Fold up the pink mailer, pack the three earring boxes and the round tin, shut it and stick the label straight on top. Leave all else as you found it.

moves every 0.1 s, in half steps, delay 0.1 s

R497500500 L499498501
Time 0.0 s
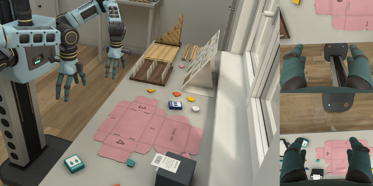C531 R440632465500600500533500594112t519434631i519566631m481566631r481434631e379570419 L476649543500600500467500406112t519566631i519434631m481434631r481566631e454579614

R499494501 L499494501
R499484501e501486501 L499484501e501486499
R499468501e501470501 L497470500e501470499
R497452500e500454500 L497452500e501454499
R497440500e500446500 L497438500e501446499
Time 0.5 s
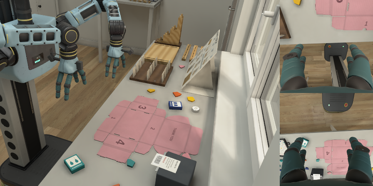C531 R440630465500600500533500594112t519434631i519566631m481566631r481434631e379568419 L476647543500600500467500406112t519566631i519434631m481434631r481566631e454577615

R497434500e500442500 L497432500e500442500
R497436500e501442501 L497436500e501442499
R497438500e501442501 L499440501e501442499
R499444501e503444500 L499444501e501444499
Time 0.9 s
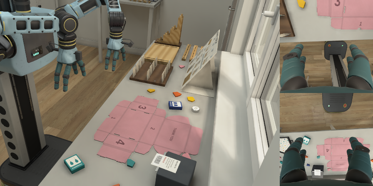C531 R440619465500600500533500594112t519434631i519566631m481566631r481434631e379556419 L476635543500600500467500406112t519566631i519434631m481434631r481566631e454566615

R500444500e503444500 L499444501e501444499
R499444501e503444500 L497444500e501444499
R497442500e501444501 L497442500e500442497
R497444500e501446501 L497444500e500444497
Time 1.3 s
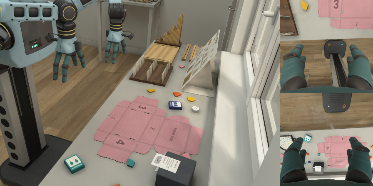C531 R440609465500600500533500594112t519434631i519566631m481566631r481434631e379547419 L476626543500600500467500406112t519566631i519434631m481434631r481566631e454556615

R497446500e501448501 L499446501e501448499
R497456500e503450500 L499456501e503452497
R499468501e504458499 L500468500e506460497
hold
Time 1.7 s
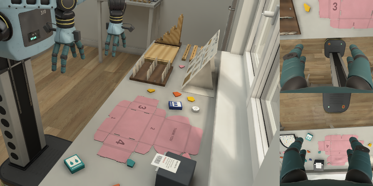C531 R440601465500600500533500594112t519434631i519566631m481566631r481434631e379539419 L476617543500600500467500406112t519566631i519434631m481434631r481566631e454548615

L497494500
hold
R497498500
hold
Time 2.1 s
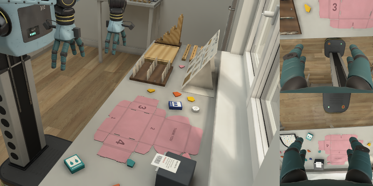C531 R440600465500600500533500594112t519434631i519566631m481566631r481434631e379537419 L476616543500600500467500406112t519566631i519434631m481434631r481566631e454547615

hold
B499497503
B497488511
B496479520
L494496494 B496478521
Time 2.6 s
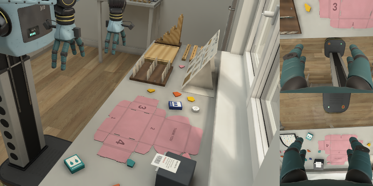C531 R440600464500600500531501595112t519434631i519566631m481566631r481434631e380537416 L475617543500600500469500405112t519566631i519434631m481434631r481566631e450547613

B497488512
hold
hold
hold
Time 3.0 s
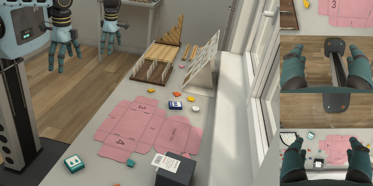C531 R439600460500600501528499596112t519434631i519566631m481566631r481434631e381537413 L471616540500600501471501404112t519566631i519434631m481434631r481566631e446547612

hold
hold
hold
hold
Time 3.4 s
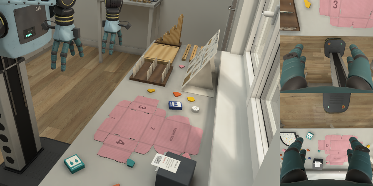C531 R440600462500600500528500596112t519434631i519566631m481566631r481434631e381537413 L471616542500600500471500404112t519566631i519434631m481434631r481566631e446547613

hold
hold
R497500503
R499506507503494500500
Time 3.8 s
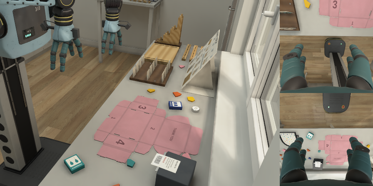C531 R440600462500600500528500596112t519434631i519566631m481566631r481434631e381537413 L472616542500600500471500404112t519566631i519434631m481434631r481566631e446547612

R500514520510486501500
R506528537518474501500e518512498
R508540555528464500500e527518498
R511550575540452497500e533524498
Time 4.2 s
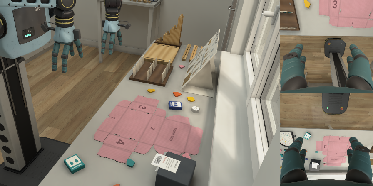C531 R440602466499600506519494598112t519434631i519566631m481566631r481434631e383539413 L471616542500600500471500404112t519566631i519434631m481434631r481566631e446547613

R510558593548444494500e540534497
R510562607558438487500e545544497
R510564622565436479500e549554495
R512562629572436469500e552564495
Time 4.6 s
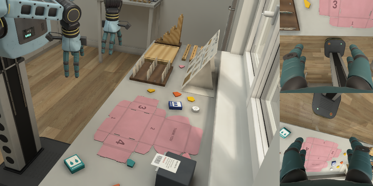C531 R443612482497595532488468594112t519434631i519566631m481566631r481434631e391545413 L471616542500600500471500404112t519566631i519434631m481434631r481566631e446547613

R513560636576440457500e552576495
R517554634577448444500e551586497
R523552628574460433500e548596499
R530552616567476426500e542604499
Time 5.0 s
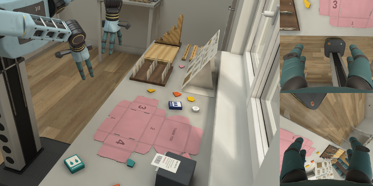C531 R446622505500574567448442563112t519434631i519566631m481566631r481434631e400558413 L472616542500600500471500404112t519566631i519434631m481434631r481566631e446547613

R535556599556492417500e538616507
R539566577539508415500e530620507
R537580553520522413500e519626510 Le501500499
R532592531499534418500e507630513
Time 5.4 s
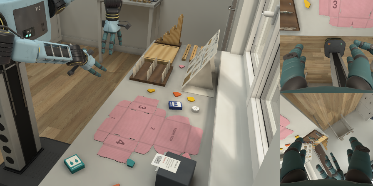C531 R453631521523546586421457544112t519434631i519566631m481566631r481434631e406576414 L472616542500600500471500404112t519566631i519434631m481434631r481566631e446547613

R523590514481542422500e496634518
R514576497462548430500e482632519
R504566482447550440500e468632522
R490562462432548456500e456626525
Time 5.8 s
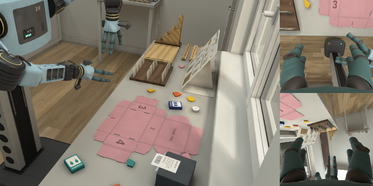C531 R458644524559536572423498564112t519434631i519566631m481566631r481434631e404597417 L472616542500600500471500404112t519566631i519434631m481434631r481566631e446547613

R472570445418542473500e447620526
R451576433409534493500e440610528
R433582426405524508500e437598528
R416578423408514522500e435584529
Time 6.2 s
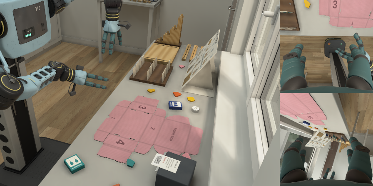C531 R454656514578551537441540570112t519434631i519566631m481566631r481434631e395616421 L472616542500600500471500404112t519566631i519434631m481434631r481566631e446547613

R404572426413504532500e437572528
R399562432421496538500e438562526
R399550440431492542500e444552526
R406540450441488540500e449542523
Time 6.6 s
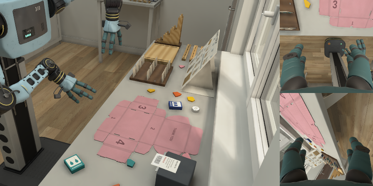C531 R439668502567574505433558547112t519434631i519566631m481566631r481434631e384626425 L471616542500600500471500404112t519566631i519434631m481434631r481566631e446547613

R419528460454488536500e459532522
R435520470465490530500e468524516
R454512478476492522500e479516513
R473506488487496513500
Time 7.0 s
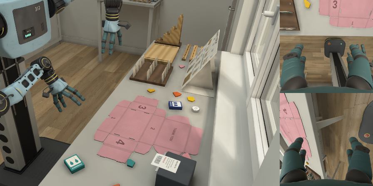C531 R426673495551585489419552528112t519434631i519566631m481566631r481434631e378631428 L471616542500600500471500404112t519566631i519434631m481434631r481566631e446547612

R489502494494498506500
hold
hold
Rt500501500i500499500m500499500r500501500 L501504496
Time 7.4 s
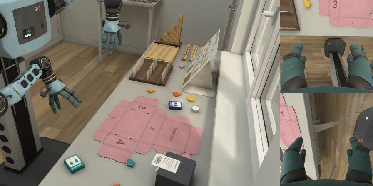C531 R424674494548587486417550525112t519434631i519566631m481566631r481434631e378631428 L472616542500600500471500404112t519566631i519434631m481434631r481566631e446547612

Rt500512500i500488500m500488500r500512500 L518526476499500496500
R497500500 L536554451497502492500
Rt500511500i500489500m500489500r500511500 L550576434497502489500
Rt500511499i500490499m500490499r500510499 L556584426496502487500
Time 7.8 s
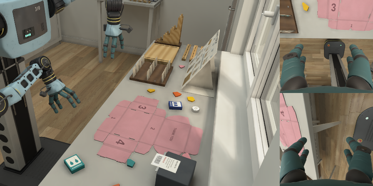C531 R424674494548587486417550525093t519446631i519555632m481555632r481445632e378631428 L476623536503600499471500404112t519566631i519434631m481434631r481566631e451548606

Rt500511500i500489500m500489500r500511500 L557586424494502486500
Rt500511500i500489500m500489500r500511500 L558586426494502486500e540532413
Rt500512500i500488500m500488500r500512500 L558586426496502484500
Rt500512500i500489500m500489500r500511500 L560586424496502484500
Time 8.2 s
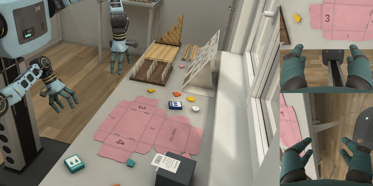C531 R424674494548587486417550525068t519459631i519543631m481543631r481457631e378631428 L486637523509600497470500405112t519566631i519434631m481434631r481566631e458553591

Rt500512500i500489500m500489500r500511500 L558586423494502483500
Rt500505500i500488500m500489500r500512500 L558586423493502485500
Rt500505500i500495500m500495500r500505500 L558586426493502485500
Rt500503500i500495500m500495500r500505500 L558586426493502485500
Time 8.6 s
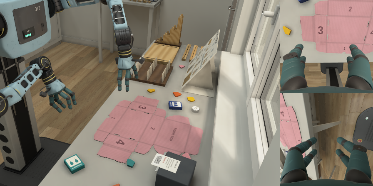C531 R424674494548587486417550525048t519468631i519532631m481533631r481468631e378631428 L495650512516599495469500405112t519566631i519434631m481434631r481566631e461560580

Rt500504499i500496499m500496499r500504499 L558586426496502484500
Rt500508498i500488497m500488497r500512497 L560586424496502484500e490584401
Rt500503499i500496499m500496499r500504499 L560586424494502483500
Rt500499500i500501500m500500501r500499500 L557582427494502483500
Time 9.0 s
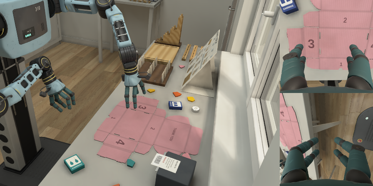C531 R424674494548587486417550525032t519475630i519524630m481524630r481476630e378632428 L507666498524597492468500405112t519566631i519434631m481434631r481566631e460577561

Rt500496501i500504501m500504501r500496501 L539558449
Rt500497501
hold
hold
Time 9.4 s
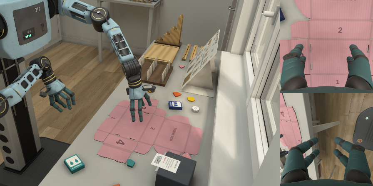C531 R424674494548587486417550525040t519472631i519527631m481528631r481473631e378632428 L512674491528596491468500405112t519566631i519434631m481434631r481566631e457587553

hold
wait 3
L497498503
hold
hold
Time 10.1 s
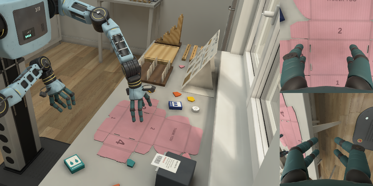C531 R424674494548587486417550525040t519472631i519528631m481528631r481472631e378632428 L512674491529595490468500405112t519566631i519434631m481434631r481566631e457587553

hold
L499522501
L499544501
L497550503
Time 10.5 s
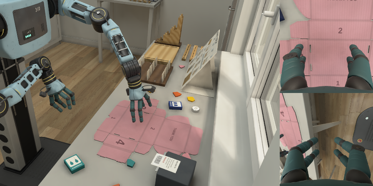C531 R424674494548587486417550525040t519472631i519528631m481528631r481472631e378632428 L512677491528595490468500405112t519566631i519434631m481434631r481566631e456590552

L497538503
L497526503
L499518501
L497516503
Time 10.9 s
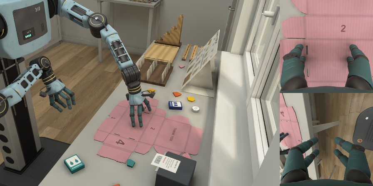C531 R423674494548587486417550525040t519472631i519528631m481528631r481472631e378632428 L512681491529595490468500405112t519566631i519434631m481433631r481566631e454594550

L494516503
L475516512501500504500
L451516519503500508500
L430516526504498513500m500503501
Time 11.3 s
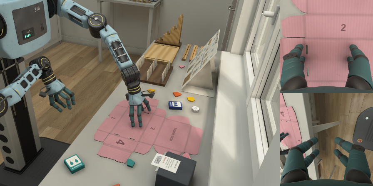C531 R424674494548587486417550525040t519472631i519528631m481528631r481472631e378632428 L510682492527596491468500405112t519566631i519434631m481431630r481569630e455593552

L420516531504498516500r500496502
L418514529504498516500m500506503
L420514531504498516500m500507503r500494503
L420514531504498516500m500508504r500492503
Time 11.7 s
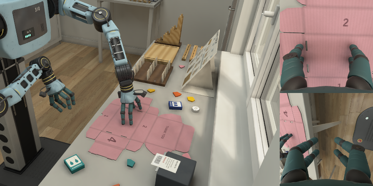C531 R423674494548587486417550525040t519472631i519528631m481528631r481472631e378632428 L497682496520598493469500405112t519566631i519434631m481429629r481570629e459587558

L420514531506498517500m500509504
L417514531506498517500m500510504r500491503
L418514529504498516500m500511504r500490504
L420514531504498516500m500512505r500489504
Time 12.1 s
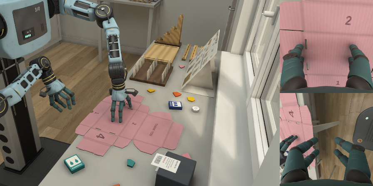C531 R423674494548587486417550525040t519472631i519528631m481528631r481472631e378632428 L485683501511599496470500405112t519566631i519434631m481430629r481570629e460585563

L420514531504498516500m500513505
L420514531504498516500m500513505r500488505
L423514531504498516500m500514505r500488505e503498517
L444514523m500515505r500488505e502500510
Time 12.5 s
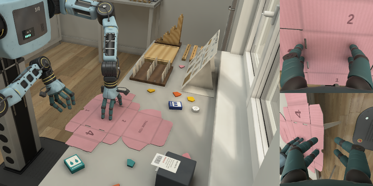C531 R424674494548587486417550525040t519472631i519528631m481528631r481472631e378632428 L473683505503600499471500404112t519566631i519433631m481431630r481569630e461583567

L465514516r500487505e500502503
Lm500515504
Lm500515504r500487504
Lm500514504r500487504
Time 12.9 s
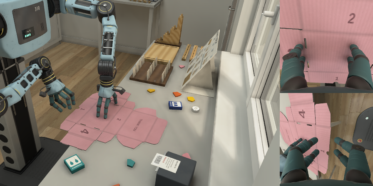C531 R424674494548587486417550525040t519472631i519528631m481528631r481472631e378631428 L469683507501600500471500404112t519567631i519433631m481434631r481567631e462582568

Lt499499501i500501501
R503510503499502499500 Lr500487504
R510530504499504496500 Lt499498501i500502501m500513505r500487504
R516550507497508494500 Lr500487504
R517562508497510492500
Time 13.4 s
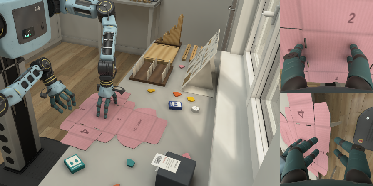C531 R425678494549586484418552526040t519472631i519528631m481528631r481472631e378632429 L469683507501600500471500404112t519566631i519433631m481434631r481566631e462582568

R523554505498508493500
R530534498
R537512491500502497500 Lt498498500m500513504
R542502485 Li500503501
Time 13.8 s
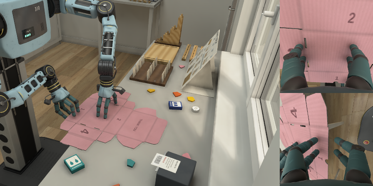C531 R430685494551584482421554529040t519472631i519528631m481528631r481472631e379633432 L469683507501600500471500404112t519566631i519433631m481434631r481566631e462582568

R535486487501500501500
R524464493501500504500
R516444496503500508500
R520434494503500511500
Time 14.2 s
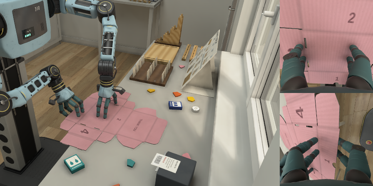C531 R434681492549585482420553529042t519472631i519530631m481530631r481472631e381632431 L469683507501600500471500404112t518566631i519433631m481434632r481566631e462582568

R531434491504500513500 Lt500498501
R544440487504500513500i500496500m500496500 Lm500512503
R552452484504500516500
R561464481506500517500i500495499m500494499 Lt501498501
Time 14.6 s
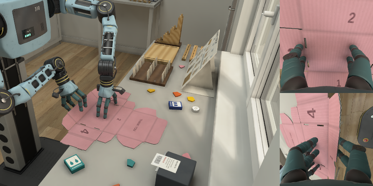C531 R440672490543589484416546530044t519472631i519532632m481532632r481472631e385629429 L469683507501600500471500404112t518566631i519433631m481434631r481566631e461582568

R566478478506500520500i500493499m500493499
R570492476507500521500i500492499m500492499
R570506476509500520500i500492499m500492499 Li500504501
R568520477507500518500i500491499m500491499
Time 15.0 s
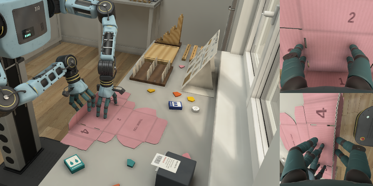C531 R450670486532594488411534532043t519472631i519531632m481531632r481472631e391626430 L469683507501600500471500404112t519566631i519434631m481435631r481566631e462582568

R554524482506500514500
R534518488i500492498m500492498 Lm500511503
R507502498500500500500 Lr500489503
R480486509497500492500
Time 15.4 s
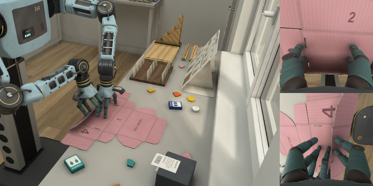C531 R456672484525596491409527533040t519472631i519528631m481528631r481472631e394625431 L469683507501600500471500404112t519566631i519434631m481435631r481566631e462582568

R458478515496500484500m500493499 Lm500510504
R441476521494500480500
R438492521
R444518521497502494500i500499500m500499500 Li500504502
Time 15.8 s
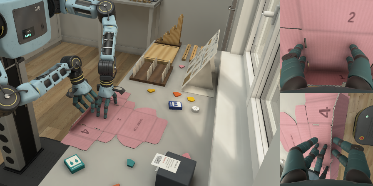C531 R449669487534593488412536532035t519472631i519523630m481523630r481472631e390626429 L469683507501600500471500404112t519566631i519434631m481434631r481565631e462582568

R451540519502502507500i500501501m500501500
R455550518504500516500i500504501m500502501
R463544515506500517500i500505501m500503501 Lr500491504
R477528509504500513500m500504501
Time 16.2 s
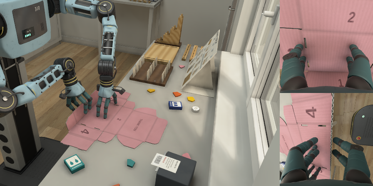C531 R441676490529595490411531533037t519472631i519525631m481524631r481472631e387629430 L469683507501600500471500404112t519566631i519434631m481434631r481565631e462582568

hold
Rm500503500 Lt499499501m500510503
Lm500509503
Lr500491503
Rt500505500i500496500m500495500r500504500
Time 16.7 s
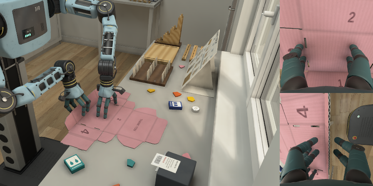C531 R440678490526596491410528533040t519472631i519528631m481528631r481472631e386629430 L469682507501600500471500404112t518566631i519434631m481435631r481566632e462582568

Rm500495500
Rt500505500i500496500r500504500
Rt500505500i500496500m500495500r500504500 Lr500491502
Rt500505500i500496500m500495500r500504500 Lt500498501m500508503
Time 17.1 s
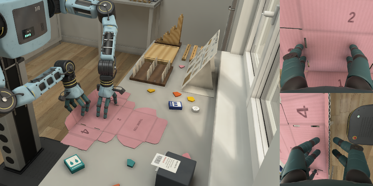C531 R440678490526596491410528533030t519477631i519523631m481523631r481476631e386629430 L469682507501600500471500404112t518566631i519434631m481435631r481565632e462582568

Rt500505500i500496500r500504500
Rt500505500i500496500m500495500r500504500
Rt500505500i500496500m500495500r500504500 Lr500492503
Rt500505500i500496500r500504500
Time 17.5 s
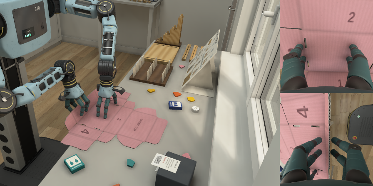C531 R440678490526596491410528533019t519483631i519519631m481517631r481481631e386629430 L469683507501600500471500404112t519566632i519434631m481434631r481565631e462582568

Rt500505500i500496500m500495500r500504500 Lt499498500r500493503
Rt500505500i500496500m500495500r500504500
Rt500505500i500496500r500504500 Lm500508502r500493502
Rt500505500i500496500m500495500r500504500
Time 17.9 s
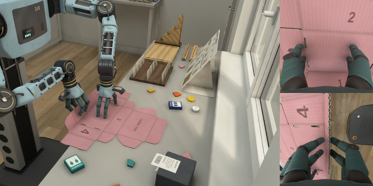C531 R440678490526596491410528533009t519489631i519515631m481512631r481485631e386629430 L469683507501600500471500404112t518566631i519434631m481434631r481565631e462582568

Rt500505500i500502500m500495500r500498500
Rt500505500m500495500
Rt500502499i500496499m500495498r500504499 Lt500498501
Rt500510494i500480492m500482490r500520492
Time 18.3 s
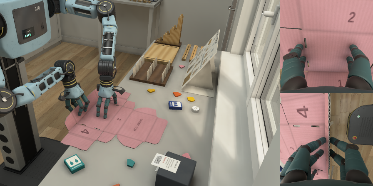C531 R440678490526596491410528533005t519493631i519515631m481510632r481485631e386629430 L469683507501600500471500404112t518566631i519434631m481435631r481565631e462582568

Rt500518488i500468483m500470480r500532483 Lm500507503r500493503
Rt500522486i500469479m500467476r500532479
Ri500472481r500525483 Lr500494503
hold
Rt500520487
Li500504502
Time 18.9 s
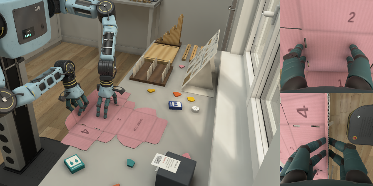C531 R440678490526596491410528533000t519495629i519507629m481508630r481495628e386629430 L469683507501600500471500404112t518566631i519434631m481434631r481566632e462582568

Lr500494502
hold
Li500505502
hold
R499496501 Li500505501m500507502
hold
Lm500506502
Lr500494502
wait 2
L496476510t500487500i500514501m500514501r500487500
L502436518499498501500t500488500i500513500m500513500r500488500
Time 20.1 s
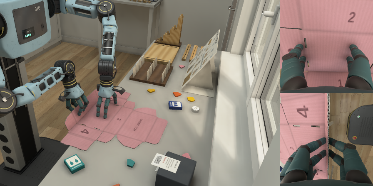C531 R440678490526596491410528533000t519495629i519507629m481508630r481495628e386629430 L469683507501600500471500404112t518566631i519434631m481434631r481566631e462582568

Re500500500 L522406529490498504500t500489500i500512500e507442568
L540398539480500506500t500490499i500510499m500509499r500491499
L557418547469500509500t500489500i500511500m500510500r500490500
R496498501 L569442553462500510500t500489500i500511500m500511500r500489500
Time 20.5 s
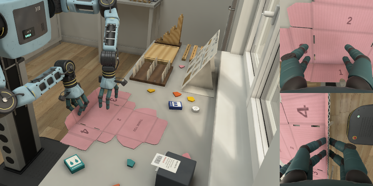C531 R440677490526596491410528533000t519495629i519507629m481507630r481495628e386629430 L473669511498600493471493404085t518550631i519450631m481449631r481552631e463573582

R484492502506498497500 L576462554459500513500t500488500i500512500m500511500r500489500
R470484502513496496500 L580474556456500513500t500488500i500511500m500511500r500489500
R459478499517494494500 L578478554456500513500t500488500i500511500m500511500r500489500
R453476499518494496500 L577480553456500510500t500494500i500511500m500511500r500489500
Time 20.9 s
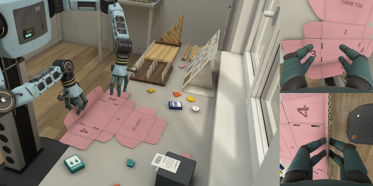C531 R437676491528596495410528533000t519495629i519507629m481507630r481495628e383628427 L485662519490595470473469409057t519536631i519462631m481461631r481539632e460578600

R452476498520494494500 L576486549456500510500t500495500i500505500m500505500r500490500
R455478498518494496500 L574498544456500510500t500496500i500505500m500505500r500495500
R467484499513496496500 L571518533456500510500t500495499i500507499m500507499r500493499
L568538522458500512500t500486496i500521494m500522494r500481494
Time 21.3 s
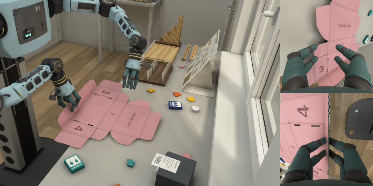C531 R430672491531595506409527533000t519495629i519507629m481507630r481495628e376626420 L498660526484584448476445420043t519529631i519470631m481469632r481530632e457587605

L565558510458500512500t500499500i500501500m500502500r500499500
R497500500 L559566502459500510500t500503501
L537554500469498506500t500507502
L514532497r500505501
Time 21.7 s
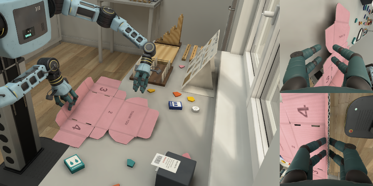C531 R429671491531595507410527533000t519495629i519507629m481507630r481495628e375625420 L508667528478570432480428433031t519525630i519477630m481477630r481523630e457598596

R497498500503500500500t500519489i500472481m500469478
R497498500 Lm500499500
hold
hold
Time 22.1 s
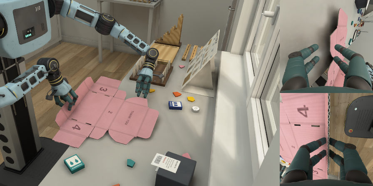C531 R429671491531595508409527533000t519495629i519507629m481507630r481495628e375625420 L510671528478564426482423439040t519528631i519472631m481472631r481528631e456603590

hold
hold
R499502499 L497498497
hold
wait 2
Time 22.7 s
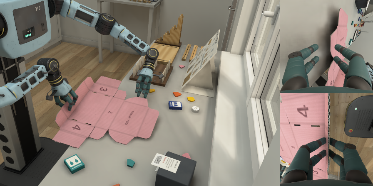C531 R429671491531595508409527533000t519495629i519507629m481507630r481495628e375625420 L511671527478564426481423439040t519528631i519472631m481472631r481528631e456603590

R497500500 L494500480499500504500
L490504462499502507500
L485506446499502507500
R499500499 L482508441
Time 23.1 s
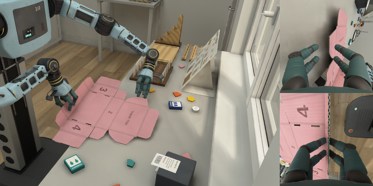C531 R429671491531595508409527533000t519495629i519507629m481507630r481495628e375625420 L510672524476563426483422439040t519528631i519472631m481472631r481528631e457604584

L481508439
Rr500525482 L481508445
L487504462
hold
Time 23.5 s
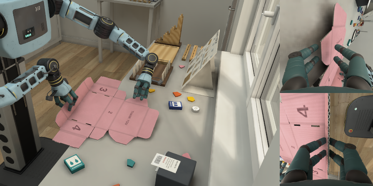C531 R429672491531595508409527533000t519495629i519507629m481507630r481495628e375625419 L507673514475563426484422439040t519528631i519472631m481472631r481528631e456606580

L496498493
hold
hold
hold
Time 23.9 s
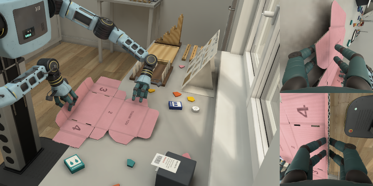C531 R429672491531595508409527533000t519495629i519507629m481507630r481495628e375625419 L507674512475563426484422439040t519528631i519472631m481472631r481528631e456606579

hold
L496498501
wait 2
L497498503
hold
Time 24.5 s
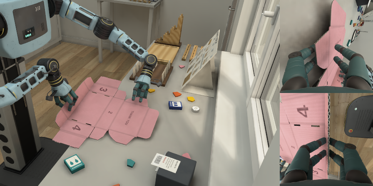C531 R429672491531595508409527533000t519495629i519507629m481507630r481495628e375625419 L507674513475563426484422439040t519528631i519472631m481472631r481528631e456606580

hold
hold
Lt500495500i500505500m500506500r500494500
hold
Lt500495500i500505500
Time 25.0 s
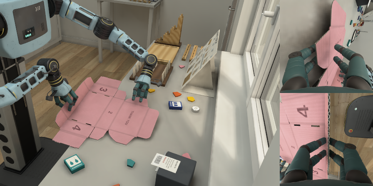C531 R429672491531595508409527533000t519495629i519507629m481507630r481495628e375625419 L507674513475563426484422439034t519525631i519475631m481476631r481525631e456606580

Lt500495500i500505500m500506500r500494500
Lt500495500i500505500m500506500r500494500
Lt500495500i500505500m500506500
Lt500495500i500505500m500506500r500494500
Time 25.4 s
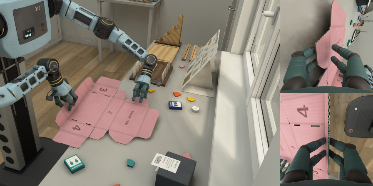C531 R429672491531595508409527533000t519495629i519507629m481507630r481495628e375625419 L507674513475563426484422439023t519519631i519480631m481482631r481519631e456606580

Lt500495500i500505500m500506500r500494500
Lt500495500i500505500m500506500r500494500
Lt500495500i500505500m500506500r500494500
Rt500518490i500471480r500526482 Lt500495500i500505500m500506500r500494500
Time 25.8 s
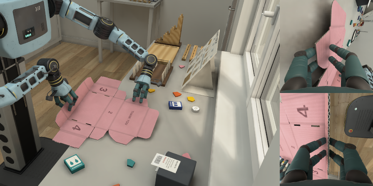C531 R429672491531595508409527533000t519495629i519507629m481507630r481495628e375625419 L507674513475563426484422439011t519513631i519486631m481488631r481512631e456606580

Lt500495500i500505500m500506500r500494500
Lt500495500i500505500m500506500r500494500
Lt500495500i500505500m500501499r500499499
Lt500499499i500502499m500504498r500497498
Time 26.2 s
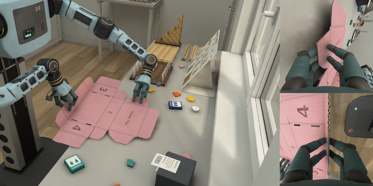C531 R429672491531595508410527533000t519495629i519507629m481507630r481495628e375625419 L507673513475563426484422439003t518509632i519490632m481491633r481509632e456606580

Lt500491495i500515493m500518491r500483492
Lt500482490i500527483m500531482r500471483
Lt500477485i500534475m500537473r500464474
Lt500478487r500465475
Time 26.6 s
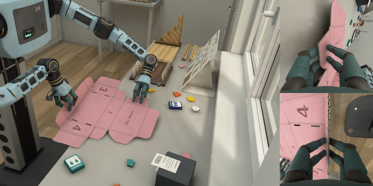C531 R429672491531595508410527533000t519495629i519507629m481507630r481495628e375625419 L507673513475563426484422439000t518506630i519493630m481493631r481506631e456606580

Li500532477m500535474r500466475
Lt500480488
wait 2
R503502500497500500500 L500490500490500490500
R508506500496500501500 L503480497480502478500
R514508500493500502500 L504472499474504466500
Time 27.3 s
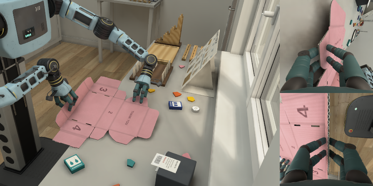C531 R429672490531595507409527533000t519495629i519507629m481507630r481495628e375625420 L507673513476561425482421441000t518506629i519493630m481493631r481506630e456606583

R517510500492498503500 L503468500474506461500
R518510501490498502500 L499466501477504458500
R520510500490500502500 L494468503480504458500
R520510500490500502500 L490468504481502456500
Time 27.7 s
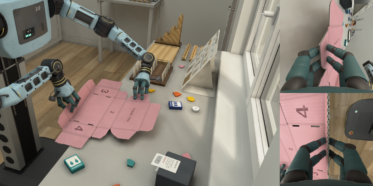C531 R432674490529596503409527531000t519495629i519507629m481507630r481495628e379627423 L508668512486554417463419454000t519506629i519493630m481493631r481506630e454607594

R520510500490500502500 L486472506482502455500
R520510500490500502500 L483474509482500455500
R523510500490500502500 L479478510482500455500
R523510500490500502500 L475482512481500456500
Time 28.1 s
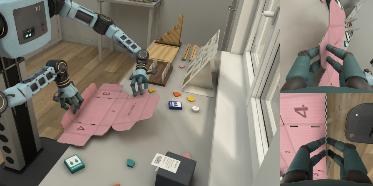C531 R435676490528596497408527529000t519494630i519507628m481508630r481495628e382628425 L507663514499547412443427462000t519506629i519493630m481493631r481506630e449608605

R523510500492500500500 L470484513481500456500i500533476
R517506500494500500500 L462484513484498456500
R514502500i500473481r500527480 L453482513485498455500e441532549
R508498500499502499500 L446480512485500455500e435536543
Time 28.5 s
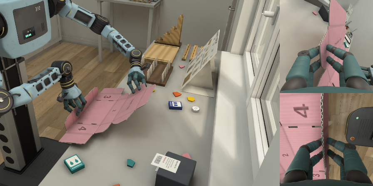C531 R438678490526596493408527527000t519494630i519506628m481507630r481494628e385628428 L504659516511536407427440468000t519506629i519493630m481493631r481506630e441612614

L441480512484504456500e433542535
L441484512482508458500e434542525
L441488512482512458500e434546514
L441492512483514461500e435548504
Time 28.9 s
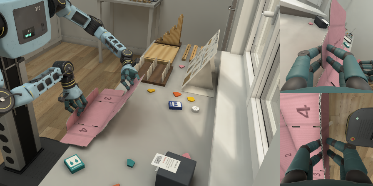C531 R438678490526596492408527527000t519494630i519506628m481507630r481494628e385628428 L496656519517524404413458474000t519506629i519493630m481493631r481506630e430619620

L439496514483516461500
L439502514483516461500
Rt500520488i500474482m500470479 L439506514484516459500i500531478m500536473r500468476e440544487
L441512515484516459500
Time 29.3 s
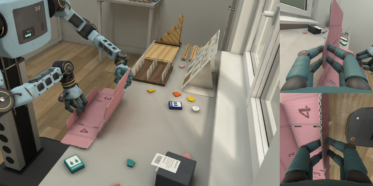C531 R439677490526596493408527527000t519494630i519506628m481507630r481494628e385628428 L487654521513510401404478485000t518507630i519494629m481493631r481505630e420625620

L442516513485516461500
L445524513488518461500
L448530513490520462500
L451536513492522462500
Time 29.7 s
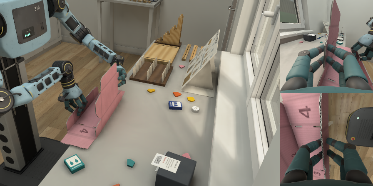C531 R438677490526596493408527527000t519494630i519506628m481507629r481494628e386628428 L478654524506499400400502494000t519507630i519495629m481493631r481505630e414630617

Ri500475483m500470480r500528479 L452540512492522462500
L458546512494522463500
L465548510495520465500
L477542506500514477500
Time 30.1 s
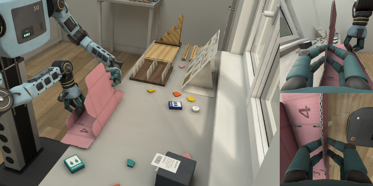C531 R438677490527596493408528527000t519494630i519506628m481507630r481494628e386628428 L469657526493493401404527505000t519508630i519495629m481493631r481505630e412633615

L494530500
R504502499501500504500 L511510497503498511500
R501500499502500507500 L524494493505490527500
R503500497503500511500 L535486490508484538500
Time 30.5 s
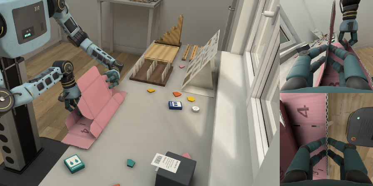C531 R439677490526596493408527528000t519494630i519507628m481507630r481495628e386628428 L468660526489493401406533508000t519509630i519496629m481493631r481505630e412633614

R504500499503500511500e504504507 L542482488509482542500
R504498499504500513500 L545484488509480542500e512486517
R504498499504500513500 L545488488509480542500
R504498499504500513500 L547490487512482542500t500477486m500535474r500467475
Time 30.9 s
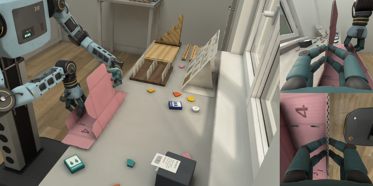C531 R439677490520598494406520528000t519495629i519507628m481507630r481495628e387628429 L475656524500496400401512500000t519508630i519496629m481493631r481506630e414631616

R504500499503500511500 L548494485512482542500
R503500500503500511500 L551496485515484542500
R504500499503500511500 L551500485515484542500
R503500500504500513500 L552504487515484542500
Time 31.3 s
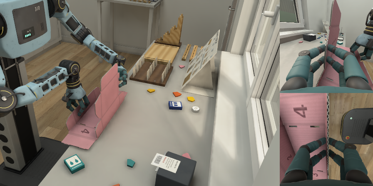C531 R440677489513599496405513529000t519495629i519507628m481508630r481495628e388628430 L484654522509504400401490491000t518508630i519495629m481493631r481506631e419628617

R503500500504500513500i500472482 L552506487516484541500
R503500500504500513500 L552512487516486541500
R503500500503500511500 L549514487516486538500
R501500499 L534512491510490527500t500478488i500531477
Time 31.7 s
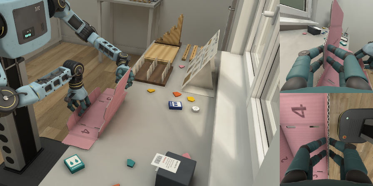C531 R440677489506600499404506529000t519495629i519507628m481508630r481495628e390628431 L493654519514515402407469482000t518507629i519495629m481493631r481506631e426625616

R500500500501500504500 L518508496
L504504499
L500502500501498501500
hold
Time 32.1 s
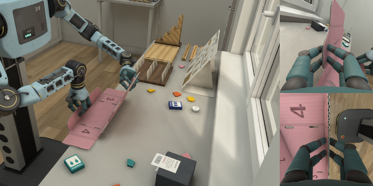C531 R441677489503600499404503528000t519495629i519507629m481508630r481495628e390628431 L496656518516520403411461477000t518507630i519494630m481493631r481506631e428624616

hold
R499500499
Lt500489495i500518490m500519490r500481490
Lt500501500i500501500m500499500r500499500
Lt500502500i500498500m500498500r500502500
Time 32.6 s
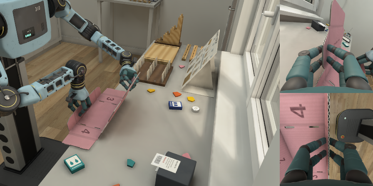C531 R441677489503600499404503528000t519495629i519507629m481508630r481495628e390628431 L496656518516521403411461477000t518507630i519494630m481493631r481506631e428623616

Lt500504500i500496500m500496500r500504500
Lt500507500i500494499m500493499r500509499
Lt500508501i500493500m500493499r500510500
Lt500505501r500506500
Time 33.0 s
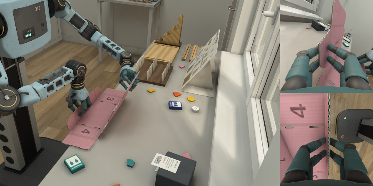C531 R441677489503600499404503528000t519495629i519507629m481508630r481495628e390628431 L496656518516521403411461477008t519513630i519488630m481487631r481512631e428624616

Lm500498500
hold
hold
hold
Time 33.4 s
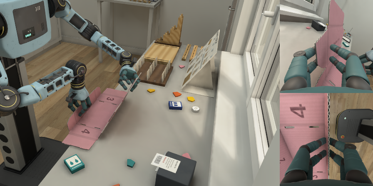C531 R441677489503600499404503528000t519495629i519507628m481508630r481495628e390628431 L496656518516521403411461477017t519516631i519484631m481484631r481516631e428624616

Rt500518490i500472481m500469479
L499500499
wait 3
L489492540504502499500t500512500i500487500m500488500r500513500
L484486577507504498500t500517500i500483500m500483500r500517500e484464554
L481490591517512494500t500515500i500485500
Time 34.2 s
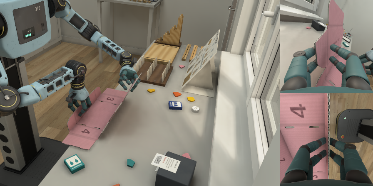C531 R441677489503600499404503528000t519495629i519507628m481508630r481495628e390628431 L496656521516522404411462477026t519522631i519479631m481479631r481521631e427621620

L485502575525518491500
L492514551534524488500
L496522533538524487500
L499526521538526487500
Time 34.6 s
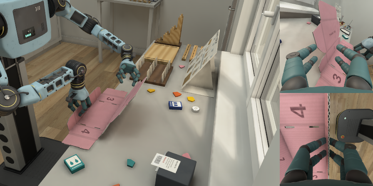C531 R441677489503600499404503529000t519495629i519507629m481508630r481495628e390628431 L494657533508534406407470481049t519533631i519468631m481467631r481533631e429614625

L499526516538524487500
L497524514538526487500
L497524511541524487500
L497526511541524487500
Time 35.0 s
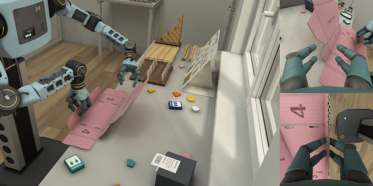C531 R441677489503600499404503529000t519495629i519507628m481508630r481495628e390628431 L493662536499553415402481489050t519533631i519467631m481467631r481533631e433611624

L497526511541524487500
L499526513538524487500
L499526510538526487500
L499526510538526487500
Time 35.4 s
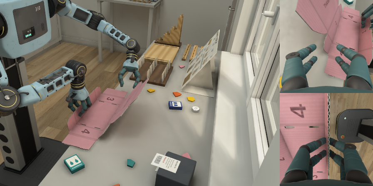C531 R441677489503600499404503529000t519495629i519507628m481508630r481495628e390628431 L493667539493571430401490500050t519533631i519467631m481467631r481533631e438609621

L497526509541524487500
L497526509541524487500
L496528507541524487500
L494528503538524487500
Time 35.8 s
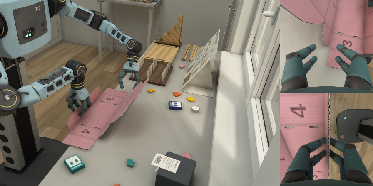C531 R441677489503600499404503529000t519495629i519507628m481508630r481495628e390628431 L493672541491586449401496512050t519533631i519467631m481467631r481533631e442608617

L491530494538524487500e529496464
L483534469532520490500
L474534447525516491500
L453526457517510494500
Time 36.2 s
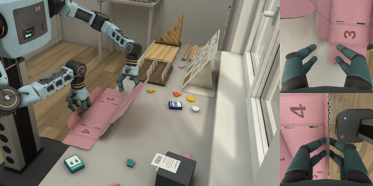C531 R441677489503600499404503529000t519495629i519507628m481508630r481495628e390628431 L492678539491595468403500525050t519533631i519467631m481467631r481533631e446608611

L436512482
L424496501507502498500
L421486501507500498500
L423480484508500497500
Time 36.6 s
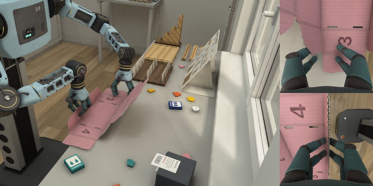C531 R441677489503600499404503528000t519495629i519507628m481508630r481495627e390628431 L482680536493597475404500528051t519533631i519466631m481467631r481533631e445609613

L430478466510500498500
L441482446510500498500
L458488431510500498500
L478496422510500498500i500502500
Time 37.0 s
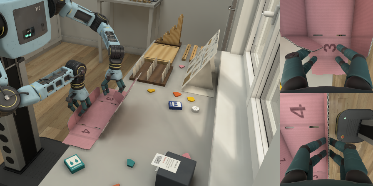C531 R441677489503600499404503528000t519495629i519507628m481508630r481495627e390628431 L471677531495598480404500527052t519533631i519465631m481467631r481533631e445610610

L496504421508502497500i500503500
L516514426507502498500e527512415
L532520436506500497500
L529516459
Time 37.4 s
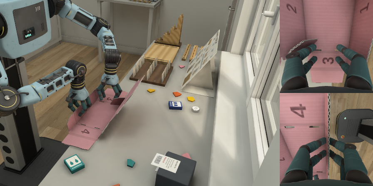C531 R441677489503600499404503529000t519495629i519508629m481508630r481495627e390628431 L471678518495599485404500528049t519533631i519468631m481467631r481533631e450613597

L514506483501500499500
L489490528497500500500i500499501
L470478568493500502500i500498501
L476474602489500503500
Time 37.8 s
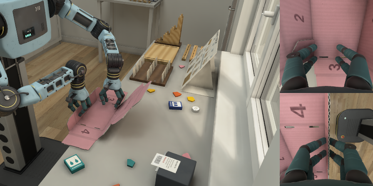C531 R441678489503600500404503529000t519495629i519508629m481508630r481495627e390628431 L473679517496599486404500528048t519533631i519469631m481467631r481533631e449613598

L492478617486500503500i500498500
L510482624484500504500
L511486623484500504500
L487488608487500504500
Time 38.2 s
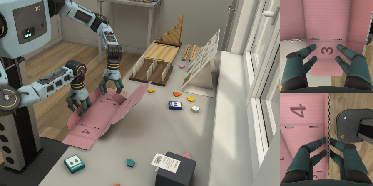C531 R441677489503600499404503529000t519495629i519508629m481508630r481495627e390628431 L472675535494597478404501528050t519533631i519467631m481467631r481533631e442607618

L452490590487500504500
L415494568490500504500
L393494549492500503500
L379496535493500504500
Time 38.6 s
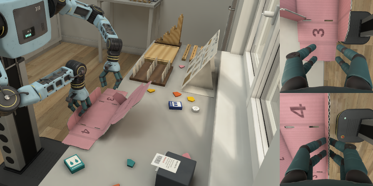C531 R441678489503600499404503529000t519495629i519507629m481508630r481495627e390628431 L464674550492595471404501527050t519533631i519467631m481467631r481533631e432599632

L381498521493502504500
L402508483
L434518444e514532480
L485516435501500501500
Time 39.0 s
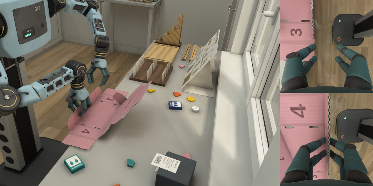C531 R441677489503600499404503529000t519495629i519507629m481508630r481495627e390628431 L446674552491594467404500528050t519533631i519467631m481467631r481533631e427596636

L529504447507500498500
L550494457511500497500
L553488454513500496500
L540488441514500494500
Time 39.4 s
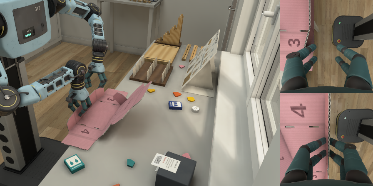C531 R441677489503600499404503529000t519495629i519508629m481507630r481495628e390627431 L450675543491595471404500528049t519533631i519468631m481467631r481533631e434603628

Rt500517491i500471480 L525490432516500496500
L502492426517500494500
L481494428516500496500
L458498437514500494500i500498500
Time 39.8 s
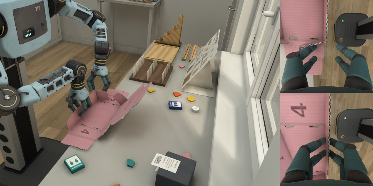C531 R441677489503600499404503529000t519495629i519508629m481507630r481495628e390628431 L454674533494598480404500528049t519533631i519468631m481467631r481533631e441610616

L447500451513500496500
L454502469
L473500485504500499500
hold
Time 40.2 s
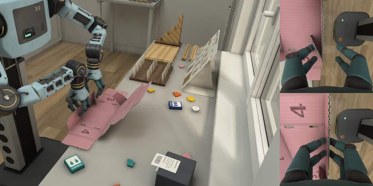C531 R441677489503600499404503529000t519494630i519507628m481507630r481495628e390628431 L447674525496599486404500528052t519533631i519465631m481467631r481533631e443615609

hold
Li500502499
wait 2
L500500500t500495500i500500501m500505500r500495500
L503500497500500497500
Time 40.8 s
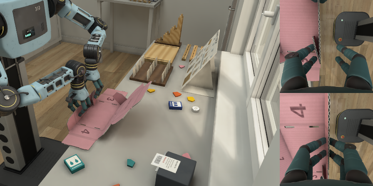C531 R441677489503600499404503529000t519494630i519507628m481507630r481495628e390628431 L446674525496599486404500528051t519533631i519465631m481467631r481533631e443615608

L504500496t500495500m500505500r500495500
L506500494499500496500t500495500m500505500r500495500
L504502496499500496500t500495500m500505500r500495500
L504502496499500496500t500495500i500500499m500505500r500495500
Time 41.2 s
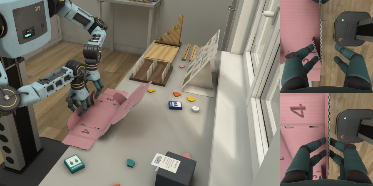C531 R441677489503600499404503529000t519494630i519507628m481507630r481495628e390627431 L447674524498599486404502528046t519527631i519464632m481472631r481528631e443615608

L504502496499500496500t500495500m500505500r500495500
L506500494t500495500m500505500r500495500
L506500494499500496500t500495500m500505500r500495500
L506500494t500495500m500505500r500495500
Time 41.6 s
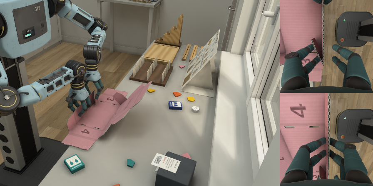C531 R441677489503600499404503529000t519494630i519507628m481507630r481495628e390627431 L448674523500599485404504528041t519521631i519464631m481478631r481522631e443615607

L504500496499500496500t500495500m500505500r500495500
L504500496499500496500t500495500m500505500r500495500
L504500496t500495500m500505500r500495500
L506500494499500496500t500495500m500505500r500495500
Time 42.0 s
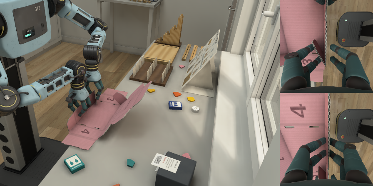C531 R441677489503600499404503529000t519494630i519507628m481507630r481495628e390628431 L449675522502599485404506527035t518515631i519464631m481483631r481516631e443615607

Lt500495500m500505500r500495500
Lt500495500m500505500r500495500
Lt500495500m500505500r500495500
Lt500501500m500500499r500495500
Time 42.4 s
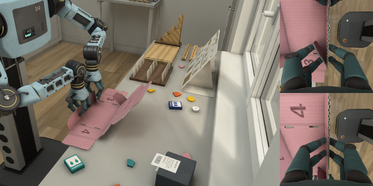C531 R441677489503600499404503529000t519494630i519507628m481507630r481495628e390627431 L450675522503599484404508527030t518510631i519464631m481488631r481511631e443615607

Lt500501499m500500499r500495500
Lt500497499i500502500m500504499r500499499
Rt500509496i500484492m500483491r500515492 L497502500t500488495i500516498m500518493r500486493
Rt500499500i500499500m500501500r500501500 L497504500t500480490i500530492m500529484r500475484
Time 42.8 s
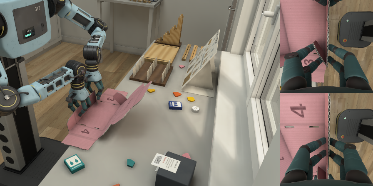C531 R441677489503600499404503529000t519494630i519507628m481507630r481495628e390627431 L450675522503599484404508527029t518509631i519465631m481487631r481509631e443616607

R499478496t500498500i500502500m500502500r500498500 Lt500477487i500536488m500535478r500469479e506496497
R496442487t500496500i500504500m500504500r500496500 L500502500i500526490m500533478r500473481
R498420462504500499500t500488500i500512500m500511500r500489500 Lt500482490i500514494m500534477r500474482
R500428428511500497500t500477500i500525501m500524500r500472501 Lt500483490
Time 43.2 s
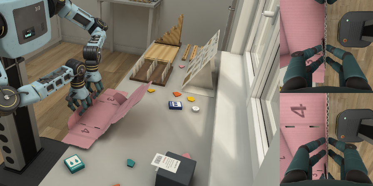C531 R441672488503600500404503529003t519490630i519510629m481510630r481491628e391626429 L450675522504599484404508528003t518504629i519484627m481490631r481504629e444615607

R507452398518500498500t500476500i500520502m500521501r500476502 Li500515493m500533478
R508474380523500497500t500485501i500514502r500484502 Li500517493
R510486373523500497500i500506501m500507500
R510490370524500495500
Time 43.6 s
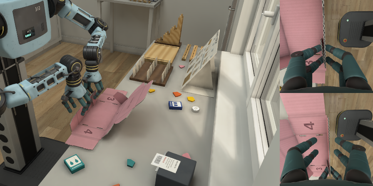C531 R442665472505599510404502529047t519467631i519531631m481531631r481468631e380619415 L450675522504599484404508528003t518503629i519484627m481490631r481504629e444615607

R517496371521500495500
R525502377521500495500i500501500
R545518393517500497500
R568538421511500497500
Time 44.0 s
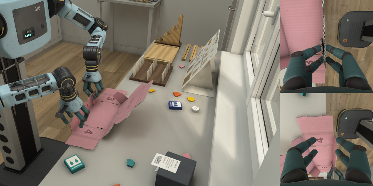C531 R445664451507597523404500529049t519467631i519532631m481533631r481467631e371611408 L450675522504599484404508527003t518503629i519483627m481490631r481504629e444615607

R587556451 Lt500487493i500514495m500530481r500478486
R599566473 Lt500491496i500507498m500525486r500483491
R592566506499500499500 Lt500489494i500511496m500529482r500480488
R577560544 Lt500486492i500515494m500532479r500477485
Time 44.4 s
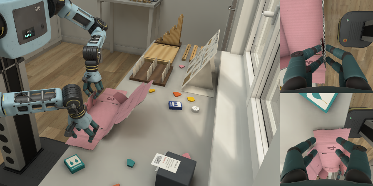C531 R459673442507596527404499529050t519467631i519532631m481533631r481467631e382616414 L450675522504599484404508527004t519503629i519483628m481490631r481504629e444615607

R536546566 Lt500484490i500518491m500534476r500474482
R488526561496500499500 Li500518492
R450504549494500500500 Lr500474483
R433488540493500502500 Lt500487493i500514494m500530481r500477486
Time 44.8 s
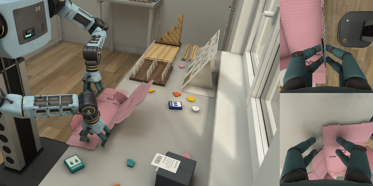C531 R464680450507596526404500529049t519467631i519532631m481533631r481467631e385619418 L450675522504599484404508528003t519503629i519484627m481491630r481504629e444615607

R437478547493500502500 Lt500486492i500516493m500531479r500476484
R453470557492500503500 Lt500485491i500518492m500533477r500474483
R471470570492500503500 Lm500534476
R491476578490500504500 Lm500533477r500475483
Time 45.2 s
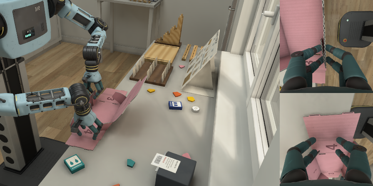C531 R455677458507597522404500529050t519467631i519532631m481533631r481466631e381619416 L450675522504599484404508528003t519503629i519484627m481491630r481504629e444615607

R509490579489500503500r500502500
R526502576490498502500
R542516566492498503500 Lt500487493i500515494m500531480r500478486
R553528549493500502500 Lt500491496i500508497m500526485r500483491
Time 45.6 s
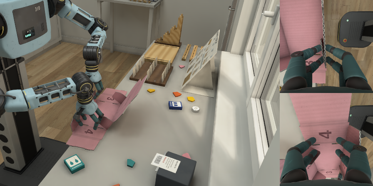C531 R457676471505599516404500529050t519467631i519532631m481533631r481467631e390622424 L450675522504599484404508527003t519503629i519484627m481491630r481504629e444615607

R550528532496500501500 Lt500489494i500512495m500529482r500480488
R533520515 Lt500487493i500515493m500531479r500477486
R499498496501500499500 Lt500485491i500519491m500534476r500474483
R457476469506500497500r500499500
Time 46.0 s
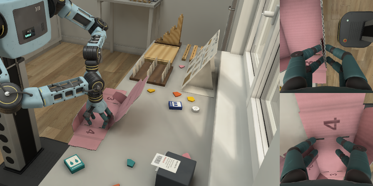C531 R464680476503599514404499529050t519467631i519532631m481533631r481469631e396623429 L450675522504599484404508527004t519503629i519483627m481491630r481505630e444615607

R433466440508500497500e424492434
R427472415511500497500r500498500
R432482398514500497500 Lt500488493i500515493m500531480r500477486
R439490388514500497500r500499500 Lt500492496i500509497m500525485r500483491
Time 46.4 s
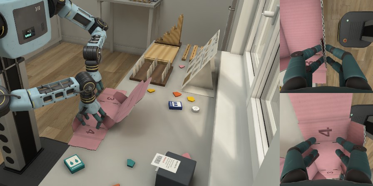C531 R455675466506598518404500529050t519467631i519532631m481533631r481468631e382621418 L450675522504599484404508527003t519503629i519484627m481491630r481505630e444615607

R434492402516500496500 Lt500489494i500512495m500528482r500480488
R416494432513500496500 Lt500487493i500516493m500531479r500477486
R398494470511500497500 Lt500485491i500519491m500533476r500474483
R385494503510500498500
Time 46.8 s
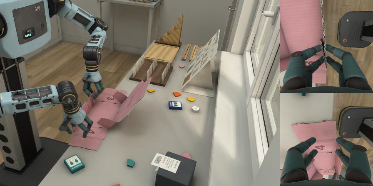C531 R443674452509596526404501529050t519467631i519532631m481533631r481467631e365612408 L450675522504599484404508527004t519503629i519483627m481491630r481505630e444615607

R380496526508498500500
R379496535508498500500 Lt500491495i500511495m500527483r500481489
R403504554 Lt500492496i500509496m500525485r500483491
R447514577506500500500
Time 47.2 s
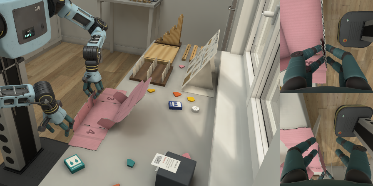C531 R424674455510595531404501529050t519467631i519532631m481533631r481467631e352601402 L450675522504599484404508527004t519503629i519483627m481491630r481505630e444615607

R497518575
R536510546499500501500
R560498516492500503500 Lt500490495i500511495m500527483r500481489
R569490509487500504500 Lt500488494i500515494m500529481r500478487
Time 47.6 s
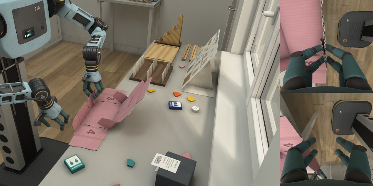C531 R423676465509594532404500529050t519467631i519532631m481533631r481467631e356610406 L450675522504599484404508527004t519503629i519483627m481491630r481505630e444615606

R570488520484500504500 Lt500486492i500518492m500532478r500475484
R561488537484500504500 Lt500485492i500519491m500533477r500474483
R547490555483500503500 Lt499486492i500520490r500473482
R531494569483500503500
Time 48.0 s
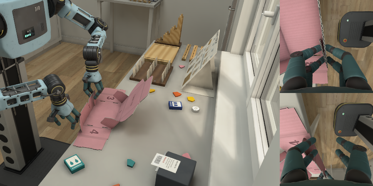C531 R434674468506597524404499529050t519467631i519532631m481533631r481468631e369619413 L450675522504599484404508527003t519502629i519482627m481493630r481506630e444615607

R509498573483500503500r500498500 L497500500500502500500t499487493i500521490r500473484
R487500577486500503500 Lr500473483
R477502572492496503500r500500501 Lt501484489i500517493m500529480r500470479
Rr500505501
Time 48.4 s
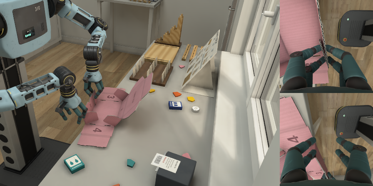C531 R436674478505599515405500531050t519467631i519532631m481533631r481462631e377625420 L450675522504599484404508527003t518504630i519485626m481492630r481506630e444615607

Rr500506501 Lt500481488i500514495m500530480r500471480
R494500506
Rr500509500
Rr500509499 Lr500473481
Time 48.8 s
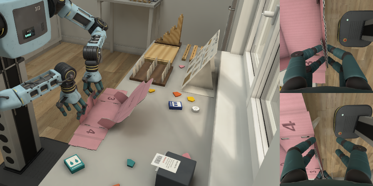C531 R434674482504599513404500529050t519467631i519532631m481533631r481462632e378626422 L450675522504599485404508528003t518504629i519484627m481492630r481505630e444615607

Rr500510499
Rt499501499r500511499
Rr500510499
Rr500510499
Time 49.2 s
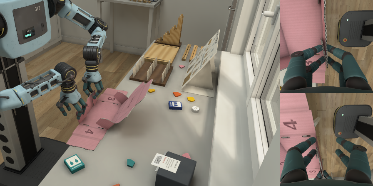C531 R434674482504599513404500529049t519467631i519532631m481533631r481465631e378626422 L450675522504599484405508529003t518504629i519485627m481491630r481505629e444615607

Lt500482489m500532479r500474483
R497494500500500500500
R501464496500504500500t500499501
R507432490500512500500r500508498
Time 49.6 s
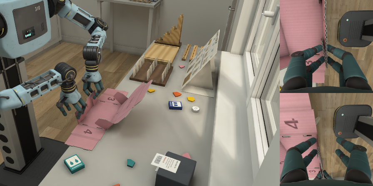C531 R434674482504599513404500529049t518468630i519532631m481533631r481467631e378626422 L450675522504599484405508529003t518504629i519485627m481491630r481505629e444615606

R515428484499524501500
R521448484500534503500r500504499
R525472486499542504500r500496501 Li500516493m500533478
R527486487499546504500r500493501
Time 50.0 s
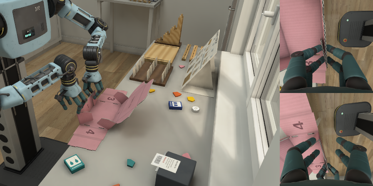C531 R437664480505599512409499542050t518467631i519532631m481533631r481474630e381624421 L450675522504599484404508528003t518503629i519484627m481491630r481505630e444615606

R527492490496548504500
R527494490496548504500e513514521
R525496491497546503500
R525496491497546503500
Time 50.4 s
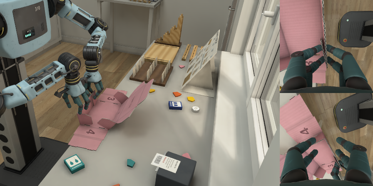C531 R442662478505599509424498565050t518467631i519532631m481533631r481468631e383626424 L450675522504599484404508528003t518503629i519484627m481491630r481505630e444615606

R525496491497546503500
R527496490497546503500e520498511
R525496488497546503500e523490503
R527498487497546503500e523490503
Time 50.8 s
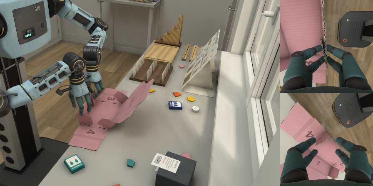C531 R446662476505600507444497583050t518467631i519532631m481533631r481468631e386626426 L450675522504599484404508528003t518503629i519484627m481491630r481505630e444615606

R527498487499546504500e521494507
R528498488499546504500e521492507 Li501517492m500532478r501475483
R527500490499546504500e524488504
R527500487497546503500e524488504
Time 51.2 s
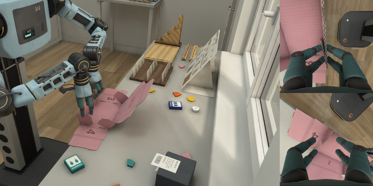C531 R451662474504600505468497595050t518467631i519532631m481533631r481467631e390625427 L450675522504599484404508528003t518503629i519484627m481491630r481505630e444615606

R527502487497546503500
R527500487497546503500
R527500487497548503500e521494512
R527500487497548503500e524486507
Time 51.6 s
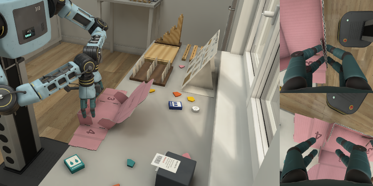C531 R456662472502600502494498600050t518467631i519532631m481533631r481467631e393624429 L450675522504599484404508528003t518503629i519484627m481491630r481505630e444615606

R528500485497546503500e524486507 Li501517492m501533477r501475484
R527504487497544503500e521492510
R520516491497530503500
R511532494499518501500
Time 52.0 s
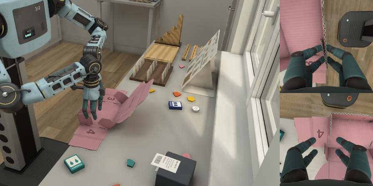C531 R460662469500600500521500598050t518467631i519532631m481533631r481467631e397623430 L450675522504599484404508528003t518503629i519484627m481492630r481505630e444615606

R506542497
R503548500
R503548500
R503546500
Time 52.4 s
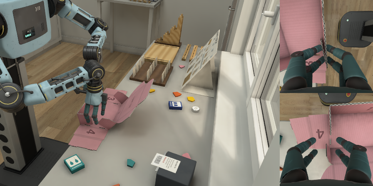C531 R462668469499600500526500597050t518467631i519532631m481533631r481467631e396624431 L450675522504599484404508528003t518503629i519484627m481492630r481505630e444615606

R501532499
hold
Lt499483490i501517492m501533477r501476485
R497500500
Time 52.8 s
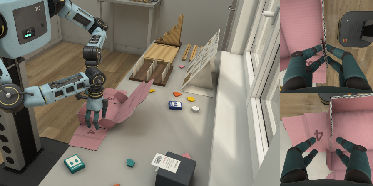C531 R462675469500600500525500597050t518467631i519532631m481533631r481467631e395625432 L450675522504599484404508528003t518503629i519484627m481492630r481505630e444615606

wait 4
R499498501 Li501518492m501533477r501476485
hold
hold
Rm500491501r500508501
Rm500487498r500514498
Rm500486497r500514497
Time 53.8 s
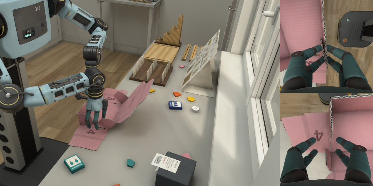C531 R462675469500600500525500597050t518467631i519532631m481530631r481470631e395625432 L450675522504599484404508528003t518503629i519484627m481492630r481505630e444615606

Rm500486497r500514497
Rm500486496r500514496 Li501518491m501533476r501476485
Rm500487495r500513495
Rm500487495r500513495
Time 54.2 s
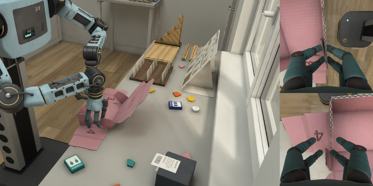C531 R462675469500600500525500597050t518467631i519532631m481514628r481487628e395625432 L450675522504599484404508528003t518503629i519484627m481492630r481505630e444615606

Rm500488495r500512495
Rm500489495r500511495
Rm500488493r500512493 Li501518491m501533477r501476486
hold
hold
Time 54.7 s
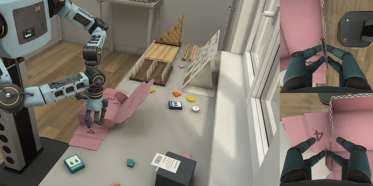C531 R462675469500600500525500597050t518467631i519532631m481508625r481493625e395625432 L450675522504599484404508528003t518504629i519484627m481492630r481505630e444615606

R489502503 L500500500500500506500
R480506509 L501500501502502510500t500484490i501518491m501533476r501476485
R473512510500502500500 L503500500503502514500
R472514512500504500500 L501500499504502516500
R472516512 L501500499503502517500t500483490i501517492m501533477r501476486
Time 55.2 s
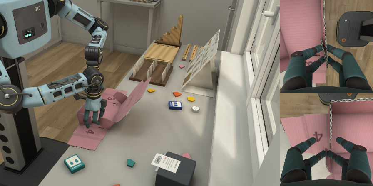C531 R460676470500600500526500597050t518467631i519532631m481507625r481493625e393626431 L450675522498599486404503529003t518504629i519485627m481492630r481505630e445615605

R473518513500504500500 L501500499503502517500
R475520512 L503500497504502518500
R476520510500504500500 L503500497504502516500
R483514506 L501500499503502511500
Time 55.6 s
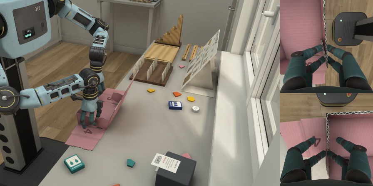C531 R456679472500600500528500596050t518467631i519532631m481507625r481493625e390628431 L451675522489599488405493531003t518504629i519485627m481492630r481505630e446615603

R490508504
Li501517492m501533476r501477486
hold
hold
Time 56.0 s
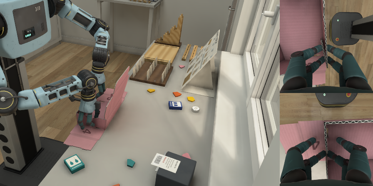C531 R454680473500600500529500596050t518467631i519532631m481507625r481493625e390628431 L451675522485598490406489532003t518504629i519485627m481492630r481506630e446615602

R497504500 L499500499500498503500
R494510500 L500500500501498504500
hold
hold
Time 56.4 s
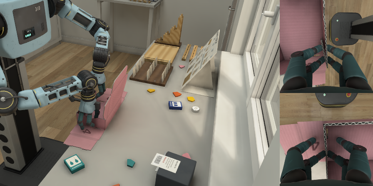C531 R454681473500600500529500596050t518467631i519532631m481507625r481493625e389629431 L451675521484598490406488532003t518504629i519485627m481492630r481506630e447615602

hold
Li501517491m501533475r501477486
Li501517491m501533475r501477486
Li501517491m501533475r501477486
Rt500516500i500491501 Li501517492m501533476r501477486
Rt500515501i500486498 Li501517492m501533476r501477486
Rt500515500i500486497 Li501517492m501533476r501477486
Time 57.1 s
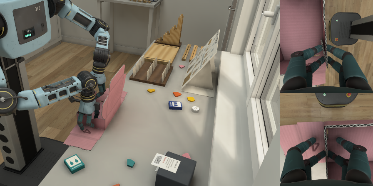C531 R454682473500600500529500596040t518473632i519529632m481507625r481493625e389629431 L451675521483598490406487532003t518504629i519485627m481492630r481506630e447615602

Rt500516498i500486497 Li501517491m501533476r501477486
Rt500515497i500486496 Li501517491m501533476r501477486
Ri500487495 Li501517491m501533476r501477486
Ri500487495 Li501517492m501533476r501477487
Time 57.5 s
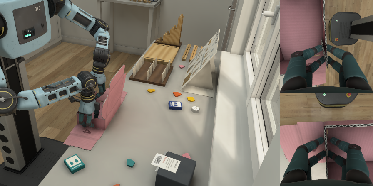C531 R454682473500600500529500596004t518492630i519513628m481507625r481493625e389629431 L451675521483598490406487532003t518504629i519485626m481492630r481506630e447615602

Ri500487494 Li501517492m501533476r501477487
Li501517492m501533476r501477487
Rt501503499i500488493 Li501517492m501533476r501477486
Rt501507498i500488493 Li501517492m501533476r501477487
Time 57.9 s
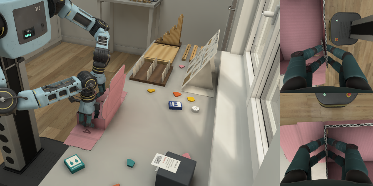C531 R454682473500600500529500596000t518492630i519507626m481507625r481493625e389629431 L451675521483598490406487532003t518504629i519485626m481492630r481506630e447615602

Rt501510497 Li501517492m501533476r501477487
Rt501513495 Li501517492m501533476r501477487
Rt501515494 Li501517491m501533475r501477486
Rt500516492i500487493 Li501517491m501533475r501477486
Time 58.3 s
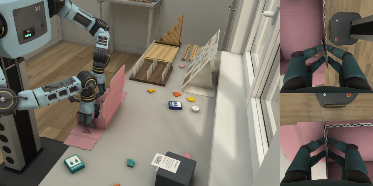C531 R454681473500600500529500596000t519495630i519509626m481507625r481493625e389629431 L451675521483598490406487532003t518504629i519485626m481492630r481506630e447615602

Li501517492m501533476r502477487
Li501517492m501533476r502477487
Lt500487493i501513494m501526483r501482490
R499504501 Lt500496498i500505498m500510495r500494497
R499508501 Lt500501500i500499500m500499500r500501500
Lt500503500i500497500m500497500r500503500
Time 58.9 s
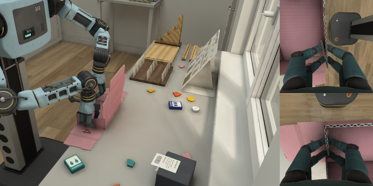C531 R454682473500600500529500596000t519496630i519510627m481507625r481493625e389629431 L451675521483598490406487531004t518505630i519484627m481491630r481506630e447615602

Lt500505500i500495500m500495500r500505500
Lt500515501i500487503m500490500r500514500
L499500499i500483503m500490500
L499500499t500510501i500482504m500493501r500509501
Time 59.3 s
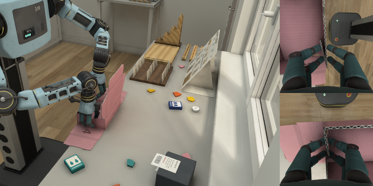C531 R454682473500600500529500596000t518496630i519510627m481507625r481493625e389629432 L451675522483598490406487531022t518514630i519476628m481484630r481514631e446615602

Li500485503
Li500496501
Li500502500
Li500505500
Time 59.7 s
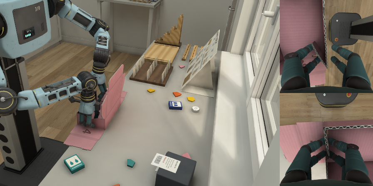C531 R454682473500600500529500596000t518496630i519510627m481507625r481493625e389629432 L451675521483598490406487531043t518520631i519461631m481479631r481520631e447615602

Li500505500
Li500505500
hold
hold
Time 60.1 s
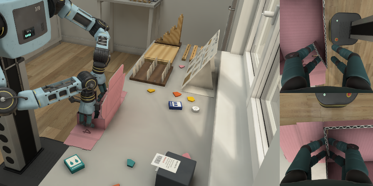C531 R454682473500600500529500596000t518496630i519510627m481507625r481493625e389629432 L451675521483598490406487531039t518520631i519466631m481479631r481520631e447615602

hold
Rt500500499 L499494501t500503501i500499500m500497500r500503500
Rt500499499 L502462507497504497500t500513500i500488500m500488500r500513500
Rt500500498 L503430517494510494500i500485500
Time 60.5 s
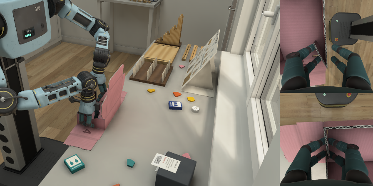C531 R454682473500600500529500596000t518495630i519509626m481507625r481493625e389629432 L451675521483598490406487531039t518522631i519466631m481478631r481521631e447614602

Rt500503497i500488494 L506426531489520492500i500488500
R497504500499500501500t501507496i500490495 L510446544484530487500i500495500
R497504500492500503500t501512495r500512493 L512472554483536486500i500502500
R499504501482500504500t501513495 L513488558481538485500i500506500
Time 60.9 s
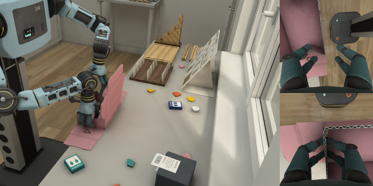C531 R454682473500600500529501596000t519492629i519506625m481507625r481493625e390629432 L452664527487598485410495543063t518533631i519454631m481468631r481533631e445609612

R499504504475500506500 L514494561480538483500i500509500
R499504504470500507500 L516496561480538483500i500510500
R499504504469500509500 L515496559480538483500i500509500
R499504504469500509500 L515498559480538483500
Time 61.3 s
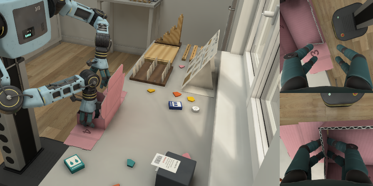C531 R454682473496599486529515595000t519494629i519507626m481507624r481493625e395628436 L455663536492597476421509561055t518533631i519463631m481467631r481533631e439602624

R499504504469500509500 L515498559480538483500
R499504504470500507500 L515500559480538483500
R499504501470500507500m500490495 L515504556480538483500
R499506501470500507500 L513508555479538485500
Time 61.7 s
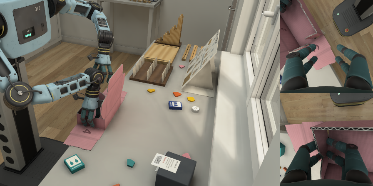C531 R454682473492595469528532591000t519494630i519507625m481506624r481492625e400627442 L458663546495594466438524575051t518533631i519467631m481467631r481533631e431594634

R499506501469500509500 L515514554479538485500
R499506501470500507500 L515520554480538483500
R499504501477500506500 L516526552480538483500
L516530549480538483500
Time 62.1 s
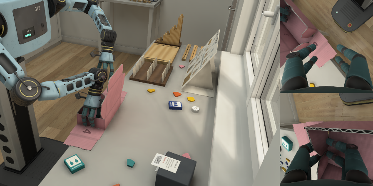C531 R454682474487588454526548584000t519493630i519506625m481506623r481491625e405626448 L461665555494589456458538582050t518533631i519467631m481467631r481533631e425588639

L516534549480538483500
L515534548481538482500
L513536549481538482500
L515536548479538482500
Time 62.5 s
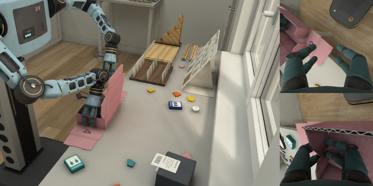C531 R454682474487586451525551582000t519493630i519506625m481506623r481491626e405626449 L463670562492585448477549584050t518533631i519467631m481467631r481533631e423587641

L516536549479538482500
L516538546479538482500
L513548544479538482500
L512564537480536483500
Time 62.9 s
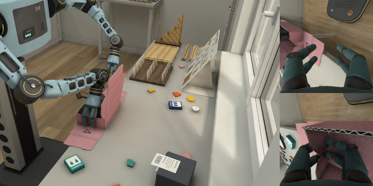C531 R454682474487586451525551583000t519493630i519506625m481506623r481491626e405626449 L466677571487578439503562578050t518533631i519467631m481467631r481533631e423590640

L507588518480526489500
L500602497483516495500e525580457
L491580472489508497500
L485544452
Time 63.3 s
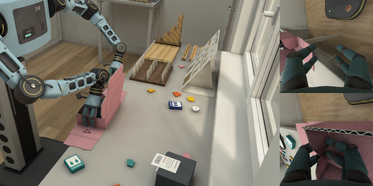C531 R454682474487586451525551583000t519493630i519506625m481506623r481491626e405626449 L468691573481571432517571569050t518533631i519467631m481467631r481533631e427602634

L484514439
L482496438
L485468449
L490436459m500498500
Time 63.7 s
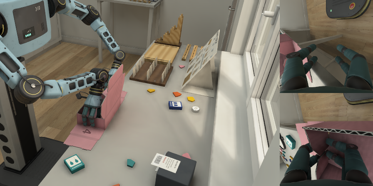C531 R454682473487586451525551582000t519492630i519506625m481506623r481491626e405626449 L465695564481570431518571568050t518533631i519467631m481470631r481533631e427604633

L497414460m500494501
L502408455500500500500m500490501
L515414445499500501500m500488502
L525424435496500501500m500488502
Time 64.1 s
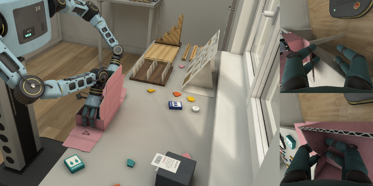C531 R454682473487586451525551583000t519492631i519506625m481506623r481490626e405626449 L465682558482570431518571568050t518533631i519467631m481472630r481533631e427598636

L532434427496502501500m500490501
L532440422496502501500
L527448415496502501500e539512468
Rr500516491 L522456412494500500500m500497500
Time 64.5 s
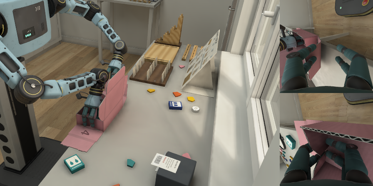C531 R454682474487586451525551582000t519492630i519506625m481505623r481490626e405626449 L470671547481569430518573566050t518533631i519467631m481464631r481533631e432599632

L507470421
L496482435m500499500
L489490445m500501500
L487496448503500500500i500498499m500503500
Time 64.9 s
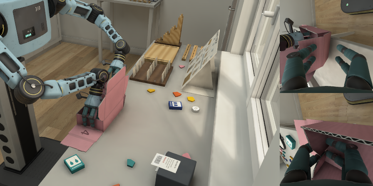C531 R454682474487586451525550582000t519492630i519506625m481506623r481490626e405626449 L471666534481567428518574565049t518533631i519468631m481462631r481533631e436601628

L487500451507500498500m500504500
L485504449513500496500m500504500
L485510452520500494500i500498500
L485518455527500493500
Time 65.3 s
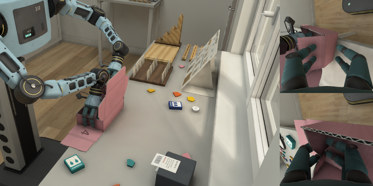C531 R454682474487586451525551582000t519492630i519506625m481506623r481490626e405626449 L469666526481570431519571568049t518533631i519468630m481466631r481533631e439603623

L490524462535500492500i500497501
L491530469541498490500
L493532479545498488500
L494532486542498488500i500498501
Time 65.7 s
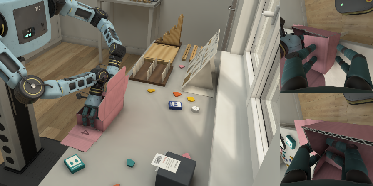C531 R454682474487586451525551582000t519492630i519506625m481506623r481490626e405626449 L468670521485583446522556580051t518533631i519466631m481467631r481533631e445604616

L497524492531500491500
hold
Li500502500
Lm500502500
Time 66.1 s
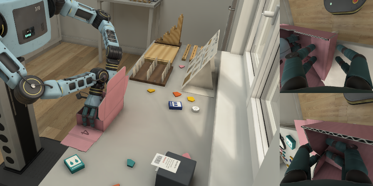C531 R454682473487586451525550582000t519493630i519506625m481506623r481490626e405626449 L468674519489591459524542588053t518533631i519465631m481465631r481533631e448604611

hold
Lm500503500
R497504500504500499500 L508504494507506493500t500495500i500505500m500501500r500495500
R496502499513500496500 L527502478514516480500m500500501e525496457
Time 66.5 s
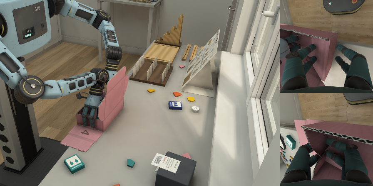C531 R454682473487586451525550583000t519493630i519506625m481506623r481490626e405626449 L468674519490591460524542588052t518533631i519466631m481466631r481533631e448604611

R497502497523500494500 L534504471522518469500i500500499m500499500r500495499e530492449
R496502496527498493500 L525506477525512460500t500495500r500494499
R497502494530498493500 L510508490525502457500i500499500r500494500
R496502496530500493500 L499510499523496456500t500501500
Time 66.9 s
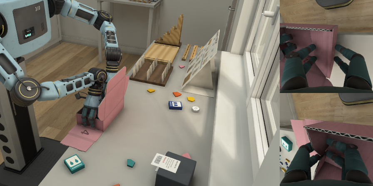C531 R454682473489591460527541587000t519493630i519506625m481506623r481491626e402627445 L472675516500595469536529589047t518528631i519465631m481465631r481528631e452604605

R496502496530500493500 L496510501521492456500t500496499i500511499m500510499r500492498
R497502494530500493500 L496510504518490453500i500510499
R497502494530500493500 L496508504509490453500t500494499i500511499m500510499r500493498
R497502497531500491500 L496504507499494452500t500495499i500509499m500507499r500493498
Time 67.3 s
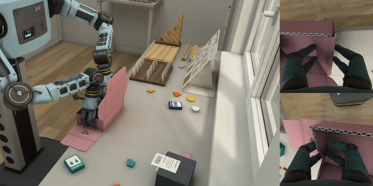C531 R454682473494597478528523593000t519493630i519507625m481506624r481492625e396628437 L473677517528594482537507593038t518524630i519470630m481472630r481522630e453606600

R497502497531500491500 L497502509487498456500t500494500i500510499m500507499r500492499
R497504497528500494500 L497502509483504466500t500494499i500510498m500508498r500491498
R497504497 L499500507486504480500t500493499i500511498m500508498r500490497
Lt500493498i500512497m500509498r500488497
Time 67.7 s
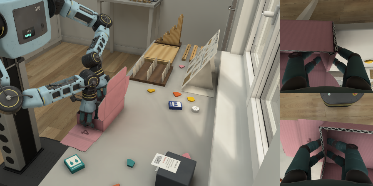C531 R454682473498600494529506596000t519494630i519507626m481506624r481492625e391629433 L473677518549584477537504593026t518518630i519476630m481480629r481517630e450608604

Lt500493498i500513497m500508498r500487496
Lt500492498i500513497m500508498r500487496
R499500499 L499500499t500492498i500511497m500508498r500486495
Lt500492498i500510497m500510497r500486495
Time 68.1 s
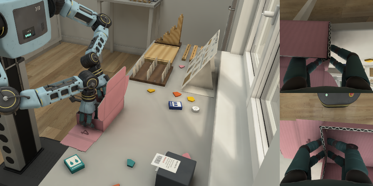C531 R454682473499600496529504596000t519494630i519508626m481506624r481492625e391629433 L473677519550583475538505592010t518512628i519486628m481487628r481511629e449608605

Lt500492498i500508497m500511496r500485494
Lt500492498i500508497m500513495r500485494
Lt500491497i500509496m500514494r500484492
Li500511496m500515493r500483492
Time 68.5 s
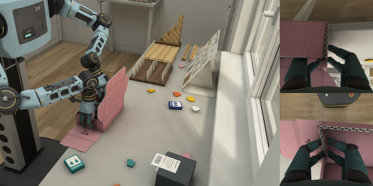C531 R454682472498600496529504596000t519494630i519508626m481506624r481492625e390629433 L473677518551583475538505592005t518509628i519488628m481488628r481509629e449608605

Lt500491496i500512495m500517492r500482491
R497502503504500499500 L497498500493502496500t500490495i500513494m500518491r500481490
R497504503508500497500 L497498503484508487500t500489495i500514493m500519490r500480489
L497498506481510485500t500488494i500515493m500520489r500479488
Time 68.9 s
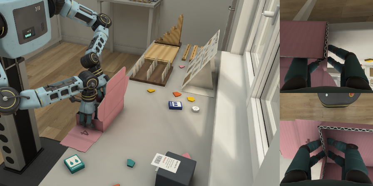C531 R454682472499600497529503596000t519494630i519508626m481506624r481492625e390629432 L473677518551582473539506592004t518509628i519489628m481488628r481508629e448608607

R497504503506498497500 L499498507486508489500i500516492m500522488r500478487
L500498506491504494500t500488494i500518491m500523487r500477486
L500498503493502499500t500488494i500519491m500524486
L501498501492500500500t500487494i500520490m500526485r500476485
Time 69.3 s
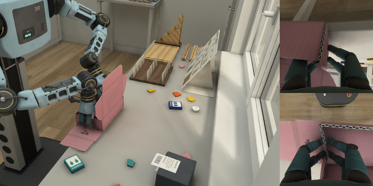C531 R454682473500600500529500596000t519494630i519508626m481506624r481492625e389629432 L473677519554576465543511590004t518508628i519488628m481488628r481507629e446608610

L501496501490500502500i500521489m500527484r500475484
L500496500492500503500t500486493i500522488m500528482r500474483
L499496501492500503500t500485492i500523487m500530480r500474482
hold
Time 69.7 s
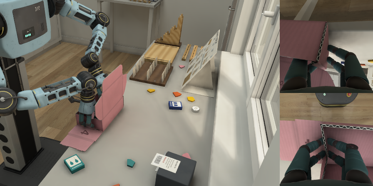C531 R454682473501600500528500596000t519494630i519508626m481506624r481492625e389629431 L473676519553576462543515589003t518508628i519488628m481487629r481507628e446608612

hold
L500498500496498499500
hold
Lm500531479
hold
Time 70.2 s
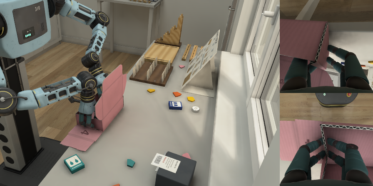C531 R454682473501600500528500596000t519494630i519508626m481506624r481492625e389629432 L473676519552575460543517589003t518508627i519489628m481487629r481506628e445608613

hold
Rt500508496i500492496m500493496r500510495 L499502499506496497500
R499498501t500502499i500498499m500498499r500503499 L499506499514494494500
R500468503t500499500i500501500m500501500r500499500 L497510497520490491500t500485493i500523488m500532478r500475483
R502430507503502500500t500496500i500503500m500503500r500497500 L497512497521490490500
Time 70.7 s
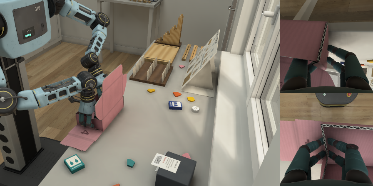C531 R454681473500600500528500596000t519493630i519509626m481508625r481491625e389629431 L473677519555576466541510591003t518508627i519489628m481488628r481507628e446609610

R513406524504504499500t500493500i500505501m500505501r500494501 L496510499515492493500
R525402544507504498500t500478500i500521503m500523505r500478504 Lm500528480r500471480
R538412562510506498500t500475500i500519504m500521506r500472505
R545420574514506497500t499479500i500514503m500515505
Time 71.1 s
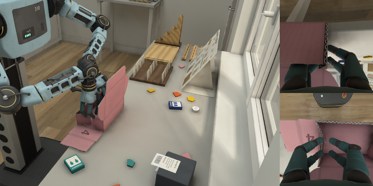C531 R457666478502600503531496595032t519475630i519523629m481523629r481475629e395626434 L473677519558577474538503592003t518508628i519489628m481489628r481508629e447611606

R548428580514508497500t500494500i500506502m500506502r500492502e563478544 L497508503
R549432581514508494500t500502501m500502501r500503501e564468540
R549444587511506494500t500504501i500502501
R546460593510506496500m500501500 Li500522489m500529479
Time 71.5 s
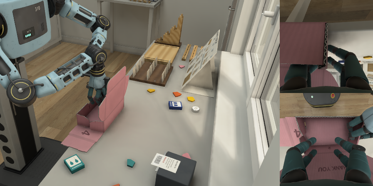C531 R466655492504599511535489593044t519469631i519529631m481529631r481468631e406622441 L473677519558577474538503592003t518508628i519489628m481489628r481508629e447611606

R541490598m500501500
R537520594
R525558569
R515582539
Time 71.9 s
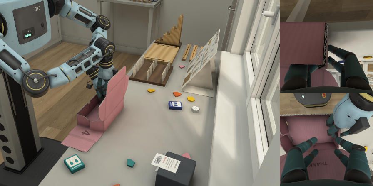C531 R473656507504599513536486592044t519470631i519530631m481530631r481470631e413620453 L473677519558577474538503592003t518508628i519489628m481489628r481508629e448611606

R503570514
R499542501
hold
R499504499
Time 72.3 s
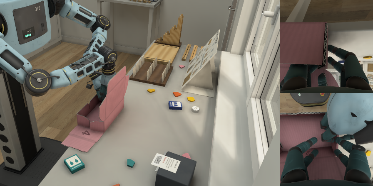C531 R473665509505599513536486592044t519470631i519530631m481530631r481470631e411622455 L473677519558577474538503592003t518508628i519489628m481489628r481508629e447611606

hold
Lt500486493i500521489m500529478r500471479
R500502500500498500500
R503506500500496500500
R503512500
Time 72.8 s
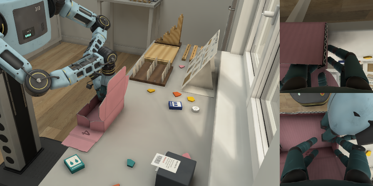C531 R474666509505599513535486592044t519470631i519530631m481530631r481470631e411622455 L473677519558577474538503592003t518508628i519489628m481489628r481508629e447611606

R503514500
R499516499
R497518497
R496522496 Lt500487494i500520491m500530478r500470479
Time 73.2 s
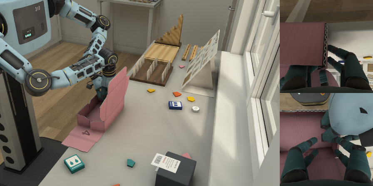C531 R474667509505599514534485593045t519470631i519531631m481529631r481470631e411622455 L473678519558577474538503592003t518508628i519489628m481489628r481508629e448611606

R496526496m500501501
R496528496i500498501
Rm500501501
Ri500497501m500501501
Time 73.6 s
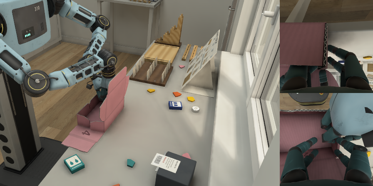C531 R474668509506598516534483592046t519470631i519532630m481530631r481470631e410622454 L473678519558577474538503593003t518508628i519488628m481489628r481508629e448611605

hold
Ri500496502m500501501
Ri500495502
Lt501487494m500530476r500470478
Ri500494502
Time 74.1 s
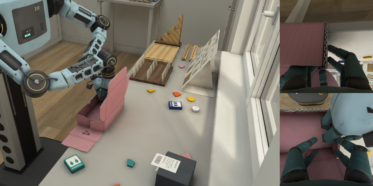C531 R474668509506598517534482592046t519470631i519532630m481530631r481470631e410623454 L473678519558577474538503593003t518508628i519488628m481489628r481508629e448611605

Lt500490496i500516493m500524484r500476485
Ri500493502 L496506499t500497499i500505498m500509496r500491496
Rm500501501 L496506499499498499500t500501500i500499500m500499500r500501500
Ri500492502 L494506497t500503500i500497500m500497500r500503500
L496506496499498499500
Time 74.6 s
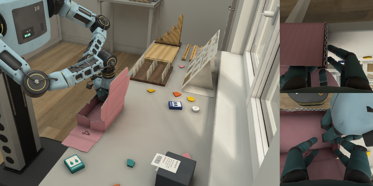C531 R474668509506598517534482592046t519470631i519532631m481529631r481470631e410623454 L473678519558577474537503593006t518509628i519487628m481487629r481510630e447611605

hold
Ri500492501 Li500501500m500501500
hold
Ri500492501m500503500 Li500502500
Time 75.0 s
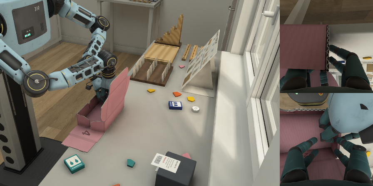C531 R474668509506598517534482592045t519470631i519531631m481529632r481470631e410623454 L473678519559577474537503593010t518512628i519486628m481486628r481513630e447612605

R497514500i500491501 Lm500501500
R497502503
R497486503 Li500501500r500498499
R494470497m500504500 Lt500498499
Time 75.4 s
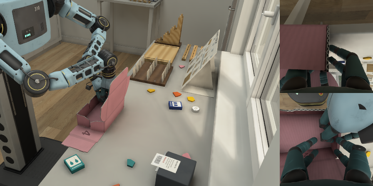C531 R474667509505598517534483592044t519470631i519530632m481529631r481470631e410622454 L473678519559577474537503593009t518512628i519487628m481487628r481513630e447612605

R480456466496500499500m500503500
R462450433501500499500i500502500m500500499
R446466403506500497500i500506499m500498500
R438484389513500496500
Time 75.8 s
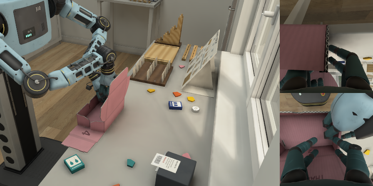C531 R471661503506599515535484592038t519470631i519524632m481532631r481470631e407623446 L473679519559577474537503593008t518511628i519487629m481487628r481512629e447612605

R435502383516498496500i500505499m500499500
R432508383517498494500 Lt500499500m500501499
R432512383517498494500 Li500502499
R432512383518500496500
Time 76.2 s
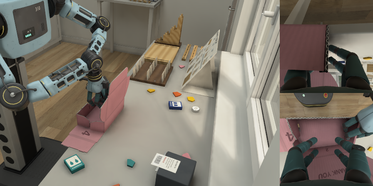C531 R460660485509597523533475591044t519470631i519530631m481530631r481470631e391626429 L473679518559577474537503593009t518511628i519487629m481487628r481512629e447612605

R433514385518500496500 Lm500502500
R433514385518500496500
R433512385517500494500
R439510390517500494500
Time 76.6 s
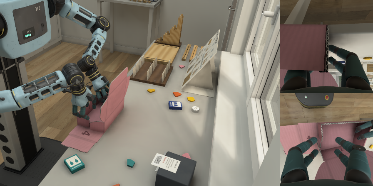C531 R449663466513593534532464587044t519470631i519530631m481530631r481470631e371622415 L473679518559577474537503593008t518511628i519487628m481487628r481512629e447612605

R457506421 Lr500498500
R475504459
Lt499498500
R497500500500500500500 Lm500502499
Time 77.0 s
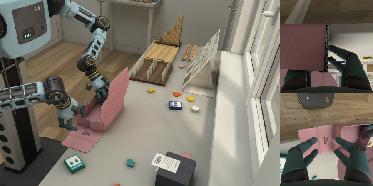C531 R443664454515591540531458585044t519470631i519530631m481530631r481470631e361617410 L473679518559577474537503593008t518511628i519487628m481488628r481512629e447612605

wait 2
Lt500499499
Li500502499r500499499
R499502501 L499500504t501499499
hold
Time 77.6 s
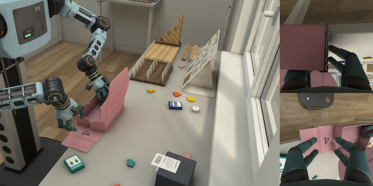C531 R443664454515591540531458585044t519470631i519530631m481530631r481470631e361617410 L473679518559577474537503593008t517511628i519487628m481488628r481511629e447612605

hold
hold
hold
R478516473508500497500t500497500i500503500m500503500r500497500 L503500494507498510500t500514502i500488502m500488501r500515501
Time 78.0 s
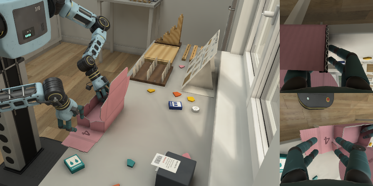C531 R443664454515591540531458585044t519470631i519530631m481530631r481470631e361617410 L473679519559577474537503593008t518511628i519487628m481488628r481512629e447612605

R458536445517500494500 L508498486514496520500t500520502i500483502m500482501r500521501
R442550422523500491500 L511498480519494527500t500520502i500481502m500480502r500520501
R437556413525500491500 L512496476520494531500t500510502i500489502m500489502r500510501
R437556413525500491500 L511498477519494532500t500503501e528484446
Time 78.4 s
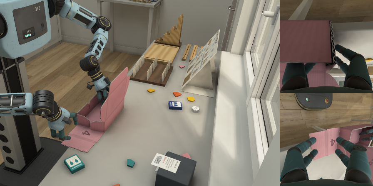C531 R435671444518585550529447580049t519467631i519533631m481533631r481467631e350611407 L474679516549585483534499594044t518531630i519470630m481470630r481531630e450611599

R438558415525500491500 L512498479517496531500
R445566424524500490500 L508504486513498521500
R453580440523500491500 L503508494
R470596471518500493500 L500512500
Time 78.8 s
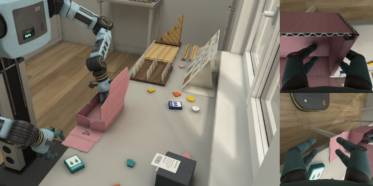C531 R426682431523575562526434571050t519467631i519533631m481533631r481467631e343611409 L476679513537592492533495594045t518531631i519470631m481469631r481531631e453609592

R487600502514500494500 L499514501
R505576530
R516542549
R521514559
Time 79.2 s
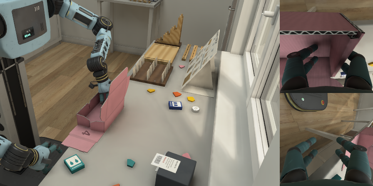C531 R425695433525570567524429566050t519467631i519533631m481533631r481467631e347620415 L476680513536593491533496594043t518531631i519472630m481469631r481531631e453609592

R522496561 Li500497501
R516470549
R513446541500500500500 Li500494502r500499500
R516426535m500510502 Lt500498500i500496502m500501500
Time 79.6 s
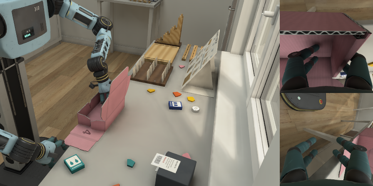C531 R428692440525570566525429566050t519467631i519533631m481522629r481467631e346620415 L476680513537593492533495594042t518534631i519476629m481469631r481535631e453609592

R520420534m500515503 L496510501500500500500t500493499i500500501m500507499r500491499
R532424534501498501500m500518503 Lt500487498i500506500m500513497r500482497
R544432532503498500500m500518502 L496510499t500481496i500515497m500521494r500473494
R554438530m500512501 Li500518495m500518494r500473493
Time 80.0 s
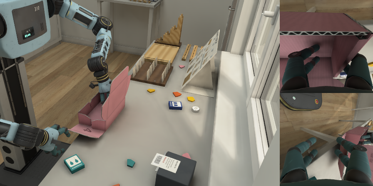C531 R432680445525570567524429566050t519467631i519533631m481535631r481467631e346617412 L476680514536593491532496595038t518531631i519477629m481480629r481531631e453609592

R557444530504500499500m500508500 Lt500487497i500516496m500510497r500480495
R563448533m500504500 Lt500494500i500508500m500502501r500490499
R564456540504500499500m500502500 Li500500502m500497503r500497500
R563460547504500496500m500501500 Lt500501502i500496504m500495504r500500502
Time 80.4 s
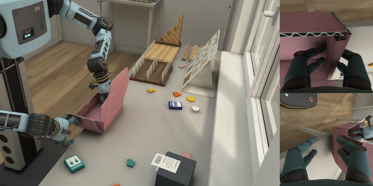C531 R442671450525569568524427564050t519467631i519533631m481539632r481466631e353619413 L476681513536593492532496594011t518519629i519492626m481489627r481518629e453609592

R557466553m500499500 Lt500502502i500494504m500494503r500501501
R545476555503500497500m500498500 Lt500501501i500495504m500497502r500499501
R532484551m500498499 Lt500506501i500482504m500489502r500507501
R520492548500500500500m500498499 Lt500510500i500472504m500485501r500513501
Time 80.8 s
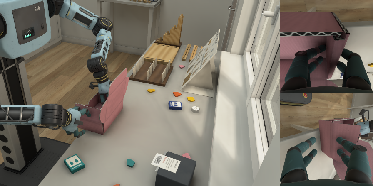C531 R451666458526567570523426563050t519467631i519533631m481536631r481466631e360623415 L476681513536593492533495594013t518521631i519491627m481483630r481519630e453609592

R516496549497500500500m500498499 Li500468504r500513501
R516502549493500502500m500499500 Li500468503r500508500
R516506549487500504500 Li500469502m500496500r500503500
R515512548482500507500i500504501 Li500471502
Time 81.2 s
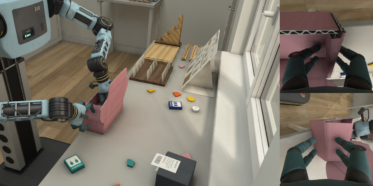C531 R454666466525569568524428565047t519467631i519530631m481534631r481467631e364625417 L476680513536593492533496594040t518530631i519474628m481470631r481531631e453609592

R515518545473500510500m500499500 Li500474501
R512526537466500512500i500504501 Li500477502
R509530528462500513500 Li500479502
R507536524459502513500
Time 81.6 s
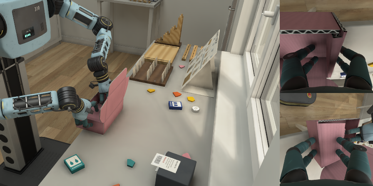C531 R455670471520581555528442576052t519465631i519534631m481534631r481465631e371626419 L476680513536593491533496594053t518530631i519461630m481470631r481531631e453609592

R506534520459502513500t500503500i500496500m500496500r500505500 Li500488501
R504526513470502510500t500507499i500489498m500492499r500510499 Li500493501
Li500498502
Li500503502
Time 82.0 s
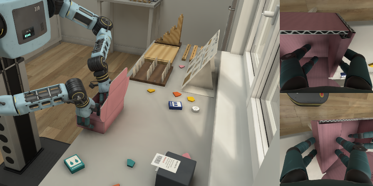C531 R456674473515591539532459585045t519468631i519529631m481529630r481468631e378626422 L476680513536593490533497594061t518530631i519453631m481470631r481531631e453609592

Ri500496499 Li500507502
Rt500502500i500499500m500500501r500503500 Li500509502
Rt500500501i500501500m500501500r500501500 Li500511502
R501502501491498497500t500503500i500497500m500497500r500505499 Li500513501
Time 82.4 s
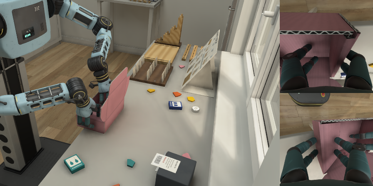C531 R456674473515591538532459586043t519469631i519528630m481529631r481470631e378627422 L476680513535593490533498594058t518530631i519456632m481470631r481531631e453609592

R507502498479498493500 Li500516501
R510504498466500486500 Li500518500
R507506498459502482500 Li500520499
R503508500456504479500 Lt501500501i500522499
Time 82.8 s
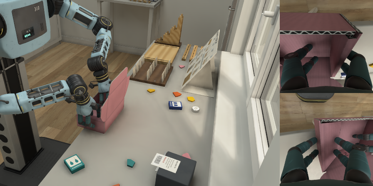C531 R457675472520595524530471591040t519471631i519528630m481526630r481472630e380626423 L475680512535593490533498594057t518530631i519458632m481470631r481531631e453609592

R497510500454506478500 Li500524498
R494510500454508478500t500505500i500491499m500494499r500507500 Li500522497
R494510500456510477500 Li500519497
R494510497463510472500t500505500i500492499m500494499r500506500
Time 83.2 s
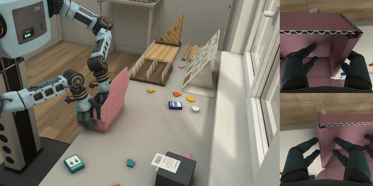C531 R457676472532595499531491595032t519475630i519524630m481522630r481477630e380628425 L475680513535593490533498595044t519531631i519470631m481470631r481531631e453609592

R493508496471506464500t500505499i500492499m500494499r500506499
R491506494481500459500t500505499i500492499m500494499r500507499
R491504494491498469500t500505499i500491498m500494499r500508498 Li500508499
Rt500505499i500490498m500493499r500508498 Li500506500
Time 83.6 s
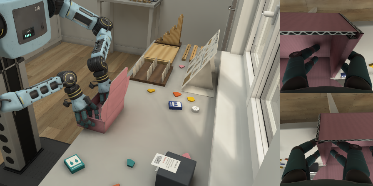C531 R457677471550585486532497595023t519481630i519520630m481516629r481482630e375629424 L476680513536593491533497594037t519531632i519477630m481470631r481531631e453609592

Rt500505499i500489497m500493498r500508497 Li500503500
Rt500505499i500487496m500494498r500509497 Li500501501
R500500500500500500500t500505499i500486496m500494498r500510497 L500500500500500500500i500500501
Rt500506498i500484495m500493497r500512496 Li500498502
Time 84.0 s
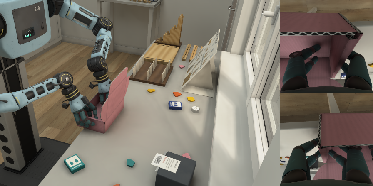C531 R456677470552584486532496595020t519483629i519519630m481513628r481483629e374629424 L476680513536593491533497594037t519530632i519477630m481470631r481531631e453609592

Rt500506498i500483495m500492497r500513496 L500500500i500497502
R499500501t500507498i500483494m500491497r500514495 Li500495502
Rt500508497i500482493m500490496r500515494 Li500493501
Rt500509497i500481493m500490496r500517493 Li500492501
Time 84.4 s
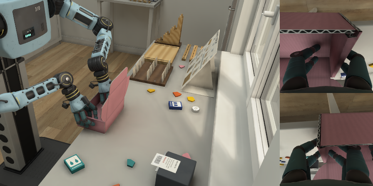C531 R457677470552584486532496595019t519483630i519518630m481512628r481483630e374629424 L476680513535593491533497594037t519530632i519477631m481470631r481531631e453609592

Rt500510496i500480492m500489495r500518492 Li500491501
Ri500479491m500488494r500519491 Li500490501
Rt500512496i500479491m500487494r500520491 Li500490501
R497500500500498494500t500512495i500477490m500486493r500522490 Li500490501
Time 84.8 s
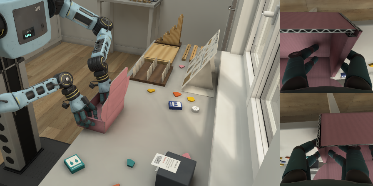C531 R456677470552584486532496595018t519483629i519517630m481511628r481484630e374629424 L476680513535593491533497594042t519530632i519472631m481470631r481531631e453609592

R496500496500494486500
R496500493501490479500t500514494i500475488m500484492r500524488 Li500492501
R494500492503488475500
R493500490503490480500t500514494i500473486m500482490r500526486
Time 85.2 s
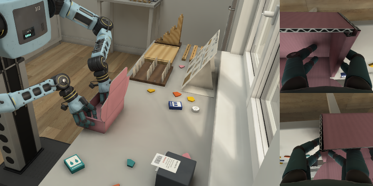C531 R456677470560579489528492596016t519484628i519517630m481511628r481484630e370628421 L476679513535593490533497594046t519530632i519468631m481470631r481531631e453609592

R494500492t500514494i500472485m500481489
R497500492501496493500t500514494i500470484m500479488r500527485
R499500496503498494500m500478487r500527484 Li500496501
R499498499504500496500 Li500497501
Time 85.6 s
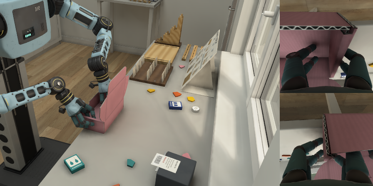C531 R456677468564576492525489596004t519489626i519509627m481509627r481489628e367626419 L476680513535593490533497594048t519530632i519467631m481470631r481531631e453609592

R499496501507500496500t500512495i500480489m500478486r500525484
R499496501507500496500m500477486r500526484 Li500498501
R500496500507500496500
R500496500506500497500r500525484 Li500499501
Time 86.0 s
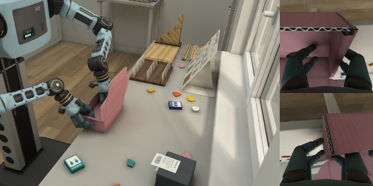C531 R456677468566575495525485596003t519489627i519508627m481509627r481489628e366625418 L476679512535593490533497594047t519530632i519467631m481470631r481531631e453609592

hold
R499496501503500497500
Rm500476484 Li500500501
hold
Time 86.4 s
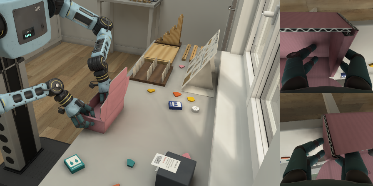C531 R456677468566575496524483596003t519489627i519508627m481510628r481490628e365625417 L476679512535593490533498594047t519530632i519468632m481470631r481531631e453609592

Li500501500
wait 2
L496472510
L495438517i500501500
L493408518
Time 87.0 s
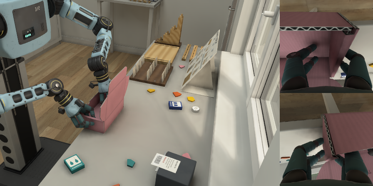C531 R456676468566575496524483596004t519489627i519509627m481509627r481490628e365625417 L475678513535593490533497594046t519530632i519468631m481470631r481531631e454608593

L492398514500500500500
R496500501496502501500 L490398504500500506500
R496500501489506503500 L491402494499500513500
R497500503484508504500 L494422483497502523500
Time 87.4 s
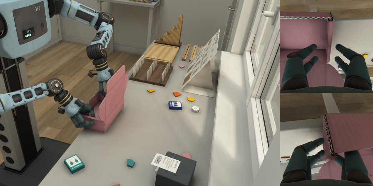C531 R456676468566575495525484596004t519489627i519509627m481509627r481490628e366626418 L474661515534594490533498594046t519530632i519469631m481470631r481531631e456602596

R497500503483508506500 L495442470496502533500
R497500503483508506500 L497464460495504540500
R497500503486508506500 L497474458495504542500
R496500501489506503500 L498480456495504542500
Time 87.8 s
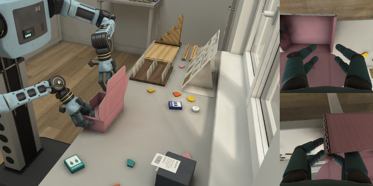C531 R455677468563576485530494595003t519489627i519509627m481509627r481489628e369628422 L473652510516598488534506594046t519530632i519469631m481470631r481531631e458599592

Rt499511495r500526483 L498484459495502540500
L497488469495502528500
hold
hold
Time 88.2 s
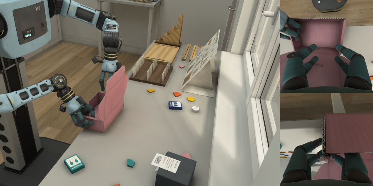C531 R455677468562576481532498595003t518489627i519508627m481508626r481489628e369629423 L473650503495599486533515593046t519530632i519469631m481470631r481531631e458600586

hold
hold
Ri500481490m500477486 B503500500
B512500500
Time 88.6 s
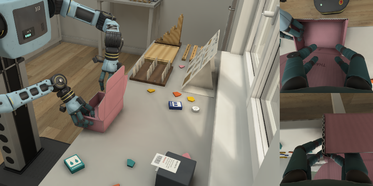C531 R455677468562576481532498595003t518489627i519508627m481508626r481489628e370629423 L472650503494599485533516593046t519530632i519469631m481470631r481531631e459600586

B526500499
B538501499
B547501499
B550501499
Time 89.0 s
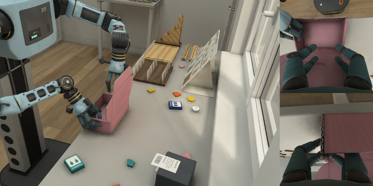C531 R468677464562576481532498595003t518488627i519508627m481508626r481489628e383629419 L486650499494599485533516593046t519530632i519469631m481470631r481531631e472600582

B549501499
B543501499
B534500499
B521500499
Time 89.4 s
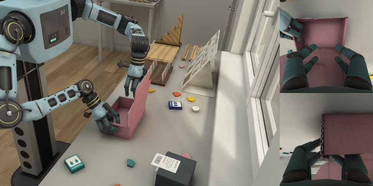C531 R486677459561577481532498595003t518488627i519508627m481508626r481489628e400629414 L504650494494599486534516593046t519530632i519469631m481470631r481531631e490600577

R496498501
Rt500512495i500482490r500527482
hold
hold
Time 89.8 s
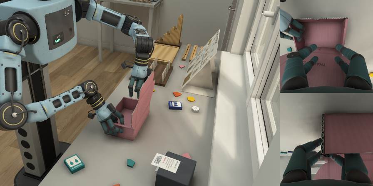C531 R487676459562576481532498595003t518488627i519508627m481508626r481489628e402629413 L505649494494599485534516593046t519530632i519469631m481470631r481531631e492600576

hold
L503502500
hold
hold
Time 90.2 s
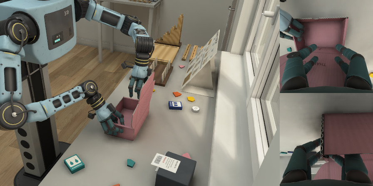C531 R488677459561577481532498595003t518488627i519508627m481508626r481489628e402629413 L505650493494599486534516593046t519530632i519469631m481470631r481531631e492600576

hold
hold
L487502470i500501499r500499500
R499502501500498500500 L475504442
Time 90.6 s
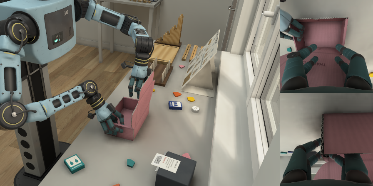C531 R488677459561577481532498595003t518488627i519508627m481508626r481489628e402629413 L505650493494599485534516593046t519530632i519469631m481470631r481531631e492600575

R499502501500496500500 L466506417501498499500i500501500
R499504501 L462508410
L463508409
L464510411501498499500
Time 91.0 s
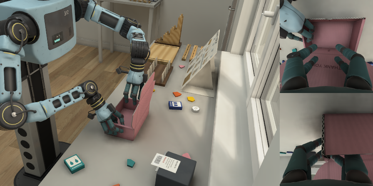C531 R488677459561577482531498595003t518489627i519508627m481508626r481489628e402629413 L499651478494599487533515593045t519530632i519470631m481470631r481530631e491601562

L466524420
Ri500483491r500528481 L469542431500498497500
L480564455
L488576478
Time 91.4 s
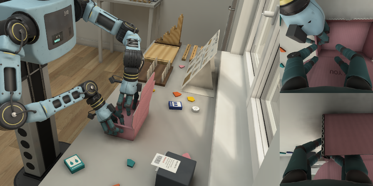C531 R488677459561577482531498595003t518489627i519508627m481508627r481489628e402629413 L494657466495599488532513594045t519530632i519470631m481470631r481530631e488603549

L494560494
L499534501
hold
hold
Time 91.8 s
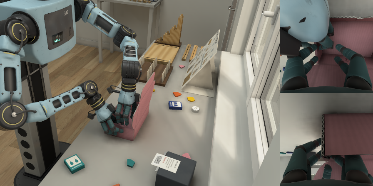C531 R488677459561577482531498595003t518489627i519508627m481508627r481489628e402629413 L494665465496599487532514594045t519530632i519470631m481470631r481530631e486606548

hold
L500504503
L501510504500498500500
L501514504
L500516503
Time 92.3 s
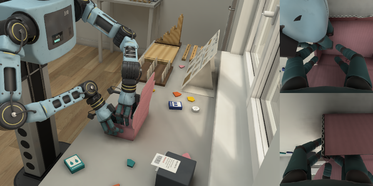C531 R488677459561577482531498595003t518489627i519508627m481508627r481489628e402629413 L494666465496599487532514594045t519530632i519470631m481470631r481530631e485606548

L499516504
L499520504m500501500
L499524507
L499528507
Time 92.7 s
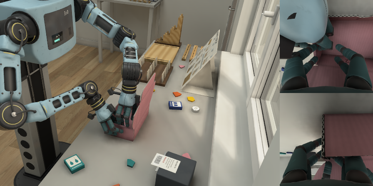C531 R488677459561577482531498595003t518489627i519508627m481509627r481489628e402629413 L494667465495599485531515594045t519530632i519470630m481469631r481530631e485607549

L499528507m500501501
hold
hold
Li500502502m500503502
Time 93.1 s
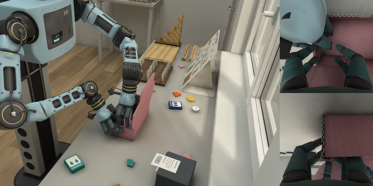C531 R488677459561577482531498595003t518489627i519508627m481509627r481489628e402629413 L495668466495598483531518593046t519530632i519469630m481468630r481530631e485608550

Rt500508497i500487494m500481489r500522486 Lt500496499i500505501m500505501r500496500
Rt500503499i500496498m500493497r500508496 Li500504501
Rt500499500i500501500m500501500r500499500 Li500504501r500496500
Rt500497500i500503500m500503500r500497500
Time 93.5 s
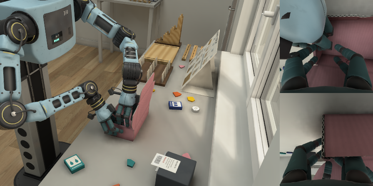C531 R488677459561577482531498595005t518488627i519509628m481509627r481488628e402629413 L495668466495598483531518593042t519527631i519469630m481469631r481528631e485608550

Rt500495500i500505500m500505500r500495500
R500500500t500489502i500513502m500512502r500489501 Li500504501
Rt500488503i500513503m500513503r500489502 Lt500499500i500503500m500503500r500496499
Rt500492503 Lt500494499i500510499m500511499r500489498
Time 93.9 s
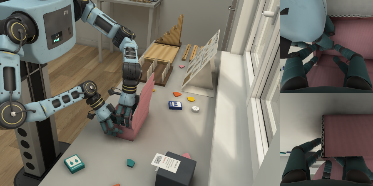C531 R488677459562577482530498595025t518478629i519519629m481519629r481479629e402629413 L495668466495598483531518593041t519527631i519470630m481469630r481526631e485608550

R501500499i500506502m500506502r500495502 Lt500488497i500519496m500519496r500481494
Rt500499501m500503501 Lt500486496i500523495m500523494r500480493
Rm500503501 Lt500504502i500503502m500503502r500508502
Ri500502500m500504501 Lt499507502m500501502
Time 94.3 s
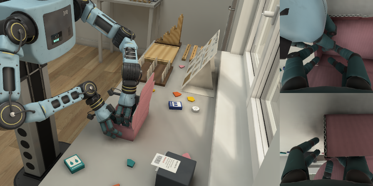C531 R487677458562576482531497595034t518474631i519525631m481523630r481474631e402629413 L494668465495598483531518593031t519520629i519472629m481483628r481509626e485608550

R501500504500500500500m500505501 L499520510t499509502m500491503
Rm500502500 L499512507t500504501i500504503m500495501
L497500500t500501500i500506503e503488489
L496484499t500499500i500508503
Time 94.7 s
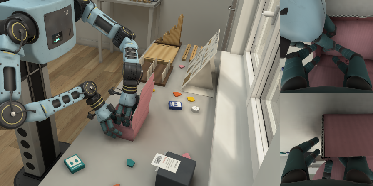C531 R488677459562576482530497595036t518474631i519526631m481526631r481474631e402629413 L495668466494599484531517594043t518528632i519469631m481475631r481525631e485607550

R500500500 L499468504i500509502
L503452537506500497500t500499500i500508501
R497492503 L511444572507500496500i500502499
R492464506 L518456604513500496500i500498498
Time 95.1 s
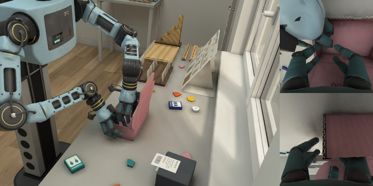C531 R488677459562577483530497595036t518474631i519526631m481526631r481474631e402629413 L495661470496599487531513594033t518527631i519477633m481475631r481526631e488604553

R486432506500500503500 L524476621517500494500
R486416503502500510500m500499500 L529490628521500495500
R487418499503502520500 L529498628523502494500i500500499
R494440494503502531500 L530498630523502494500e507480582
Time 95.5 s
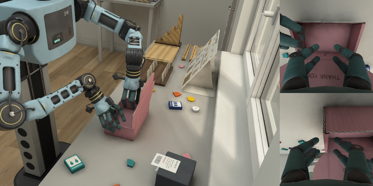C531 R486666459558579483531498595036t518474631i519526631m481526631r481474631e403627411 L500658490500600497531503595036t518526631i519474631m481475631r481526631e491602568

R498460490503502540500 L529502628523500494500e502480581
R503476489505502544500 L527518618520500494500e497486572
R504482487503502545500 L522532600517500497500
R504486487505504547500 L514530566513500498500
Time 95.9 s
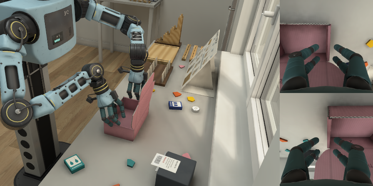C531 R486661457539591484532503595036t518474631i519526631m481526631r481474631e411626412 L505660509503600508532492594037t518526631i519474631m481475631r481526631e491600581

R503488486505504547500 L506518534
R504492484506504545500
R504496484505502544500e555482515
R504510487505502541500e551476508
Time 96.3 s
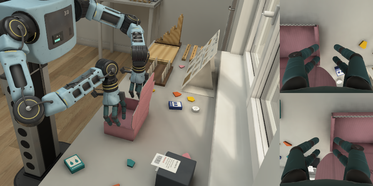C531 R486660455513598487532508594036t518474631i519526631m481526631r481474631e420624416 L506663514503599511532489594037t518526631i519474631m481475631r481526631e491600583

R503522489503502537500e545474502 L499500501
R501522493502502524500e528482500
hold
hold
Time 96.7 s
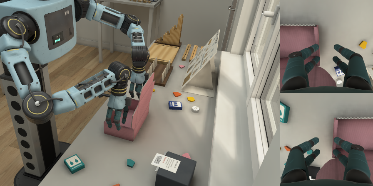C531 R486663453497599489531512594036t518474631i519526631m481526631r481474631e426621416 L506663514503599511532489594037t518526631i519474631m481475631r481526631e491600583

R497500500
hold
hold
R497506500 L499506499
R497512500e500494494 L497510500
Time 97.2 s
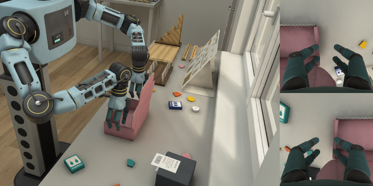C531 R486663453496599489531512594036t518474631i519526631m481526631r481474631e426621416 L506663514503599511532489594037t518526631i519474631m481475631r481526631e491600583

R496516501e500490492 L497516500
R497516500500502500500e503488491 L497516500
R497516500e500494494 L499518501499502499500
R497516500 L499516501
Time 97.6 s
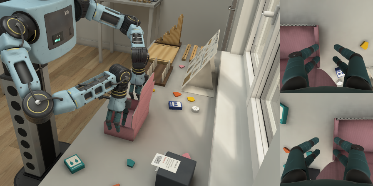C531 R486665453496599489532512594036t518474631i519526631m481526631r481474631e426619414 L506665514503599511532489594037t518526631i519474631m481475630r481526631e490601582

R497520500 L500520503m500498501
R499524499 L500524503
R499526499m500502501 L500528503m500496502
R497528497i500502502 L501530504i500499501
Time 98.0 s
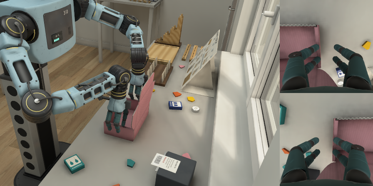C531 R486666454498599490533510594034t518474631i519524630m481524630r481474631e426619414 L506666513504600508532491594035t518526631i519475630m481477629r481526631e490601583

Lm500494503
R497528494i500504503m500504502 Li500498502m500493504
Ri500505503m500505502 Li500497503
Rm500506503 Lm500492505
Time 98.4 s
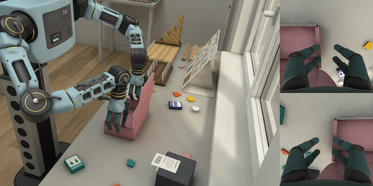C531 R486666454498600491533509594033t518474631i519523629m481523630r481474631e426620414 L506666513504600507532492594035t518526631i519476630m481478629r481526631e490602583

Ri500506504 Li500496503m500491505
Ri500507504m500507503 Li500496502m500490505
Ri500507504m500508503 Li500495502m500489505
Ri500508504m500508503 Lm500488504
R499520496m500508503 L502522507
R499506496i500508504m500509503 L501506504i500495501m500487504
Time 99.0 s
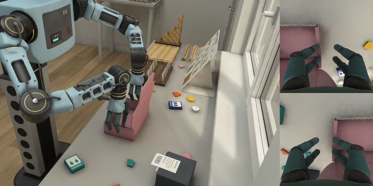C531 R486666454498600492533509594033t518474631i519524630m481524631r481474631e426620414 L506666513505600507532492594035t518526631i519475631m481477630r481526631e490602583

R497492497i500509504 L501492504i500495501m500487504
R499478499m500509502e513480490 L500478503m500487504
R499472501i500507502m500506501e515474487 L499472501i500499500
Ri500500499m500497499 Li500502499m500500499
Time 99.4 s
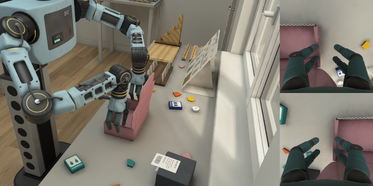C531 R486664453496599490532511594041t518474631i519531634m481532633r481474631e427618413 L507664513504599510532490594040t518526631i519471632m481466634r481526631e490601583

Ri500495497m500495498 Li500503499m500507497
R496496501500500500500m500494498 L496496501m500508497
Lm500506498
R500500500
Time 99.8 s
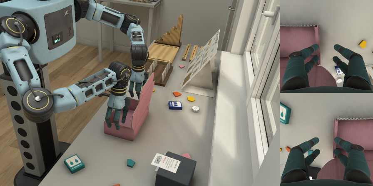C531 R485662453496599489532512594037t518474631i519527632m481527631r481474631e428616412 L506662514504599510532489594037t518526631i519473631m481472632r481526631e491600583

hold
hold
R470496482506498503500e481480471 L503490537497484497500t500511500i500489500m500489500r500512500
R446492464511498508500e457472450 L512480573496470493500t500519500i500481500m500481500r500519500
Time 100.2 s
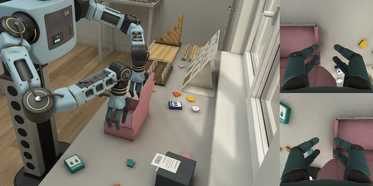C531 R485662453496599490532511594036t518474631i519526631m481526631r481474631e427616411 L506662514504599510531489594040t518528632i519472631m481472632r481527631e490600584

R424488449516496513500e434468436 L517472603494458492500
R416488446517496514500e424470440 L517468612493454490500
R416488443517498514500 L517468614493454490500m500495499
R420488447517498514500 L520468614493454490500
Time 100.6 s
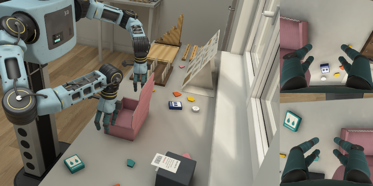C531 R472660444490599499530504595036t518474631i519526631m481526631r481474631e415610401 L510657532507600507506493600073t518545631i519456631m481456632r481544631e485596602

R443492461 L518470613493454490500
R467496479 L520470611493454490500r500501500
L518470613494454492500
L518470607494456492500
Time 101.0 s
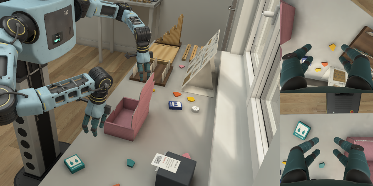C531 R465659440486599504529500596036t518474631i519526631m481526631r481474631e408607397 L513652548511599505483497598074t518545631i519455631m481455631r481544631e478592614

L512478576497470494500
L505488541499484496500
hold
hold
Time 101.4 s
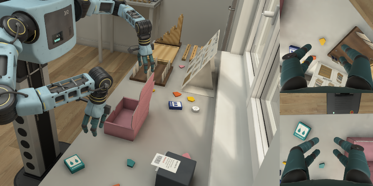C531 R465659440486599504529501596036t518474631i519526631m481526631r481474631e408607397 L515649560513599504466500594074t518545631i519455631m481455631r481545631e469587623

hold
hold
B500502496
B498507484
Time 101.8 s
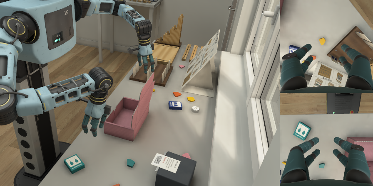C531 R465659439486599504529500596036t518474631i519526631m481526631r481474631e407607397 L516649560513599505467500594074t518545631i519455631m481455631r481545631e470587623

B497514466
B496521449
B496526438
B495528432
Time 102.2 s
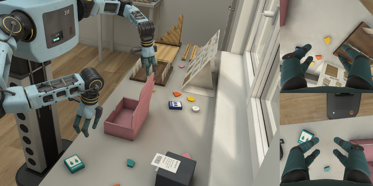C531 R455659439486599506542500591036t518474631i519526631m481526631r481474631e392607404 L521649551514599503479500598074t518545631i519455631m481455631r481545631e484587620

L500500503 B495528432
B495526437
B496521447
B497515462
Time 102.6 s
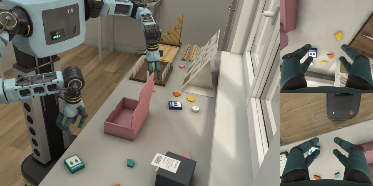C531 R441659440488599508557501582036t518474631i519526631m481526631r481474631e373607417 L526649539514599500497500600074t518545631i519455631m481455631r481545631e502587613

B499508481
hold
hold
hold
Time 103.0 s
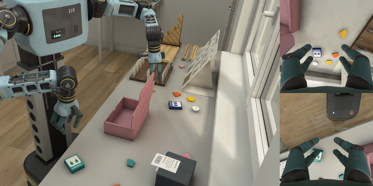C531 R439659440488599509560501580036t518474631i519526631m481526631r481474631e370607420 L527649536514599500501500600074t518545631i519455631m481455631r481545631e506587611

hold
hold
R499498501
hold
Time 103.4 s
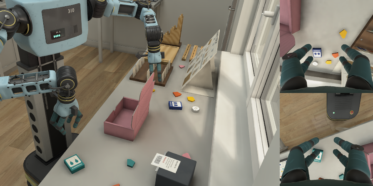C531 R439659440488599508560501580036t518474631i519526631m481526631r481474631e370607420 L527649536514599500501500600074t518545631i519455631m481455631r481545631e506587611

hold
L531514483
L565530465
L591544449
L600548444
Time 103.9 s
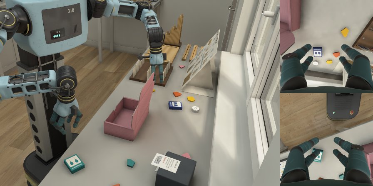C531 R438659440488599508560501580036t518474631i519526631m481526631r481474631e370607420 L533652533514599500501500600074t518545631i519455631m481455631r481545631e508590605

L601546442
L594542446
L567530462
L537516480
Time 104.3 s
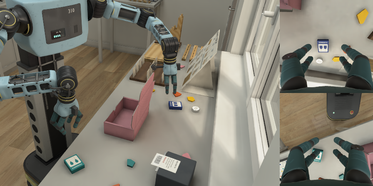C531 R439659440488599508560501580036t518474631i519526631m481526631r481474631e370607420 L550660523513599500501500600074t518545631i519455631m481455631r481545631e512595592

hold
hold
hold
hold
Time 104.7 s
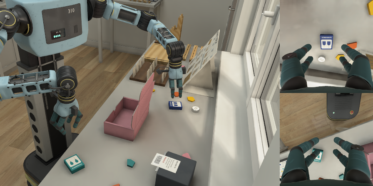C531 R439659440488599508560501580036t518474631i519526631m481526631r481474631e370607420 L553661522514599500501500600074t518545631i519455631m481455631r481545631e512596590

L507530501
L513562501500498500500
L513588501
L510590501e495528473
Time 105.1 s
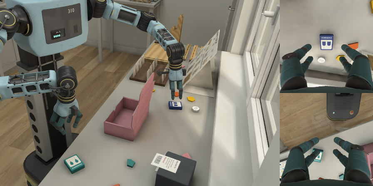C531 R438659440488599508560501580036t518474631i519526631m481526631r481474631e370607420 L554667522513599500500500600074t518545631i519455631m481455631r481545631e512598588

L504574501
L500554503
L499538501
L499528501
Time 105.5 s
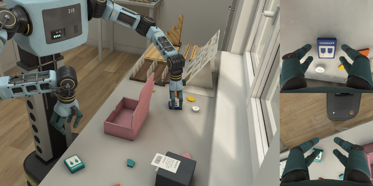C531 R439659440488599508560501580036t518474631i519526631m481526631r481474631e370607420 L555679522513599500500500600074t518545631i519455631m481455631r481545631e511602585

L499518501
hold
hold
hold
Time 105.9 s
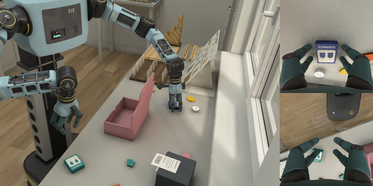C531 R438659440488599509560501580036t518474631i519526631m481526631r481474631e370607420 L555682522514599500500500600074t518545631i519455631m481455631r481545631e511603585

Lt500489500i500511500m500512500r500489500
hold
Lt500489500i500511500m500512500r500489500
Lt500488500i500511500m500512500r500488500
Lt500490500i500511500m500505500r500495500
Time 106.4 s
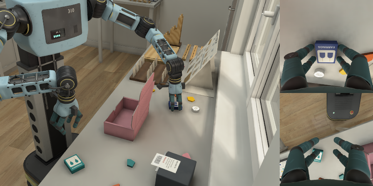C531 R438659440488599509560500580036t518474631i519526631m481526631r481474631e370607420 L555682522514599500500500600056t518536631i519463631m481466631r481535631e511603585

Lt500495500i500505500m500501500r500499500
Lt500499499i500502499m500502499r500497499
Lt500495499i500507499m500509499r500491499
Lt500492498i500512497m500514497r500486497
Lt500490498i500514497m500516497r500484496
hold
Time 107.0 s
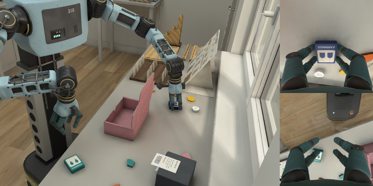C531 R439659440488599509560500580036t518474631i519526631m481526631r481474631e370607420 L555682522514599500500500600047t518531631i519468631m481468631r481531631e511603585

Lr500486497
L497494500
L497484500
L497454500
L499414501
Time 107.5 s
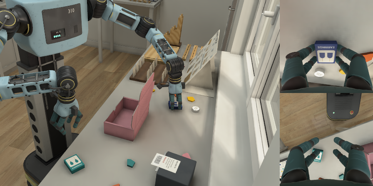C531 R439659440488599509560501580036t518474631i519526631m481526631r481474631e370607420 L555680522514599500500500600047t518530631i519468631m481468631r481531631e511602585

L485386507
L461382517500504500500
L430404532500508500500
L400440545501512501500
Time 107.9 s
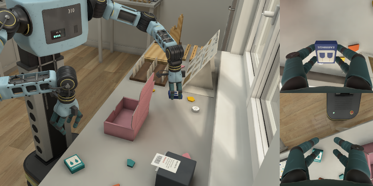C531 R439659440488599509560500580036t518474631i519526631m481526631r481474631e370607420 L550662524514599499502500600047t518530631i519468631m481468631r481531631e511595594

L382470555501514501500
L371490558501514501500e470472582
L368498550501514501500
L363502534500516503500
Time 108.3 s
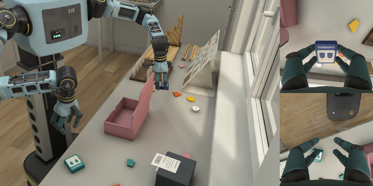C531 R439659440488599509560501580036t518474631i519526631m481526631r481474631e370607420 L531658533515599498509500600047t518530631i519468631m481468631r481531631e507591608

L373502499500518503500
L393504449500518503500
L417504408501518501500
L436506379501516501500
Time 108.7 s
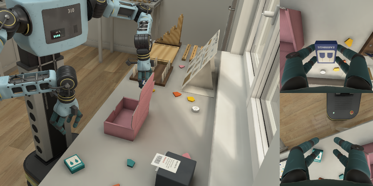C531 R438659440488599508560501580036t518474631i519526631m481526631r481474631e370607420 L512659528514599497519500598047t518530631i519468631m481468631r481531631e507594605

L449504369501516501500e534544368
L453502365499514501500
L454502366499514501500
L454502366497514500500
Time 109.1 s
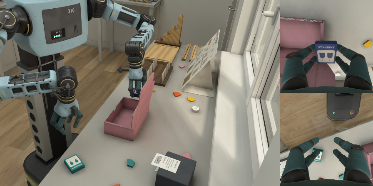C531 R439659440488599508560501580036t518474631i519526631m481526631r481474631e370607420 L504660506513599497527499596047t518530631i519468631m481468631r481531631e512601583

L462502390499512499500
L475500431499508499500
hold
hold
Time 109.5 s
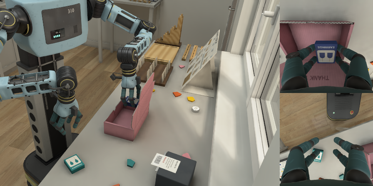C531 R438659440488599509560500580036t518474631i519526631m481526631r481474631e370607420 L499660492514599496532499595047t518530631i519468631m481468631r481531631e511603568

L500500503
hold
hold
hold
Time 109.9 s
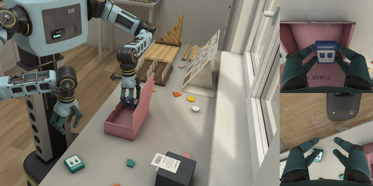C531 R438659440488599509560500580036t518474631i519526631m481526631r481474631e370607420 L499660492514599496533500595047t518530631i519468631m481468631r481531631e511603568

L499522501
L499546501
L497566503
L499570501
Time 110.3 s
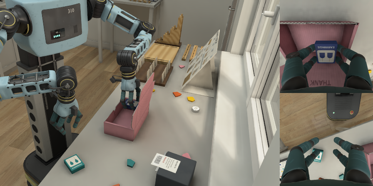C531 R438659440488599509560500580036t518474631i519526631m481526631r481474631e370607420 L499666492514599496533499595047t518530631i519468631m481468631r481531631e510606568

L497572503
L499568501
L500554503
L500536503
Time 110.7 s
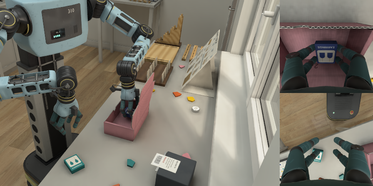C531 R438659440488599509560500580036t518474631i519526631m481526631r481474631e370607420 L499677492513599496532499595047t518530631i519468631m481468631r481531631e507610568

L499522501
L499518501
hold
hold
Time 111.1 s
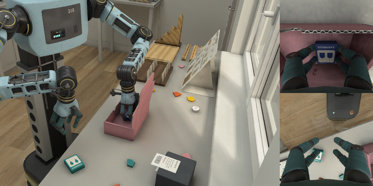C531 R438659440488599509560500580036t518474631i519526631m481526631r481474631e370607420 L499681491514599496533500595046t518530631i519468631m481468631r481531631e507611568

hold
hold
R512502473496508496500t500494500i500505500m500506500r500494500 Lt500494499i500510499m500512498r500489498
R528504443491518492500t500482500i500517500m500518500r500482500 L500494503t500498500i500503500m500504500r500496500
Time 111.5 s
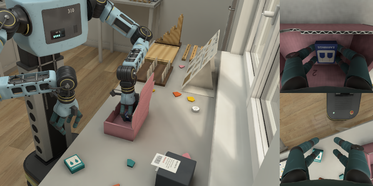C531 R439659439488599508561501580037t518473631i519527631m481527631r481474631e370607420 L499681491513599495533500595047t518530631i519468631m481468631r481531631e507611568

R539506417490526487500t500481500i500518500m500518500r500481500 L500458503t500501500i500499500m500499500r500501500e511480500
R543508410489528486500 L500418503500500500500t500503500i500497500m500497500r500503500e520464505
R541508409489528486500 L502388518500502503500t500505500i500495500m500495500r500505500
R539506415487526487500m500503500 L505384538503504506500t500509500i500492500m500492500r500509500
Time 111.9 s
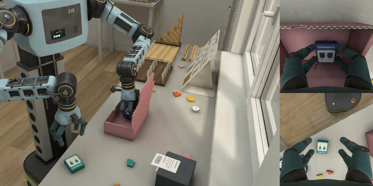C531 R446660425496600504572500569072t518455631i519544631m481543631r481456631e371606419 L499671492513599495533500594053t518533631i519465631m481465631r481534631e509607569

R526504439490518490500 L509410573504510510500t500507500i500494500m500494500r500507500
R515500467 L514442600507514513500i500497500
L517472623510518515500t500501500m500499500
L519488633510520515500
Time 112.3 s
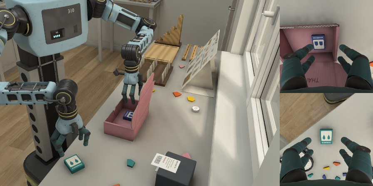C531 R449661417500600500577500564074t518455631i519544631m481545631r481455631e372606419 L501659506507600497539500592064t518540631i519460631m481460631r481540631e512601583

L519496636510520518500
L519498636510520518500
L517498634510520518500
L517500634510520518500
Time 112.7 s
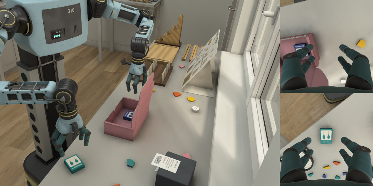C531 R449661417500600500577500564074t518455631i519545631m481545631r481455631e372606419 L505659528497600502550500587064t518540631i519460631m481460631r481540631e508594603

L517500634512520517500
L517500628510520515500
L513498593
L506498551504508507500
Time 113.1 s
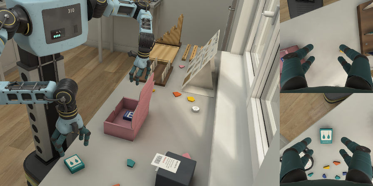C531 R449661417500600500577500564074t518455631i519545631m481545631r481455631e373606419 L508659548489599508559500581064t518540631i519460631m481460631r481540631e501586617

hold
hold
hold
hold
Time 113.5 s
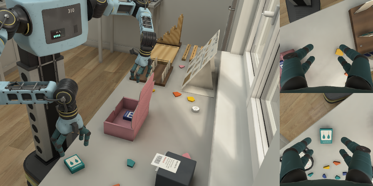C531 R449661417500600500577500564074t518455631i519545631m481545631r481455631e373606419 L508659550488599509560500580064t518540631i519460631m481460631r481540631e501586618

R497530500
R500562497
R500590497
R500592497
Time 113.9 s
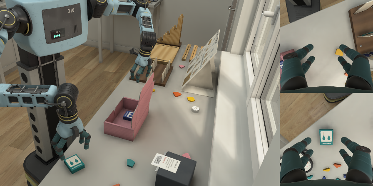C531 R450669417500600500577500564074t518455631i519545631m481545631r481455631e373609420 L508659550488599509560500580064t518540631i519460631m481460631r481540631e501586618

R499574499
R499554501
R499536501
R499530501
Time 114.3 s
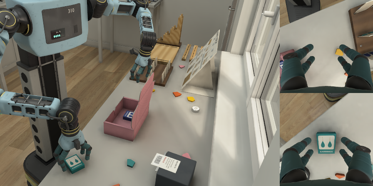C531 R450680416500600500577500564074t518455631i519545631m481545631r481455631e374612422 L508659550488599509560500580064t518540631i519460631m481460631r481540631e501586618

hold
R497510500
hold
hold
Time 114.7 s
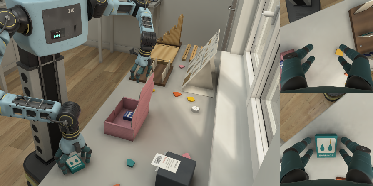C531 R450682416500600500577500564074t518455631i519545631m481545631r481455631e374613423 L508659550488599509560500580064t518540631i519460631m481460631r481540631e501586618

R499498501
hold
hold
hold
R500498500
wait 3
Rt500506500i500494500m500495500r500506500
Rt500512500i500488500m500489500r500512500
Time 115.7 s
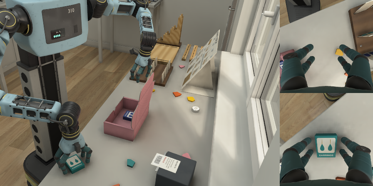C531 R450682416500600500577500564074t518455631i519545631m481545631r481455631e375613423 L508659550488599509560500580064t518540631i519460631m481460631r481540631e501586618

Rt500512500m500489500
Rt500512500i500488500m500488500r500512500
Rt500503500i500497500m500496500r500503500
Rt500504499i500494499m500494499r500506499
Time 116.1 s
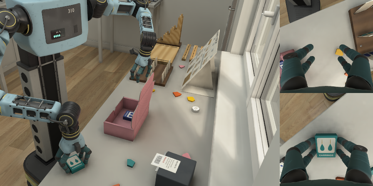C531 R450682416500600500577500564049t518468631i519533631m481533631r481467631e375613423 L508659550488599509560500580064t518540631i519460631m481460631r481540631e501586618

Rt500506499i500489498m500490498r500510498
Rt500509498i500486497m500487497r500513497
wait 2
R497496500m500489498
R497486500
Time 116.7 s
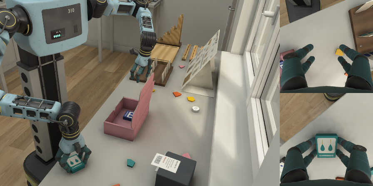C531 R450682416500600500577500564046t518469631i519532631m481532631r481469631e375613423 L508659550488599509560500580064t518540631i519460631m481460631r481540631e501586618

R497470500
R499436501
R501404504
R514388520500496500500
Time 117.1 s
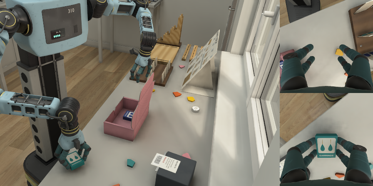C531 R450676416500600500577500564046t518469631i519532631m481532631r481469631e374612422 L508659550488599509560500580064t518540631i519460631m481460631r481540631e501586618

R527392541500490500500
R549424567501482501500
R563456590501476501500
R573482602501472501500
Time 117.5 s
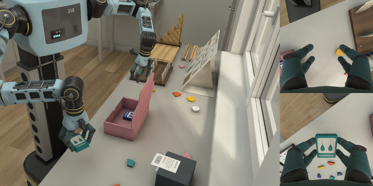C531 R457660425500600500572500570046t518469631i519532631m481532631r481469631e380609420 L508659550488599509560500580064t518540631i519460631m481460631r481540631e501586618

R578494609500470500500
R578500609500470500500
R578502609500470500500
R578502609501470499500
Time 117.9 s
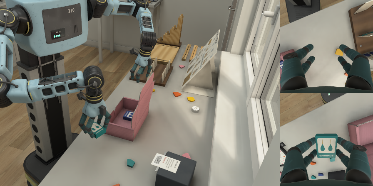C531 R470659443499600500559501581046t518469631i519532631m481532631r481469631e396613426 L508659550488599509560500580064t518540631i519460631m481460631r481540631e501586618

R578502609500470497500
R576502608500472497500
R576502608500472497500
R576502608501470499500
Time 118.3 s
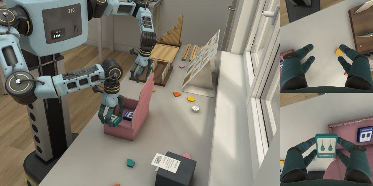C531 R483660461499600500544501590046t518469631i519532631m481532631r481469631e412614435 L508659550488599509560500580064t518540631i519460631m481460631r481540631e501586618

R572500604501472499500
R550500574501480499500
hold
hold
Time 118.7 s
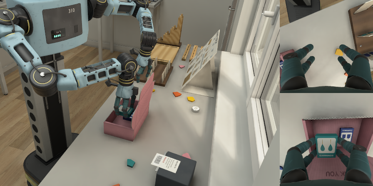C531 R494660475499600500533500595046t518469631i519532631m481532631r481469631e423612444 L508659551488599509560500580064t518540631i519460631m481460631r481540631e501586618

L496498499
hold
hold
hold
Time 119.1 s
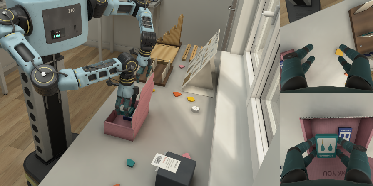C531 R494660475500600500532500595046t518469631i519532631m481532631r481469631e423612444 L508659550488599509560500580064t518540631i519460631m481460631r481540631e501586618

hold
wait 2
R496522499
R496546499
R496566499e496514507
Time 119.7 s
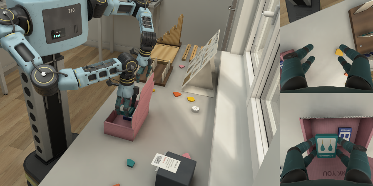C531 R494662475500600500532500595046t518469631i519532631m481532631r481469631e423613445 L508659550488599509560500580064t518540631i519460631m481460631r481540631e501586618

R497572500
R497572500499500499500
R497568500
R496554499
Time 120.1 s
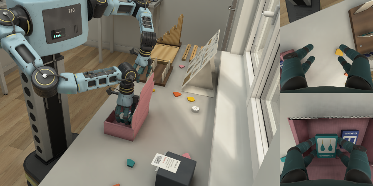C531 R494674475500600500532500595046t518469631i519532631m481532631r481469631e422616447 L508659550488599509560500580064t518540631i519460631m481460631r481540631e501586618

R497536497
R497522500
R497516500
R497510500
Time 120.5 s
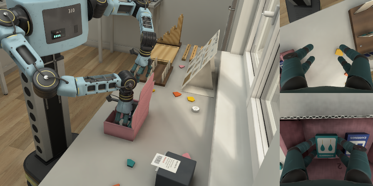C531 R493680474500600500532500595046t518469631i519532631m481532631r481469631e422617448 L508659550488599509560500580064t518540631i519460631m481460631r481540631e501586618

hold
hold
hold
Rt500505499i500490498m500492499r500509499 L534498483494494489500t500499500i500501500m500501500r500499500
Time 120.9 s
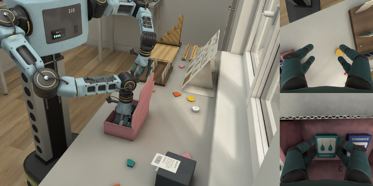C531 R493681474500600500532500595046t518469631i519532631m481532631r481469631e422618448 L508659550488599509560500580064t518540631i519460631m481460631r481540631e501586618

R497492500t500502500i500497500m500497500r500503500 L570498465488490478500t500495500i500507500m500506500r500494500
R497454500t500499500i500501500m500501500r500499500 L598498451485486469500t500499500i500501500m500501500r500499500
R496412499t500497500i500503500m500503500r500497500 L607498448484484465500t500496500i500506500m500506500r500494500
R480384489501502501500t500495500i500505500m500505500r500495500 L608498446484482465500t500501500i500499500m500499500r500501500e519510471
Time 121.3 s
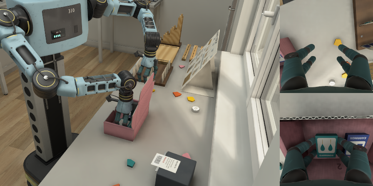C531 R493676474500600500532500595050t518467631i519534631m481533631r481467631e422616447 L522659544501600502554498584059t518538631i519463631m481463631r481537631e503588615

R459384476501504501500t500492500i500508500m500508500r500492500 L608498446483482463500e521508467
R427412457501508504500i500506500m500506500r500494500 L610496445483484463500
R403446442503512506500t500496500 L610498445483484463500
R386476431503514508500i500501500m500501500 L610498445483484463500
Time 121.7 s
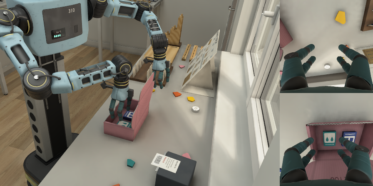C531 R484660469500600501536500593064t518460631i519540631m481540631r481461631e415614437 L540659534520598493545497589059t518538631i519463631m481462631r481538631e506589609

R379490427503514508500 L610498445483484463500
R377498425503514508500 L610498445483484461500
R376498427503514508500 L610498445481482462500
R375500425503516508500 L610498445481482462500
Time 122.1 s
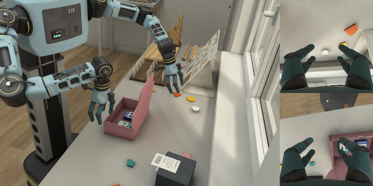C531 R465659457496600503543499590064t518460631i519540631m481540631r481460631e396615427 L559659525540591487536498593060t518538631i519462631m481462631r481538631e509593602

R375500425504516510500 L603498449484484465500
R375500425504516510500 L572498464488490475500
R376500427503514508500 L538498481
R376500427503514508500 L511498494497498492500
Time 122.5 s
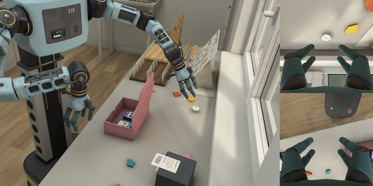C531 R444659445493600506551499586064t518460631i519540631m481540631r481460631e375610421 L573659518553583484529500596060t518538631i519462631m481462631r481538631e511597594

R375500428503514508500
R376500427503514508500 L499498501
R383498431503514508500
R417498450
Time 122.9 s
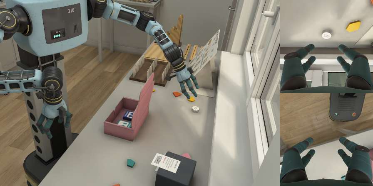C531 R424659434490599508558499582064t518460631i519540631m481540631r481460631e354596419 L573659517555582483529500596060t518538631i519462631m481462631r481538631e511597594

R454498472
hold
hold
hold
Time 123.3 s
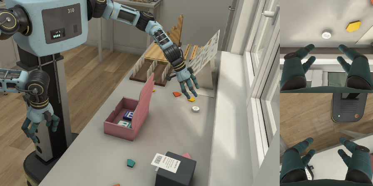C531 R419659430488599509560500580064t518460631i519540631m481540631r481460631e350591420 L574659517555582483529500596060t518538631i519462631m481462631r481538631e511597594

hold
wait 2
R499500504
hold
hold
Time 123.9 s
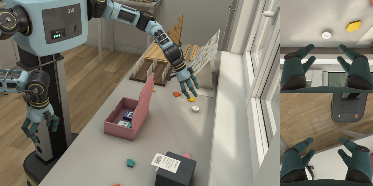C531 R419659430488599509559500580064t518460631i519540631m481540631r481460631e350592420 L573659517555582483529500596060t518538631i519462631m481462631r481538631e511597594

hold
hold
L518516496
L538536490
L551552485
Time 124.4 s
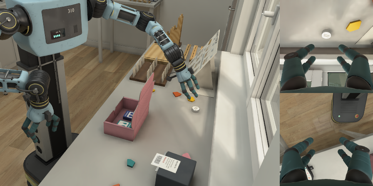C531 R418659431488599509559500580064t518460631i519540631m481540631r481460631e350592420 L576661517555582483529500596060t518538631i519462631m481462631r481538631e511598592

L551558485
L538564490
L525566494
L513558498
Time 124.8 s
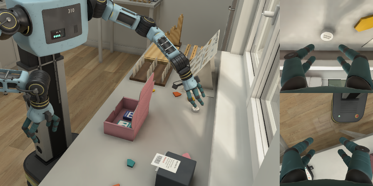C531 R419659430488599509559500580064t518460631i519540631m481540631r481460631e350592420 L583671514555582483529500596060t518538631i519462631m481462631r481538631e511603583

L504546501
L500536503
L499528501
L499518501
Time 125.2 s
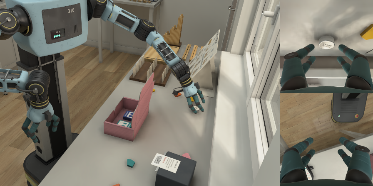C531 R418659430488599509559500580064t518460631i519540631m481540631r481460631e350591420 L584679514555582483529500596060t518538631i519462631m481462631r481538631e510606580

hold
hold
hold
L499500501t500494500i500506500m500506500r500494500
Lt500488500i500512500m500512500r500488500
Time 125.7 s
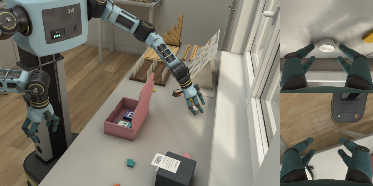C531 R418659430488599509559500580064t518460631i519540631m481540631r481460631e350592420 L584680514555582483529500596059t518537631i519463631m481463631r481538631e510606580

Lt500488500m500512500r500488500
Lt500488500i500512500m500512500r500488500
Lt500496500i500505500m500505500r500495500
Lt500497499i500507498m500506498r500494498
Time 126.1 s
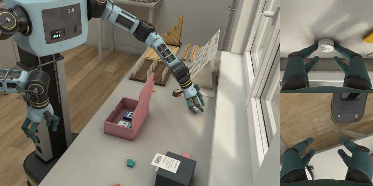C531 R418659430488599509559500580064t518460631i519540631m481540631r481460631e350592420 L584680514555582483529500596037t518525631i519472631m481475631r481525631e510606580

Lt500495498i500512497m500509497r500491497
Lt500492497i500515496m500512496r500488496
Lt500492498i500513497m500509497r500491497
Lt500491498i500515497m500507498r500493498
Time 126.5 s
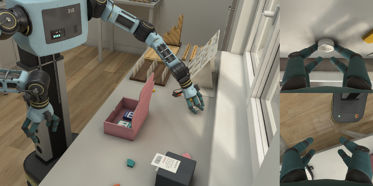C531 R418659430488599509559500580064t518460631i519540631m481540631r481460631e350592420 L584680514555582483529500596035t518524630i519473631m481485628r481515628e510606580

L499498501
L499488501e506490500
L499472501m500501500r500499500
L499434501t500493499i500513497m500498501r500502501
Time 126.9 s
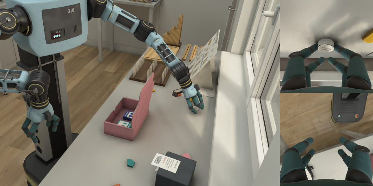C531 R419659430488599509559500580064t518460631i519540631m481540631r481460631e350592420 L584678514555582483529500596034t518524630i519474631m481489627r481512627e510605580

L496400501t500495499i500508498m500494502r500506502
L479380505500500506500t500496499
L458380509503500511500t500494499i500509498m500496501r500504501
L425400517504500518500i500511498m500501500r500499500
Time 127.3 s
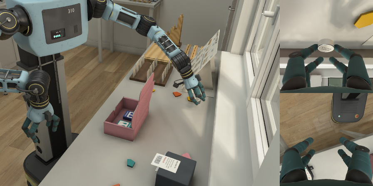C531 R418659430488599509559500580064t518460631i519540631m481540631r481460631e350592420 L581661515554583484529500596035t518525631i519473631m481484629r481516629e512598587

L401424521507500524500t500492498i500512497m500503499r500497499
L383444526509502528500i500513497m500504499r500496499
L376456527509502531500t500491498i500515496m500504499r500496499e493472544
L372462529510502532500e492472543
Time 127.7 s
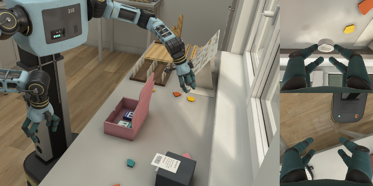C531 R418659430488599509559500580064t518460631i519540631m481540631r481460631e350592420 L566651518544589487529500596035t518524631i519474631m481486628r481514628e512594594

L372462529510502532500
L370464527510500532500
L370464527510500532500
L370464527510500532500
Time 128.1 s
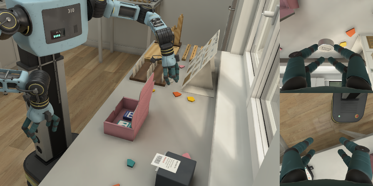C531 R418659430488599509559500580064t518460631i519540631m481540631r481460631e350592420 L543645523526596492530500595034t518524631i519474631m481488628r481512628e510589602

L372464529509502531500
L370468521507502530500
L371474509507502524500
L384498476503502508500
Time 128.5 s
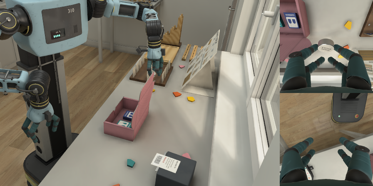C531 R418659431488599509559500580064t518460631i519540631m481540631r481460631e350592420 L521639527511599496531500595034t518524631i519474631m481488628r481512628e509588606

L404520440497502489500e520524442
L430544409491502472500
L449556395487500459500t500494499i500511498m500496501r500503501
L460560386484502454500t500493499i500512497m500498501r500502501
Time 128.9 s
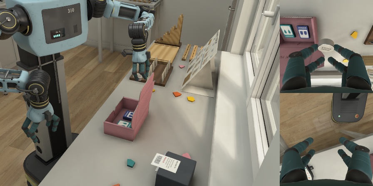C531 R418659430488599509559500580064t518460631i519540631m481540631r481460631e350592420 L508645515522597494531499595035t518524631i519474631m481488628r481512628e512593594

L465562384482502452500t500492498i500513496m500499500r500501500
R499498501 L466562383481502451500t500491498i500515496m500502499r500498499
L467560390482502452500
L476544421487502465500
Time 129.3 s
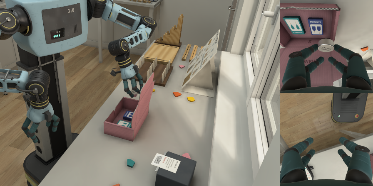C531 R418659430488599509559500580064t518460631i519540631m481540631r481460631e350592420 L504655496547587485532499595034t518524631i519474631m481488628r481512628e511603573

L485522458491502480500
hold
Lt500492498i500512497m500499501r500502501
Lt500495499i500508498m500495502r500506502
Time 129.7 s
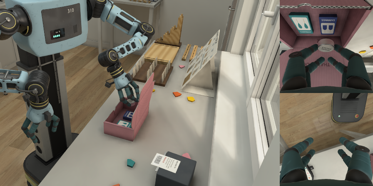C531 R418659430488599509559500580064t518460631i519540631m481540631r481460631e350592420 L502658490554582482532500595034t518524631i519474631m481488628r481512628e509606567

Lt500496499i500507498m500493502r500507502
hold
L500504503
L500526503
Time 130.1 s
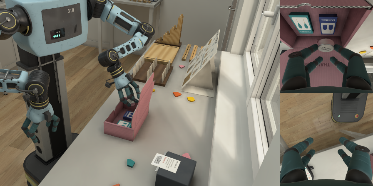C531 R418659430488599509559500580064t518460631i519540631m481540631r481460631e350592420 L502658490554582481532500595035t518525631i519473631m481482629r481518629e509606567

L500552503e494512497
L500572503
L499578501t500495499m500501500
L499562501t500494499i500509499m500502500r500498500
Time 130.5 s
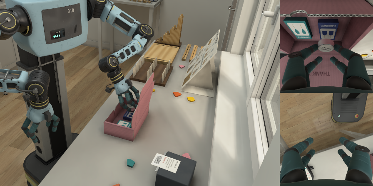C531 R418659430488599509559500580064t518460631i519540631m481540631r481460631e350592420 L502668490555582482532500595035t518525631i519473631m481481629r481518629e508609567

L499540501t500493498i500511498m500504499r500497499
L499524504t500492498i500512497m500504499r500495499
L499516504t500496499i500508498m500499500r500501500
L500510503
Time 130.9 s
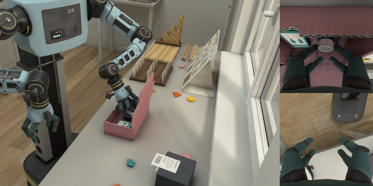C531 R418659430488599509559500580064t518460631i519540631m481540631r481460631e350592420 L502674490554582481532500595035t518524631i519473631m481485629r481515629e506611567

Lm500497501
Li500507498
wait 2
Rt500488500i500512500m500512500r500488500 Lt500498499i500504499
Lt500501500i500500501
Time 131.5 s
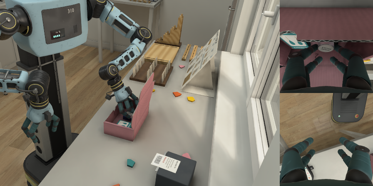C531 R418659430488599509559500580064t518460631i519540631m481540631r481460631e350592420 L502675490554582481532500595035t518525631i519473631m481482630r481518629e506612567

Lt500502500i500498500m500498500r500502500
Lt500504500i500496500m500496500r500504500
Lt500509500i500492500m500488501r500512501
Lt500509500i500493500m500488501r500512501
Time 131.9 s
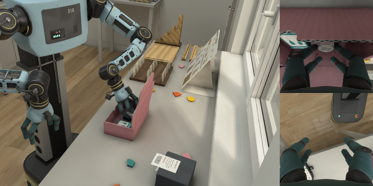C531 R418659430488599509559500580087t518448631i519551631m481551631r481449631e350592420 L502675490554582481532500595041t518527631i519470631m481480630r481520629e506612567

Rr500499500 Lt500505500i500497500m500489501r500511501
Lt500501500
L499476504t500499500i500501500r500504501
L500436506501500501500
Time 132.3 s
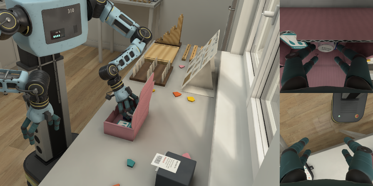C531 R418659430488599509559500580087t518448631i519552631m481551631r481448631e350592420 L502675490554582481532500595052t518534631i519466631m481468631r481531630e506612567

L502410524506504511500i500501500
L505412555515512528500
L508436586522520544500
L508462606528524555500
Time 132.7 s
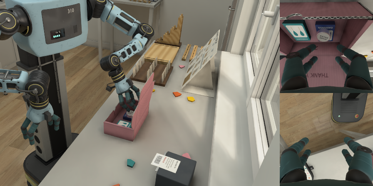C531 R418659430488599509559500580087t518448631i519552631m481551631r481448631e350592420 L502662495546587484536499593051t518533631i519466631m481468631r481533631e511604575

L508480612529524559500
L507492613530524560500
L506496612530526560500
L507498613530526560500
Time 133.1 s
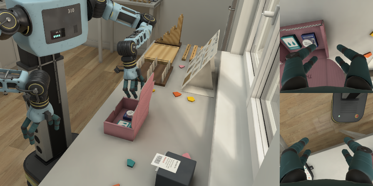C531 R418659430488599509559500580087t518448631i519552631m481551631r481448631e350592420 L503659514515599495550497587051t518533631i519467631m481468631r481533631e511597593

L505498592525522552500
L504498559
hold
hold
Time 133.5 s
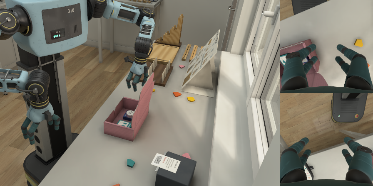C531 R419659430488599509559500580087t518448631i519552631m481551631r481448631e350592420 L504659528489599508560500580051t518533631i519467631m481468631r481533631e510594599

hold
hold
B500499501
B500494507
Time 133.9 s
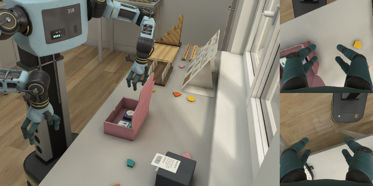C531 R418659430488599509559500580087t518448631i519552631m481551631r481448631e350592420 L504659528488599508560500580051t518533631i519467631m481468631r481533631e510594599

B501485519
B502473533
B502463546
B503453557
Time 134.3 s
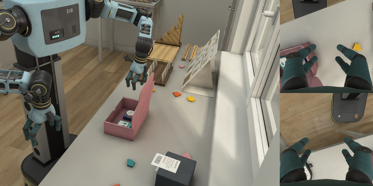C531 R422658426487599508554500584087t518448631i519552631m481551631r481448631e355592408 L501659529487599507554501584051t518533631i519467631m481468631r481533631e499594600

B504446567
B505441573
B506439577
B506437578
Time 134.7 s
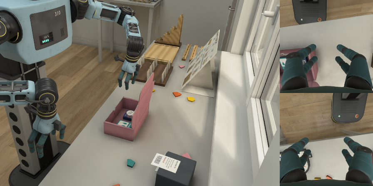C531 R431659413486599505537500593087t518448631i519552631m481551631r481448631e371592381 L488659529487599505537500593051t518533631i519467631m481468631r481533631e472594599

B506438577
B505442573
B505448566
B504455557
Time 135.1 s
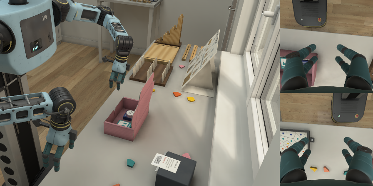C531 R446659400485599503515500599087t518448631i519552631m481551631r481448631e393592357 L476659526486599502516500599051t518533631i519467631m481468631r481533631e446594592

B503463545
B501474532
B500485518
B499494509
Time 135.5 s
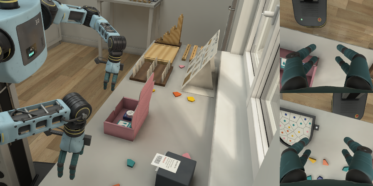C531 R455659395485599501503500600087t518448631i519552631m481551631r481448631e405592348 L470659524486599501504500600051t518533631i519467631m481468631r481533631e434594587

B495492512
B489484524
B483473539
B479464551
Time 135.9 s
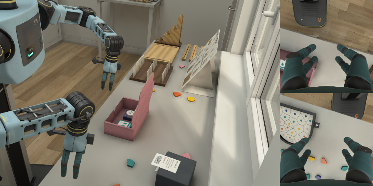C531 R456659396485599499498500600087t518448631i519552631m481552631r481448631e408591344 L465659525485599499499501600051t518533631i519467631m481468631r481533631e423594584

B475456562
B472451570
B469447575
B469445578
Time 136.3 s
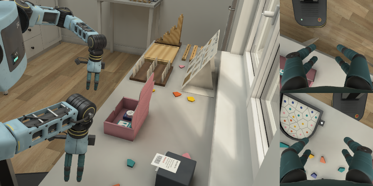C531 R458659392485599497480500598087t518448631i519552631m481552631r481448631e422592332 L443659521486599497481500598051t518533631i519467631m481468631r481533631e389594571

B469445578
B470447576
B472451570
B475456562
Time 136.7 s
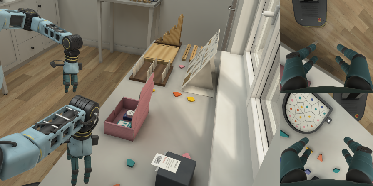C531 R461659389486599494459500591087t518448631i519552631m481552631r481448631e439592324 L418659511487599494459500591051t518533631i519467631m481468631r481533631e355594549

B479464551
B484473539
B489483526
B495492512
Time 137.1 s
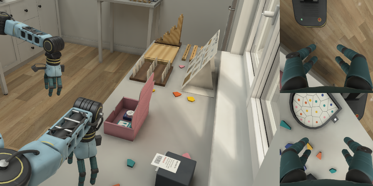C531 R464659387487599492447500585087t518448631i519552631m481552631r481448631e449592320 L404658502488599492447500585051t518533631i519467631m481468631r481533631e339594534

hold
hold
hold
hold
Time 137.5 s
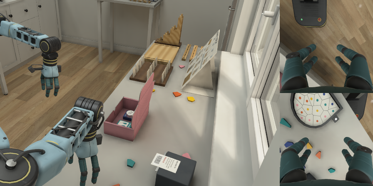C531 R464659388487599492446500584087t518448631i519552631m481552631r481448631e450592320 L403659503488599492446500584051t518533631i519467631m481468631r481533631e338594533

hold
hold
hold
hold
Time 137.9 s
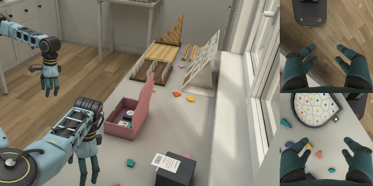C531 R464659388487599492446500584087t518448631i519552631m481552631r481448631e450592320 L403659502488599492446500584051t518533631i519467631m481468631r481533631e338594533

R524498464503508491500
R549498427503516483500
R571498396504524476500
R576498387504526473500
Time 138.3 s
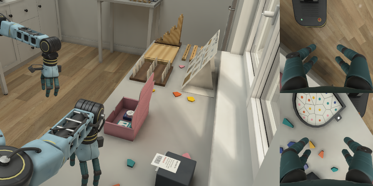C531 R469659382492599494450502587087t518448631i519552631m481552631r481448631e446582314 L403659502488599492446500584051t518533631i519467631m481468631r481533631e338594533

R579496387505526472500
R578496389505526472500
R579496390505526472500
R578496389504526473500
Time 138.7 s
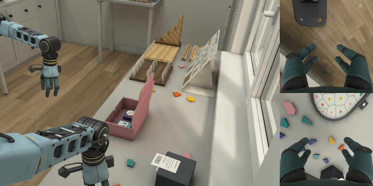C531 R482659363507600497465505593087t518448631i519552631m481552631r481448631e438566310 L403659502488599492446500584051t518533631i519467631m481468631r481533631e338594533

R578496389504526473500
R578496389504526473500
R578498389504526473500
R578498389502526472500
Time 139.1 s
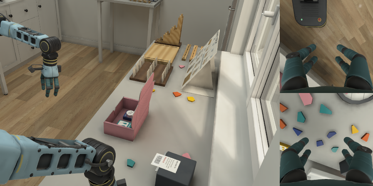C531 R496659344521598497480507598087t518448631i519552631m481552631r481448631e434559309 L403659502488599492446500584051t518533631i519467631m481468631r481533631e338594533

R578498389502526472500
R578498389504526470500
R578498389505526472500
R578498392505526472500
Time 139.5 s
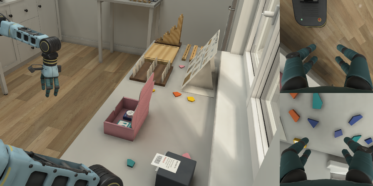C531 R509658326536593495496507600087t518448631i519552631m481552631r481448631e434559309 L403659502488599492446500584051t518533631i519467631m481468631r481533631e338594533

R578498392504526473500
R578500392504526473500
R578500392504526473500
R572500397504526473500
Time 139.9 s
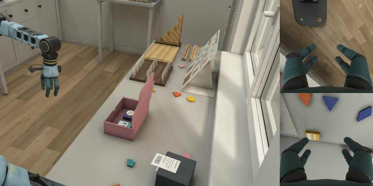C531 R523658307548587492511503599087t518448631i519552631m481552631r481448631e436564309 L403659502488599492446500584051t518533631i519467631m481468631r481533631e338594533

R551498427503518480500
R526500461
hold
R500500500499502499500
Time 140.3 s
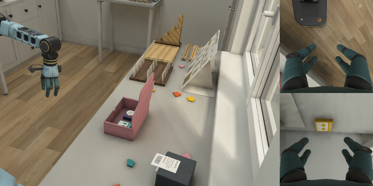C531 R531658295556582488521500598087t518448631i519552631m481552631r481448631e438569309 L403659502488599492446500584051t518533631i519467631m481468631r481533631e338594533

R499498501
hold
hold
R511518494500502500500
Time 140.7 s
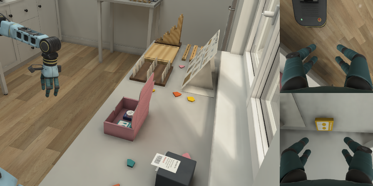C531 R531658295556582487522500598087t518448631i519552631m481552631r481448631e438569309 L403659502488599492446500584051t518533631i519467631m481468631r481533631e338594533

R524536487
R534554483500504500500
R534560483500504500500
R524564487
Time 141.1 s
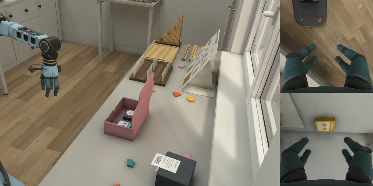C531 R535664293556582487523500597087t518448631i519552631m481552631r481448631e442578311 L403659502488599492446500584051t518533631i519467631m481468631r481533631e338594533

R513564493
R504556496
R500544497
R499534499
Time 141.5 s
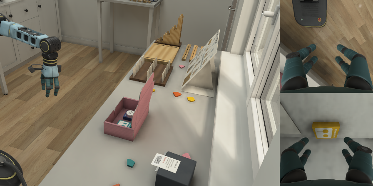C531 R538675292556582487524500597087t518448631i519552631m481552631r481448631e446588315 L403659502488599492446500584051t518533631i519467631m481468631r481533631e338594533

R497528500
R497518500
hold
hold
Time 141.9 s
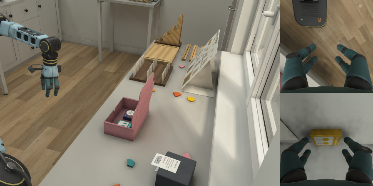C531 R538679292556582486524500597087t518448631i519552631m481552631r481448631e446591317 L403659502488599492446500584051t518533631i519467631m481468631r481533631e338594533

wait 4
R499496501
hold
hold
R497496503
hold
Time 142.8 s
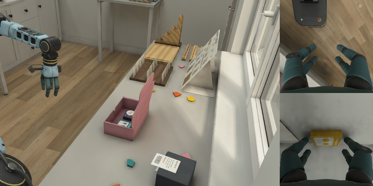C531 R538680292556582486524500597087t518448631i519552631m481552631r481448631e446591317 L403659502488599492446500584051t518533631i519467631m481468631r481533631e338594533

hold
hold
Rt500513500i500488500m500488500r500512500
hold
Rt500513500i500488500m500488500r500512500
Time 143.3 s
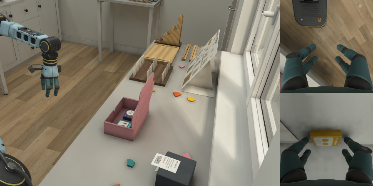C531 R538679292556582486524500597078t518454631i519548631m481547631r481452631e446591316 L403659502488599492446500584051t518533631i519467631m481468631r481533631e338594533

Rt500505500i500489500m500489500r500511500
Rt500505500i500495500m500495500r500505500
Rt501500500i500501500m500495500r500505500
Rt500503500i500497500
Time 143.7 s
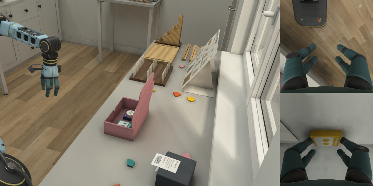C531 R538679292556582486524500597063t518461631i519540631m481536631r481463631e446591316 L403659502488599492446500584051t518533631i519467631m481468631r481533631e338594533

Rt500506500i500491499m500493499r500507499
Rt500509499i500484498m500488498r500512498
Rt500509499i500484498r500512498
Rt500512499i500482498m500489498r500511498
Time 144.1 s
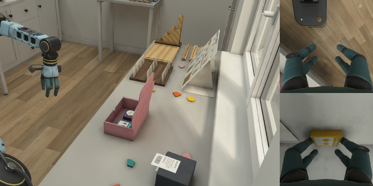C531 R538679292556582486524500597061t519462631i519539631m481527630r481473630e446591316 L403659502488599492446500584051t518533631i519467631m481468631r481533631e338594533

hold
R499492501t500510499i500484499m500497500r500502500
R499480501t500508499i500487499m500502501r500497501
R497452500t500506499i500490499m500506501r500494501
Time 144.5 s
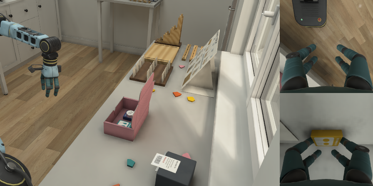C531 R538679292556582486524500597060t519463631i519539631m481522629r481478629e446590316 L403659502488599492446500584051t518533631i519467631m481468631r481533631e338594533

R497414500t500505500i500492500m500508502r500493502
R490388513500498503500t500504500i500493500m500507501r500493501
R479382536499494507500t500505500i500491500m500504501r500497501
R465404564499488513500t500508500i500487499m500498500r500502500
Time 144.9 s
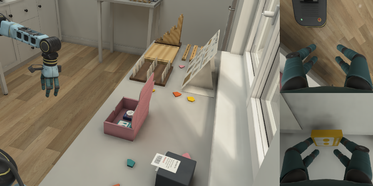C531 R537664294555583486523501597061t519462631i519540631m481529631r481471631e442578311 L403659502488599492446500584051t518533631i519467631m481468631r481533631e338594533

R452438593496482518500t500510499i500483498m500493499r500507499
R442470611497476523500t500511499i500482498m500492498r500508498e476458488
R436490620496474524500i500483498e483474492
R437498622497474525500t500509499i500486499m500500499r500501500
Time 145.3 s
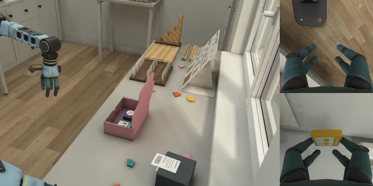C531 R529656310547588490512505599060t519463631i519539631m481522629r481478629e438569309 L403659502488599492446500584051t518533631i519467631m481468631r481533631e338594533

R435500624496474527500t500507499i500489499m500504501r500496501
R437502625496474527500t500505499i501491499m500507501r500493501
R434502625496474527500i501492499m500507501r500493501
R437502625496474527500t500504500m500505501
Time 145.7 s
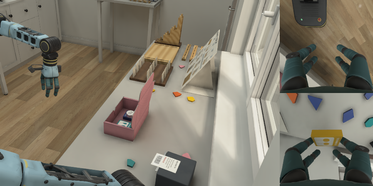C531 R519657331535594494497508600061t519463631i519540631m481527630r481473630e438568309 L403659502488599492446500584051t518533631i519467631m481468631r481533631e338594533

R435502624496474527500t500506500i501488499m500500501r500499500
R435502624496474527500t500509499i501484498m500494499r500506499
R435504624496474527500t500511499i501482498m500492498r500508499
R437504625496474527500m500493498
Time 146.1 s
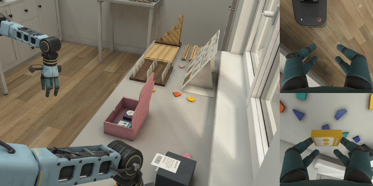C531 R509657351521598495481509598060t519463631i519539631m481525630r481475630e441573311 L403659502488599492446500584051t518533631i519467631m481468631r481533631e338594533

R437502625497474525500t500510499i501485498m500497499r500503499
R437502625497474525500t500508499i501487499m500502500r500498500
R437502625497474525500t500506500i501490500m500506502r500494501
R435502624496474527500t500505500i501492500m500507502r500493502
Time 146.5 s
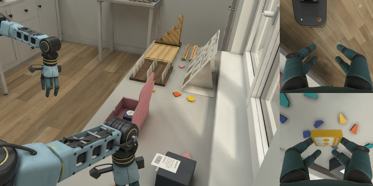C531 R498658372507600496465507594060t519463631i519539631m481524629r481476629e448584316 L403659502488599492446500584051t518533631i519467631m481468631r481533631e338594533

R438502624496474527500t500504500i501493500m500507501r500493501e549576573
R437502622496474527500t500506499i501490499m500502500r500498500
R437502622497474525500t500508499i501486499m500497499r500503499
R446500601497480520500t500510499i501483498m500493499r500507499
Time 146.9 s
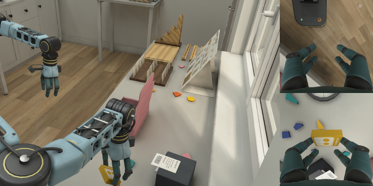C531 R488658393493600493451502587061t519463631i519540631m481528630r481472630e456597329 L403659502488599492446500584051t518533631i519467631m481468631r481533631e338594533

R467500563499488513500t500511499i501482498m500492499r500508499
Rt500510499i501483498m500495499r500505499
R494500506t500508500i501486499m500499500r500500499
Rt500506500i501489499m500504501r500495501
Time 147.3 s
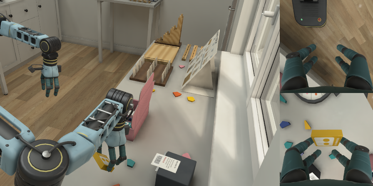C531 R484658401488599492446500584060t519463631i519540631m481522629r481478629e458601336 L403659502488599492446500584051t518533631i519467631m481468631r481533631e338594533

Rt500505500i501491499m500507501r500493501
Rt500504499i501492499m500508501r500493501
Rt500505500i501492500m500505501
R499500499t500507499i501488499m500499500r500501500
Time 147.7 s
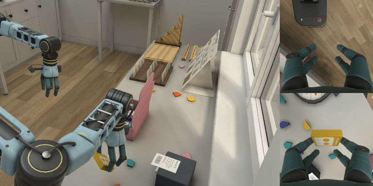C531 R484659401488599492446500584061t519462631i519540631m481529631r481471630e458601336 L403659502488599492446500584051t518533631i519467631m481468631r481533631e338594533

R500500497t500510499i501483498m500493499r500507499
Rt500511499i501482498m500492498r500508499
Ri501482498
Rt500509499i501485499m500499500r500501500
Rt500507500i501488499m500503501r500497501
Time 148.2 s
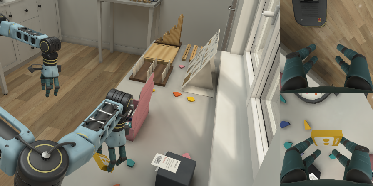C531 R484659400488599492446500584060t519463631i519539631m481522629r481478629e458601335 L403659502488599492446500584051t518533631i519467631m481468631r481533631e338594533

Rt500506499i501491499m500506501r500494501
Rt500504500i501493500m500508501r500492501
Rt500504500i501493500r500493501 B502504495
Rt500505500i501491500m500502501r500498501 B506511487
Rt500508499i501485498m500496499r500504499 B511520476
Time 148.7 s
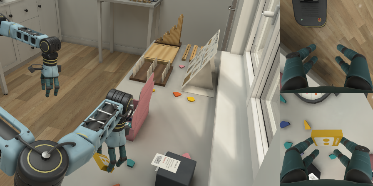C531 R484659400487599493447500585061t519462631i519540631m481529630r481471631e457601336 L404659502488599492447500585051t518533631i519467631m481468631r481533631e340594536

Rt500511499i501482498m500491499r500509498 B515528467
Ri501482498m500492498 B519536458
Ri502484498m500495499r500505499 B524542450
Rt500509499i502486499m500501500r500499500 B528548442
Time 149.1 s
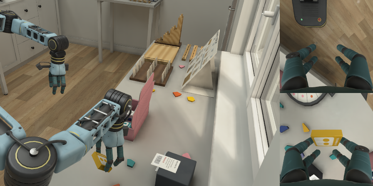C531 R482659401487599494456500590060t519463631i519539631m481522629r481477629e447601341 L412659512487599493456500590051t518533631i519467631m481468631r481533631e354594552

Rt500507499i502489499m500504501r500496501 B531552436
Rt500505499i502491499m500507501r500493501 B533556431
Ri502492499m500507501r500493501 B535559427
Rt500504500i502492500 B536562424
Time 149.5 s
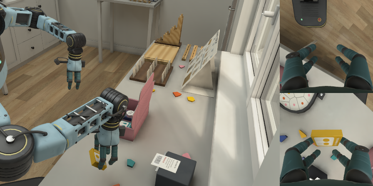C531 R479659403486599496474500597061t519463631i519540631m481526630r481474630e433601351 L431659525486599496473500596051t518533631i519467631m481468631r481533631e383594576

Rt500507500i502488499m500499500r500501500 B537563423
Rt500510499i502484498m500494499r500506499 B538563424
Rt500511499i502482498m500492499r500508499 B537561425
Ri502482498 B535559428
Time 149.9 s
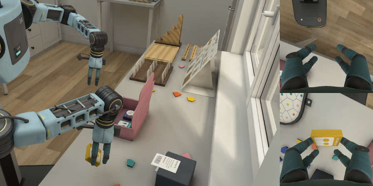C531 R475659407485599499496500600060t519463631i519539631m481526630r481474630e418601365 L455659536486599499495500600051t518533631i519467631m481468631r481533631e419594597

Rt500510499i502485499m500498500r500502500 B533555432
Rt500508499i502488499m500503500r500497500 B530551437
Rt500506500i502490500m500506501r500494501 B527546444
Rt500505500i502492500m500507501r500493501 B523541451
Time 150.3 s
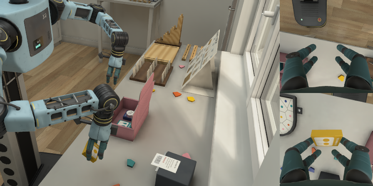C531 R473659410485599502515500599060t519463631i519540631m481523630r481477630e409601380 L478659541486599502515500599051t518533631i519467631m481468631r481533631e453594607

Rt500504500i502493500m500506501r500494501 B519534460
Rt500506499i502489499m500501500r500499500 B514526468
Rt500509499i502484498m500495499r500505499 B509518478
Rt500511499i502482498m500492499r500508499 B505510488
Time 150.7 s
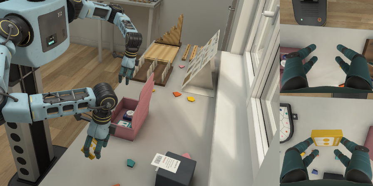C531 R472659413486599504526500597061t519463631i519540631m481529630r481471630e405600388 L491659542486599503525501597051t518533631i519467631m481468631r481533631e471594610

Ri502482498m500493499r500507499
Rt500510499i502484498m500497499r500503499
Rt500507499i502487499m500502500r500498500
Rt500506500i502490499m500506501r500494501
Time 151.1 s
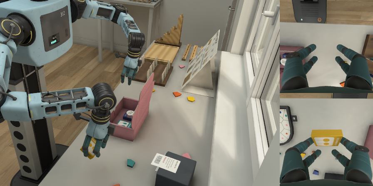C531 R471659412486599504527500596060t519463631i519540631m481522629r481478629e405600388 L492659541486599504527500596051t518533631i519467631m481468631r481533631e472594610

Rt500504500i502492500m500507502r500493502
Ri502493500m500507501r500493501
Rt500506499i502490499m500502500r500498500
Rt500509499i502486499m500496499r500504499
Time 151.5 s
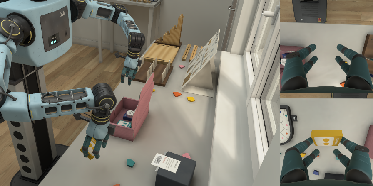C531 R471659412486599504527500596061t519462631i519540631m481529631r481471631e406601388 L493659541486599504527500596051t518533631i519467631m481468631r481533631e472594610

Rt500511499i502482498m500492499r500508499
Ri502482498m500492499r500508499
Rt500510499i502484498m500496499r500504499
Rt500508499i502487499m500501500r500499500
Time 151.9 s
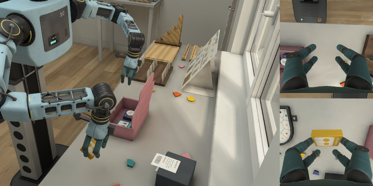C531 R471659412486599504527500596060t519463631i519540631m481522630r481478630e406601388 L493659541486599504527500596051t518533631i519467631m481468631r481533631e472594610

Rt500506500i502489499m500505501r500495501
R506498523498500493500t500504500i502491499m500507501r500493501
R519498561494502480500i502493500m500507501r500493501
R534498597490502468500i502493500
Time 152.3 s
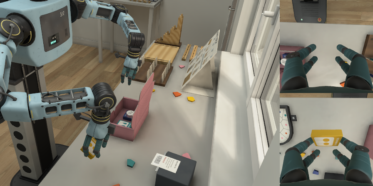C531 R473659415489599503527500596061t519462631i519540631m481527630r481473630e406601389 L493659541486599504527500596051t518533631i519467631m481468631r481533631e472594610

R540496617488502461500t500507499i502488499m500499500r500501500
R543496625488502458500t500510499i502483498m500493499r500507499
R543496625490502456500t500511499i502481498m500491499r500509499
R544496627490502456500i502482498r500507499
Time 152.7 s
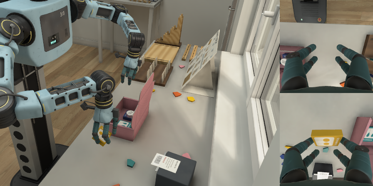C531 R481659435512599495529501596060t519463631i519540631m481524630r481476630e412607393 L493659541486599504527500596051t518533631i519467631m481468631r481533631e472594610

R543496625490502456500t500509499i502485498m500499499r500501499
R543496625488502458500t500507499i502488499m500504500r500496500
R544498624488502458500t500505500i502491499m500507501r500493501
R545498625490502456500i502492499m500507501r500493501
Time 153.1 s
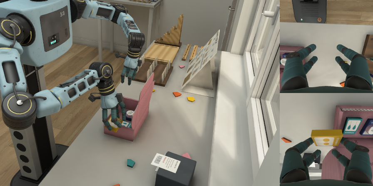C531 R489658455535593488530501595060t519463631i519540631m481524630r481475630e422615403 L493659541486599504527500596051t518533631i519467631m481468631r481533631e472594610

R544498624490502456500t500504500i502493500m500506501r500494501
R534498603491502463500t500507499i502488499m500501500r500500501
R521498565t500510499i502484498m500494499r500506499
Rt500511499i502482498m500492499r500508499
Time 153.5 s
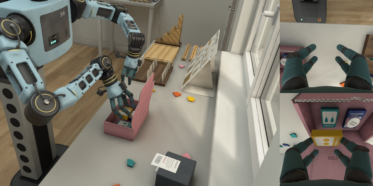C531 R496658473553583482532500595061t519463631i519540631m481528630r481472631e431621416 L493659541486599504527500596051t518533631i519467631m481468631r481533631e472594610

R500498506499500496500i502482498
Rt500509499i502485498m500498499r500502499
Rt500507499i502488499m500503500r500497500
Rt500505500i502490500m500506501r500494501
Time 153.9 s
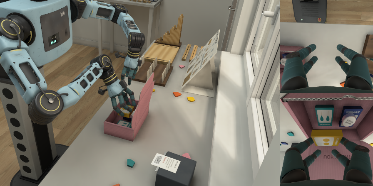C531 R496657474554582481532500595060t519463631i519540631m481523629r481477629e431621416 L493659541486599504527500596051t518533631i519467631m481468631r481533631e472594610

Rt500504500i502492500m500507501r500493501
Ri502493500m500506501r500494501
R497500497t500507499i502488499m500501500r500499500
Rt500510499i502484498m500494499r500506499
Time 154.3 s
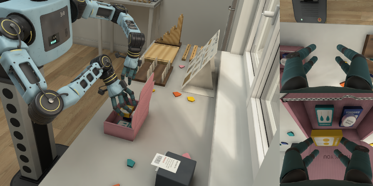C531 R496658474554582481532500595061t519462631i519540631m481529630r481471630e431621416 L493659541486599503527500596051t518533631i519467631m481468631r481533631e472594610

R497500497t500511499i502482498m500492499r500508499
Ri502481498
Rt500510499i502484498m500497499r500503499
R499500499t500507499i502487499m500502500r500498500
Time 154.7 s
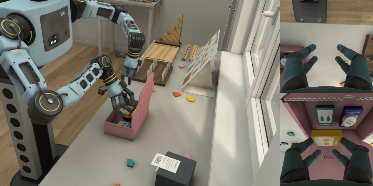C531 R496658473554582481532500595060t519463631i519539631m481522629r481478629e431621416 L493659541486599503527500596051t518533631i519467631m481468631r481533631e472594610

Rt500506499i502490499m500506501r500494501
R499504499t500504500i502493500m500508502r500492502
R497526500i502493500m500507501r500493501
R497552500t500506500i502491499m500502500r500498500
R497572500t500508499i502486498m500496499r500504499e489512503
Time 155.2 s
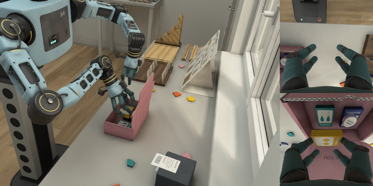C531 R496660473554582481532500595061t519462631i519540631m481529631r481471631e430622417 L493659541486599503527500596051t518533631i519467631m481468631r481533631e472594610

R499574499t500511499i502482498m500492499r500508499
R496560499i502482498m500492499r500508499
R496540499i502484498m500495499r500505499
R497524500t500509499i502486499m500501500r500499500
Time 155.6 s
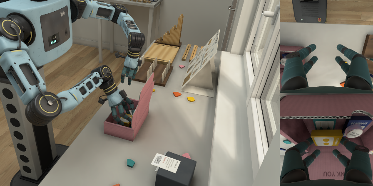C531 R496671473554582481532501595060t519463631i519539631m481522630r481477630e428624417 L493659541486599503527500596051t518533631i519467631m481468631r481533631e472594610

R497516500t500507499i502489499m500505500r500495500
R499512499t500505499i502491499m500507501r500493501
Rt500504500i502493500m500507501r500493501
Rt500505500i502492500m500504501r500496501
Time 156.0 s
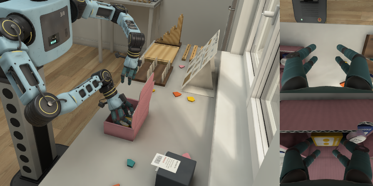C531 R496674473555582481532500595061t518463631i519540631m481526630r481474630e428624417 L493659541486599503527500596051t518533631i519467631m481468631r481533631e472594610

Rt500507500i502487499m500499500r500501500
Rt500510499i502483498m500493499r500507499
Rt500511499i502482498m500492499r500508499
Rt500505500i501491500m500498500r500502500
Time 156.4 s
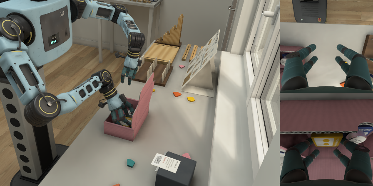C531 R496674473554582482532500595060t518463631i519539631m481524630r481476630e428624417 L493659541486599503527500596051t518533631i519467631m481468631r481533631e472594610

Rt500499500i500501500m500505501r500495501
Rt500497500i500503500m500508501r500492501
Rt500495500i500505500m500509500r500491500
Rt500490500i500510500m500518500r500482500
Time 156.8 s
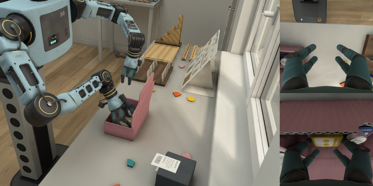C531 R496675473554582481532500595066t518460631i519542631m481529631r481471631e428624417 L493659541486599503527500596051t518533631i519467631m481468631r481533631e472594610

R497498500i500511500m500517500r500483500
Rt500495500i500505500
Ri500499500
Rm500504500
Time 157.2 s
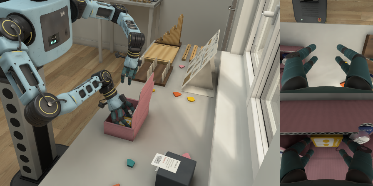C531 R496675473554582481532500595081t518452631i519550631m481545631r481455631e428625417 L493659541486599503527500596051t518533631i519467631m481468631r481533631e472594610

Rr500498500
R499486499
R499460499
R499438499
R499426499
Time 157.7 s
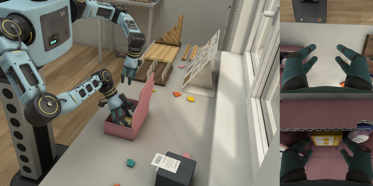C531 R496671473554582482532500595079t518452631i519548631m481547631r481453631e428623417 L493659541486599503527500596051t518533631i519467631m481468631r481533631e472594610

R499436499
R497458500
hold
hold
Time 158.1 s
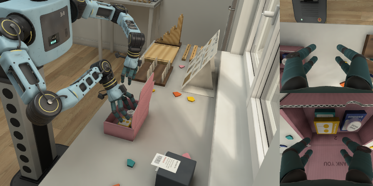C531 R496662473554582482532500595079t518452631i519548631m481547631r481453631e430622416 L493659541486599503527500596051t518533631i519467631m481468631r481533631e472594610

hold
hold
R478496476507500518500t500512500i500488500m500487500r500513500 L523498491494480511500t500498500i500503500m500503500r500497500
R456494454512500537500 L545498482488460521500t500494500i500509499m500508499r500491499
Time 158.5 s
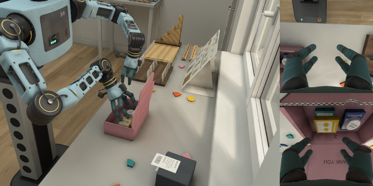C531 R496661473554582482532500595079t518453631i519548631m481547631r481453631e430622416 L493659541486599503526500596051t518533631i519467631m481468631r481533631e472594610

R438494434516500549500t500512500i500489500m500487500r500513500 L566498475483444531500t500498500i500503500m500503500r500497500
R433502432518500554500t500512500i500488500m500488500r500512500 L572498472482440533500t500495500i500508499m500508499r500492499
R443528441515500545500t500510500i500488500m500490500r500506500 L572498472482438533500t500501500i500498500m500497500r500503500
R457554458512500534500t500503499i500494499m500494499r500505499 L570496474481438531500r500503500
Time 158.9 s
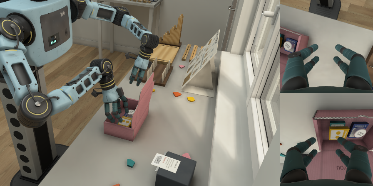C531 R485662463528595491532500595045t518470631i519532631m481530631r481469631e424619407 L504659536468594486491512599039t518529631i519473631m481474630r481526631e476597605

R476568476506500520500t500504500i500496500m500496500r500504500 L570498474481438531500
R487566490i500497500m500497500r500504500 L570498474481438531500
R494544497t500507499i500492498m500492499r500508499 L570500474482438533500
R496522499t500501500i500497500m500498500r500502500 L570498474482438533500
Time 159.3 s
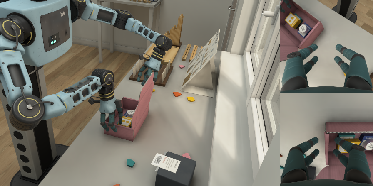C531 R482673460520598493532500595036t518474631i519526631m481525631r481474631e420620406 L516658531460584463454516587044t518530631i519470631m481470630r481530631e479600598

Ri500499500m500501500 L569500475482438533500
Ri500502501r500498501 L568498474482438533500
L568500474483438531500
L568500474483438531500
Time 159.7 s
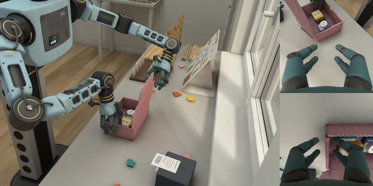C531 R482674460520598493532500595035t518474631i519525631m481526631r481474631e420620406 L528658526461571441424512564045t518531631i519470631m481470630r481531631e481603591

L568500474482438533500
L563500475482440530500
L544500481488458521500
hold
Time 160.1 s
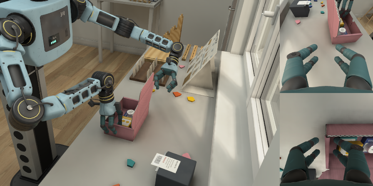C531 R482674460520598493532500595035t518474631i519526631m481526631r481474631e420620406 L539658522471558424407501536045t518531631i519470631m481470630r481531631e483606583

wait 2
L497498500
hold
Rt500505500i500495500m500496500r500505500 L496498496500498500500
L493498490e501496504
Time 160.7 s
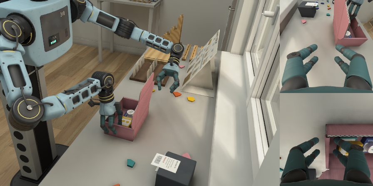C531 R482674460520598493532500595035t518474631i519525631m481526631r481474631e420620406 L540657521473557423405500533045t518531631i519470631m481470630r481531631e483606583

Ri500495500r500505500 L488498483
Rt500505500i500495500m500496500r500505500 L488498480
Rt500505500i500495500m500496500r500505500 L487498479
Ri500495500r500505500 L487498479
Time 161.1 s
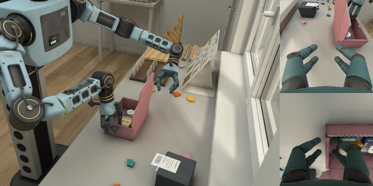C531 R482674460520598493532500595023t518480631i519520631m481521631r481480631e420621406 L539657519474557422405500532045t518531631i519470631m481470630r481531631e483606584

R500500500t500505500i500495500m500496500r500505500 L486498480
Rt500505500i500495500m500496500r500505500 L486498480
Ri500495500r500505500 L488498480
Rt500505500i500495500m500496500r500505500 L487498479
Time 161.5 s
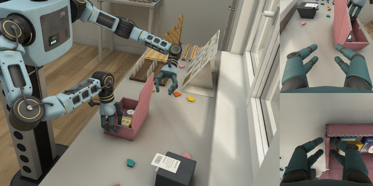C531 R482674460520598493532500595012t518486631i519514631m481517631r481485631e420621406 L537657515474557422405500532045t518531631i519470631m481470630r481531631e482607585

Rt500505500i500495500m500496501r500505500 L487498479
Rt500502500i500499500r500505500 L487500479
Rt500499500m500496501r500501500 L488500483
Rm500495500
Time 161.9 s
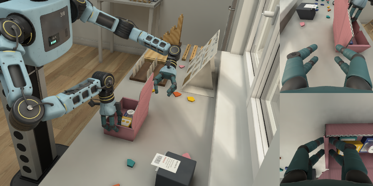C531 R482674460520598493532500595007t518489631i519513632m481514631r481489632e420621406 L535657512474557422405500532045t518531631i519470631m481470630r481531631e482607585

Rt500502499i500497499m500498499r500503499 L496498496
Rt500511496i500483493m500485493r500517493
Rt500520490i500471483m500473484r500530483
Rt500525486i500464475m500465476r500537474
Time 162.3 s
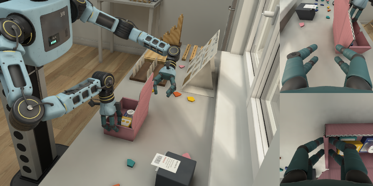C531 R482674460520598493532500595005t518490631i519511631m481511631r481490631e420621406 L535658511474557422405500532045t518531631i519470631m481470630r481531631e481607585

Rt500523486
R497498500r500535475
Rt500522487
R497496500
L496498499
hold
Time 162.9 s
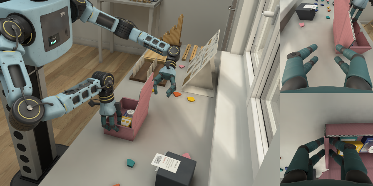C531 R482674460520598493532500595003t518491630i519510631m481511631r481491631e420621406 L535657511474557422405500532045t518531631i519470631m481470630r481531631e481607585

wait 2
R497502500
R497506500 L494498500
R497510500 L479500505
R499508501 L461502509
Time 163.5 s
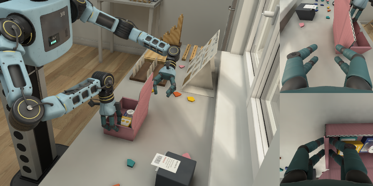C531 R482674460520598493532500595003t518491630i519510631m481511631r481492631e420621406 L535657511474557422405500532045t518530631i519470631m481470630r481531631e481608586

R497508500 L446504512
L441506509
L439504499
L439504488
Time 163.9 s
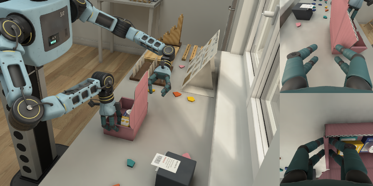C531 R482674460520598493531500595003t518491630i519510631m481511631r481492631e420621406 L527658513474557422405500532044t518530631i519470631m481470630r481531631e476609595

R499508499 L445502474
L450502462t501503501e492500511
Ri500467478m500466478r500534476 L461502451
L468502444t501506501
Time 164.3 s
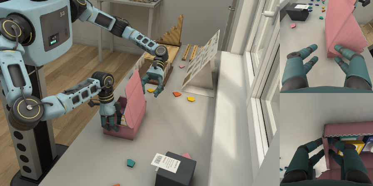C531 R482674460520598493531500595003t518490630i519509630m481511630r481492631e420620406 L518659510474557422405500532040t518526630i519470631m481470630r481531631e474609598

L480502452t500508501
Lt500511502
Lt500513503
Lt499515503r500501501
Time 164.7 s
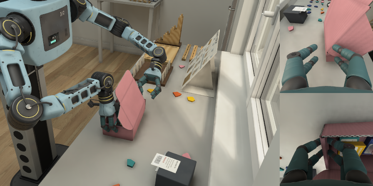C531 R481674459520598492531501595003t518488631i519507630m481508630r481490631e419620406 L516658506473557422405499532036t519522628i519470631m481470630r481530630e475609597

Lt499517504
Lt499518504r500501502
L487508476t499503503i500505500m500504500r500496501
L484508471501496499500t499500503
L483506466t499499502
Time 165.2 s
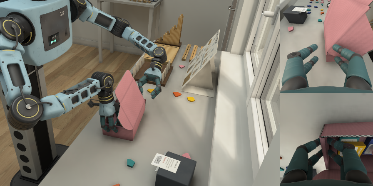C531 R481674459520598492532501595003t518488631i519506630m481508630r481489632e419620406 L516658505473557422405499532029t519518629i519473631m481472631r481527631e475609597

L483504466503494497500t500500502i500505500m500504500r500496500
L484502468501494499500t500501503i500505500m500504501r500496501
L481502468501494499500
L483502469501494499500t500504504i500505500m500504500r500497501
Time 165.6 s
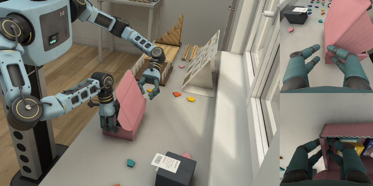C531 R481674459520598492532501595003t518487631i519506629m481507629r481488632e419620406 L515657502475557422405499530012t519506627i519478631m481476631r481521630e475609597

L483500469499494499500t500504505i500505500m500505500r500498501
Rt500527485i500470478m500471479r500539473 L483500466499494499500t500505505m500505500r500499502
L481502465499494499500t500505505i500504500m500505500r500500502
L483504466t500505505i500504500m500505500r500501503
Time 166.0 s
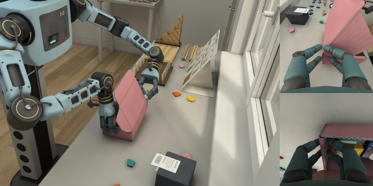C531 R481674458519598492533502595003t518487631i519506629m481505629r481486632e419620406 L514656500478558421404500526000t519498625i519482631m481480631r481512627e474609598

Lt500506506i500504500m500505500
Li500505500m500506500r500503504
L486508478499500501500
Li500507499m500507499r500503504
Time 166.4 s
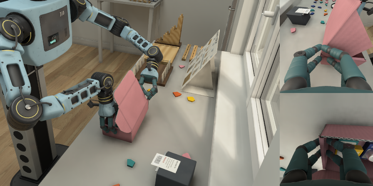C531 R481674458519598491533502594003t518487631i519505629m481504628r481485632e419620406 L514656499480558421403501525000t519494626i519483632m481480632r481508627e474609598

Lm500508499r500503504
Li500508499m500503499
Li500508499r500502504
Li500509498r500502503
Li500510498r500504503
Lt499523506i500502498m500507499r500508504
Lt499538505i500491498m500497499r500522504
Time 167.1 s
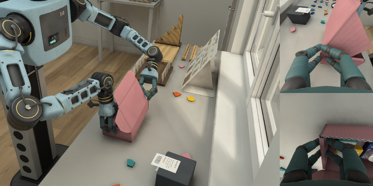C531 R481674458519598491533502594003t518487631i519505629m481504628r481485632e419620406 L514656499480559421403500524000t519494626i519484633m481479632r481507628e474609598

Lt499542504m500495498r500525504
Lt499544505m500493498r500527504
Lt500542505m500495499r500524504
Lt500537505m500498500r500519504
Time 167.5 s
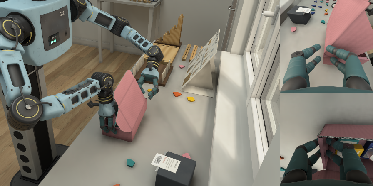C531 R481674458519598491533502595003t518485631i519503628m481504628r481485632e419620406 L514655500480559422403499524021t518513625i519476631m481476630r481524628e475608598

Lt500533505
R500500497500500500500i500474481m500474481 L500500497500500500500t500512505i500504499m500503500r500500502
Lt500501504i500509498m500508499r500489500
L500504494501496499500t500495502i500513496m500512497r500482498
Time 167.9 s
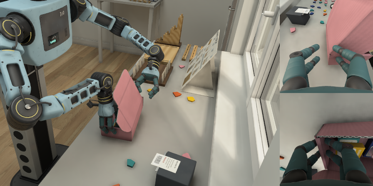C531 R480674458519598490532503595002t518484631i519502628m481505628r481486632e419620406 L514654501477558422404498527031t518523628i519476631m481475631r481536631e475608598

Ri500473479m500472480r500539474
Lt500498501m500508498r500485497
Rt501528486i500471478m500471479 Lt500503502i500499500m500501500r500491499
Lt500507503i500495502m500497501r500496500
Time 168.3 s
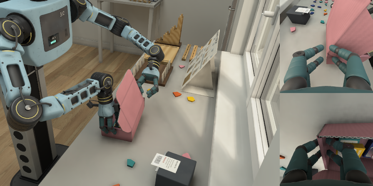C531 R480674457519598490532503595003t518486631i519504629m481506629r481487632e419620405 L515655501479559422403498525010t519513627i519487628m481486628r481521629e475608598

Lt500509503i500493502m500494502r500499501
Li500493502m500493502r500501501
Lt500509503r500502501
Lt500509503i500496501m500496501
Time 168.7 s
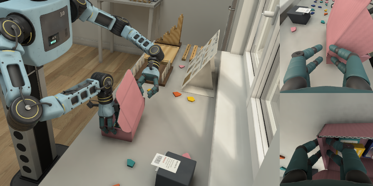C531 R480674457519598490532503595003t519485631i519504629m481506629r481487632e419620405 L515655501479559422403499525018t519515628i519481630m481481630r481521630e474608599

Li500497501m500497501r500502501
hold
Lt500508502m500498500r500502500
Rt500528486i500470477 L497504497t500509502i500498500m500498500
L500504506t500510502i500496500m500496500r500504500
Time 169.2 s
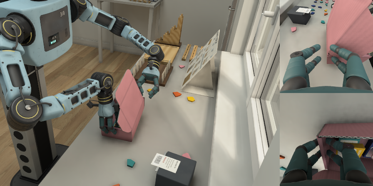C531 R480674457519598490532503595003t519485631i519504629m481506629r481487632e419620405 L515655501479558422403499525023t519516629i519478631m481477631r481522630e474608599

L503506517t500512503i500493501m500494501r500507501
R500502503 L506508523t500512502i500493500m500493500r500507500
L507508527t500512501r500506500
Rr500537476 L509508528t499511501i500497500r500504500
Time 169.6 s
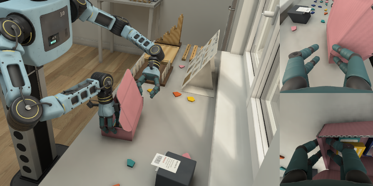C531 R480674458519598491532503595003t518485631i519504629m481508629r481489632e419620406 L516656504479558422403499525037t519525630i519471631m481472631r481529631e474608600

L510506530t499509501r500501500
L510506530t499507501
L510506530
L510506530
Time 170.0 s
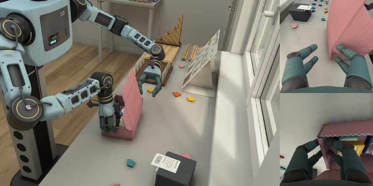C531 R481674458519598491531503595003t518486631i519505629m481508629r481489632e419620406 L518657508479558422403499525048t518534631i519470631m481470631r481531631e473608601

L512506531t500501500
L510504530t501499500
L509504525t501496500
L506502517
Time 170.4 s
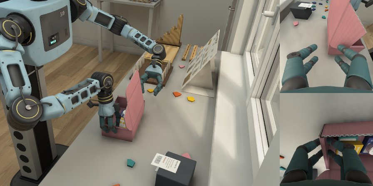C531 R481674458519598491532503595003t518487631i519506629m481508629r481489632e419620406 L520658514479558422403499525049t518535631i519470631m481469631r481531631e472608602

hold
L499500501t500498500
hold
Rt500525487m500468478r500535477
hold
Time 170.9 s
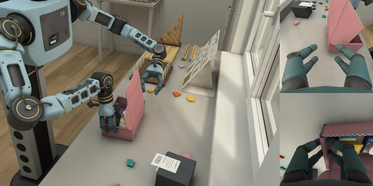C531 R481674458519598491532503595003t518487631i519506629m481508629r481489632e419620406 L520658515479559422403499525045t519531631i519470631m481469631r481531631e472608603

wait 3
L499500499
hold
hold
R499506501499500501500i500468475m500468477r500535478
R499508504496500501500
R500512506493500502500
R500514506493502502500 L497500497
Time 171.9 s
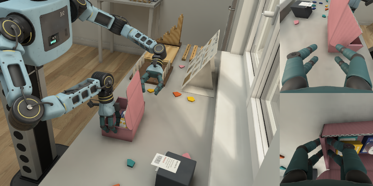C531 R481674458518598488532505595003t518487631i519506629m481508629r481489631e420620407 L520658515479559422403499525045t519531631i519470631m481469631r481531631e472608602

L487506496499500499500
L474512492497498497500
R499512501500500500500t501527486i500470479m500469479r500537475 L465514491
L460512489
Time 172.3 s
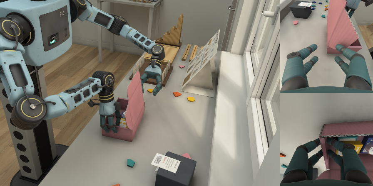C531 R481674459518597486532508594002t518487631i519506629m481508629r481489631e422621408 L517660514481558421403500524044t519530631i519470631m481469631r481531631e470608604

L460512486
L463510481
L466508472t500502500e499500501
L471504469t500503500
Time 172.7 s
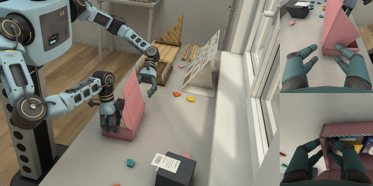C531 R481674459518597485532508594002t518487631i519506629m481508629r481490631e422621408 L511662512481558421403500524042t519528631i519470631m481469631r481531631e468609606

L480502475t500504500
hold
Lt500503500
hold
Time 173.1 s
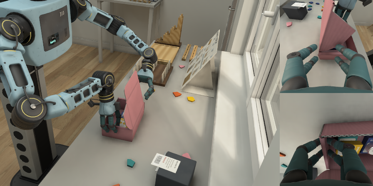C531 R481674459518597485532508594002t518487631i519506629m481508629r481490631e422621408 L509662509481558421403501524045t519531631i519470631m481469631r481531631e469609605

hold
L498494487
L498490476
L501486465
L504486465t500501501
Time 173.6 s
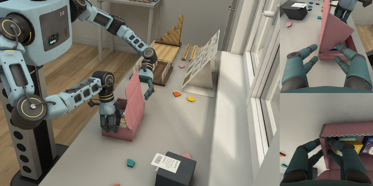C531 R481674459518597485532508594002t518487631i519506629m481508629r481490631e422621408 L509661507481558421403500524046t519532631i519470631m481469631r481531631e470609604

L505490474
Lt500500501
Lt500499500
L500500497
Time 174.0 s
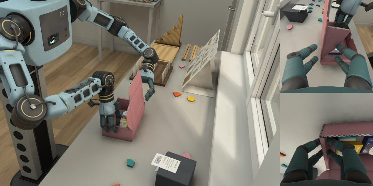C531 R481674459518597486532508594002t518487631i519506629m481508629r481490631e422621408 L509659503480558421403500524047t518532632i519470631m481469631r481531631e471609602

Lt500498500
hold
hold
hold
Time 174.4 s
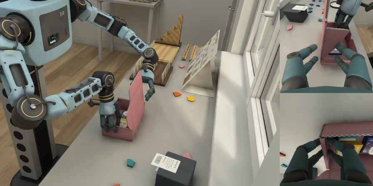C531 R481674459518597486532508594002t518487631i519506629m481508629r481489631e422621408 L509659503481558421403501524046t518531632i519470631m481469631r481531631e471610602

L500498494t500494499i500505500m500505500r500495500
L501496490
L503494486i500505500
L504494484t500501500i500505500m500505500r500496500
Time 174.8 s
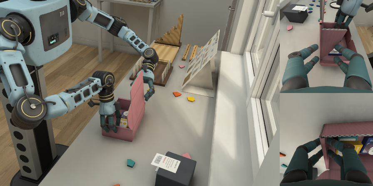C531 R481674459518597486532508594002t518487631i519506629m481508629r481489631e422621408 L509659502480558421403501524037t518527631i519474631m481473631r481527631e471610601

L504494484i500505500m500504500r500496500
L503494483i500505500m500505500r500496500
L501494484i500505500m500504500r500496500
L501494484i500505500m500504500r500496500
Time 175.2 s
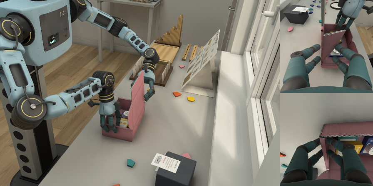C531 R481674459518597486532508594002t518487631i519506629m481508629r481489632e422621408 L510658499480558421403501524034t518529631i519479631m481478631r481523631e472610600

L501494484i500505500m500504500r500496500
L504494484i500505500m500504500r500496500
L507496487i500505500m500504500r500496500
L513498490i500505500m500504500r500496500
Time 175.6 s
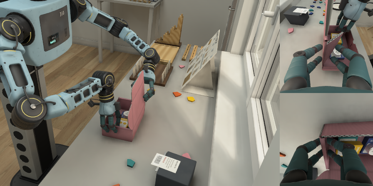C531 R481674459518597486532508594002t518487631i519506629m481508629r481489632e422621408 L511657497480558421403500524029t518529631i519484631m481482631r481519631e473610598

L515498493i500505500m500504500r500496500
L518500496i500505500m500504500r500501500
L518500496i500505500m500499500
L517500494i500505500
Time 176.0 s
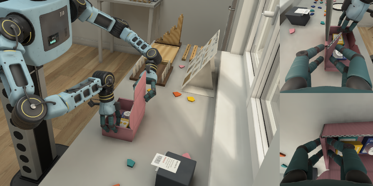C531 R481674459518597486532508594002t518488631i519506630m481508629r481489631e422621408 L513657496480558421403501524024t518530631i519490631m481486631r481518631e475610596

Lt500499500i500505500
L507500498i500503500m500500501
Lt500495499i500506497m500508498r500492498
Lt500491498i500510494m500513495r500486496
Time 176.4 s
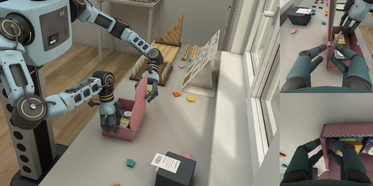C531 R481674459518597486532508594002t518488631i519506630m481508629r481489631e422621408 L515657496481558421403500524020t518530631i519494631m481485631r481519631e475611595

Lt500489498i500512493m500515494r500484495
Lt500490497i500513492m500513494r500483493
Lt500493498i500513492m500510495r500483492
Lt500494498i500513493m500509495r500482492
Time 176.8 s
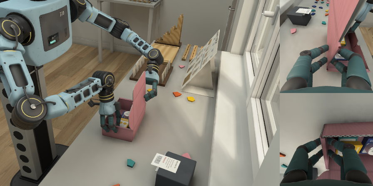C531 R481674459518597486532508594002t518488631i519507630m481508629r481489631e422621408 L515657495481558421403500524004t518520629i519500627m481497627r481514630e475611595

L497498503t500497500i500506497m500504498r500491497
L493498504t500501500i500499500m500499500r500501500
L487498507t500503500i500497500m500497500r500503500
L483498512t500505500i500495500m500496500r500505500
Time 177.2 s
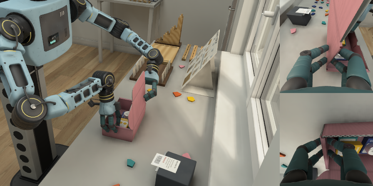C531 R481674459518597486532508594002t518488631i519507630m481508629r481489631e422621408 L514657496481558421403501524008t518522629i519498628m481495627r481515630e475610596

L485498516t500507501i500486501m500486502r500509500
L489500520t500508502i500477502m500482503
L495500526t500508502i500476502m500480503r500506501
L499500530t501506501i500486502m500489502r500504501
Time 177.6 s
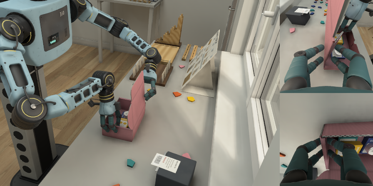C531 R481674459518597486532508594002t518488631i519506630m481508629r481490631e422621408 L512657499481558421403501524036t518531631i519479630m481479630r481523630e473610599

L502500538t501504501i500496501m500496501
L505500547e489486526
L506496559
L511486572t500498500
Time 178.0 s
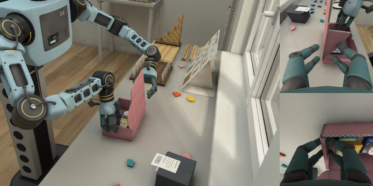C531 R481674459518597486532508594002t518488631i519506630m481508629r481490631e422621408 L513657506481558421403501524044t519535632i519475631m481475631r481525631e471608603

Rt500526486i500469477r500537474 L512478582t500495499
L512472588t499492499
L509476573t499492499
hold
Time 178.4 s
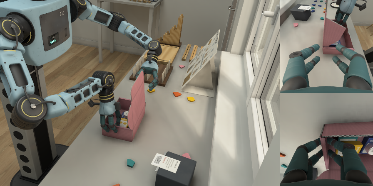C531 R481674459518597486532508594002t518488631i519506629m481508629r481490631e422621408 L515653520481558421403501524037t518528631i519475631m481475631r481525631e467604610

L502494518t500497500
hold
hold
hold
Rt500514494i500483490m500483491r500521489 L490498499508518486500t500501500i500499500m500499500r500501500
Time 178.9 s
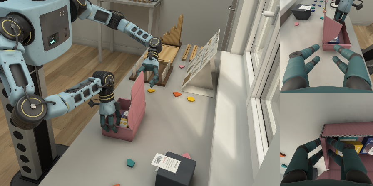C531 R481674459518597486532508594002t518488631i519506629m481508629r481490631e422621408 L516652523481558421403501524034t518525631i519475631m481475631r481525631e467603611

R497506500t500501500i500501500m500501500r500501500 L480498500515534473500
R499468499t500498500i500502500m500502500r500498500 L473496499524548462500
R499422496503502503500t500496500i500504500m500504500r500496500 L470498502526552459500
R498382482510512504500t500490499i500512500m500510500r500488499 L470496502528554457500
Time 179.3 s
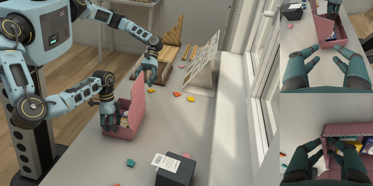C531 R481670459518597486532508594008t518485631i519510630m481512630r481487632e422620408 L512653523476569432412514546036t518526631i519474631m481474631r481526631e469601610

R497368466520524508500t500480499i500523500m500521500r500480499 L467496502528554457500
R496382446531536514500t500485500i500519501m500518501r500484500 L466496500528556457500e520478491
R498402431540546519500t500492501m500512501r500490500e477450447 L466496500526556459500e517482491
R498420419544552523500e465450444 L466498500526554459500
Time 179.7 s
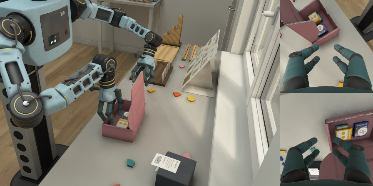C531 R481651452510599499548496588044t518468631i519529631m481530631r481471631e421614401 L507653524477584452436524573036t518526631i519474631m481474631r481526631e471598609

R499432418547554523500t500501500m500501500 L465500499526554459500
R503444422547554523500 L462502499528554457500
R509458428548554522500 L460504498528554457500
R520476436546554522500 L456510493528554457500
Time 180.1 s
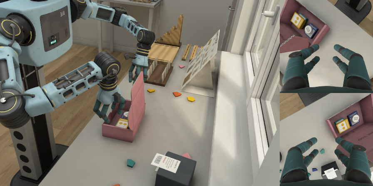C531 R481641439500597524573483566045t518470631i519530631m481530631r481470631e414608394 L501653524487595471468523592036t518526631i519474631m481474631r481526631e473597608

R530494443546556522500 L452518486526554459500
R545514454546556522500 L442530471526554459500
R553532463548554522500 L437538456525554457500
R562546471547554521500 L452532434524552459500
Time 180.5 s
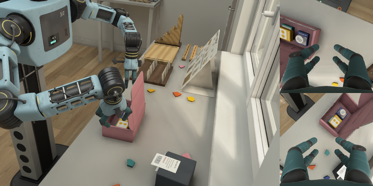C531 R487641431500587550592480534045t518470631i519530631m481530631r481470631e413609394 L493658521505599487503513599036t518526631i519474631m481474631r481526631e476599603

R568556477546554522500 L481524422522548463500
R570562479546556522500 L510540432517532474500
R572564481546556522500 L526566450
R572564481544556521500 L524578476503506494500e504524465
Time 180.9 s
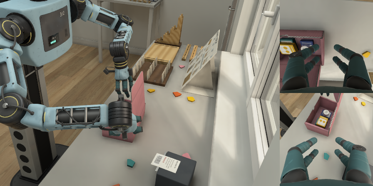C531 R499650427509570571599488499045t518470631i519530631m481530631r481470631e419614400 L493664510520598495525500597036t518526631i519474631m481474631r481526631e481605589

R568560485541552521500 L514570491
R547542492528538514500 L504546501
R524524498
hold
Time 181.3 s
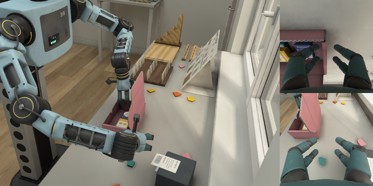C531 R509658425521557580597500475045t518470631i519530631m481530631r481470631e425616406 L495674508521598495526499597036t518526631i519474631m481474631r481526631e481608587

hold
hold
R499498501500500500500
hold
hold
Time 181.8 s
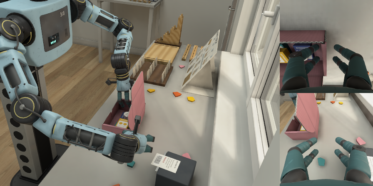C531 R509658425521556580597500474045t518470631i519530631m481530631r481470631e425616406 L495674508521598495526500597036t518526631i519474631m481474631r481526631e481608587

hold
hold
hold
R500498503 L500498503
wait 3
R499498507 L497500500t500495500i500505500m500504500r500495500
R499498516 L497500497500498500500
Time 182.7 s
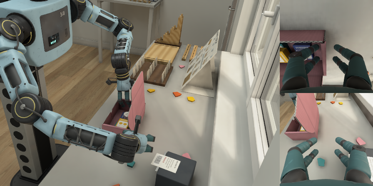C531 R509658425521557580597500474045t518470631i519530631m481530631r481470631e425616406 L495674509521598495526500597036t518526631i519474631m481474631r481526631e481607587

R500498520 L496500496m500504500r500495500
R500498523 L497500494t500495500i500504500m500504500r500495500
R500498523500498500500 L497498497500498500500t500495500i500504500m500504500r500495500
R499500521 Li500504500m500504500r500495500
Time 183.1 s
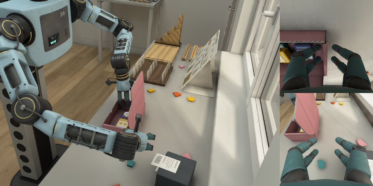C531 R510658428521557580597500474045t518470631i519530631m481530631r481470631e425617407 L494674508521598495525500597024t518520631i519480631m481479631r481520631e481608586

R499500521 Lt500495500i500504500m500504500r500495500
R500500523 L499500501t500495500i500504500m500504500r500495500
R500498523 Lt500495500i500504500m500504500r500495500
R500498523 Lt500495500i500504500m500504500r500495500
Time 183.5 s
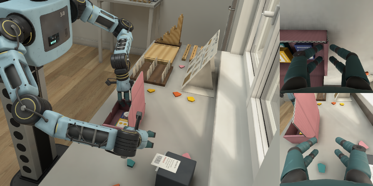C531 R510658432521557580597500475045t518470631i519530631m481530631r481470631e425618407 L494674508520598495524500597014t518514631i519484631m481483631r481514631e481608586

R500498523 Lt500495500i500504500m500504500r500495500
R500498520 Lt500495500i500504500m500504500r500495500
R500498514 Lt500501500i500499500m500501500r500494500
Lt500492496i500513494m500512495r500487494
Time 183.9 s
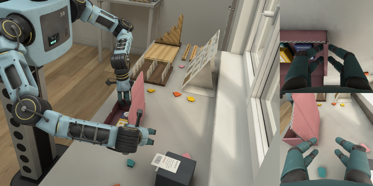C531 R510658435521557580597500475045t518470631i519530631m481530631r481470631e424619408 L494674508520598495524500597007t518510632i519486631m481486631r481510632e481608586

Lt500483490i500527485m500525486r500474484
Lt500476485i500536476m500535477r500466474
Lt500478487i500535477m500533478r500467476
Lt500479488
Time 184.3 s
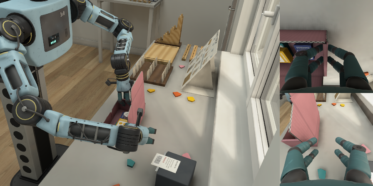C531 R511658435521557580597500475045t518470631i519530631m481530631r481470631e424619408 L494674508521598495524500597003t518507629i519488630m481488630r481507631e481608586

L499500501r500468477
L499504501
R489502503 L497508500
R475504509 L499508499
R461508512500498500500 L497510500
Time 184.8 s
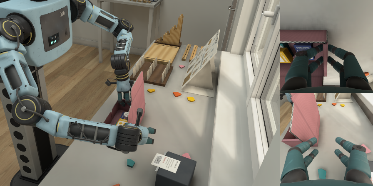C531 R509658436521557580597500475045t518470631i519530631m481530631r481470631e423620408 L494674507521598495524500597003t518507629i519488630m481488630r481507631e481608586

R452508515
R451510516
R452510520t501499500
R455510526
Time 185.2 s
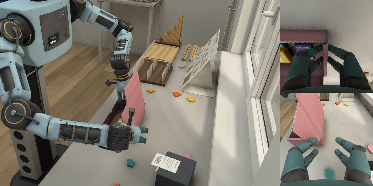C531 R501660438520557580597500475044t518470631i519530631m481530631r481470631e415622406 L494674507521598495525500597003t518508629i519489630m481488630r481507630e481608586

R458510532
R465510539 Lt500479488i500533478m500533479
R475508546t500497501
R484504543t500496501
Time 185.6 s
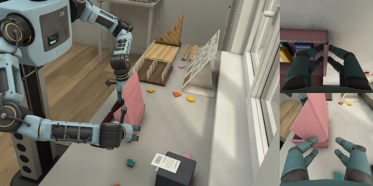C531 R496662444520557580597500475042t519472630i519530631m481530631r481470631e408625405 L494674507521598495525500597003t518508630i519489630m481488630r481507630e481608586

R490502530t500495501
hold
Rt500496501
hold
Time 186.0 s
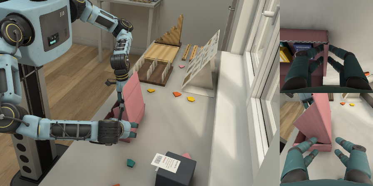C531 R494662447520556580597500476045t519469631i519530631m481530631r481470631e407625405 L494674507521598495525500597003t518508630i519489630m481488630r481507630e481608586

hold
hold
R493496507499506499500
R487494513499510499500
R489492523
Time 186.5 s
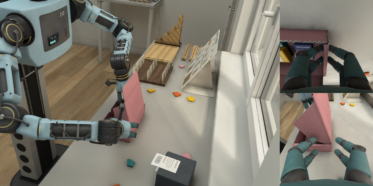C531 R494662447521557580597500474046t519468632i519530631m481530631r481470631e405625405 L494674507521598495525500597003t518508630i519489630m481488630r481507630e481608586

R499490530t500499500
R512490531t500500499
R517490531
R514494522
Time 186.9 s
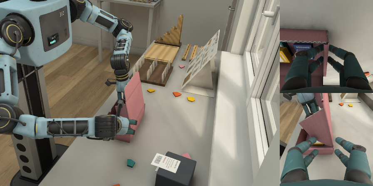C531 R494660451523557579596500472046t519468631i519530631m481530631r481470631e405626406 L494674507521598495525500597003t518508630i519489630m481488630r481507630e481608586

Rt500501500
hold
hold
Lt501479489i500532479
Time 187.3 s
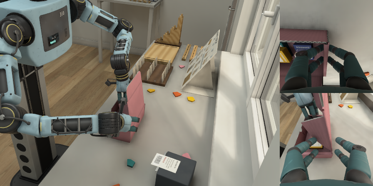C531 R496660453523557579596500472045t518469631i519530631m481530631r481470631e406626406 L494674507521598495525500597003t518508630i519489630m481488630r481507630e481608586

R500498503t500505500i500495500m500495500r500506499
R503498506
R506496508r500505500
R507494513t500505500i500495500m500495500r500505500
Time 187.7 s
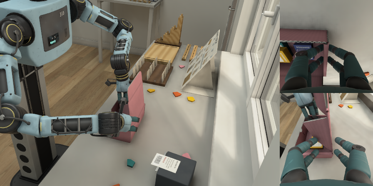C531 R496660454523557579596500472038t518472631i519527631m481527631r481474631e407626406 L494674507521598495525500597003t519508630i519489630m481488630r481507630e481608586

R507494513i500495500m500495500r500504500
R509494514t500499500m500495500r500505500
R509494514500502500500i500495500m500499500r500505500
R509494514i500496500m500501500
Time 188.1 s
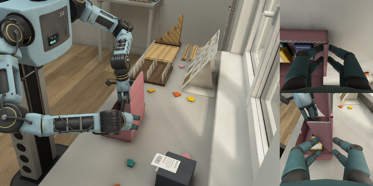C531 R497659455523557579596500472032t518474631i519522631m481523631r481478631e408627407 L494674507521598495525500597003t519508630i519489630m481488630r481507630e481608586

R507494513i500496500r500505500
R507494513i500496500r500505500
R509494511i500496500
R511496508i500496500r500505500
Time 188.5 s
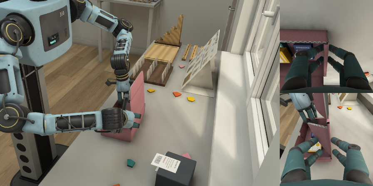C531 R499658457524557579596500471029t518472631i519518631m481524631r481484631e409627408 L494674507521598495525500597003t519508630i519489630m481488630r481507630e481608586

R514496503i500496500r500505500
R518498498i500496500
R520498497500500500500i500496500r500505500
R518500496i500501500r500505500
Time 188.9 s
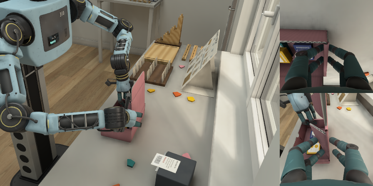C531 R501657457524557579596500471026t518472631i519514631m481524631r481488631e412627409 L494674507521598495525500597003t519508630i519489630m481488630r481507630e481608586

R517500497t500504499i500495498m500494499r500506498
R513498498t500510498i500486494m500485496r500514493 Lt500480489m500533478r500467476
R507498498t500512497i500484493m500483495r500515492
Rt500511498i500484493m500485495r500517492
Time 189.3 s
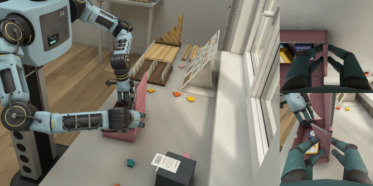C531 R504657457523557579596500471017t518476630i519510630m481517629r481491630e414626409 L494674507521598495524500597003t519508629i519489630m481489630r481508631e481608586

Rt500508498i500485493m500489496r500519491
Ri500486494m500491497r500520490
R500498497t500505498i500487493m500491496r500519490
R497498497t500502499i500493497m500496498r500510496
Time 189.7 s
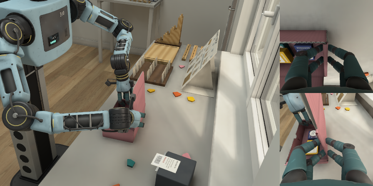C531 R504658457524557579596501471003t518484628i519504628m481509627r481493630e415626410 L494674507521598495524500597003t519508629i519489630m481489630r481508631e481608586

R492498500t500499500i500501500m500501500r500500499
R486498500t500497501i500503500m500503500r500498500
R480498497t500495501i500505500m500504500r500496500
R479498493t500491501i500515501m500509501r500486500
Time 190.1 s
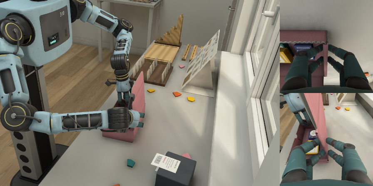C531 R502657457524557579596500471010t518481629i519508629m481512628r481491630e413626409 L494674507521598495524500597003t519508629i519489630m481489630r481508631e481608586

R480500489t500489501i500519501m500512502r500484500
R481500482t500489502i500518502m500513503r500487501
R484500473t501491501i500509501
R483500466t501494502m500504502
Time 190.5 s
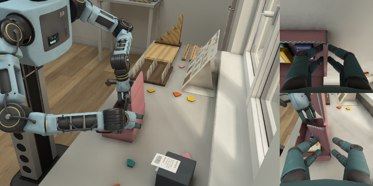C531 R499657454524557579596500471040t518469631i519525631m481525631r481476631e410626407 L494674507521598495524500597003t518508630i519489630m481489630r481508631e481608586

R481500456t501496501m500500501
R477496444t500499501m500499500r500499500
R474488432t500504500
R469480423t499507500
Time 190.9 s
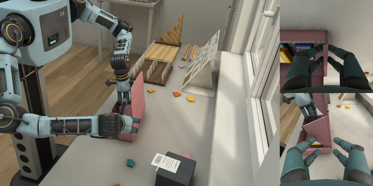C531 R496657445524556579596500471043t519466632i519526631m481525631r481475631e406624404 L494674507521598495524500597003t518508629i519489630m481489630r481508631e481608586

R468474418t500509499
R474476432
R484484459
hold
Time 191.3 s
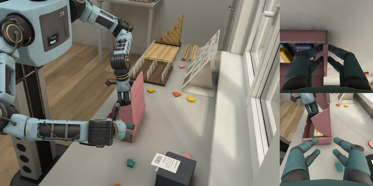C531 R491653434524556579596500471035t519475631i519526631m481525631r481475631e402621400 L494674507521598495524500597003t518508630i519489630m481489630r481508631e481608586

hold
R499498501 Lt500481490r500467475
hold
R499498501499498499500
R500492500489484486500
R501482496478468473500
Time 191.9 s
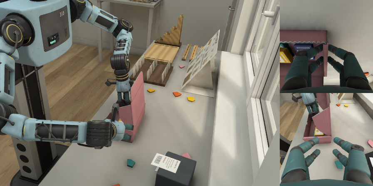C531 R491653433524557579596499472035t519475631i519526631m481525631r481475631e402621399 L494674507521598495524500597003t518508630i519489630m481489630r481508630e481608586

R503474494470454462500
R503472494467450459500
R503472494466448458500
R503472494466448458500
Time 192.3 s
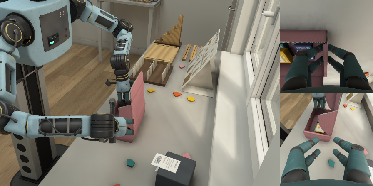C531 R491649432517565574597477498035t519475631i519526631m481525631r481475631e406618398 L494674507521598495524500597003t518508630i519489630m481489630r481508630e481608586

R501474496466448458500
R501474496466448458500
R501472496466450458500
R501472496466450458500
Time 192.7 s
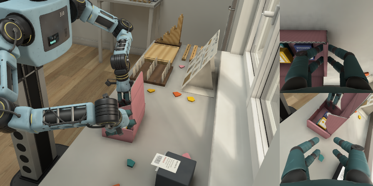C531 R491645431514576564585457532035t519475631i519526631m481525631r481475631e408615397 L494674507521598495524500597003t518508630i519489630m481489630r481508630e481608586

R500474497467448459500
R501474499467446459500
R503474500467444462500
R503474503468444464500
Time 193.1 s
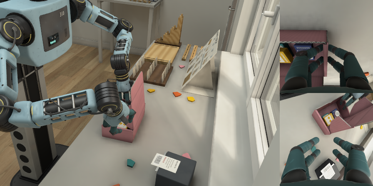C531 R492641429515584553559450563035t519475631i519526631m481525631r481475631e409612395 L494674507521598495524500597003t518508630i519489630m481489630r481508630e481608586

R501474504470442465500
R502474507471440466500
R502476510473438471500
R503478511473436473500
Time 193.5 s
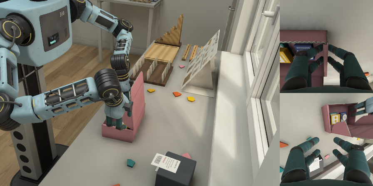C531 R492637430517589542523455586035t519475631i519526631m481525631r481475631e411610394 L494674507521598495524500597003t518508630i519489630m481489630r481508630e481608586

R504478516474434478500
R504478518474432481500
R503480523476432485500
R503480525476430490500
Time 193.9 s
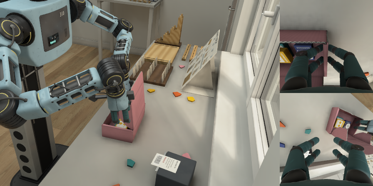C531 R493634432514593534483468593035t519475631i519526631m481525631r481475631e416608395 L494674507521598495524500597003t518508630i519489630m481489630r481508630e481608586

R505482527476430493500
R506482531477430495500e551470513
R506482531477430495500e548458508
R505482532477430495500e544448504
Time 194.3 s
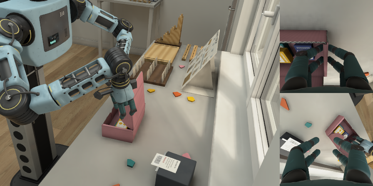C531 R493631435507596527450480584035t519475631i519526631m481525631r481475631e422605397 L494674507521598495524500597003t518508630i519489630m481489630r481508630e481608586

R505482532474430495500e544448507
R505482535476430496500e544446509
R506482542476430496500e547444515
R509482551477432495500e550450523
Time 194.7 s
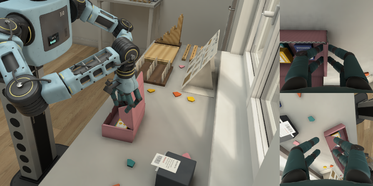C531 R494628441500599512417493556035t519475631i519526631m481525631r481475631e432594398 L494674507521598495524500597003t518508630i519489630m481489630r481508630e481608586

R515486576482444496500e557452536
R520490597486458497500e566462553
R526496614493476499500
R528498623
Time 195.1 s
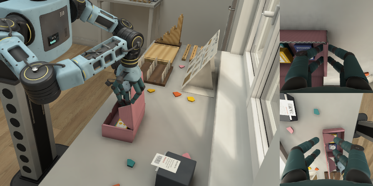C531 R497626453500600502404499528035t519475631i519526631m481525631r481475631e442588406 L494674507521598495524500597003t518508630i519489630m481489630r481508630e481608586

R530500627
R527500621 Lt500482491m500533477
R518500587
R509500548
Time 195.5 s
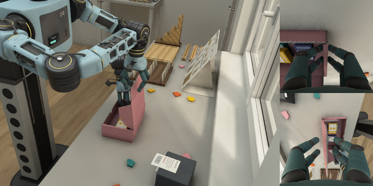C531 R502626473499600501403499525035t519475631i519526631m481525631r481475631e452587420 L494674507521598495524500597003t518508630i519489630m481489630r481508630e481608585

hold
hold
hold
hold
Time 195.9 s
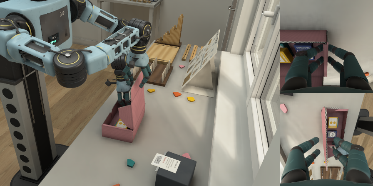C531 R503626477500600501403500525035t519475631i519526631m481525631r481475631e453587421 L494674507521598495524500597003t518508630i519489630m481489630r481508630e481608586

hold
R500500500
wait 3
Rt500505500i500496500m500495500r500505500
hold
Rm500495500r500505500
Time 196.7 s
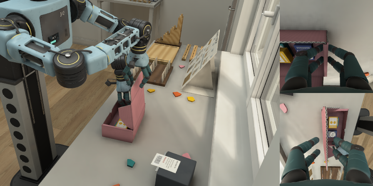C531 R503626477500600501403500525031t519477631i519524631m481524631r481477631e453587421 L494674507521598495524500597003t518508630i519489630m481489630r481508630e481608586

Rt500505500i500496500m500495500r500505500
Rt500505500i500496500m500495500r500505500
Rm500495500r500505500
Rt500505500i500496500m500495500r500505500
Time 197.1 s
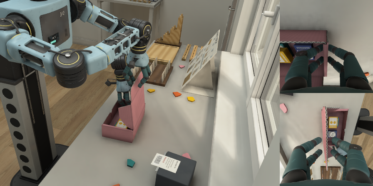C531 R503626477500600501403500525021t519483631i519520631m481518631r481482631e453587421 L494674507521598495524500597003t518508630i519489630m481489630r481508630e481608586

Rt500505500i500496500m500495500r500505500
Rm500495500r500505500
Rt500505500i500496500m500495500r500505500
Rt500505500i500496501m500495500r500505500
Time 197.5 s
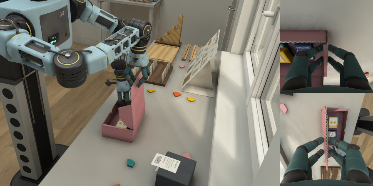C531 R503626477500600501403500525012t519488631i519516631m481512631r481488631e453587421 L494674507521598495524500597003t518508630i519489630m481489630r481508630e481608586

Rm500495500r500505500
Rt500505500i500496500m500495500r500505500
Rt499500500i500495500m500499500r500505500
Ri500494500r500501500
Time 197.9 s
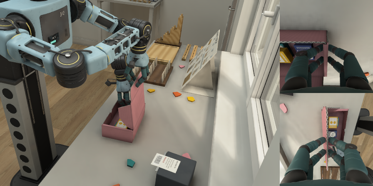C531 R503626477500600501403500525003t519492631i519512631m481509632r481492632e453587421 L494674507521598495524500597003t518508630i519489630m481489630r481508630e481608586

Rm500500499
Rt500502499i500499499m500496498r500504498
Rt500508497i500491495m500487495r500513494
Rt500513494i500482490m500479490r500521489
Rt500516492i500477487m500475486r500525485
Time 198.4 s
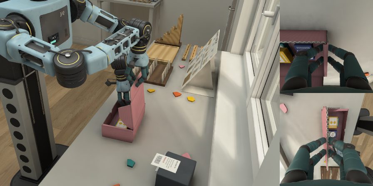C531 R503627477500600501403500525000t518494630i519508630m481508631r481495631e453587421 L494674507521598495524500597003t518508630i519489630m481489630r481508630e481608586

R499500499 Li500533478r500466474
hold
R513498496500500503500t500514493m500475486r500524486
R541498490502500507500
R563498484502500510500
R575504481502500510500
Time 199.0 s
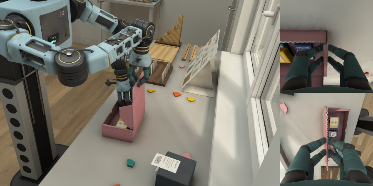C531 R509626476497600502403496525000t518494630i519508630m481508631r481495631e454586425 L494674507521598495524500597003t518508630i519489630m481489630r481508630e481608586

R559506485500500500500
R528506491496500482500
R499506499490500465500
R482508502488500455500
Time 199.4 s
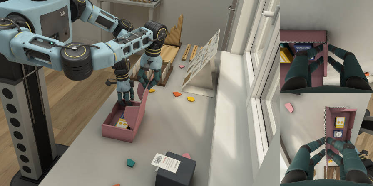C531 R516627474502600501403502525000t518494631i519507630m481507631r481494631e455585426 L494674507520598495524500597003t518508630i519489630m481489630r481508630e481608585

R477512503488500452500i500480489m500476486
R477516503488500452500
R479522505488502452500
R480526503487502453500i500482491m500478488e478512465
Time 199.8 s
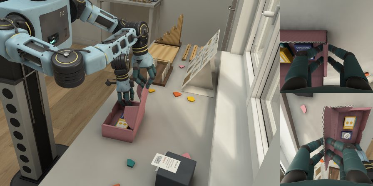C531 R513627475530595494408531524000t518493631i519506629m481506630r481493632e451587418 L494674507521598495524500597003t518508630i519489630m481489630r481508630e481608585

R480532503488502455500t500516492i500481490m500478488e480512469
R482536504488500455500
R483542503488500455500
R484544502488500455500
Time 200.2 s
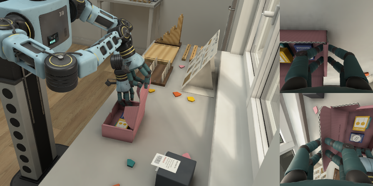C531 R511629475555583487420556521000t518489632i519501627m481502628r481490633e448588414 L494674507521598495524500597003t518508630i519489630m481489630r481508630e481608585

R486546503488500455500
R487546502490500456500t500520490i500487493m500484492r500530483
R490544502490502456500
R490540502490502456500
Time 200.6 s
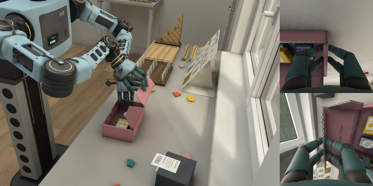C531 R509634476575564482438577516000t518489632i519502628m481503629r481489633e446593413 L494674507521598495524500597003t518508630i519489630m481489630r481508630e481608585

R492536503488502455500i500484490m500481488
R493536502488500455500
R496536501488500455500
R497536500491500455500 Lt501483492
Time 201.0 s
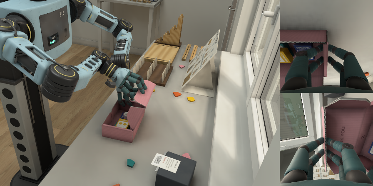C531 R509638476589541478461591511000t518489632i519503629m481503629r481489633e446598415 L494674507521598495524500597003t518508630i519489630m481489630r481508630e481608585

R499532501492500462500i500482489m500480487r500529484
hold
hold
hold
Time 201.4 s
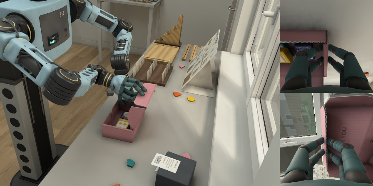C531 R509640476594523476478597507000t518489632i519504629m481504630r481490633e446602418 L494674507521598495524500597003t519508630i519489630m481489630r481508630e481608585

hold
R490496502504500518500t500514494i500486491m500483490r500522489 Lt500487494i500526485m500526484r500473482
R484486504507500532500t500505498i500495497m500494497r500508497 L499502501t500495498i500509496m500510496r500490495
R479476505510500547500t500499500i500501500m500501500r500499500 L492472503t500501500i500499500m500499500r500501500
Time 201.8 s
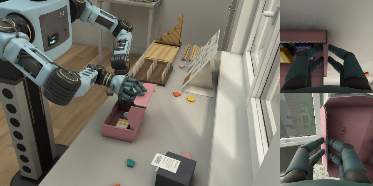C531 R508640476593530477471595508000t518489632i519504629m481504630r481489633e446600417 L494674507520598495524500597004t519508630i519489630m481488630r481508630e481608585

R477472506512500551500t500497500i500503500m500503500r500497500 L487436507t500503500i500497500m500497500r500503500
R479470505512500551500t500495500i500504500m500505500r500495500 L483412528500500503500t500505500i500496500m500496500r500505500
R479468505513500549500t500484499i500519501m500520500r500484498 L482414555503500508500t500517501i500486500m500485500r500517500
R482472504512500548500t501475498i500530502m500530501r500471496 L483442584503502514500t500515501i500484500m500483500
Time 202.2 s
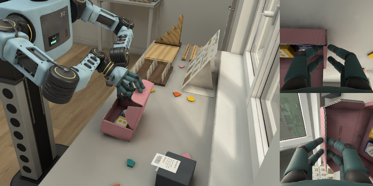C531 R505636477580556480446583515011t518482632i519510630m481510630r481483633e446596413 L492663511519598495524500597017t519515630i519482631m481483630r481514631e481604590

R484474504512500548500t501464498i500538502m500538501r500462495 L487468602504502518500i500487500m500491501r500512500
R487482504512498548500t500467500i500541501m500540501r500463498 L490488613505502521500i500497500r500505500
R492486503513498549500t500478500m500529500r500476500 L490496619507502521500
R493492502513500549500t500489500i500518499m500518499 L490498619506502523500
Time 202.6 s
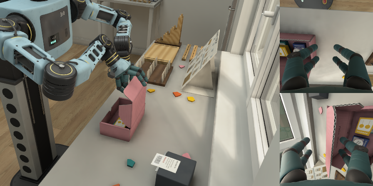C531 R503633477562577485425563520092t519444631i519552633m481552632r481443631e446593413 L491659529508600497526501597038t519526631i519472631m481473631r481525631e475598606

R494496500512500548500 L490500619507502521500i500502500m500501500
R494502500512500548500i500503499 L490500619506500523500
R494506500512500548500 L490500619507500521500
R496510499512500548500r500501500 L490498619506500523500
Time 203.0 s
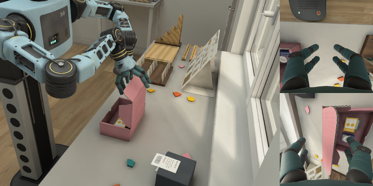C531 R502633478541591490412542523103t519440631i519559631m481560631r481439631e447592414 L489659546498600500526500597036t519526631i519473631m481474631r481526631e467592616

R496512499512498545500 L492500612507502521500
R497510500509498534500 L493498579
hold
L497498511503500503500
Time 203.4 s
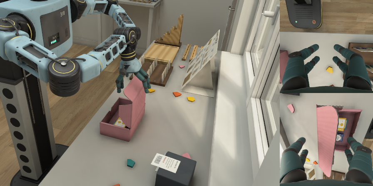C531 R501635478517598497405517524104t519440631i519560631m481560631r481440631e449593417 L488659564487599503527500596036t519526631i519474631m481474631r481526631e456585625

hold
hold
L499500499500500500500
hold
hold
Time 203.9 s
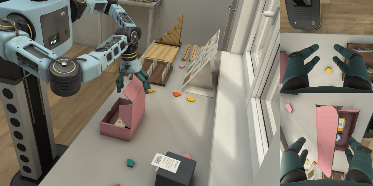C531 R501635478517599497404517524104t519440631i519560631m481560631r481440631e449593417 L488659564486599504527500596036t519526631i519474631m481474631r481526631e457585625

hold
R497498497
R496498496 L497498497
hold
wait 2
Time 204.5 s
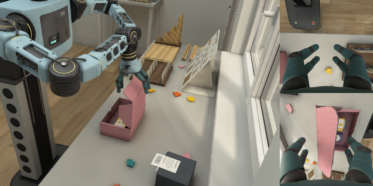C531 R501635478517599497405517524104t519440631i519560631m481560631r481440631e449592417 L488659564486599504527500596036t519526631i519474631m481474631r481526631e457585625

R483510506500508500500
R466520515500512500500
R451518519500512503500
R442510519501506504500
R438504518502502507500
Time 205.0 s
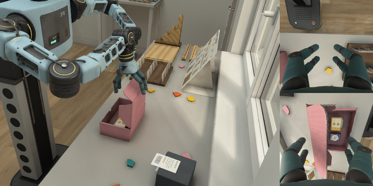C531 R496637480516599496406517529104t519440631i519560631m481560631r481440631e448595417 L488659564486599504527500596036t519526631i519474631m481474631r481526631e457585625

R438504518503500508500
R438506518503500508500
R439510516503500511500
R439514516503500511500
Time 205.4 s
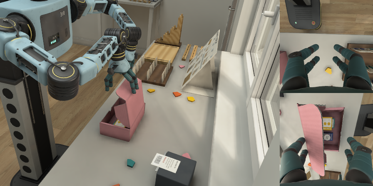C531 R487638483513599497406513530104t519439631i519560631m481560631r481439631e448596416 L488659564486599504527500596036t519526631i519474631m481474631r481526631e457585625

R441520515504500513500e494512500
R442526516506500514500
R446530515504500516500
R449534515506500517500t500502501
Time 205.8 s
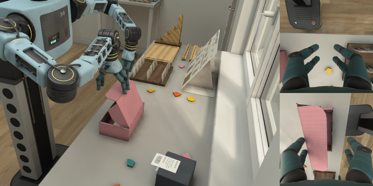C531 R477641486507600499405507530105t519439631i519560631m481560631r481439631e447598416 L488659564486599504527500596036t519526631i519474631m481474631r481526631e457585625

R453538513506500517500r500502501
R468528507504500513500
R480516503t499502500
Rt499502500
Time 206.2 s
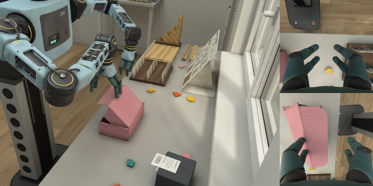C531 R469647489498600502405497530104t519439631i519560631m481560631r481440631e445602416 L488659564486599504527500596036t519526631i519474631m481474631r481526631e457585624

hold
Rt500502500
R499500499
R504508499501500504500
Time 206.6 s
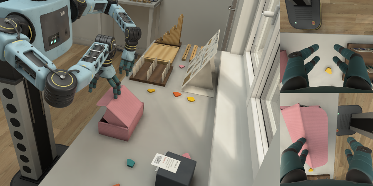C531 R469647489497600502405497530103t518441631i519560631m481560631r481440631e445603416 L488659564486599504527500596036t519526631i519474631m481474631r481526631e457585624

R516524496504500513500r500501500
R528534491506500517500
R539538485504500518500t500500501
R546534484504500516500
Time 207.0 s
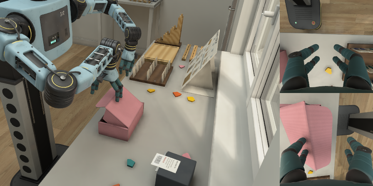C531 R473651488489599504405489530103t518441631i519560631m481560631r481441631e445604417 L488659564486599504527500596036t519526631i519474631m481474631r481526631e457585624

R548532482503500511500t501499501
R549532484503500508500
R549532481503500506500r500499500
R541528484503500506500
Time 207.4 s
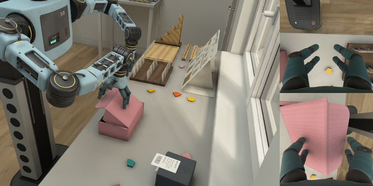C531 R481657485483598506406482530104t519440632i519560631m481560631r481441631e446605420 L488659564486599504527500596036t519526631i519474631m481474631r481526631e457585624

Rt500501500
R510508496i500495501m500495501r500505501
Rt499505501i500489503m500489503r500511502
Rr500510502
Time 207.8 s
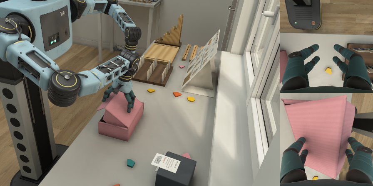C531 R485658484482598507406481530103t519441632i519560631m481560631r481441631e446605421 L488659564486599504527500596036t519526631i519474631m481474631r481526631e457585624

R499502499i500490502m500490502r500509502
Rt500502500i500495500m500495500r500506501
Rt500501500i500498500m500498500r500504501
Rt500499500i500501500m500501500r500502501
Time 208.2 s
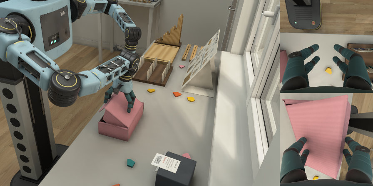C531 R485659484482598507406481530096t519442632i519554632m481554632r481443632e446605421 L488659564486599504527500596036t519526631i519474631m481474631r481526631e457585624

Rt500501500i500499500m500499500r500504500 L500498492499500499500t500494500i500505500m500506500r500494500
R501500499t500504501i500494501m500494501r500508501 L511488463490500499500t500488500i500511500m500512500r500489500
R506502497500500500500 L525476432482500499500i500511500r500489500
R507502496t500505501i500492501m500492501r500509501 L534468408476500499500t500498499i500504499m500504499r500496499
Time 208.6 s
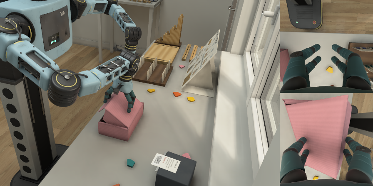C531 R485659484482598507406481530095t519443632i519554632m481554632r481445632e447605421 L490658559487599500527504596019t519517631i519481631m481482631r481518631e459586623

R504506496500500497500 L537466396473500499500t500493498i500511497m500512496r500488496e550516463
R503508497499500496500t500503500r500507501 L538464392472500498500t500498499i500502499m500504499r500497499
R500508497499500496500m500494500 L538464392469500498500t500492498i500510497m500511496r500490497
R500508497499500496500 L538464392469500498500t500489496i500515494m500515493r500485494
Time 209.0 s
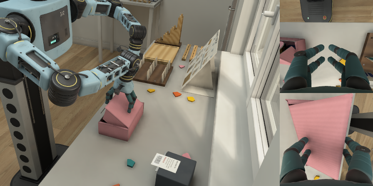C531 R486659483484599506406483530089t519447632i519552632m481552632r481449632e447605421 L496652541487598484527519594009t519512630i519487629m481489629r481511629e467589617

R501508499 L538464392469500498500t500501501i500500501m500500501r500501501
R503508497500500497500 L535466392472500498500t500505502i500494503m500493503r500507503
R503506497500500497500t500501501i500494501m500494501r500505501 L530470389473500496500t500507503i500492504m500492504
R503506497499500496500t500505500i500490500m500490500r500509500 L514484388477500497500
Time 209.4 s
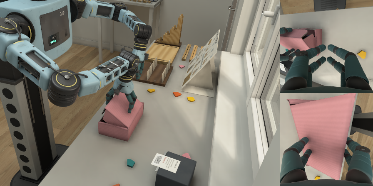C531 R487660483487599505406486530088t519447632i519552632m481552632r481451632e446605420 L502646523487594469527533590009t519513630i519488630m481489630r481512630e474593608

R503506497499500496500t500506500i500488500m500488501r500509500 L497496385483500497500m500497501e540522439
Rt500506500i500487500m500487501r500510500 L473510387e539524432
Rt500508500i500485500m500485500r500513500 L459520396493500499500e532524436
R494508500498500493500t500509499i500484499m500484499r500515499 L458528428
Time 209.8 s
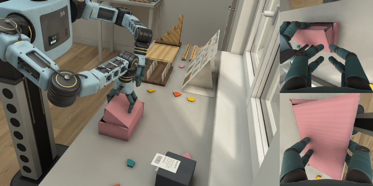C531 R488660483489599505405488530076t519452632i519545632m481545632r481456632e446605420 L500647505488592462528540587012t519514631i519486631m481486631r481514631e481597597

R492514500496500484500t500511499i500484498m500484498r500516499 L464532465
R489518503493500479500t500513499i500483498m500482498r500520498 L472532495
R486520503493500476500t500512499i500485498m500484498 L476530505
R489522503493500476500t500507500i500492499m500492499r500513499 L480530506
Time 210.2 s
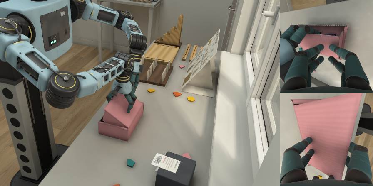C531 R487662483501600501405500530059t519459631i519534631m481535631r481460631e445605419 L495652501488591461528541587011t518514631i519486631m481486631r481514631e480599596

R490522502493500479500t500503500i500498500m500498500r500508500 L482530504
R494518500t500501500i500502500m500501500r500505500 L482530504
R497512500499500496500t500499500i500503500m500502500r500503500 L483530503
Ri500502500m500502500r500502500 L487522502
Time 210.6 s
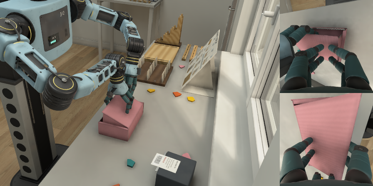C531 R486665483512599497405512530064t519458631i519539631m481539631r481460631e444606417 L492656501488591461528541587009t518511630i519486631m481486631r481514631e479601597

R499502499t500499500i500501500r500501500 Lt501504502
Rt500499500m500499500r500501500 Lt501506503
Ri500499500 L494506500t501507503
Ri500499500r500500501 Lt501508503
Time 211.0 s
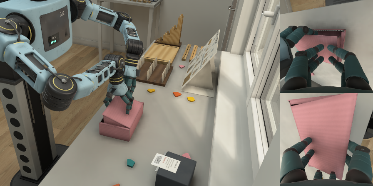C531 R486665483512599497405512530071t519456631i519543631m481545631r481458631e443607417 L492657501488591461528541587008t518510630i519486631m481486631r481514631e479601597

Rm500497500 Lt501508503
R500498500 Lt501509503
hold
Lt501509503
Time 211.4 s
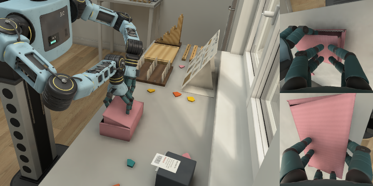C531 R486665483511599498405511530073t519456631i519545631m481546631r481458631e444607418 L492657501488591461528541587009t518512631i519486631m481486631r481514631e479601597

Rt500500501i500498500m500496500 Lt501509502
R496496501t500498500i500500501m500498500r500498500 L496506501503496500500t501510502
R490492502t500492501i500507501m500505501r500491501 L494508500501492499500t501509502
R486474503t500487500i500513500m500511500r500485500 L493510499500492500500t501508502
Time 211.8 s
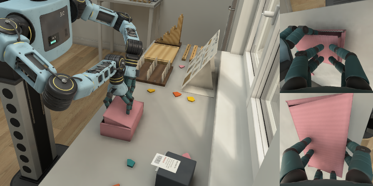C531 R486665483511599498405511530077t519453631i519546632m481548631r481455632e444607417 L491658501489591461526540588014t519517632i519486631m481486631r481514631e479602597

R483452503t500487500i500514499m500512500r500485499 L492512500500494500500
R479438493500500503500r500489499 L490516502t500502501
R476436479501500504500 L492520503
R474448461502500507500 L493522502t499499500
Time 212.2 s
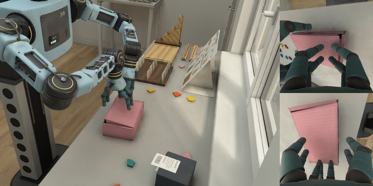C531 R483656483510599498405510530103t519440631i519559631m481559631r481441631e443604415 L490660501490591461524541588017t519519633i519486631m481486631r481514631e478603597

R475462445502500507500 L494522500t499498500
R475478434502500510500 L494522500t499498499
R476486430502500510500 L494522500t500497499
R476490427503500511500 L494522500
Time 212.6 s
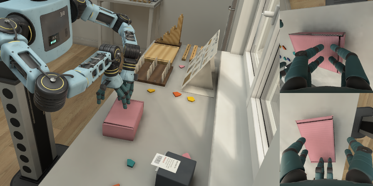C531 R479651473505600499405505530103t519440631i519560631m481560631r481440631e438601407 L490664502490591461524540588014t519516632i519486631m481486631r481514631e478604597

R476492427503500511500 L496522499t500498500
R481494442 L496516499
R488496466
L497500497
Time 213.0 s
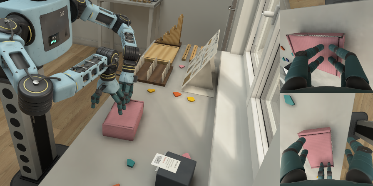C531 R476650463501600501405500530103t519440631i519560631m481560631r481440631e431599400 L490666502490591461524540588010t518512631i519486631m481486631r481512630e477605597

L497484497r500503502
L497462497
L499438499
L497442500
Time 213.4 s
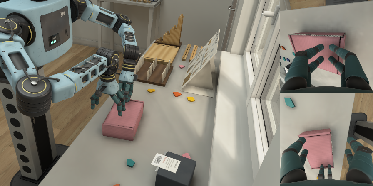C531 R476650463500600501405500530103t519440631i519560631m481560631r481440631e431599400 L490661501490591461524540588012t518514632i519486631m481486631r481514631e478603597

L499462501
L499486501r500499499
hold
hold
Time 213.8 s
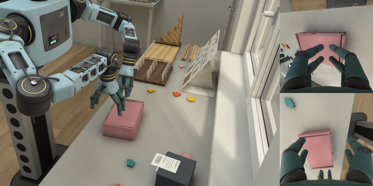C531 R476650463500600501405500530103t519440631i519560631m481560631r481440631e431599400 L490657501490591461524540588012t518514632i519486631m481486631r481514631e478602598

hold
hold
hold
R499500501
hold
hold
L499498501
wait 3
R518502473493502479500t500508500i500491500m500492500r500508500 L519494515506476508500t500507499i500493500m500494500r500507500
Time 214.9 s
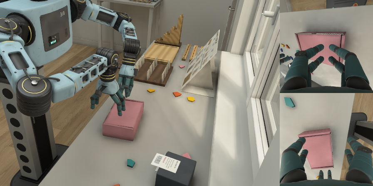C531 R476650463500600501405500530103t519440631i519560631m481560631r481440631e431599400 L490657502490591461524540588012t518514632i519486631m481486631r481514631e478602598

R537506444485504458500t500512500i500487500m500488500r500512500 L540490531510452518500e502484507
R553508420479506441500t500511500r500512500 L557486542516434524500m500494500
R557510413477506435500t500511500i500488500m500489500r500511500 L560484544517430525500t500502500
R558510412475506434500t500511500i500488500m500489500r500512500 L563484544516428524500
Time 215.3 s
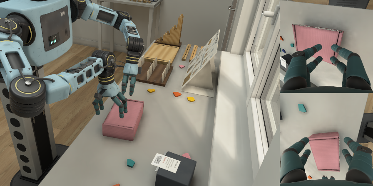C531 R482651454522597493408523532081t519451631i519549631m481550631r481450631e425598395 L496655506491593464497536593025t518521631i519480631m481480631r481520631e478599599

R561510412475506431500t500511500i500488500m500489500r500512500 L564484546516428521500
R561510412475506431500t500511500i500488500m500489500r500511500 L563484547516430521500
R561512412475506431500t500512500i500488500m500489500r500512500 L559484543516430521500
R561514412474506432500t500512500i500488500m500488500r500512500 L541488532516432518500
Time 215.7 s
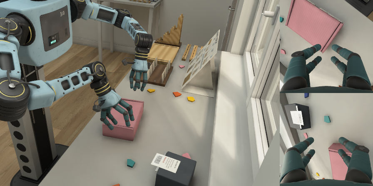C531 R494653439556580478425560529055t519464631i519536631m481538631r481463631e415598391 L507653514492595469455524586025t518521631i519479631m481479631r481520631e479597600

R561514412474506432500t500505500i500495500m500489500r500510500 L521494515514432517500
R561514412475506431500t500504500i500495500m500495500r500505500 L506498506516432515500
R557514416475504434500t500502499m500498499r500502499e490526507 L500498500514434514500
R539510440482502452500t500507498i500491498m500494498r500507498e496520507 L499498499510452510500
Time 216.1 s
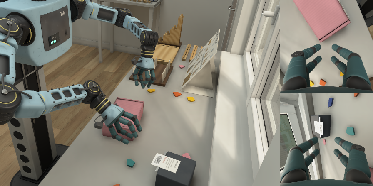C531 R505655423579550466454587520039t519473631i519528631m481528631r481473631e410602390 L511652517493596475423511563025t518521631i519479631m481479631r481520631e480597599

Rt500502499i500497499m500496499r500504499
Rt500500501i500500501m500499500r500501500
Ri500503501r500498501
Rt500498501
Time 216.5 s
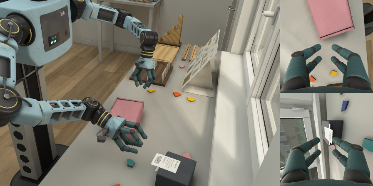C531 R509656418586535463468594515032t519475631i519524631m481524630r481476630e410604391 L511652517494597477414507550025t518521631i519479631m481479631r481520631e480597598

hold
R504510499499500496500
R516532496496500493500
R525552491496500490500
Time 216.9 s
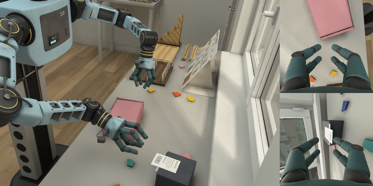C531 R509657417587533462470594514035t519474631i519526631m481525631r481475631e411605392 L511652517494597477414507551025t518521631i519479631m481479631r481520631e480597598

R534562488494502489500
R542556485496502490500 L499500501
R552542481497502492500
R553526480499500496500
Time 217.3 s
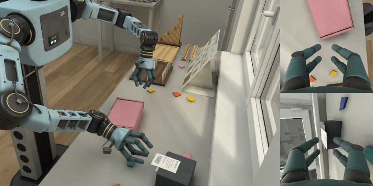C531 R516667415588527461476596512035t519474631i519526631m481525631r481475631e416611397 L511652517494597477414507551025t518521631i519479631m481479631r481520631e480597598

R548510480
R534502485
hold
hold
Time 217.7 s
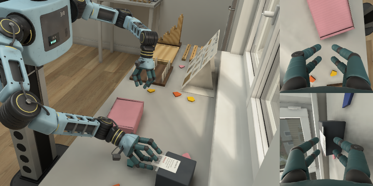C531 R523668412588526461477597511035t519474631i519526631m481525631r481475631e419612399 L511652517494597477414507551025t518521631i519479631m481479631r481520631e480597598

hold
hold
Rt500506500i500495500m500496500r500505500
hold
Rt500506500i500495500m500496500r500505500
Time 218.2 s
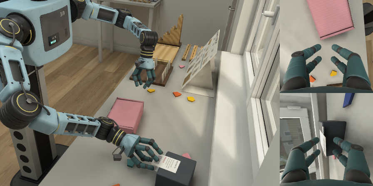C531 R523668412588526461476597511029t519478631i519523631m481523631r481477631e420612400 L511652517494597477414507551025t518521631i519479631m481479631r481520631e480597598

Rt500506500i500495500m500496501r500505500
Rt500506500i500495500m500496500r500505500
Rt500506500i500495500m500496500r500505500
Rt500506500i500495500m500495500r500505500
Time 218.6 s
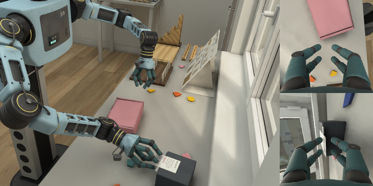C531 R523668412588526461476597511016t519485631i519518631m481519631r481483631e420612400 L511652517494597477414507551025t518521631i519479631m481479631r481520631e480597598

Rt500506500i500495500m500495500r500505500
Rt500506500i500495500m500495500r500505500
Rt500501500i500495500m500495500r500505500
Rt500500499i500495500m500495500r500505500
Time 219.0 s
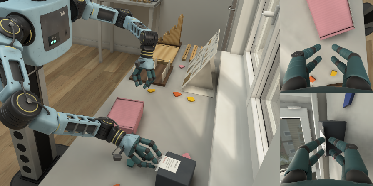C531 R523668412588526461477597511007t519489632i519512631m481514631r481488631e420612400 L511652517494597477414507551025t518521631i519479631m481479631r481520631e480597598

Ri500495500m500495500r500505500
Ri500495500m500495500r500501500
Ri500495500m500495500
Ri500496500m500495500r500500499
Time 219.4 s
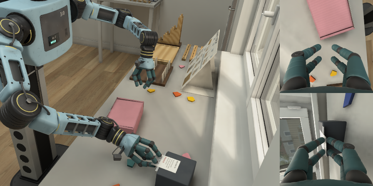C531 R523668412588526461477597511002t519489631i519507631m481508631r481489632e420612400 L511652517494597477414507551025t518521631i519479631m481479631r481520631e480597598

Rt500502499i500497499m500498499r500505498
Rt500505498i500494496m500494497r500510496
Rt500508497i500490494m500491495r500515494
Rt500508497i500489494m500490495r500515494
Ri500490495m500491495
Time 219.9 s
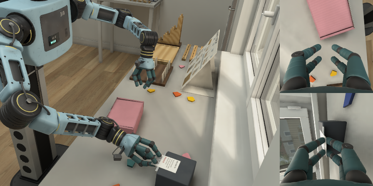C531 R523668412588526461477597512000t519491630i519504630m481504630r481491631e420612400 L511652517494597477414507551025t518521631i519479631m481479631r481520631e480597598

Rr500513494
hold
hold
R490488504497500494500 L497498500504476504500e506494494
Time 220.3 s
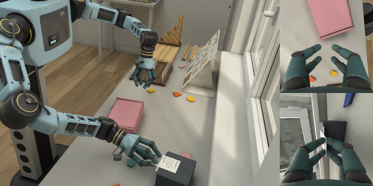C531 R523668412588526461477597512000t519491630i519504630m481504630r481491631e420612400 L511652517494597477414507551025t518521631i519479631m481479631r481520631e480597598

R482474507494500489500 L497498500509452508500
R476462510494500489500 L497498500514434511500
R468454513496500490500 L497498500514428511500
R473450510 L496498501513428510500
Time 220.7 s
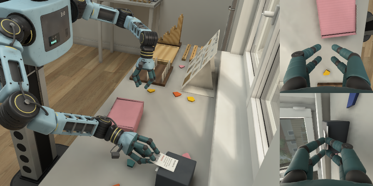C531 R520663413589520460482598509000t519491630i519503630m481504629r481492631e417611398 L511652517495598481402500522025t518521631i519479631m481479631r481520631e481596596

R475456514497500494500 L499498499513428510500
R469466540499498496500e493490490 L499500499511428508500
R460478570500494497500 L499500499513428507500
R450488591500492500500 L497500500511426506500
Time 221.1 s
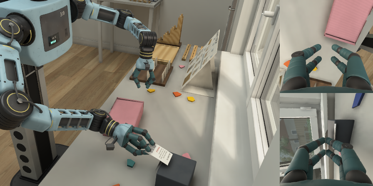C531 R516657418590518461484598508000t519491630i519503630m481504629r481492631e415610396 L511652517497599487402494481025t518521631i519479631m481479631r481520631e482597594

R448490600500490500500 L497498500511426506500e508498483
R448492603500490500500 L497498500511426506500
R449492604500490500500 L499498501511426503500
R448494603500492500500 L499500501511426503500
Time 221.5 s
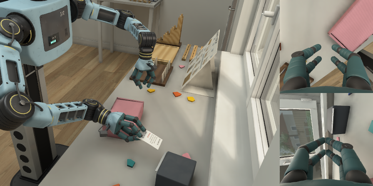C531 R508656433592519466483598507000t519491630i519503630m481504629r481492631e415612397 L511652517498600492416494446025t518521631i519479631m481479631r481520631e483597592

R448494603501492501500 L499498499511426500500
R448492603501490501500 L497498500511426500500
R449492601500490500500 L499498499510430498500
R449492601500490500500e520532539 L497500500507450498500
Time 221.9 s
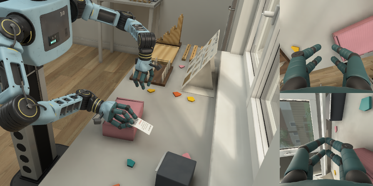C531 R499655452594520471481598507000t519491630i519503630m481504629r481492631e417618403 L511652517500600498450499413025t518521631i519479631m481479631r481520631e484599589

R448492603500490500500
R448492603501490501500
R448494603500490503500 L497498500500498500500
R449496601501490504500
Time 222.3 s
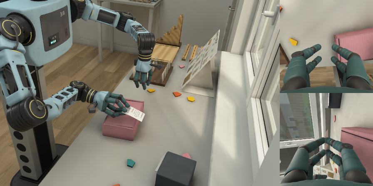C531 R491654470595521476480598506000t519491630i519503630m481504629r481492631e420624411 L511652517501600500461500408025t518521631i519479631m481479631r481520631e484599588

R450502597503492511500
R463514573506494523500
R478524546506496531500
R492520520505496527500
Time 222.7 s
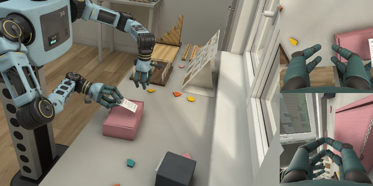C531 R485656483593531480470595507000t519491630i519503630m481504629r481492631e422629419 L511652517500600500461500408025t518521631i519479631m481479631r481520631e484599588

R496512507
hold
R497500500501500501500
R497500500
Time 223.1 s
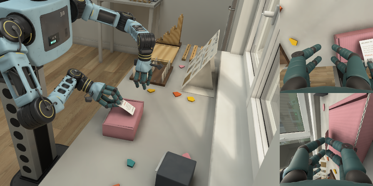C531 R484657484591537482464593508000t519491630i519503630m481504629r481492631e422629419 L511652517500600500461500408025t518521631i519479631m481479631r481520631e484599588

hold
R499504499501502504500 L494502483
R500512500502502510500 L487506451e514502460
R500520500503502517500 L479510421
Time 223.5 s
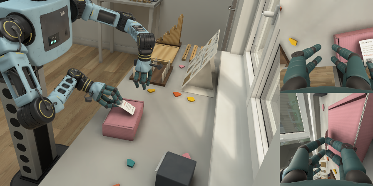C531 R484658484590540481462592509000t519491630i519503630m481504629r481492631e422630419 L511652514500600500461500408025t518521631i519479631m481479631r481520631e485599586

R500524500504504518500 L473512404
R500524500505504521500 L472512400
R500524500505504521500r500511495 L472512400
R501518501504502518500 L472512400
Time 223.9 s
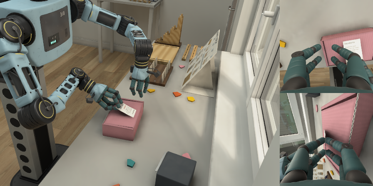C531 R484663484584550480452587512000t519491630i519503630m481504629r481492631e422630421 L507654498500600501461501408025t518521631i519479631m481479631r481520631e487601572

R499512501 L470514401
L469526411
L467548434e489516439
L470556459
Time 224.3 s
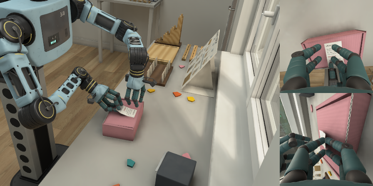C531 R484664484582554481447584514000t519491630i519503630m481504629r481492631e422631421 L502659483500600501461501408025t518521631i519479631m481479631r481520631e486604558

L479548482497500497500
L489534494
L494522500
L499518501
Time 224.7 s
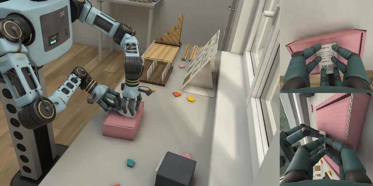C531 R484664484582554481447584514000t519491630i519504630m481504629r481492631e421630421 L499665481501600500461500408025t518521631i519479631m481479631r481520630e485606556

L499518501r500501501
L500520503
L500520503501500499500
L500522503r500502502
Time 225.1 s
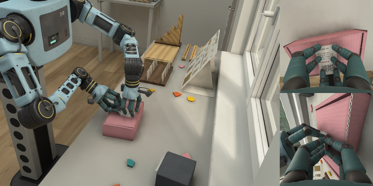C531 R485665484582554481447584514000t519491630i519504630m481505630r481493631e422630421 L499666480501600499461500408025t518521631i519479631m481479631r481519630e484606556

hold
Lt500498500i500503500m500503500r500499501
Lt500495499i500508498m500508498r500494499
Li500509498m500509498r500493499
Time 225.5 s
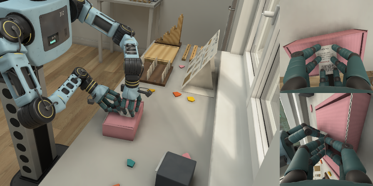C531 R485665484582555481447584514000t519491630i519504630m481505630r481493630e422630421 L499666480501600499461500408024t519520631i519480630m481479631r481519630e484607556

Lt500495499
Rt500496500i500499500m500499500r500498500 Lt500497500i500503500m500504500r500496500
Rt500497499i500499500m500499500 Lt500500501i500499501m500500501r500499501
Rt500497499m500499500 Lt500501501i500497501m500498501r500500501
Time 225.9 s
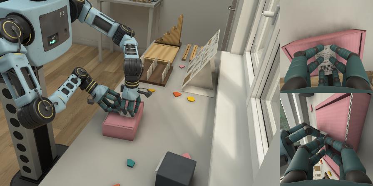C531 R484665484582554481447584514000t519489630i519505631m481507631r481492631e422630421 L499666480501600499461499408014t518517630i519487629m481486629r481516629e484607556

Rt500497499i500499500r500498500 Li500496501m500497501r500502501
Rt500497499m500496498r500498500 Lt500502501i500495501m500496501
Rt500497499m500498498 Lr500503501
Rt500494501m500498499r500498500 Lm500495501
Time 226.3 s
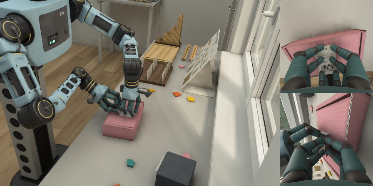C531 R484664484582554481447584514003t519485629i519504631m481508631r481490631e422630421 L499666480502600498461499408015t518517630i519486629m481486629r481516629e484607556

Rt500494501m500499499 Lt500502501i500495502m500495502
Rm500499500r500498500
Rt500498501r500498500 Lt500502501
Rm500499500r500498500 Lm500495502
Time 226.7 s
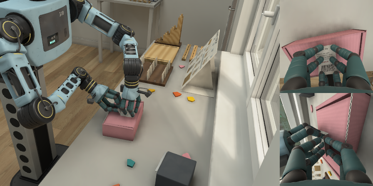C531 R484664484582554481448584514008t519480630i519504631m481508631r481488631e422630421 L499666480502600498461499408016t518518630i519486629m481485629r481516629e484607556

Rr500498500 Lr500503502
Rr500498500
Rr500498500
Rm500500499r500498500
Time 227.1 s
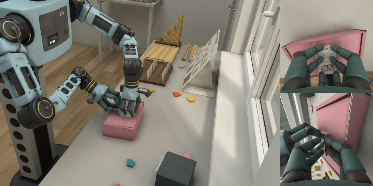C531 R484664484582554481448584514008t519480631i519504631m481508631r481486631e422630421 L499666480502600498461499408016t518518630i519486629m481485629r481517630e484607556

R499500501t500499500r500497500
R496500501r500497500
R492500503t500498500r500497500
R489498503r500497500e503498500
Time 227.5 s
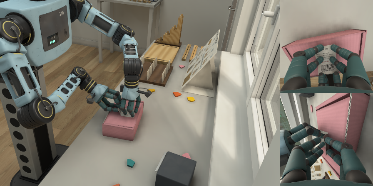C531 R483664484582554481448584514009t519479631i519504631m481508631r481483631e421631421 L499666480502600498461499408016t518518630i519486629m481485629r481517630e484607556

R486498503r500496500
R484498504m500500501
R482498504r500496501
R477498506r500497500
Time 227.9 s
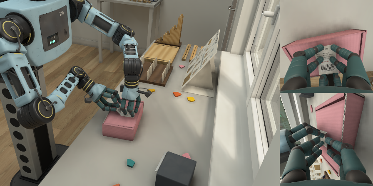C531 R481664485582554481448584514010t519478631i519504631m481508631r481479631e421630421 L499666480502600498461499408016t518518630i519486629m481485629r481517630e484607556

R475498506r500498500
R475500506
R474496483499500496500
R475490442496500484500
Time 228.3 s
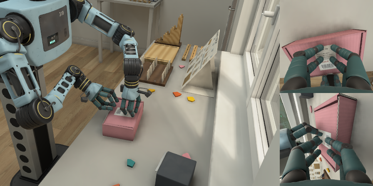C531 R476663485582554481448584514010t519478631i519504631m481508631r481477631e420631420 L499666480502600498461499408016t518518630i519486629m481485629r481517630e484607556

R480484403494500475500
R490482378493502470500
R504482373493502470500
R520484374493502473500
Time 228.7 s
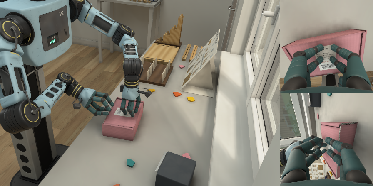C531 R474660467589540479461591511010t519478631i519504631m481508631r481477631e412624405 L499666480502600499461499408016t518518630i519486629m481485629r481517630e484607556

R532484375494500475500
R537484376494500475500e458426434
R539484376494500475500
R539484376493502476500
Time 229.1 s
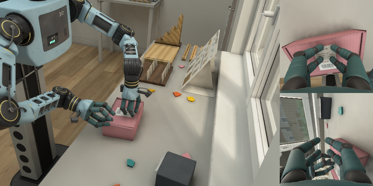C531 R479657447594526478475597507010t519478631i519504631m481508631r481477631e404612394 L499666480502600499461499408016t518518630i519486629m481485629r481517630e484607556

R533488398494502480500
R520492436
hold
hold
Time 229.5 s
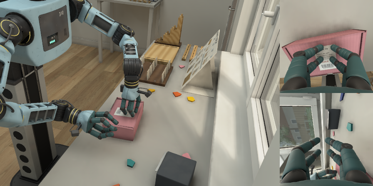C531 R483656433596517477483598505010t519478631i519504631m481508631r481477631e399605390 L499666480502600499461500408016t518518630i519486629m481485629r481516630e484607556

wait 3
R503500503
R504502504
hold
hold
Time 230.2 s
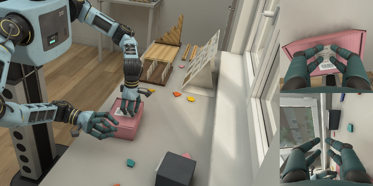C531 R484656433596517477484599505010t519478631i519504631m481508631r481477631e400606390 L499666480502600499461500408016t518518630i519486629m481485629r481516630e484607556

R503500503
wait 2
R501500501 L502504507
L497494509
L483492512501500499500
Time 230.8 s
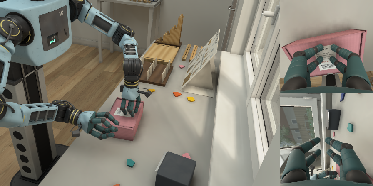C531 R484656433596517477484598505010t519478631i519504631m481508631r481477631e400606390 L499666480502600499461500408018t518518630i519485630m481483630r481517630e484607556

L468494513500500497500t500501501i500496501
L468504510
L477514506t500501500i500498500m500498500r500502500
L492516503
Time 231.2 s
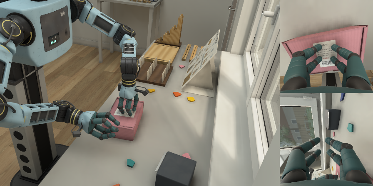C531 R484656433596517477483598505010t519478631i519504631m481508631r481477631e400606390 L495666481503600499461500408023t518520631i519481631m481481631r481519631e484607558

L496510501t500501500m500499500
L494502503i500499501
L490494504m500499501r500503501
L482492507t500502501r500503501
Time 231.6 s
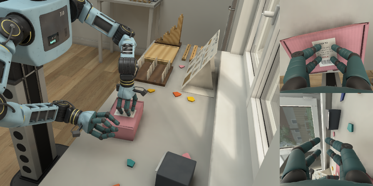C531 R484656433596517477483598505010t519478631i519504631m481508631r481477631e400606390 L494666481503600499461501408024t519520631i519480631m481480631r481519631e484608558

L476494507
L480506506t500500501r500501500
L487516504t500499500r500499500
L494516503r500499500
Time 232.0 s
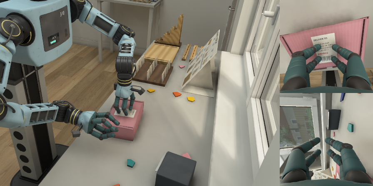C531 R484656433596517477483598505010t519478631i519504631m481508631r481477631e400606390 L491666482503600499461500408026t519521632i519479631m481479631r481521631e484609559

hold
L494504503i500501500e504494499
L490496504m500501500e504494501
L483494506
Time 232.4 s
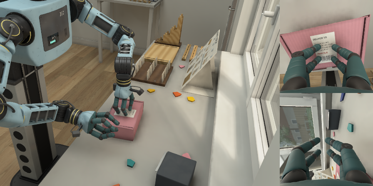C531 R484656433596517477483598505010t519478631i519504631m481508631r481477631e400606390 L491666482503600499461501408026t519520631i519479631m481479631r481521631e484608559

L477496506
L480504506
L487514504
L496516501
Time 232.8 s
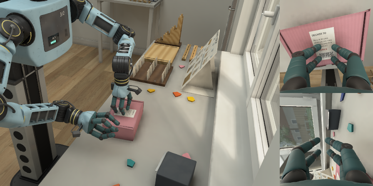C531 R484656433596517477483598505010t519478631i519504631m481508631r481477631e400606390 L488666483503600499461500408025t519520631i519480631m481480631r481520631e484609560

L499510501
L497502503t500501500
L494494503
L493492504
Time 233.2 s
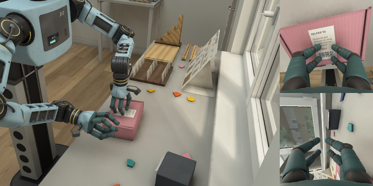C531 R484656433596517477483598505010t519478631i519504631m481508631r481477631e400606390 L488666483503600499461501408025t519520631i519480631m481480631r481520631e484609560

hold
hold
hold
hold
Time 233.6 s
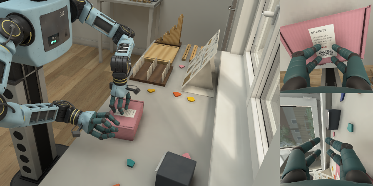C531 R484656433596517477483598505010t519478631i519504631m481508631r481477631e400606390 L487666483503600499461500408025t519521631i519480631m481480631r481520631e484609560

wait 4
L500500503
hold
hold
Rt500493500i500526500m500521499r500493500 L503458508t500511500i500488500m500488500r500512500
Rt500481500i500536500m500533499r500481500 L509420520t500522500i500477500m500477500r500523500
Rt500480500i500536500m500532499r500480500 L523412551
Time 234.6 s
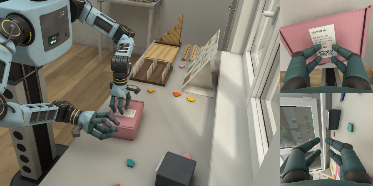C531 R484656433596517477483598505023t519474631i519513632m481516632r481475631e400606390 L488663484503600499461500408034t519526631i519475631m481475631r481525632e485607561

Rt500486500r500485500 L541434582e514466575
L555460607e505470598
L561476618e497472606
Rm500502500 L562484622e487474605
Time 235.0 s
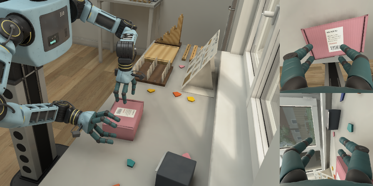C531 R484656433596517477483598505068t519457631i519542631m481542631r481458631e400606390 L495652496503600499461500408069t519543631i519458631m481458631r481543631e486602576

L562486622
L562486622
L562488622
L564488621
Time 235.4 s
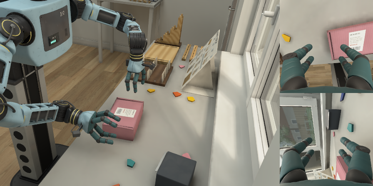C531 R484656433596517477483598505069t519457631i519543631m481543631r481457631e400606390 L505650516503600499461500408070t519543631i519457631m481457631r481543631e483598593

L559488614
L542490583
hold
hold
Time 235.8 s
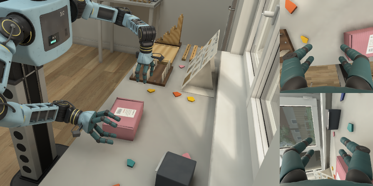C531 R484656434596517477483598505069t519457631i519543631m481543631r481457631e400606390 L515648533503600499461500408070t519543631i519457631m481457631r481543631e478595602

hold
hold
hold
L499500501
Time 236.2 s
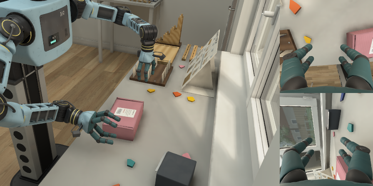C531 R484656433596517477483598505069t519457631i519543631m481543631r481457631e400606390 L515648534503600499461500408070t519543631i519457631m481457631r481543631e478595602

hold
R496498499
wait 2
R497498500
hold
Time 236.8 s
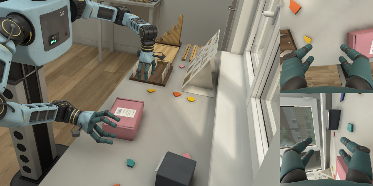C531 R484656433596517477483598505069t519457631i519543631m481543631r481457631e399606390 L515648534503600499461500408070t519543631i519457631m481457631r481543631e478595602

hold
hold
hold
hold
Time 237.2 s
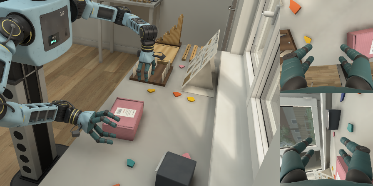C531 R484656433596517477483598505069t519457631i519543631m481543631r481457631e399606390 L515648534503600499461500408070t519543631i519457631m481457631r481543631e478595602

hold
hold
hold
hold
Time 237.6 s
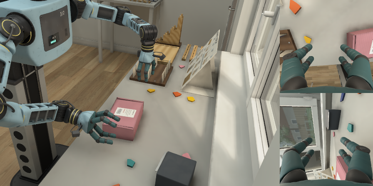C531 R484656433596517477483598505069t519457631i519543631m481543631r481457631e399606390 L515648534503600499461500408070t519543631i519457631m481457631r481543631e478595602

done
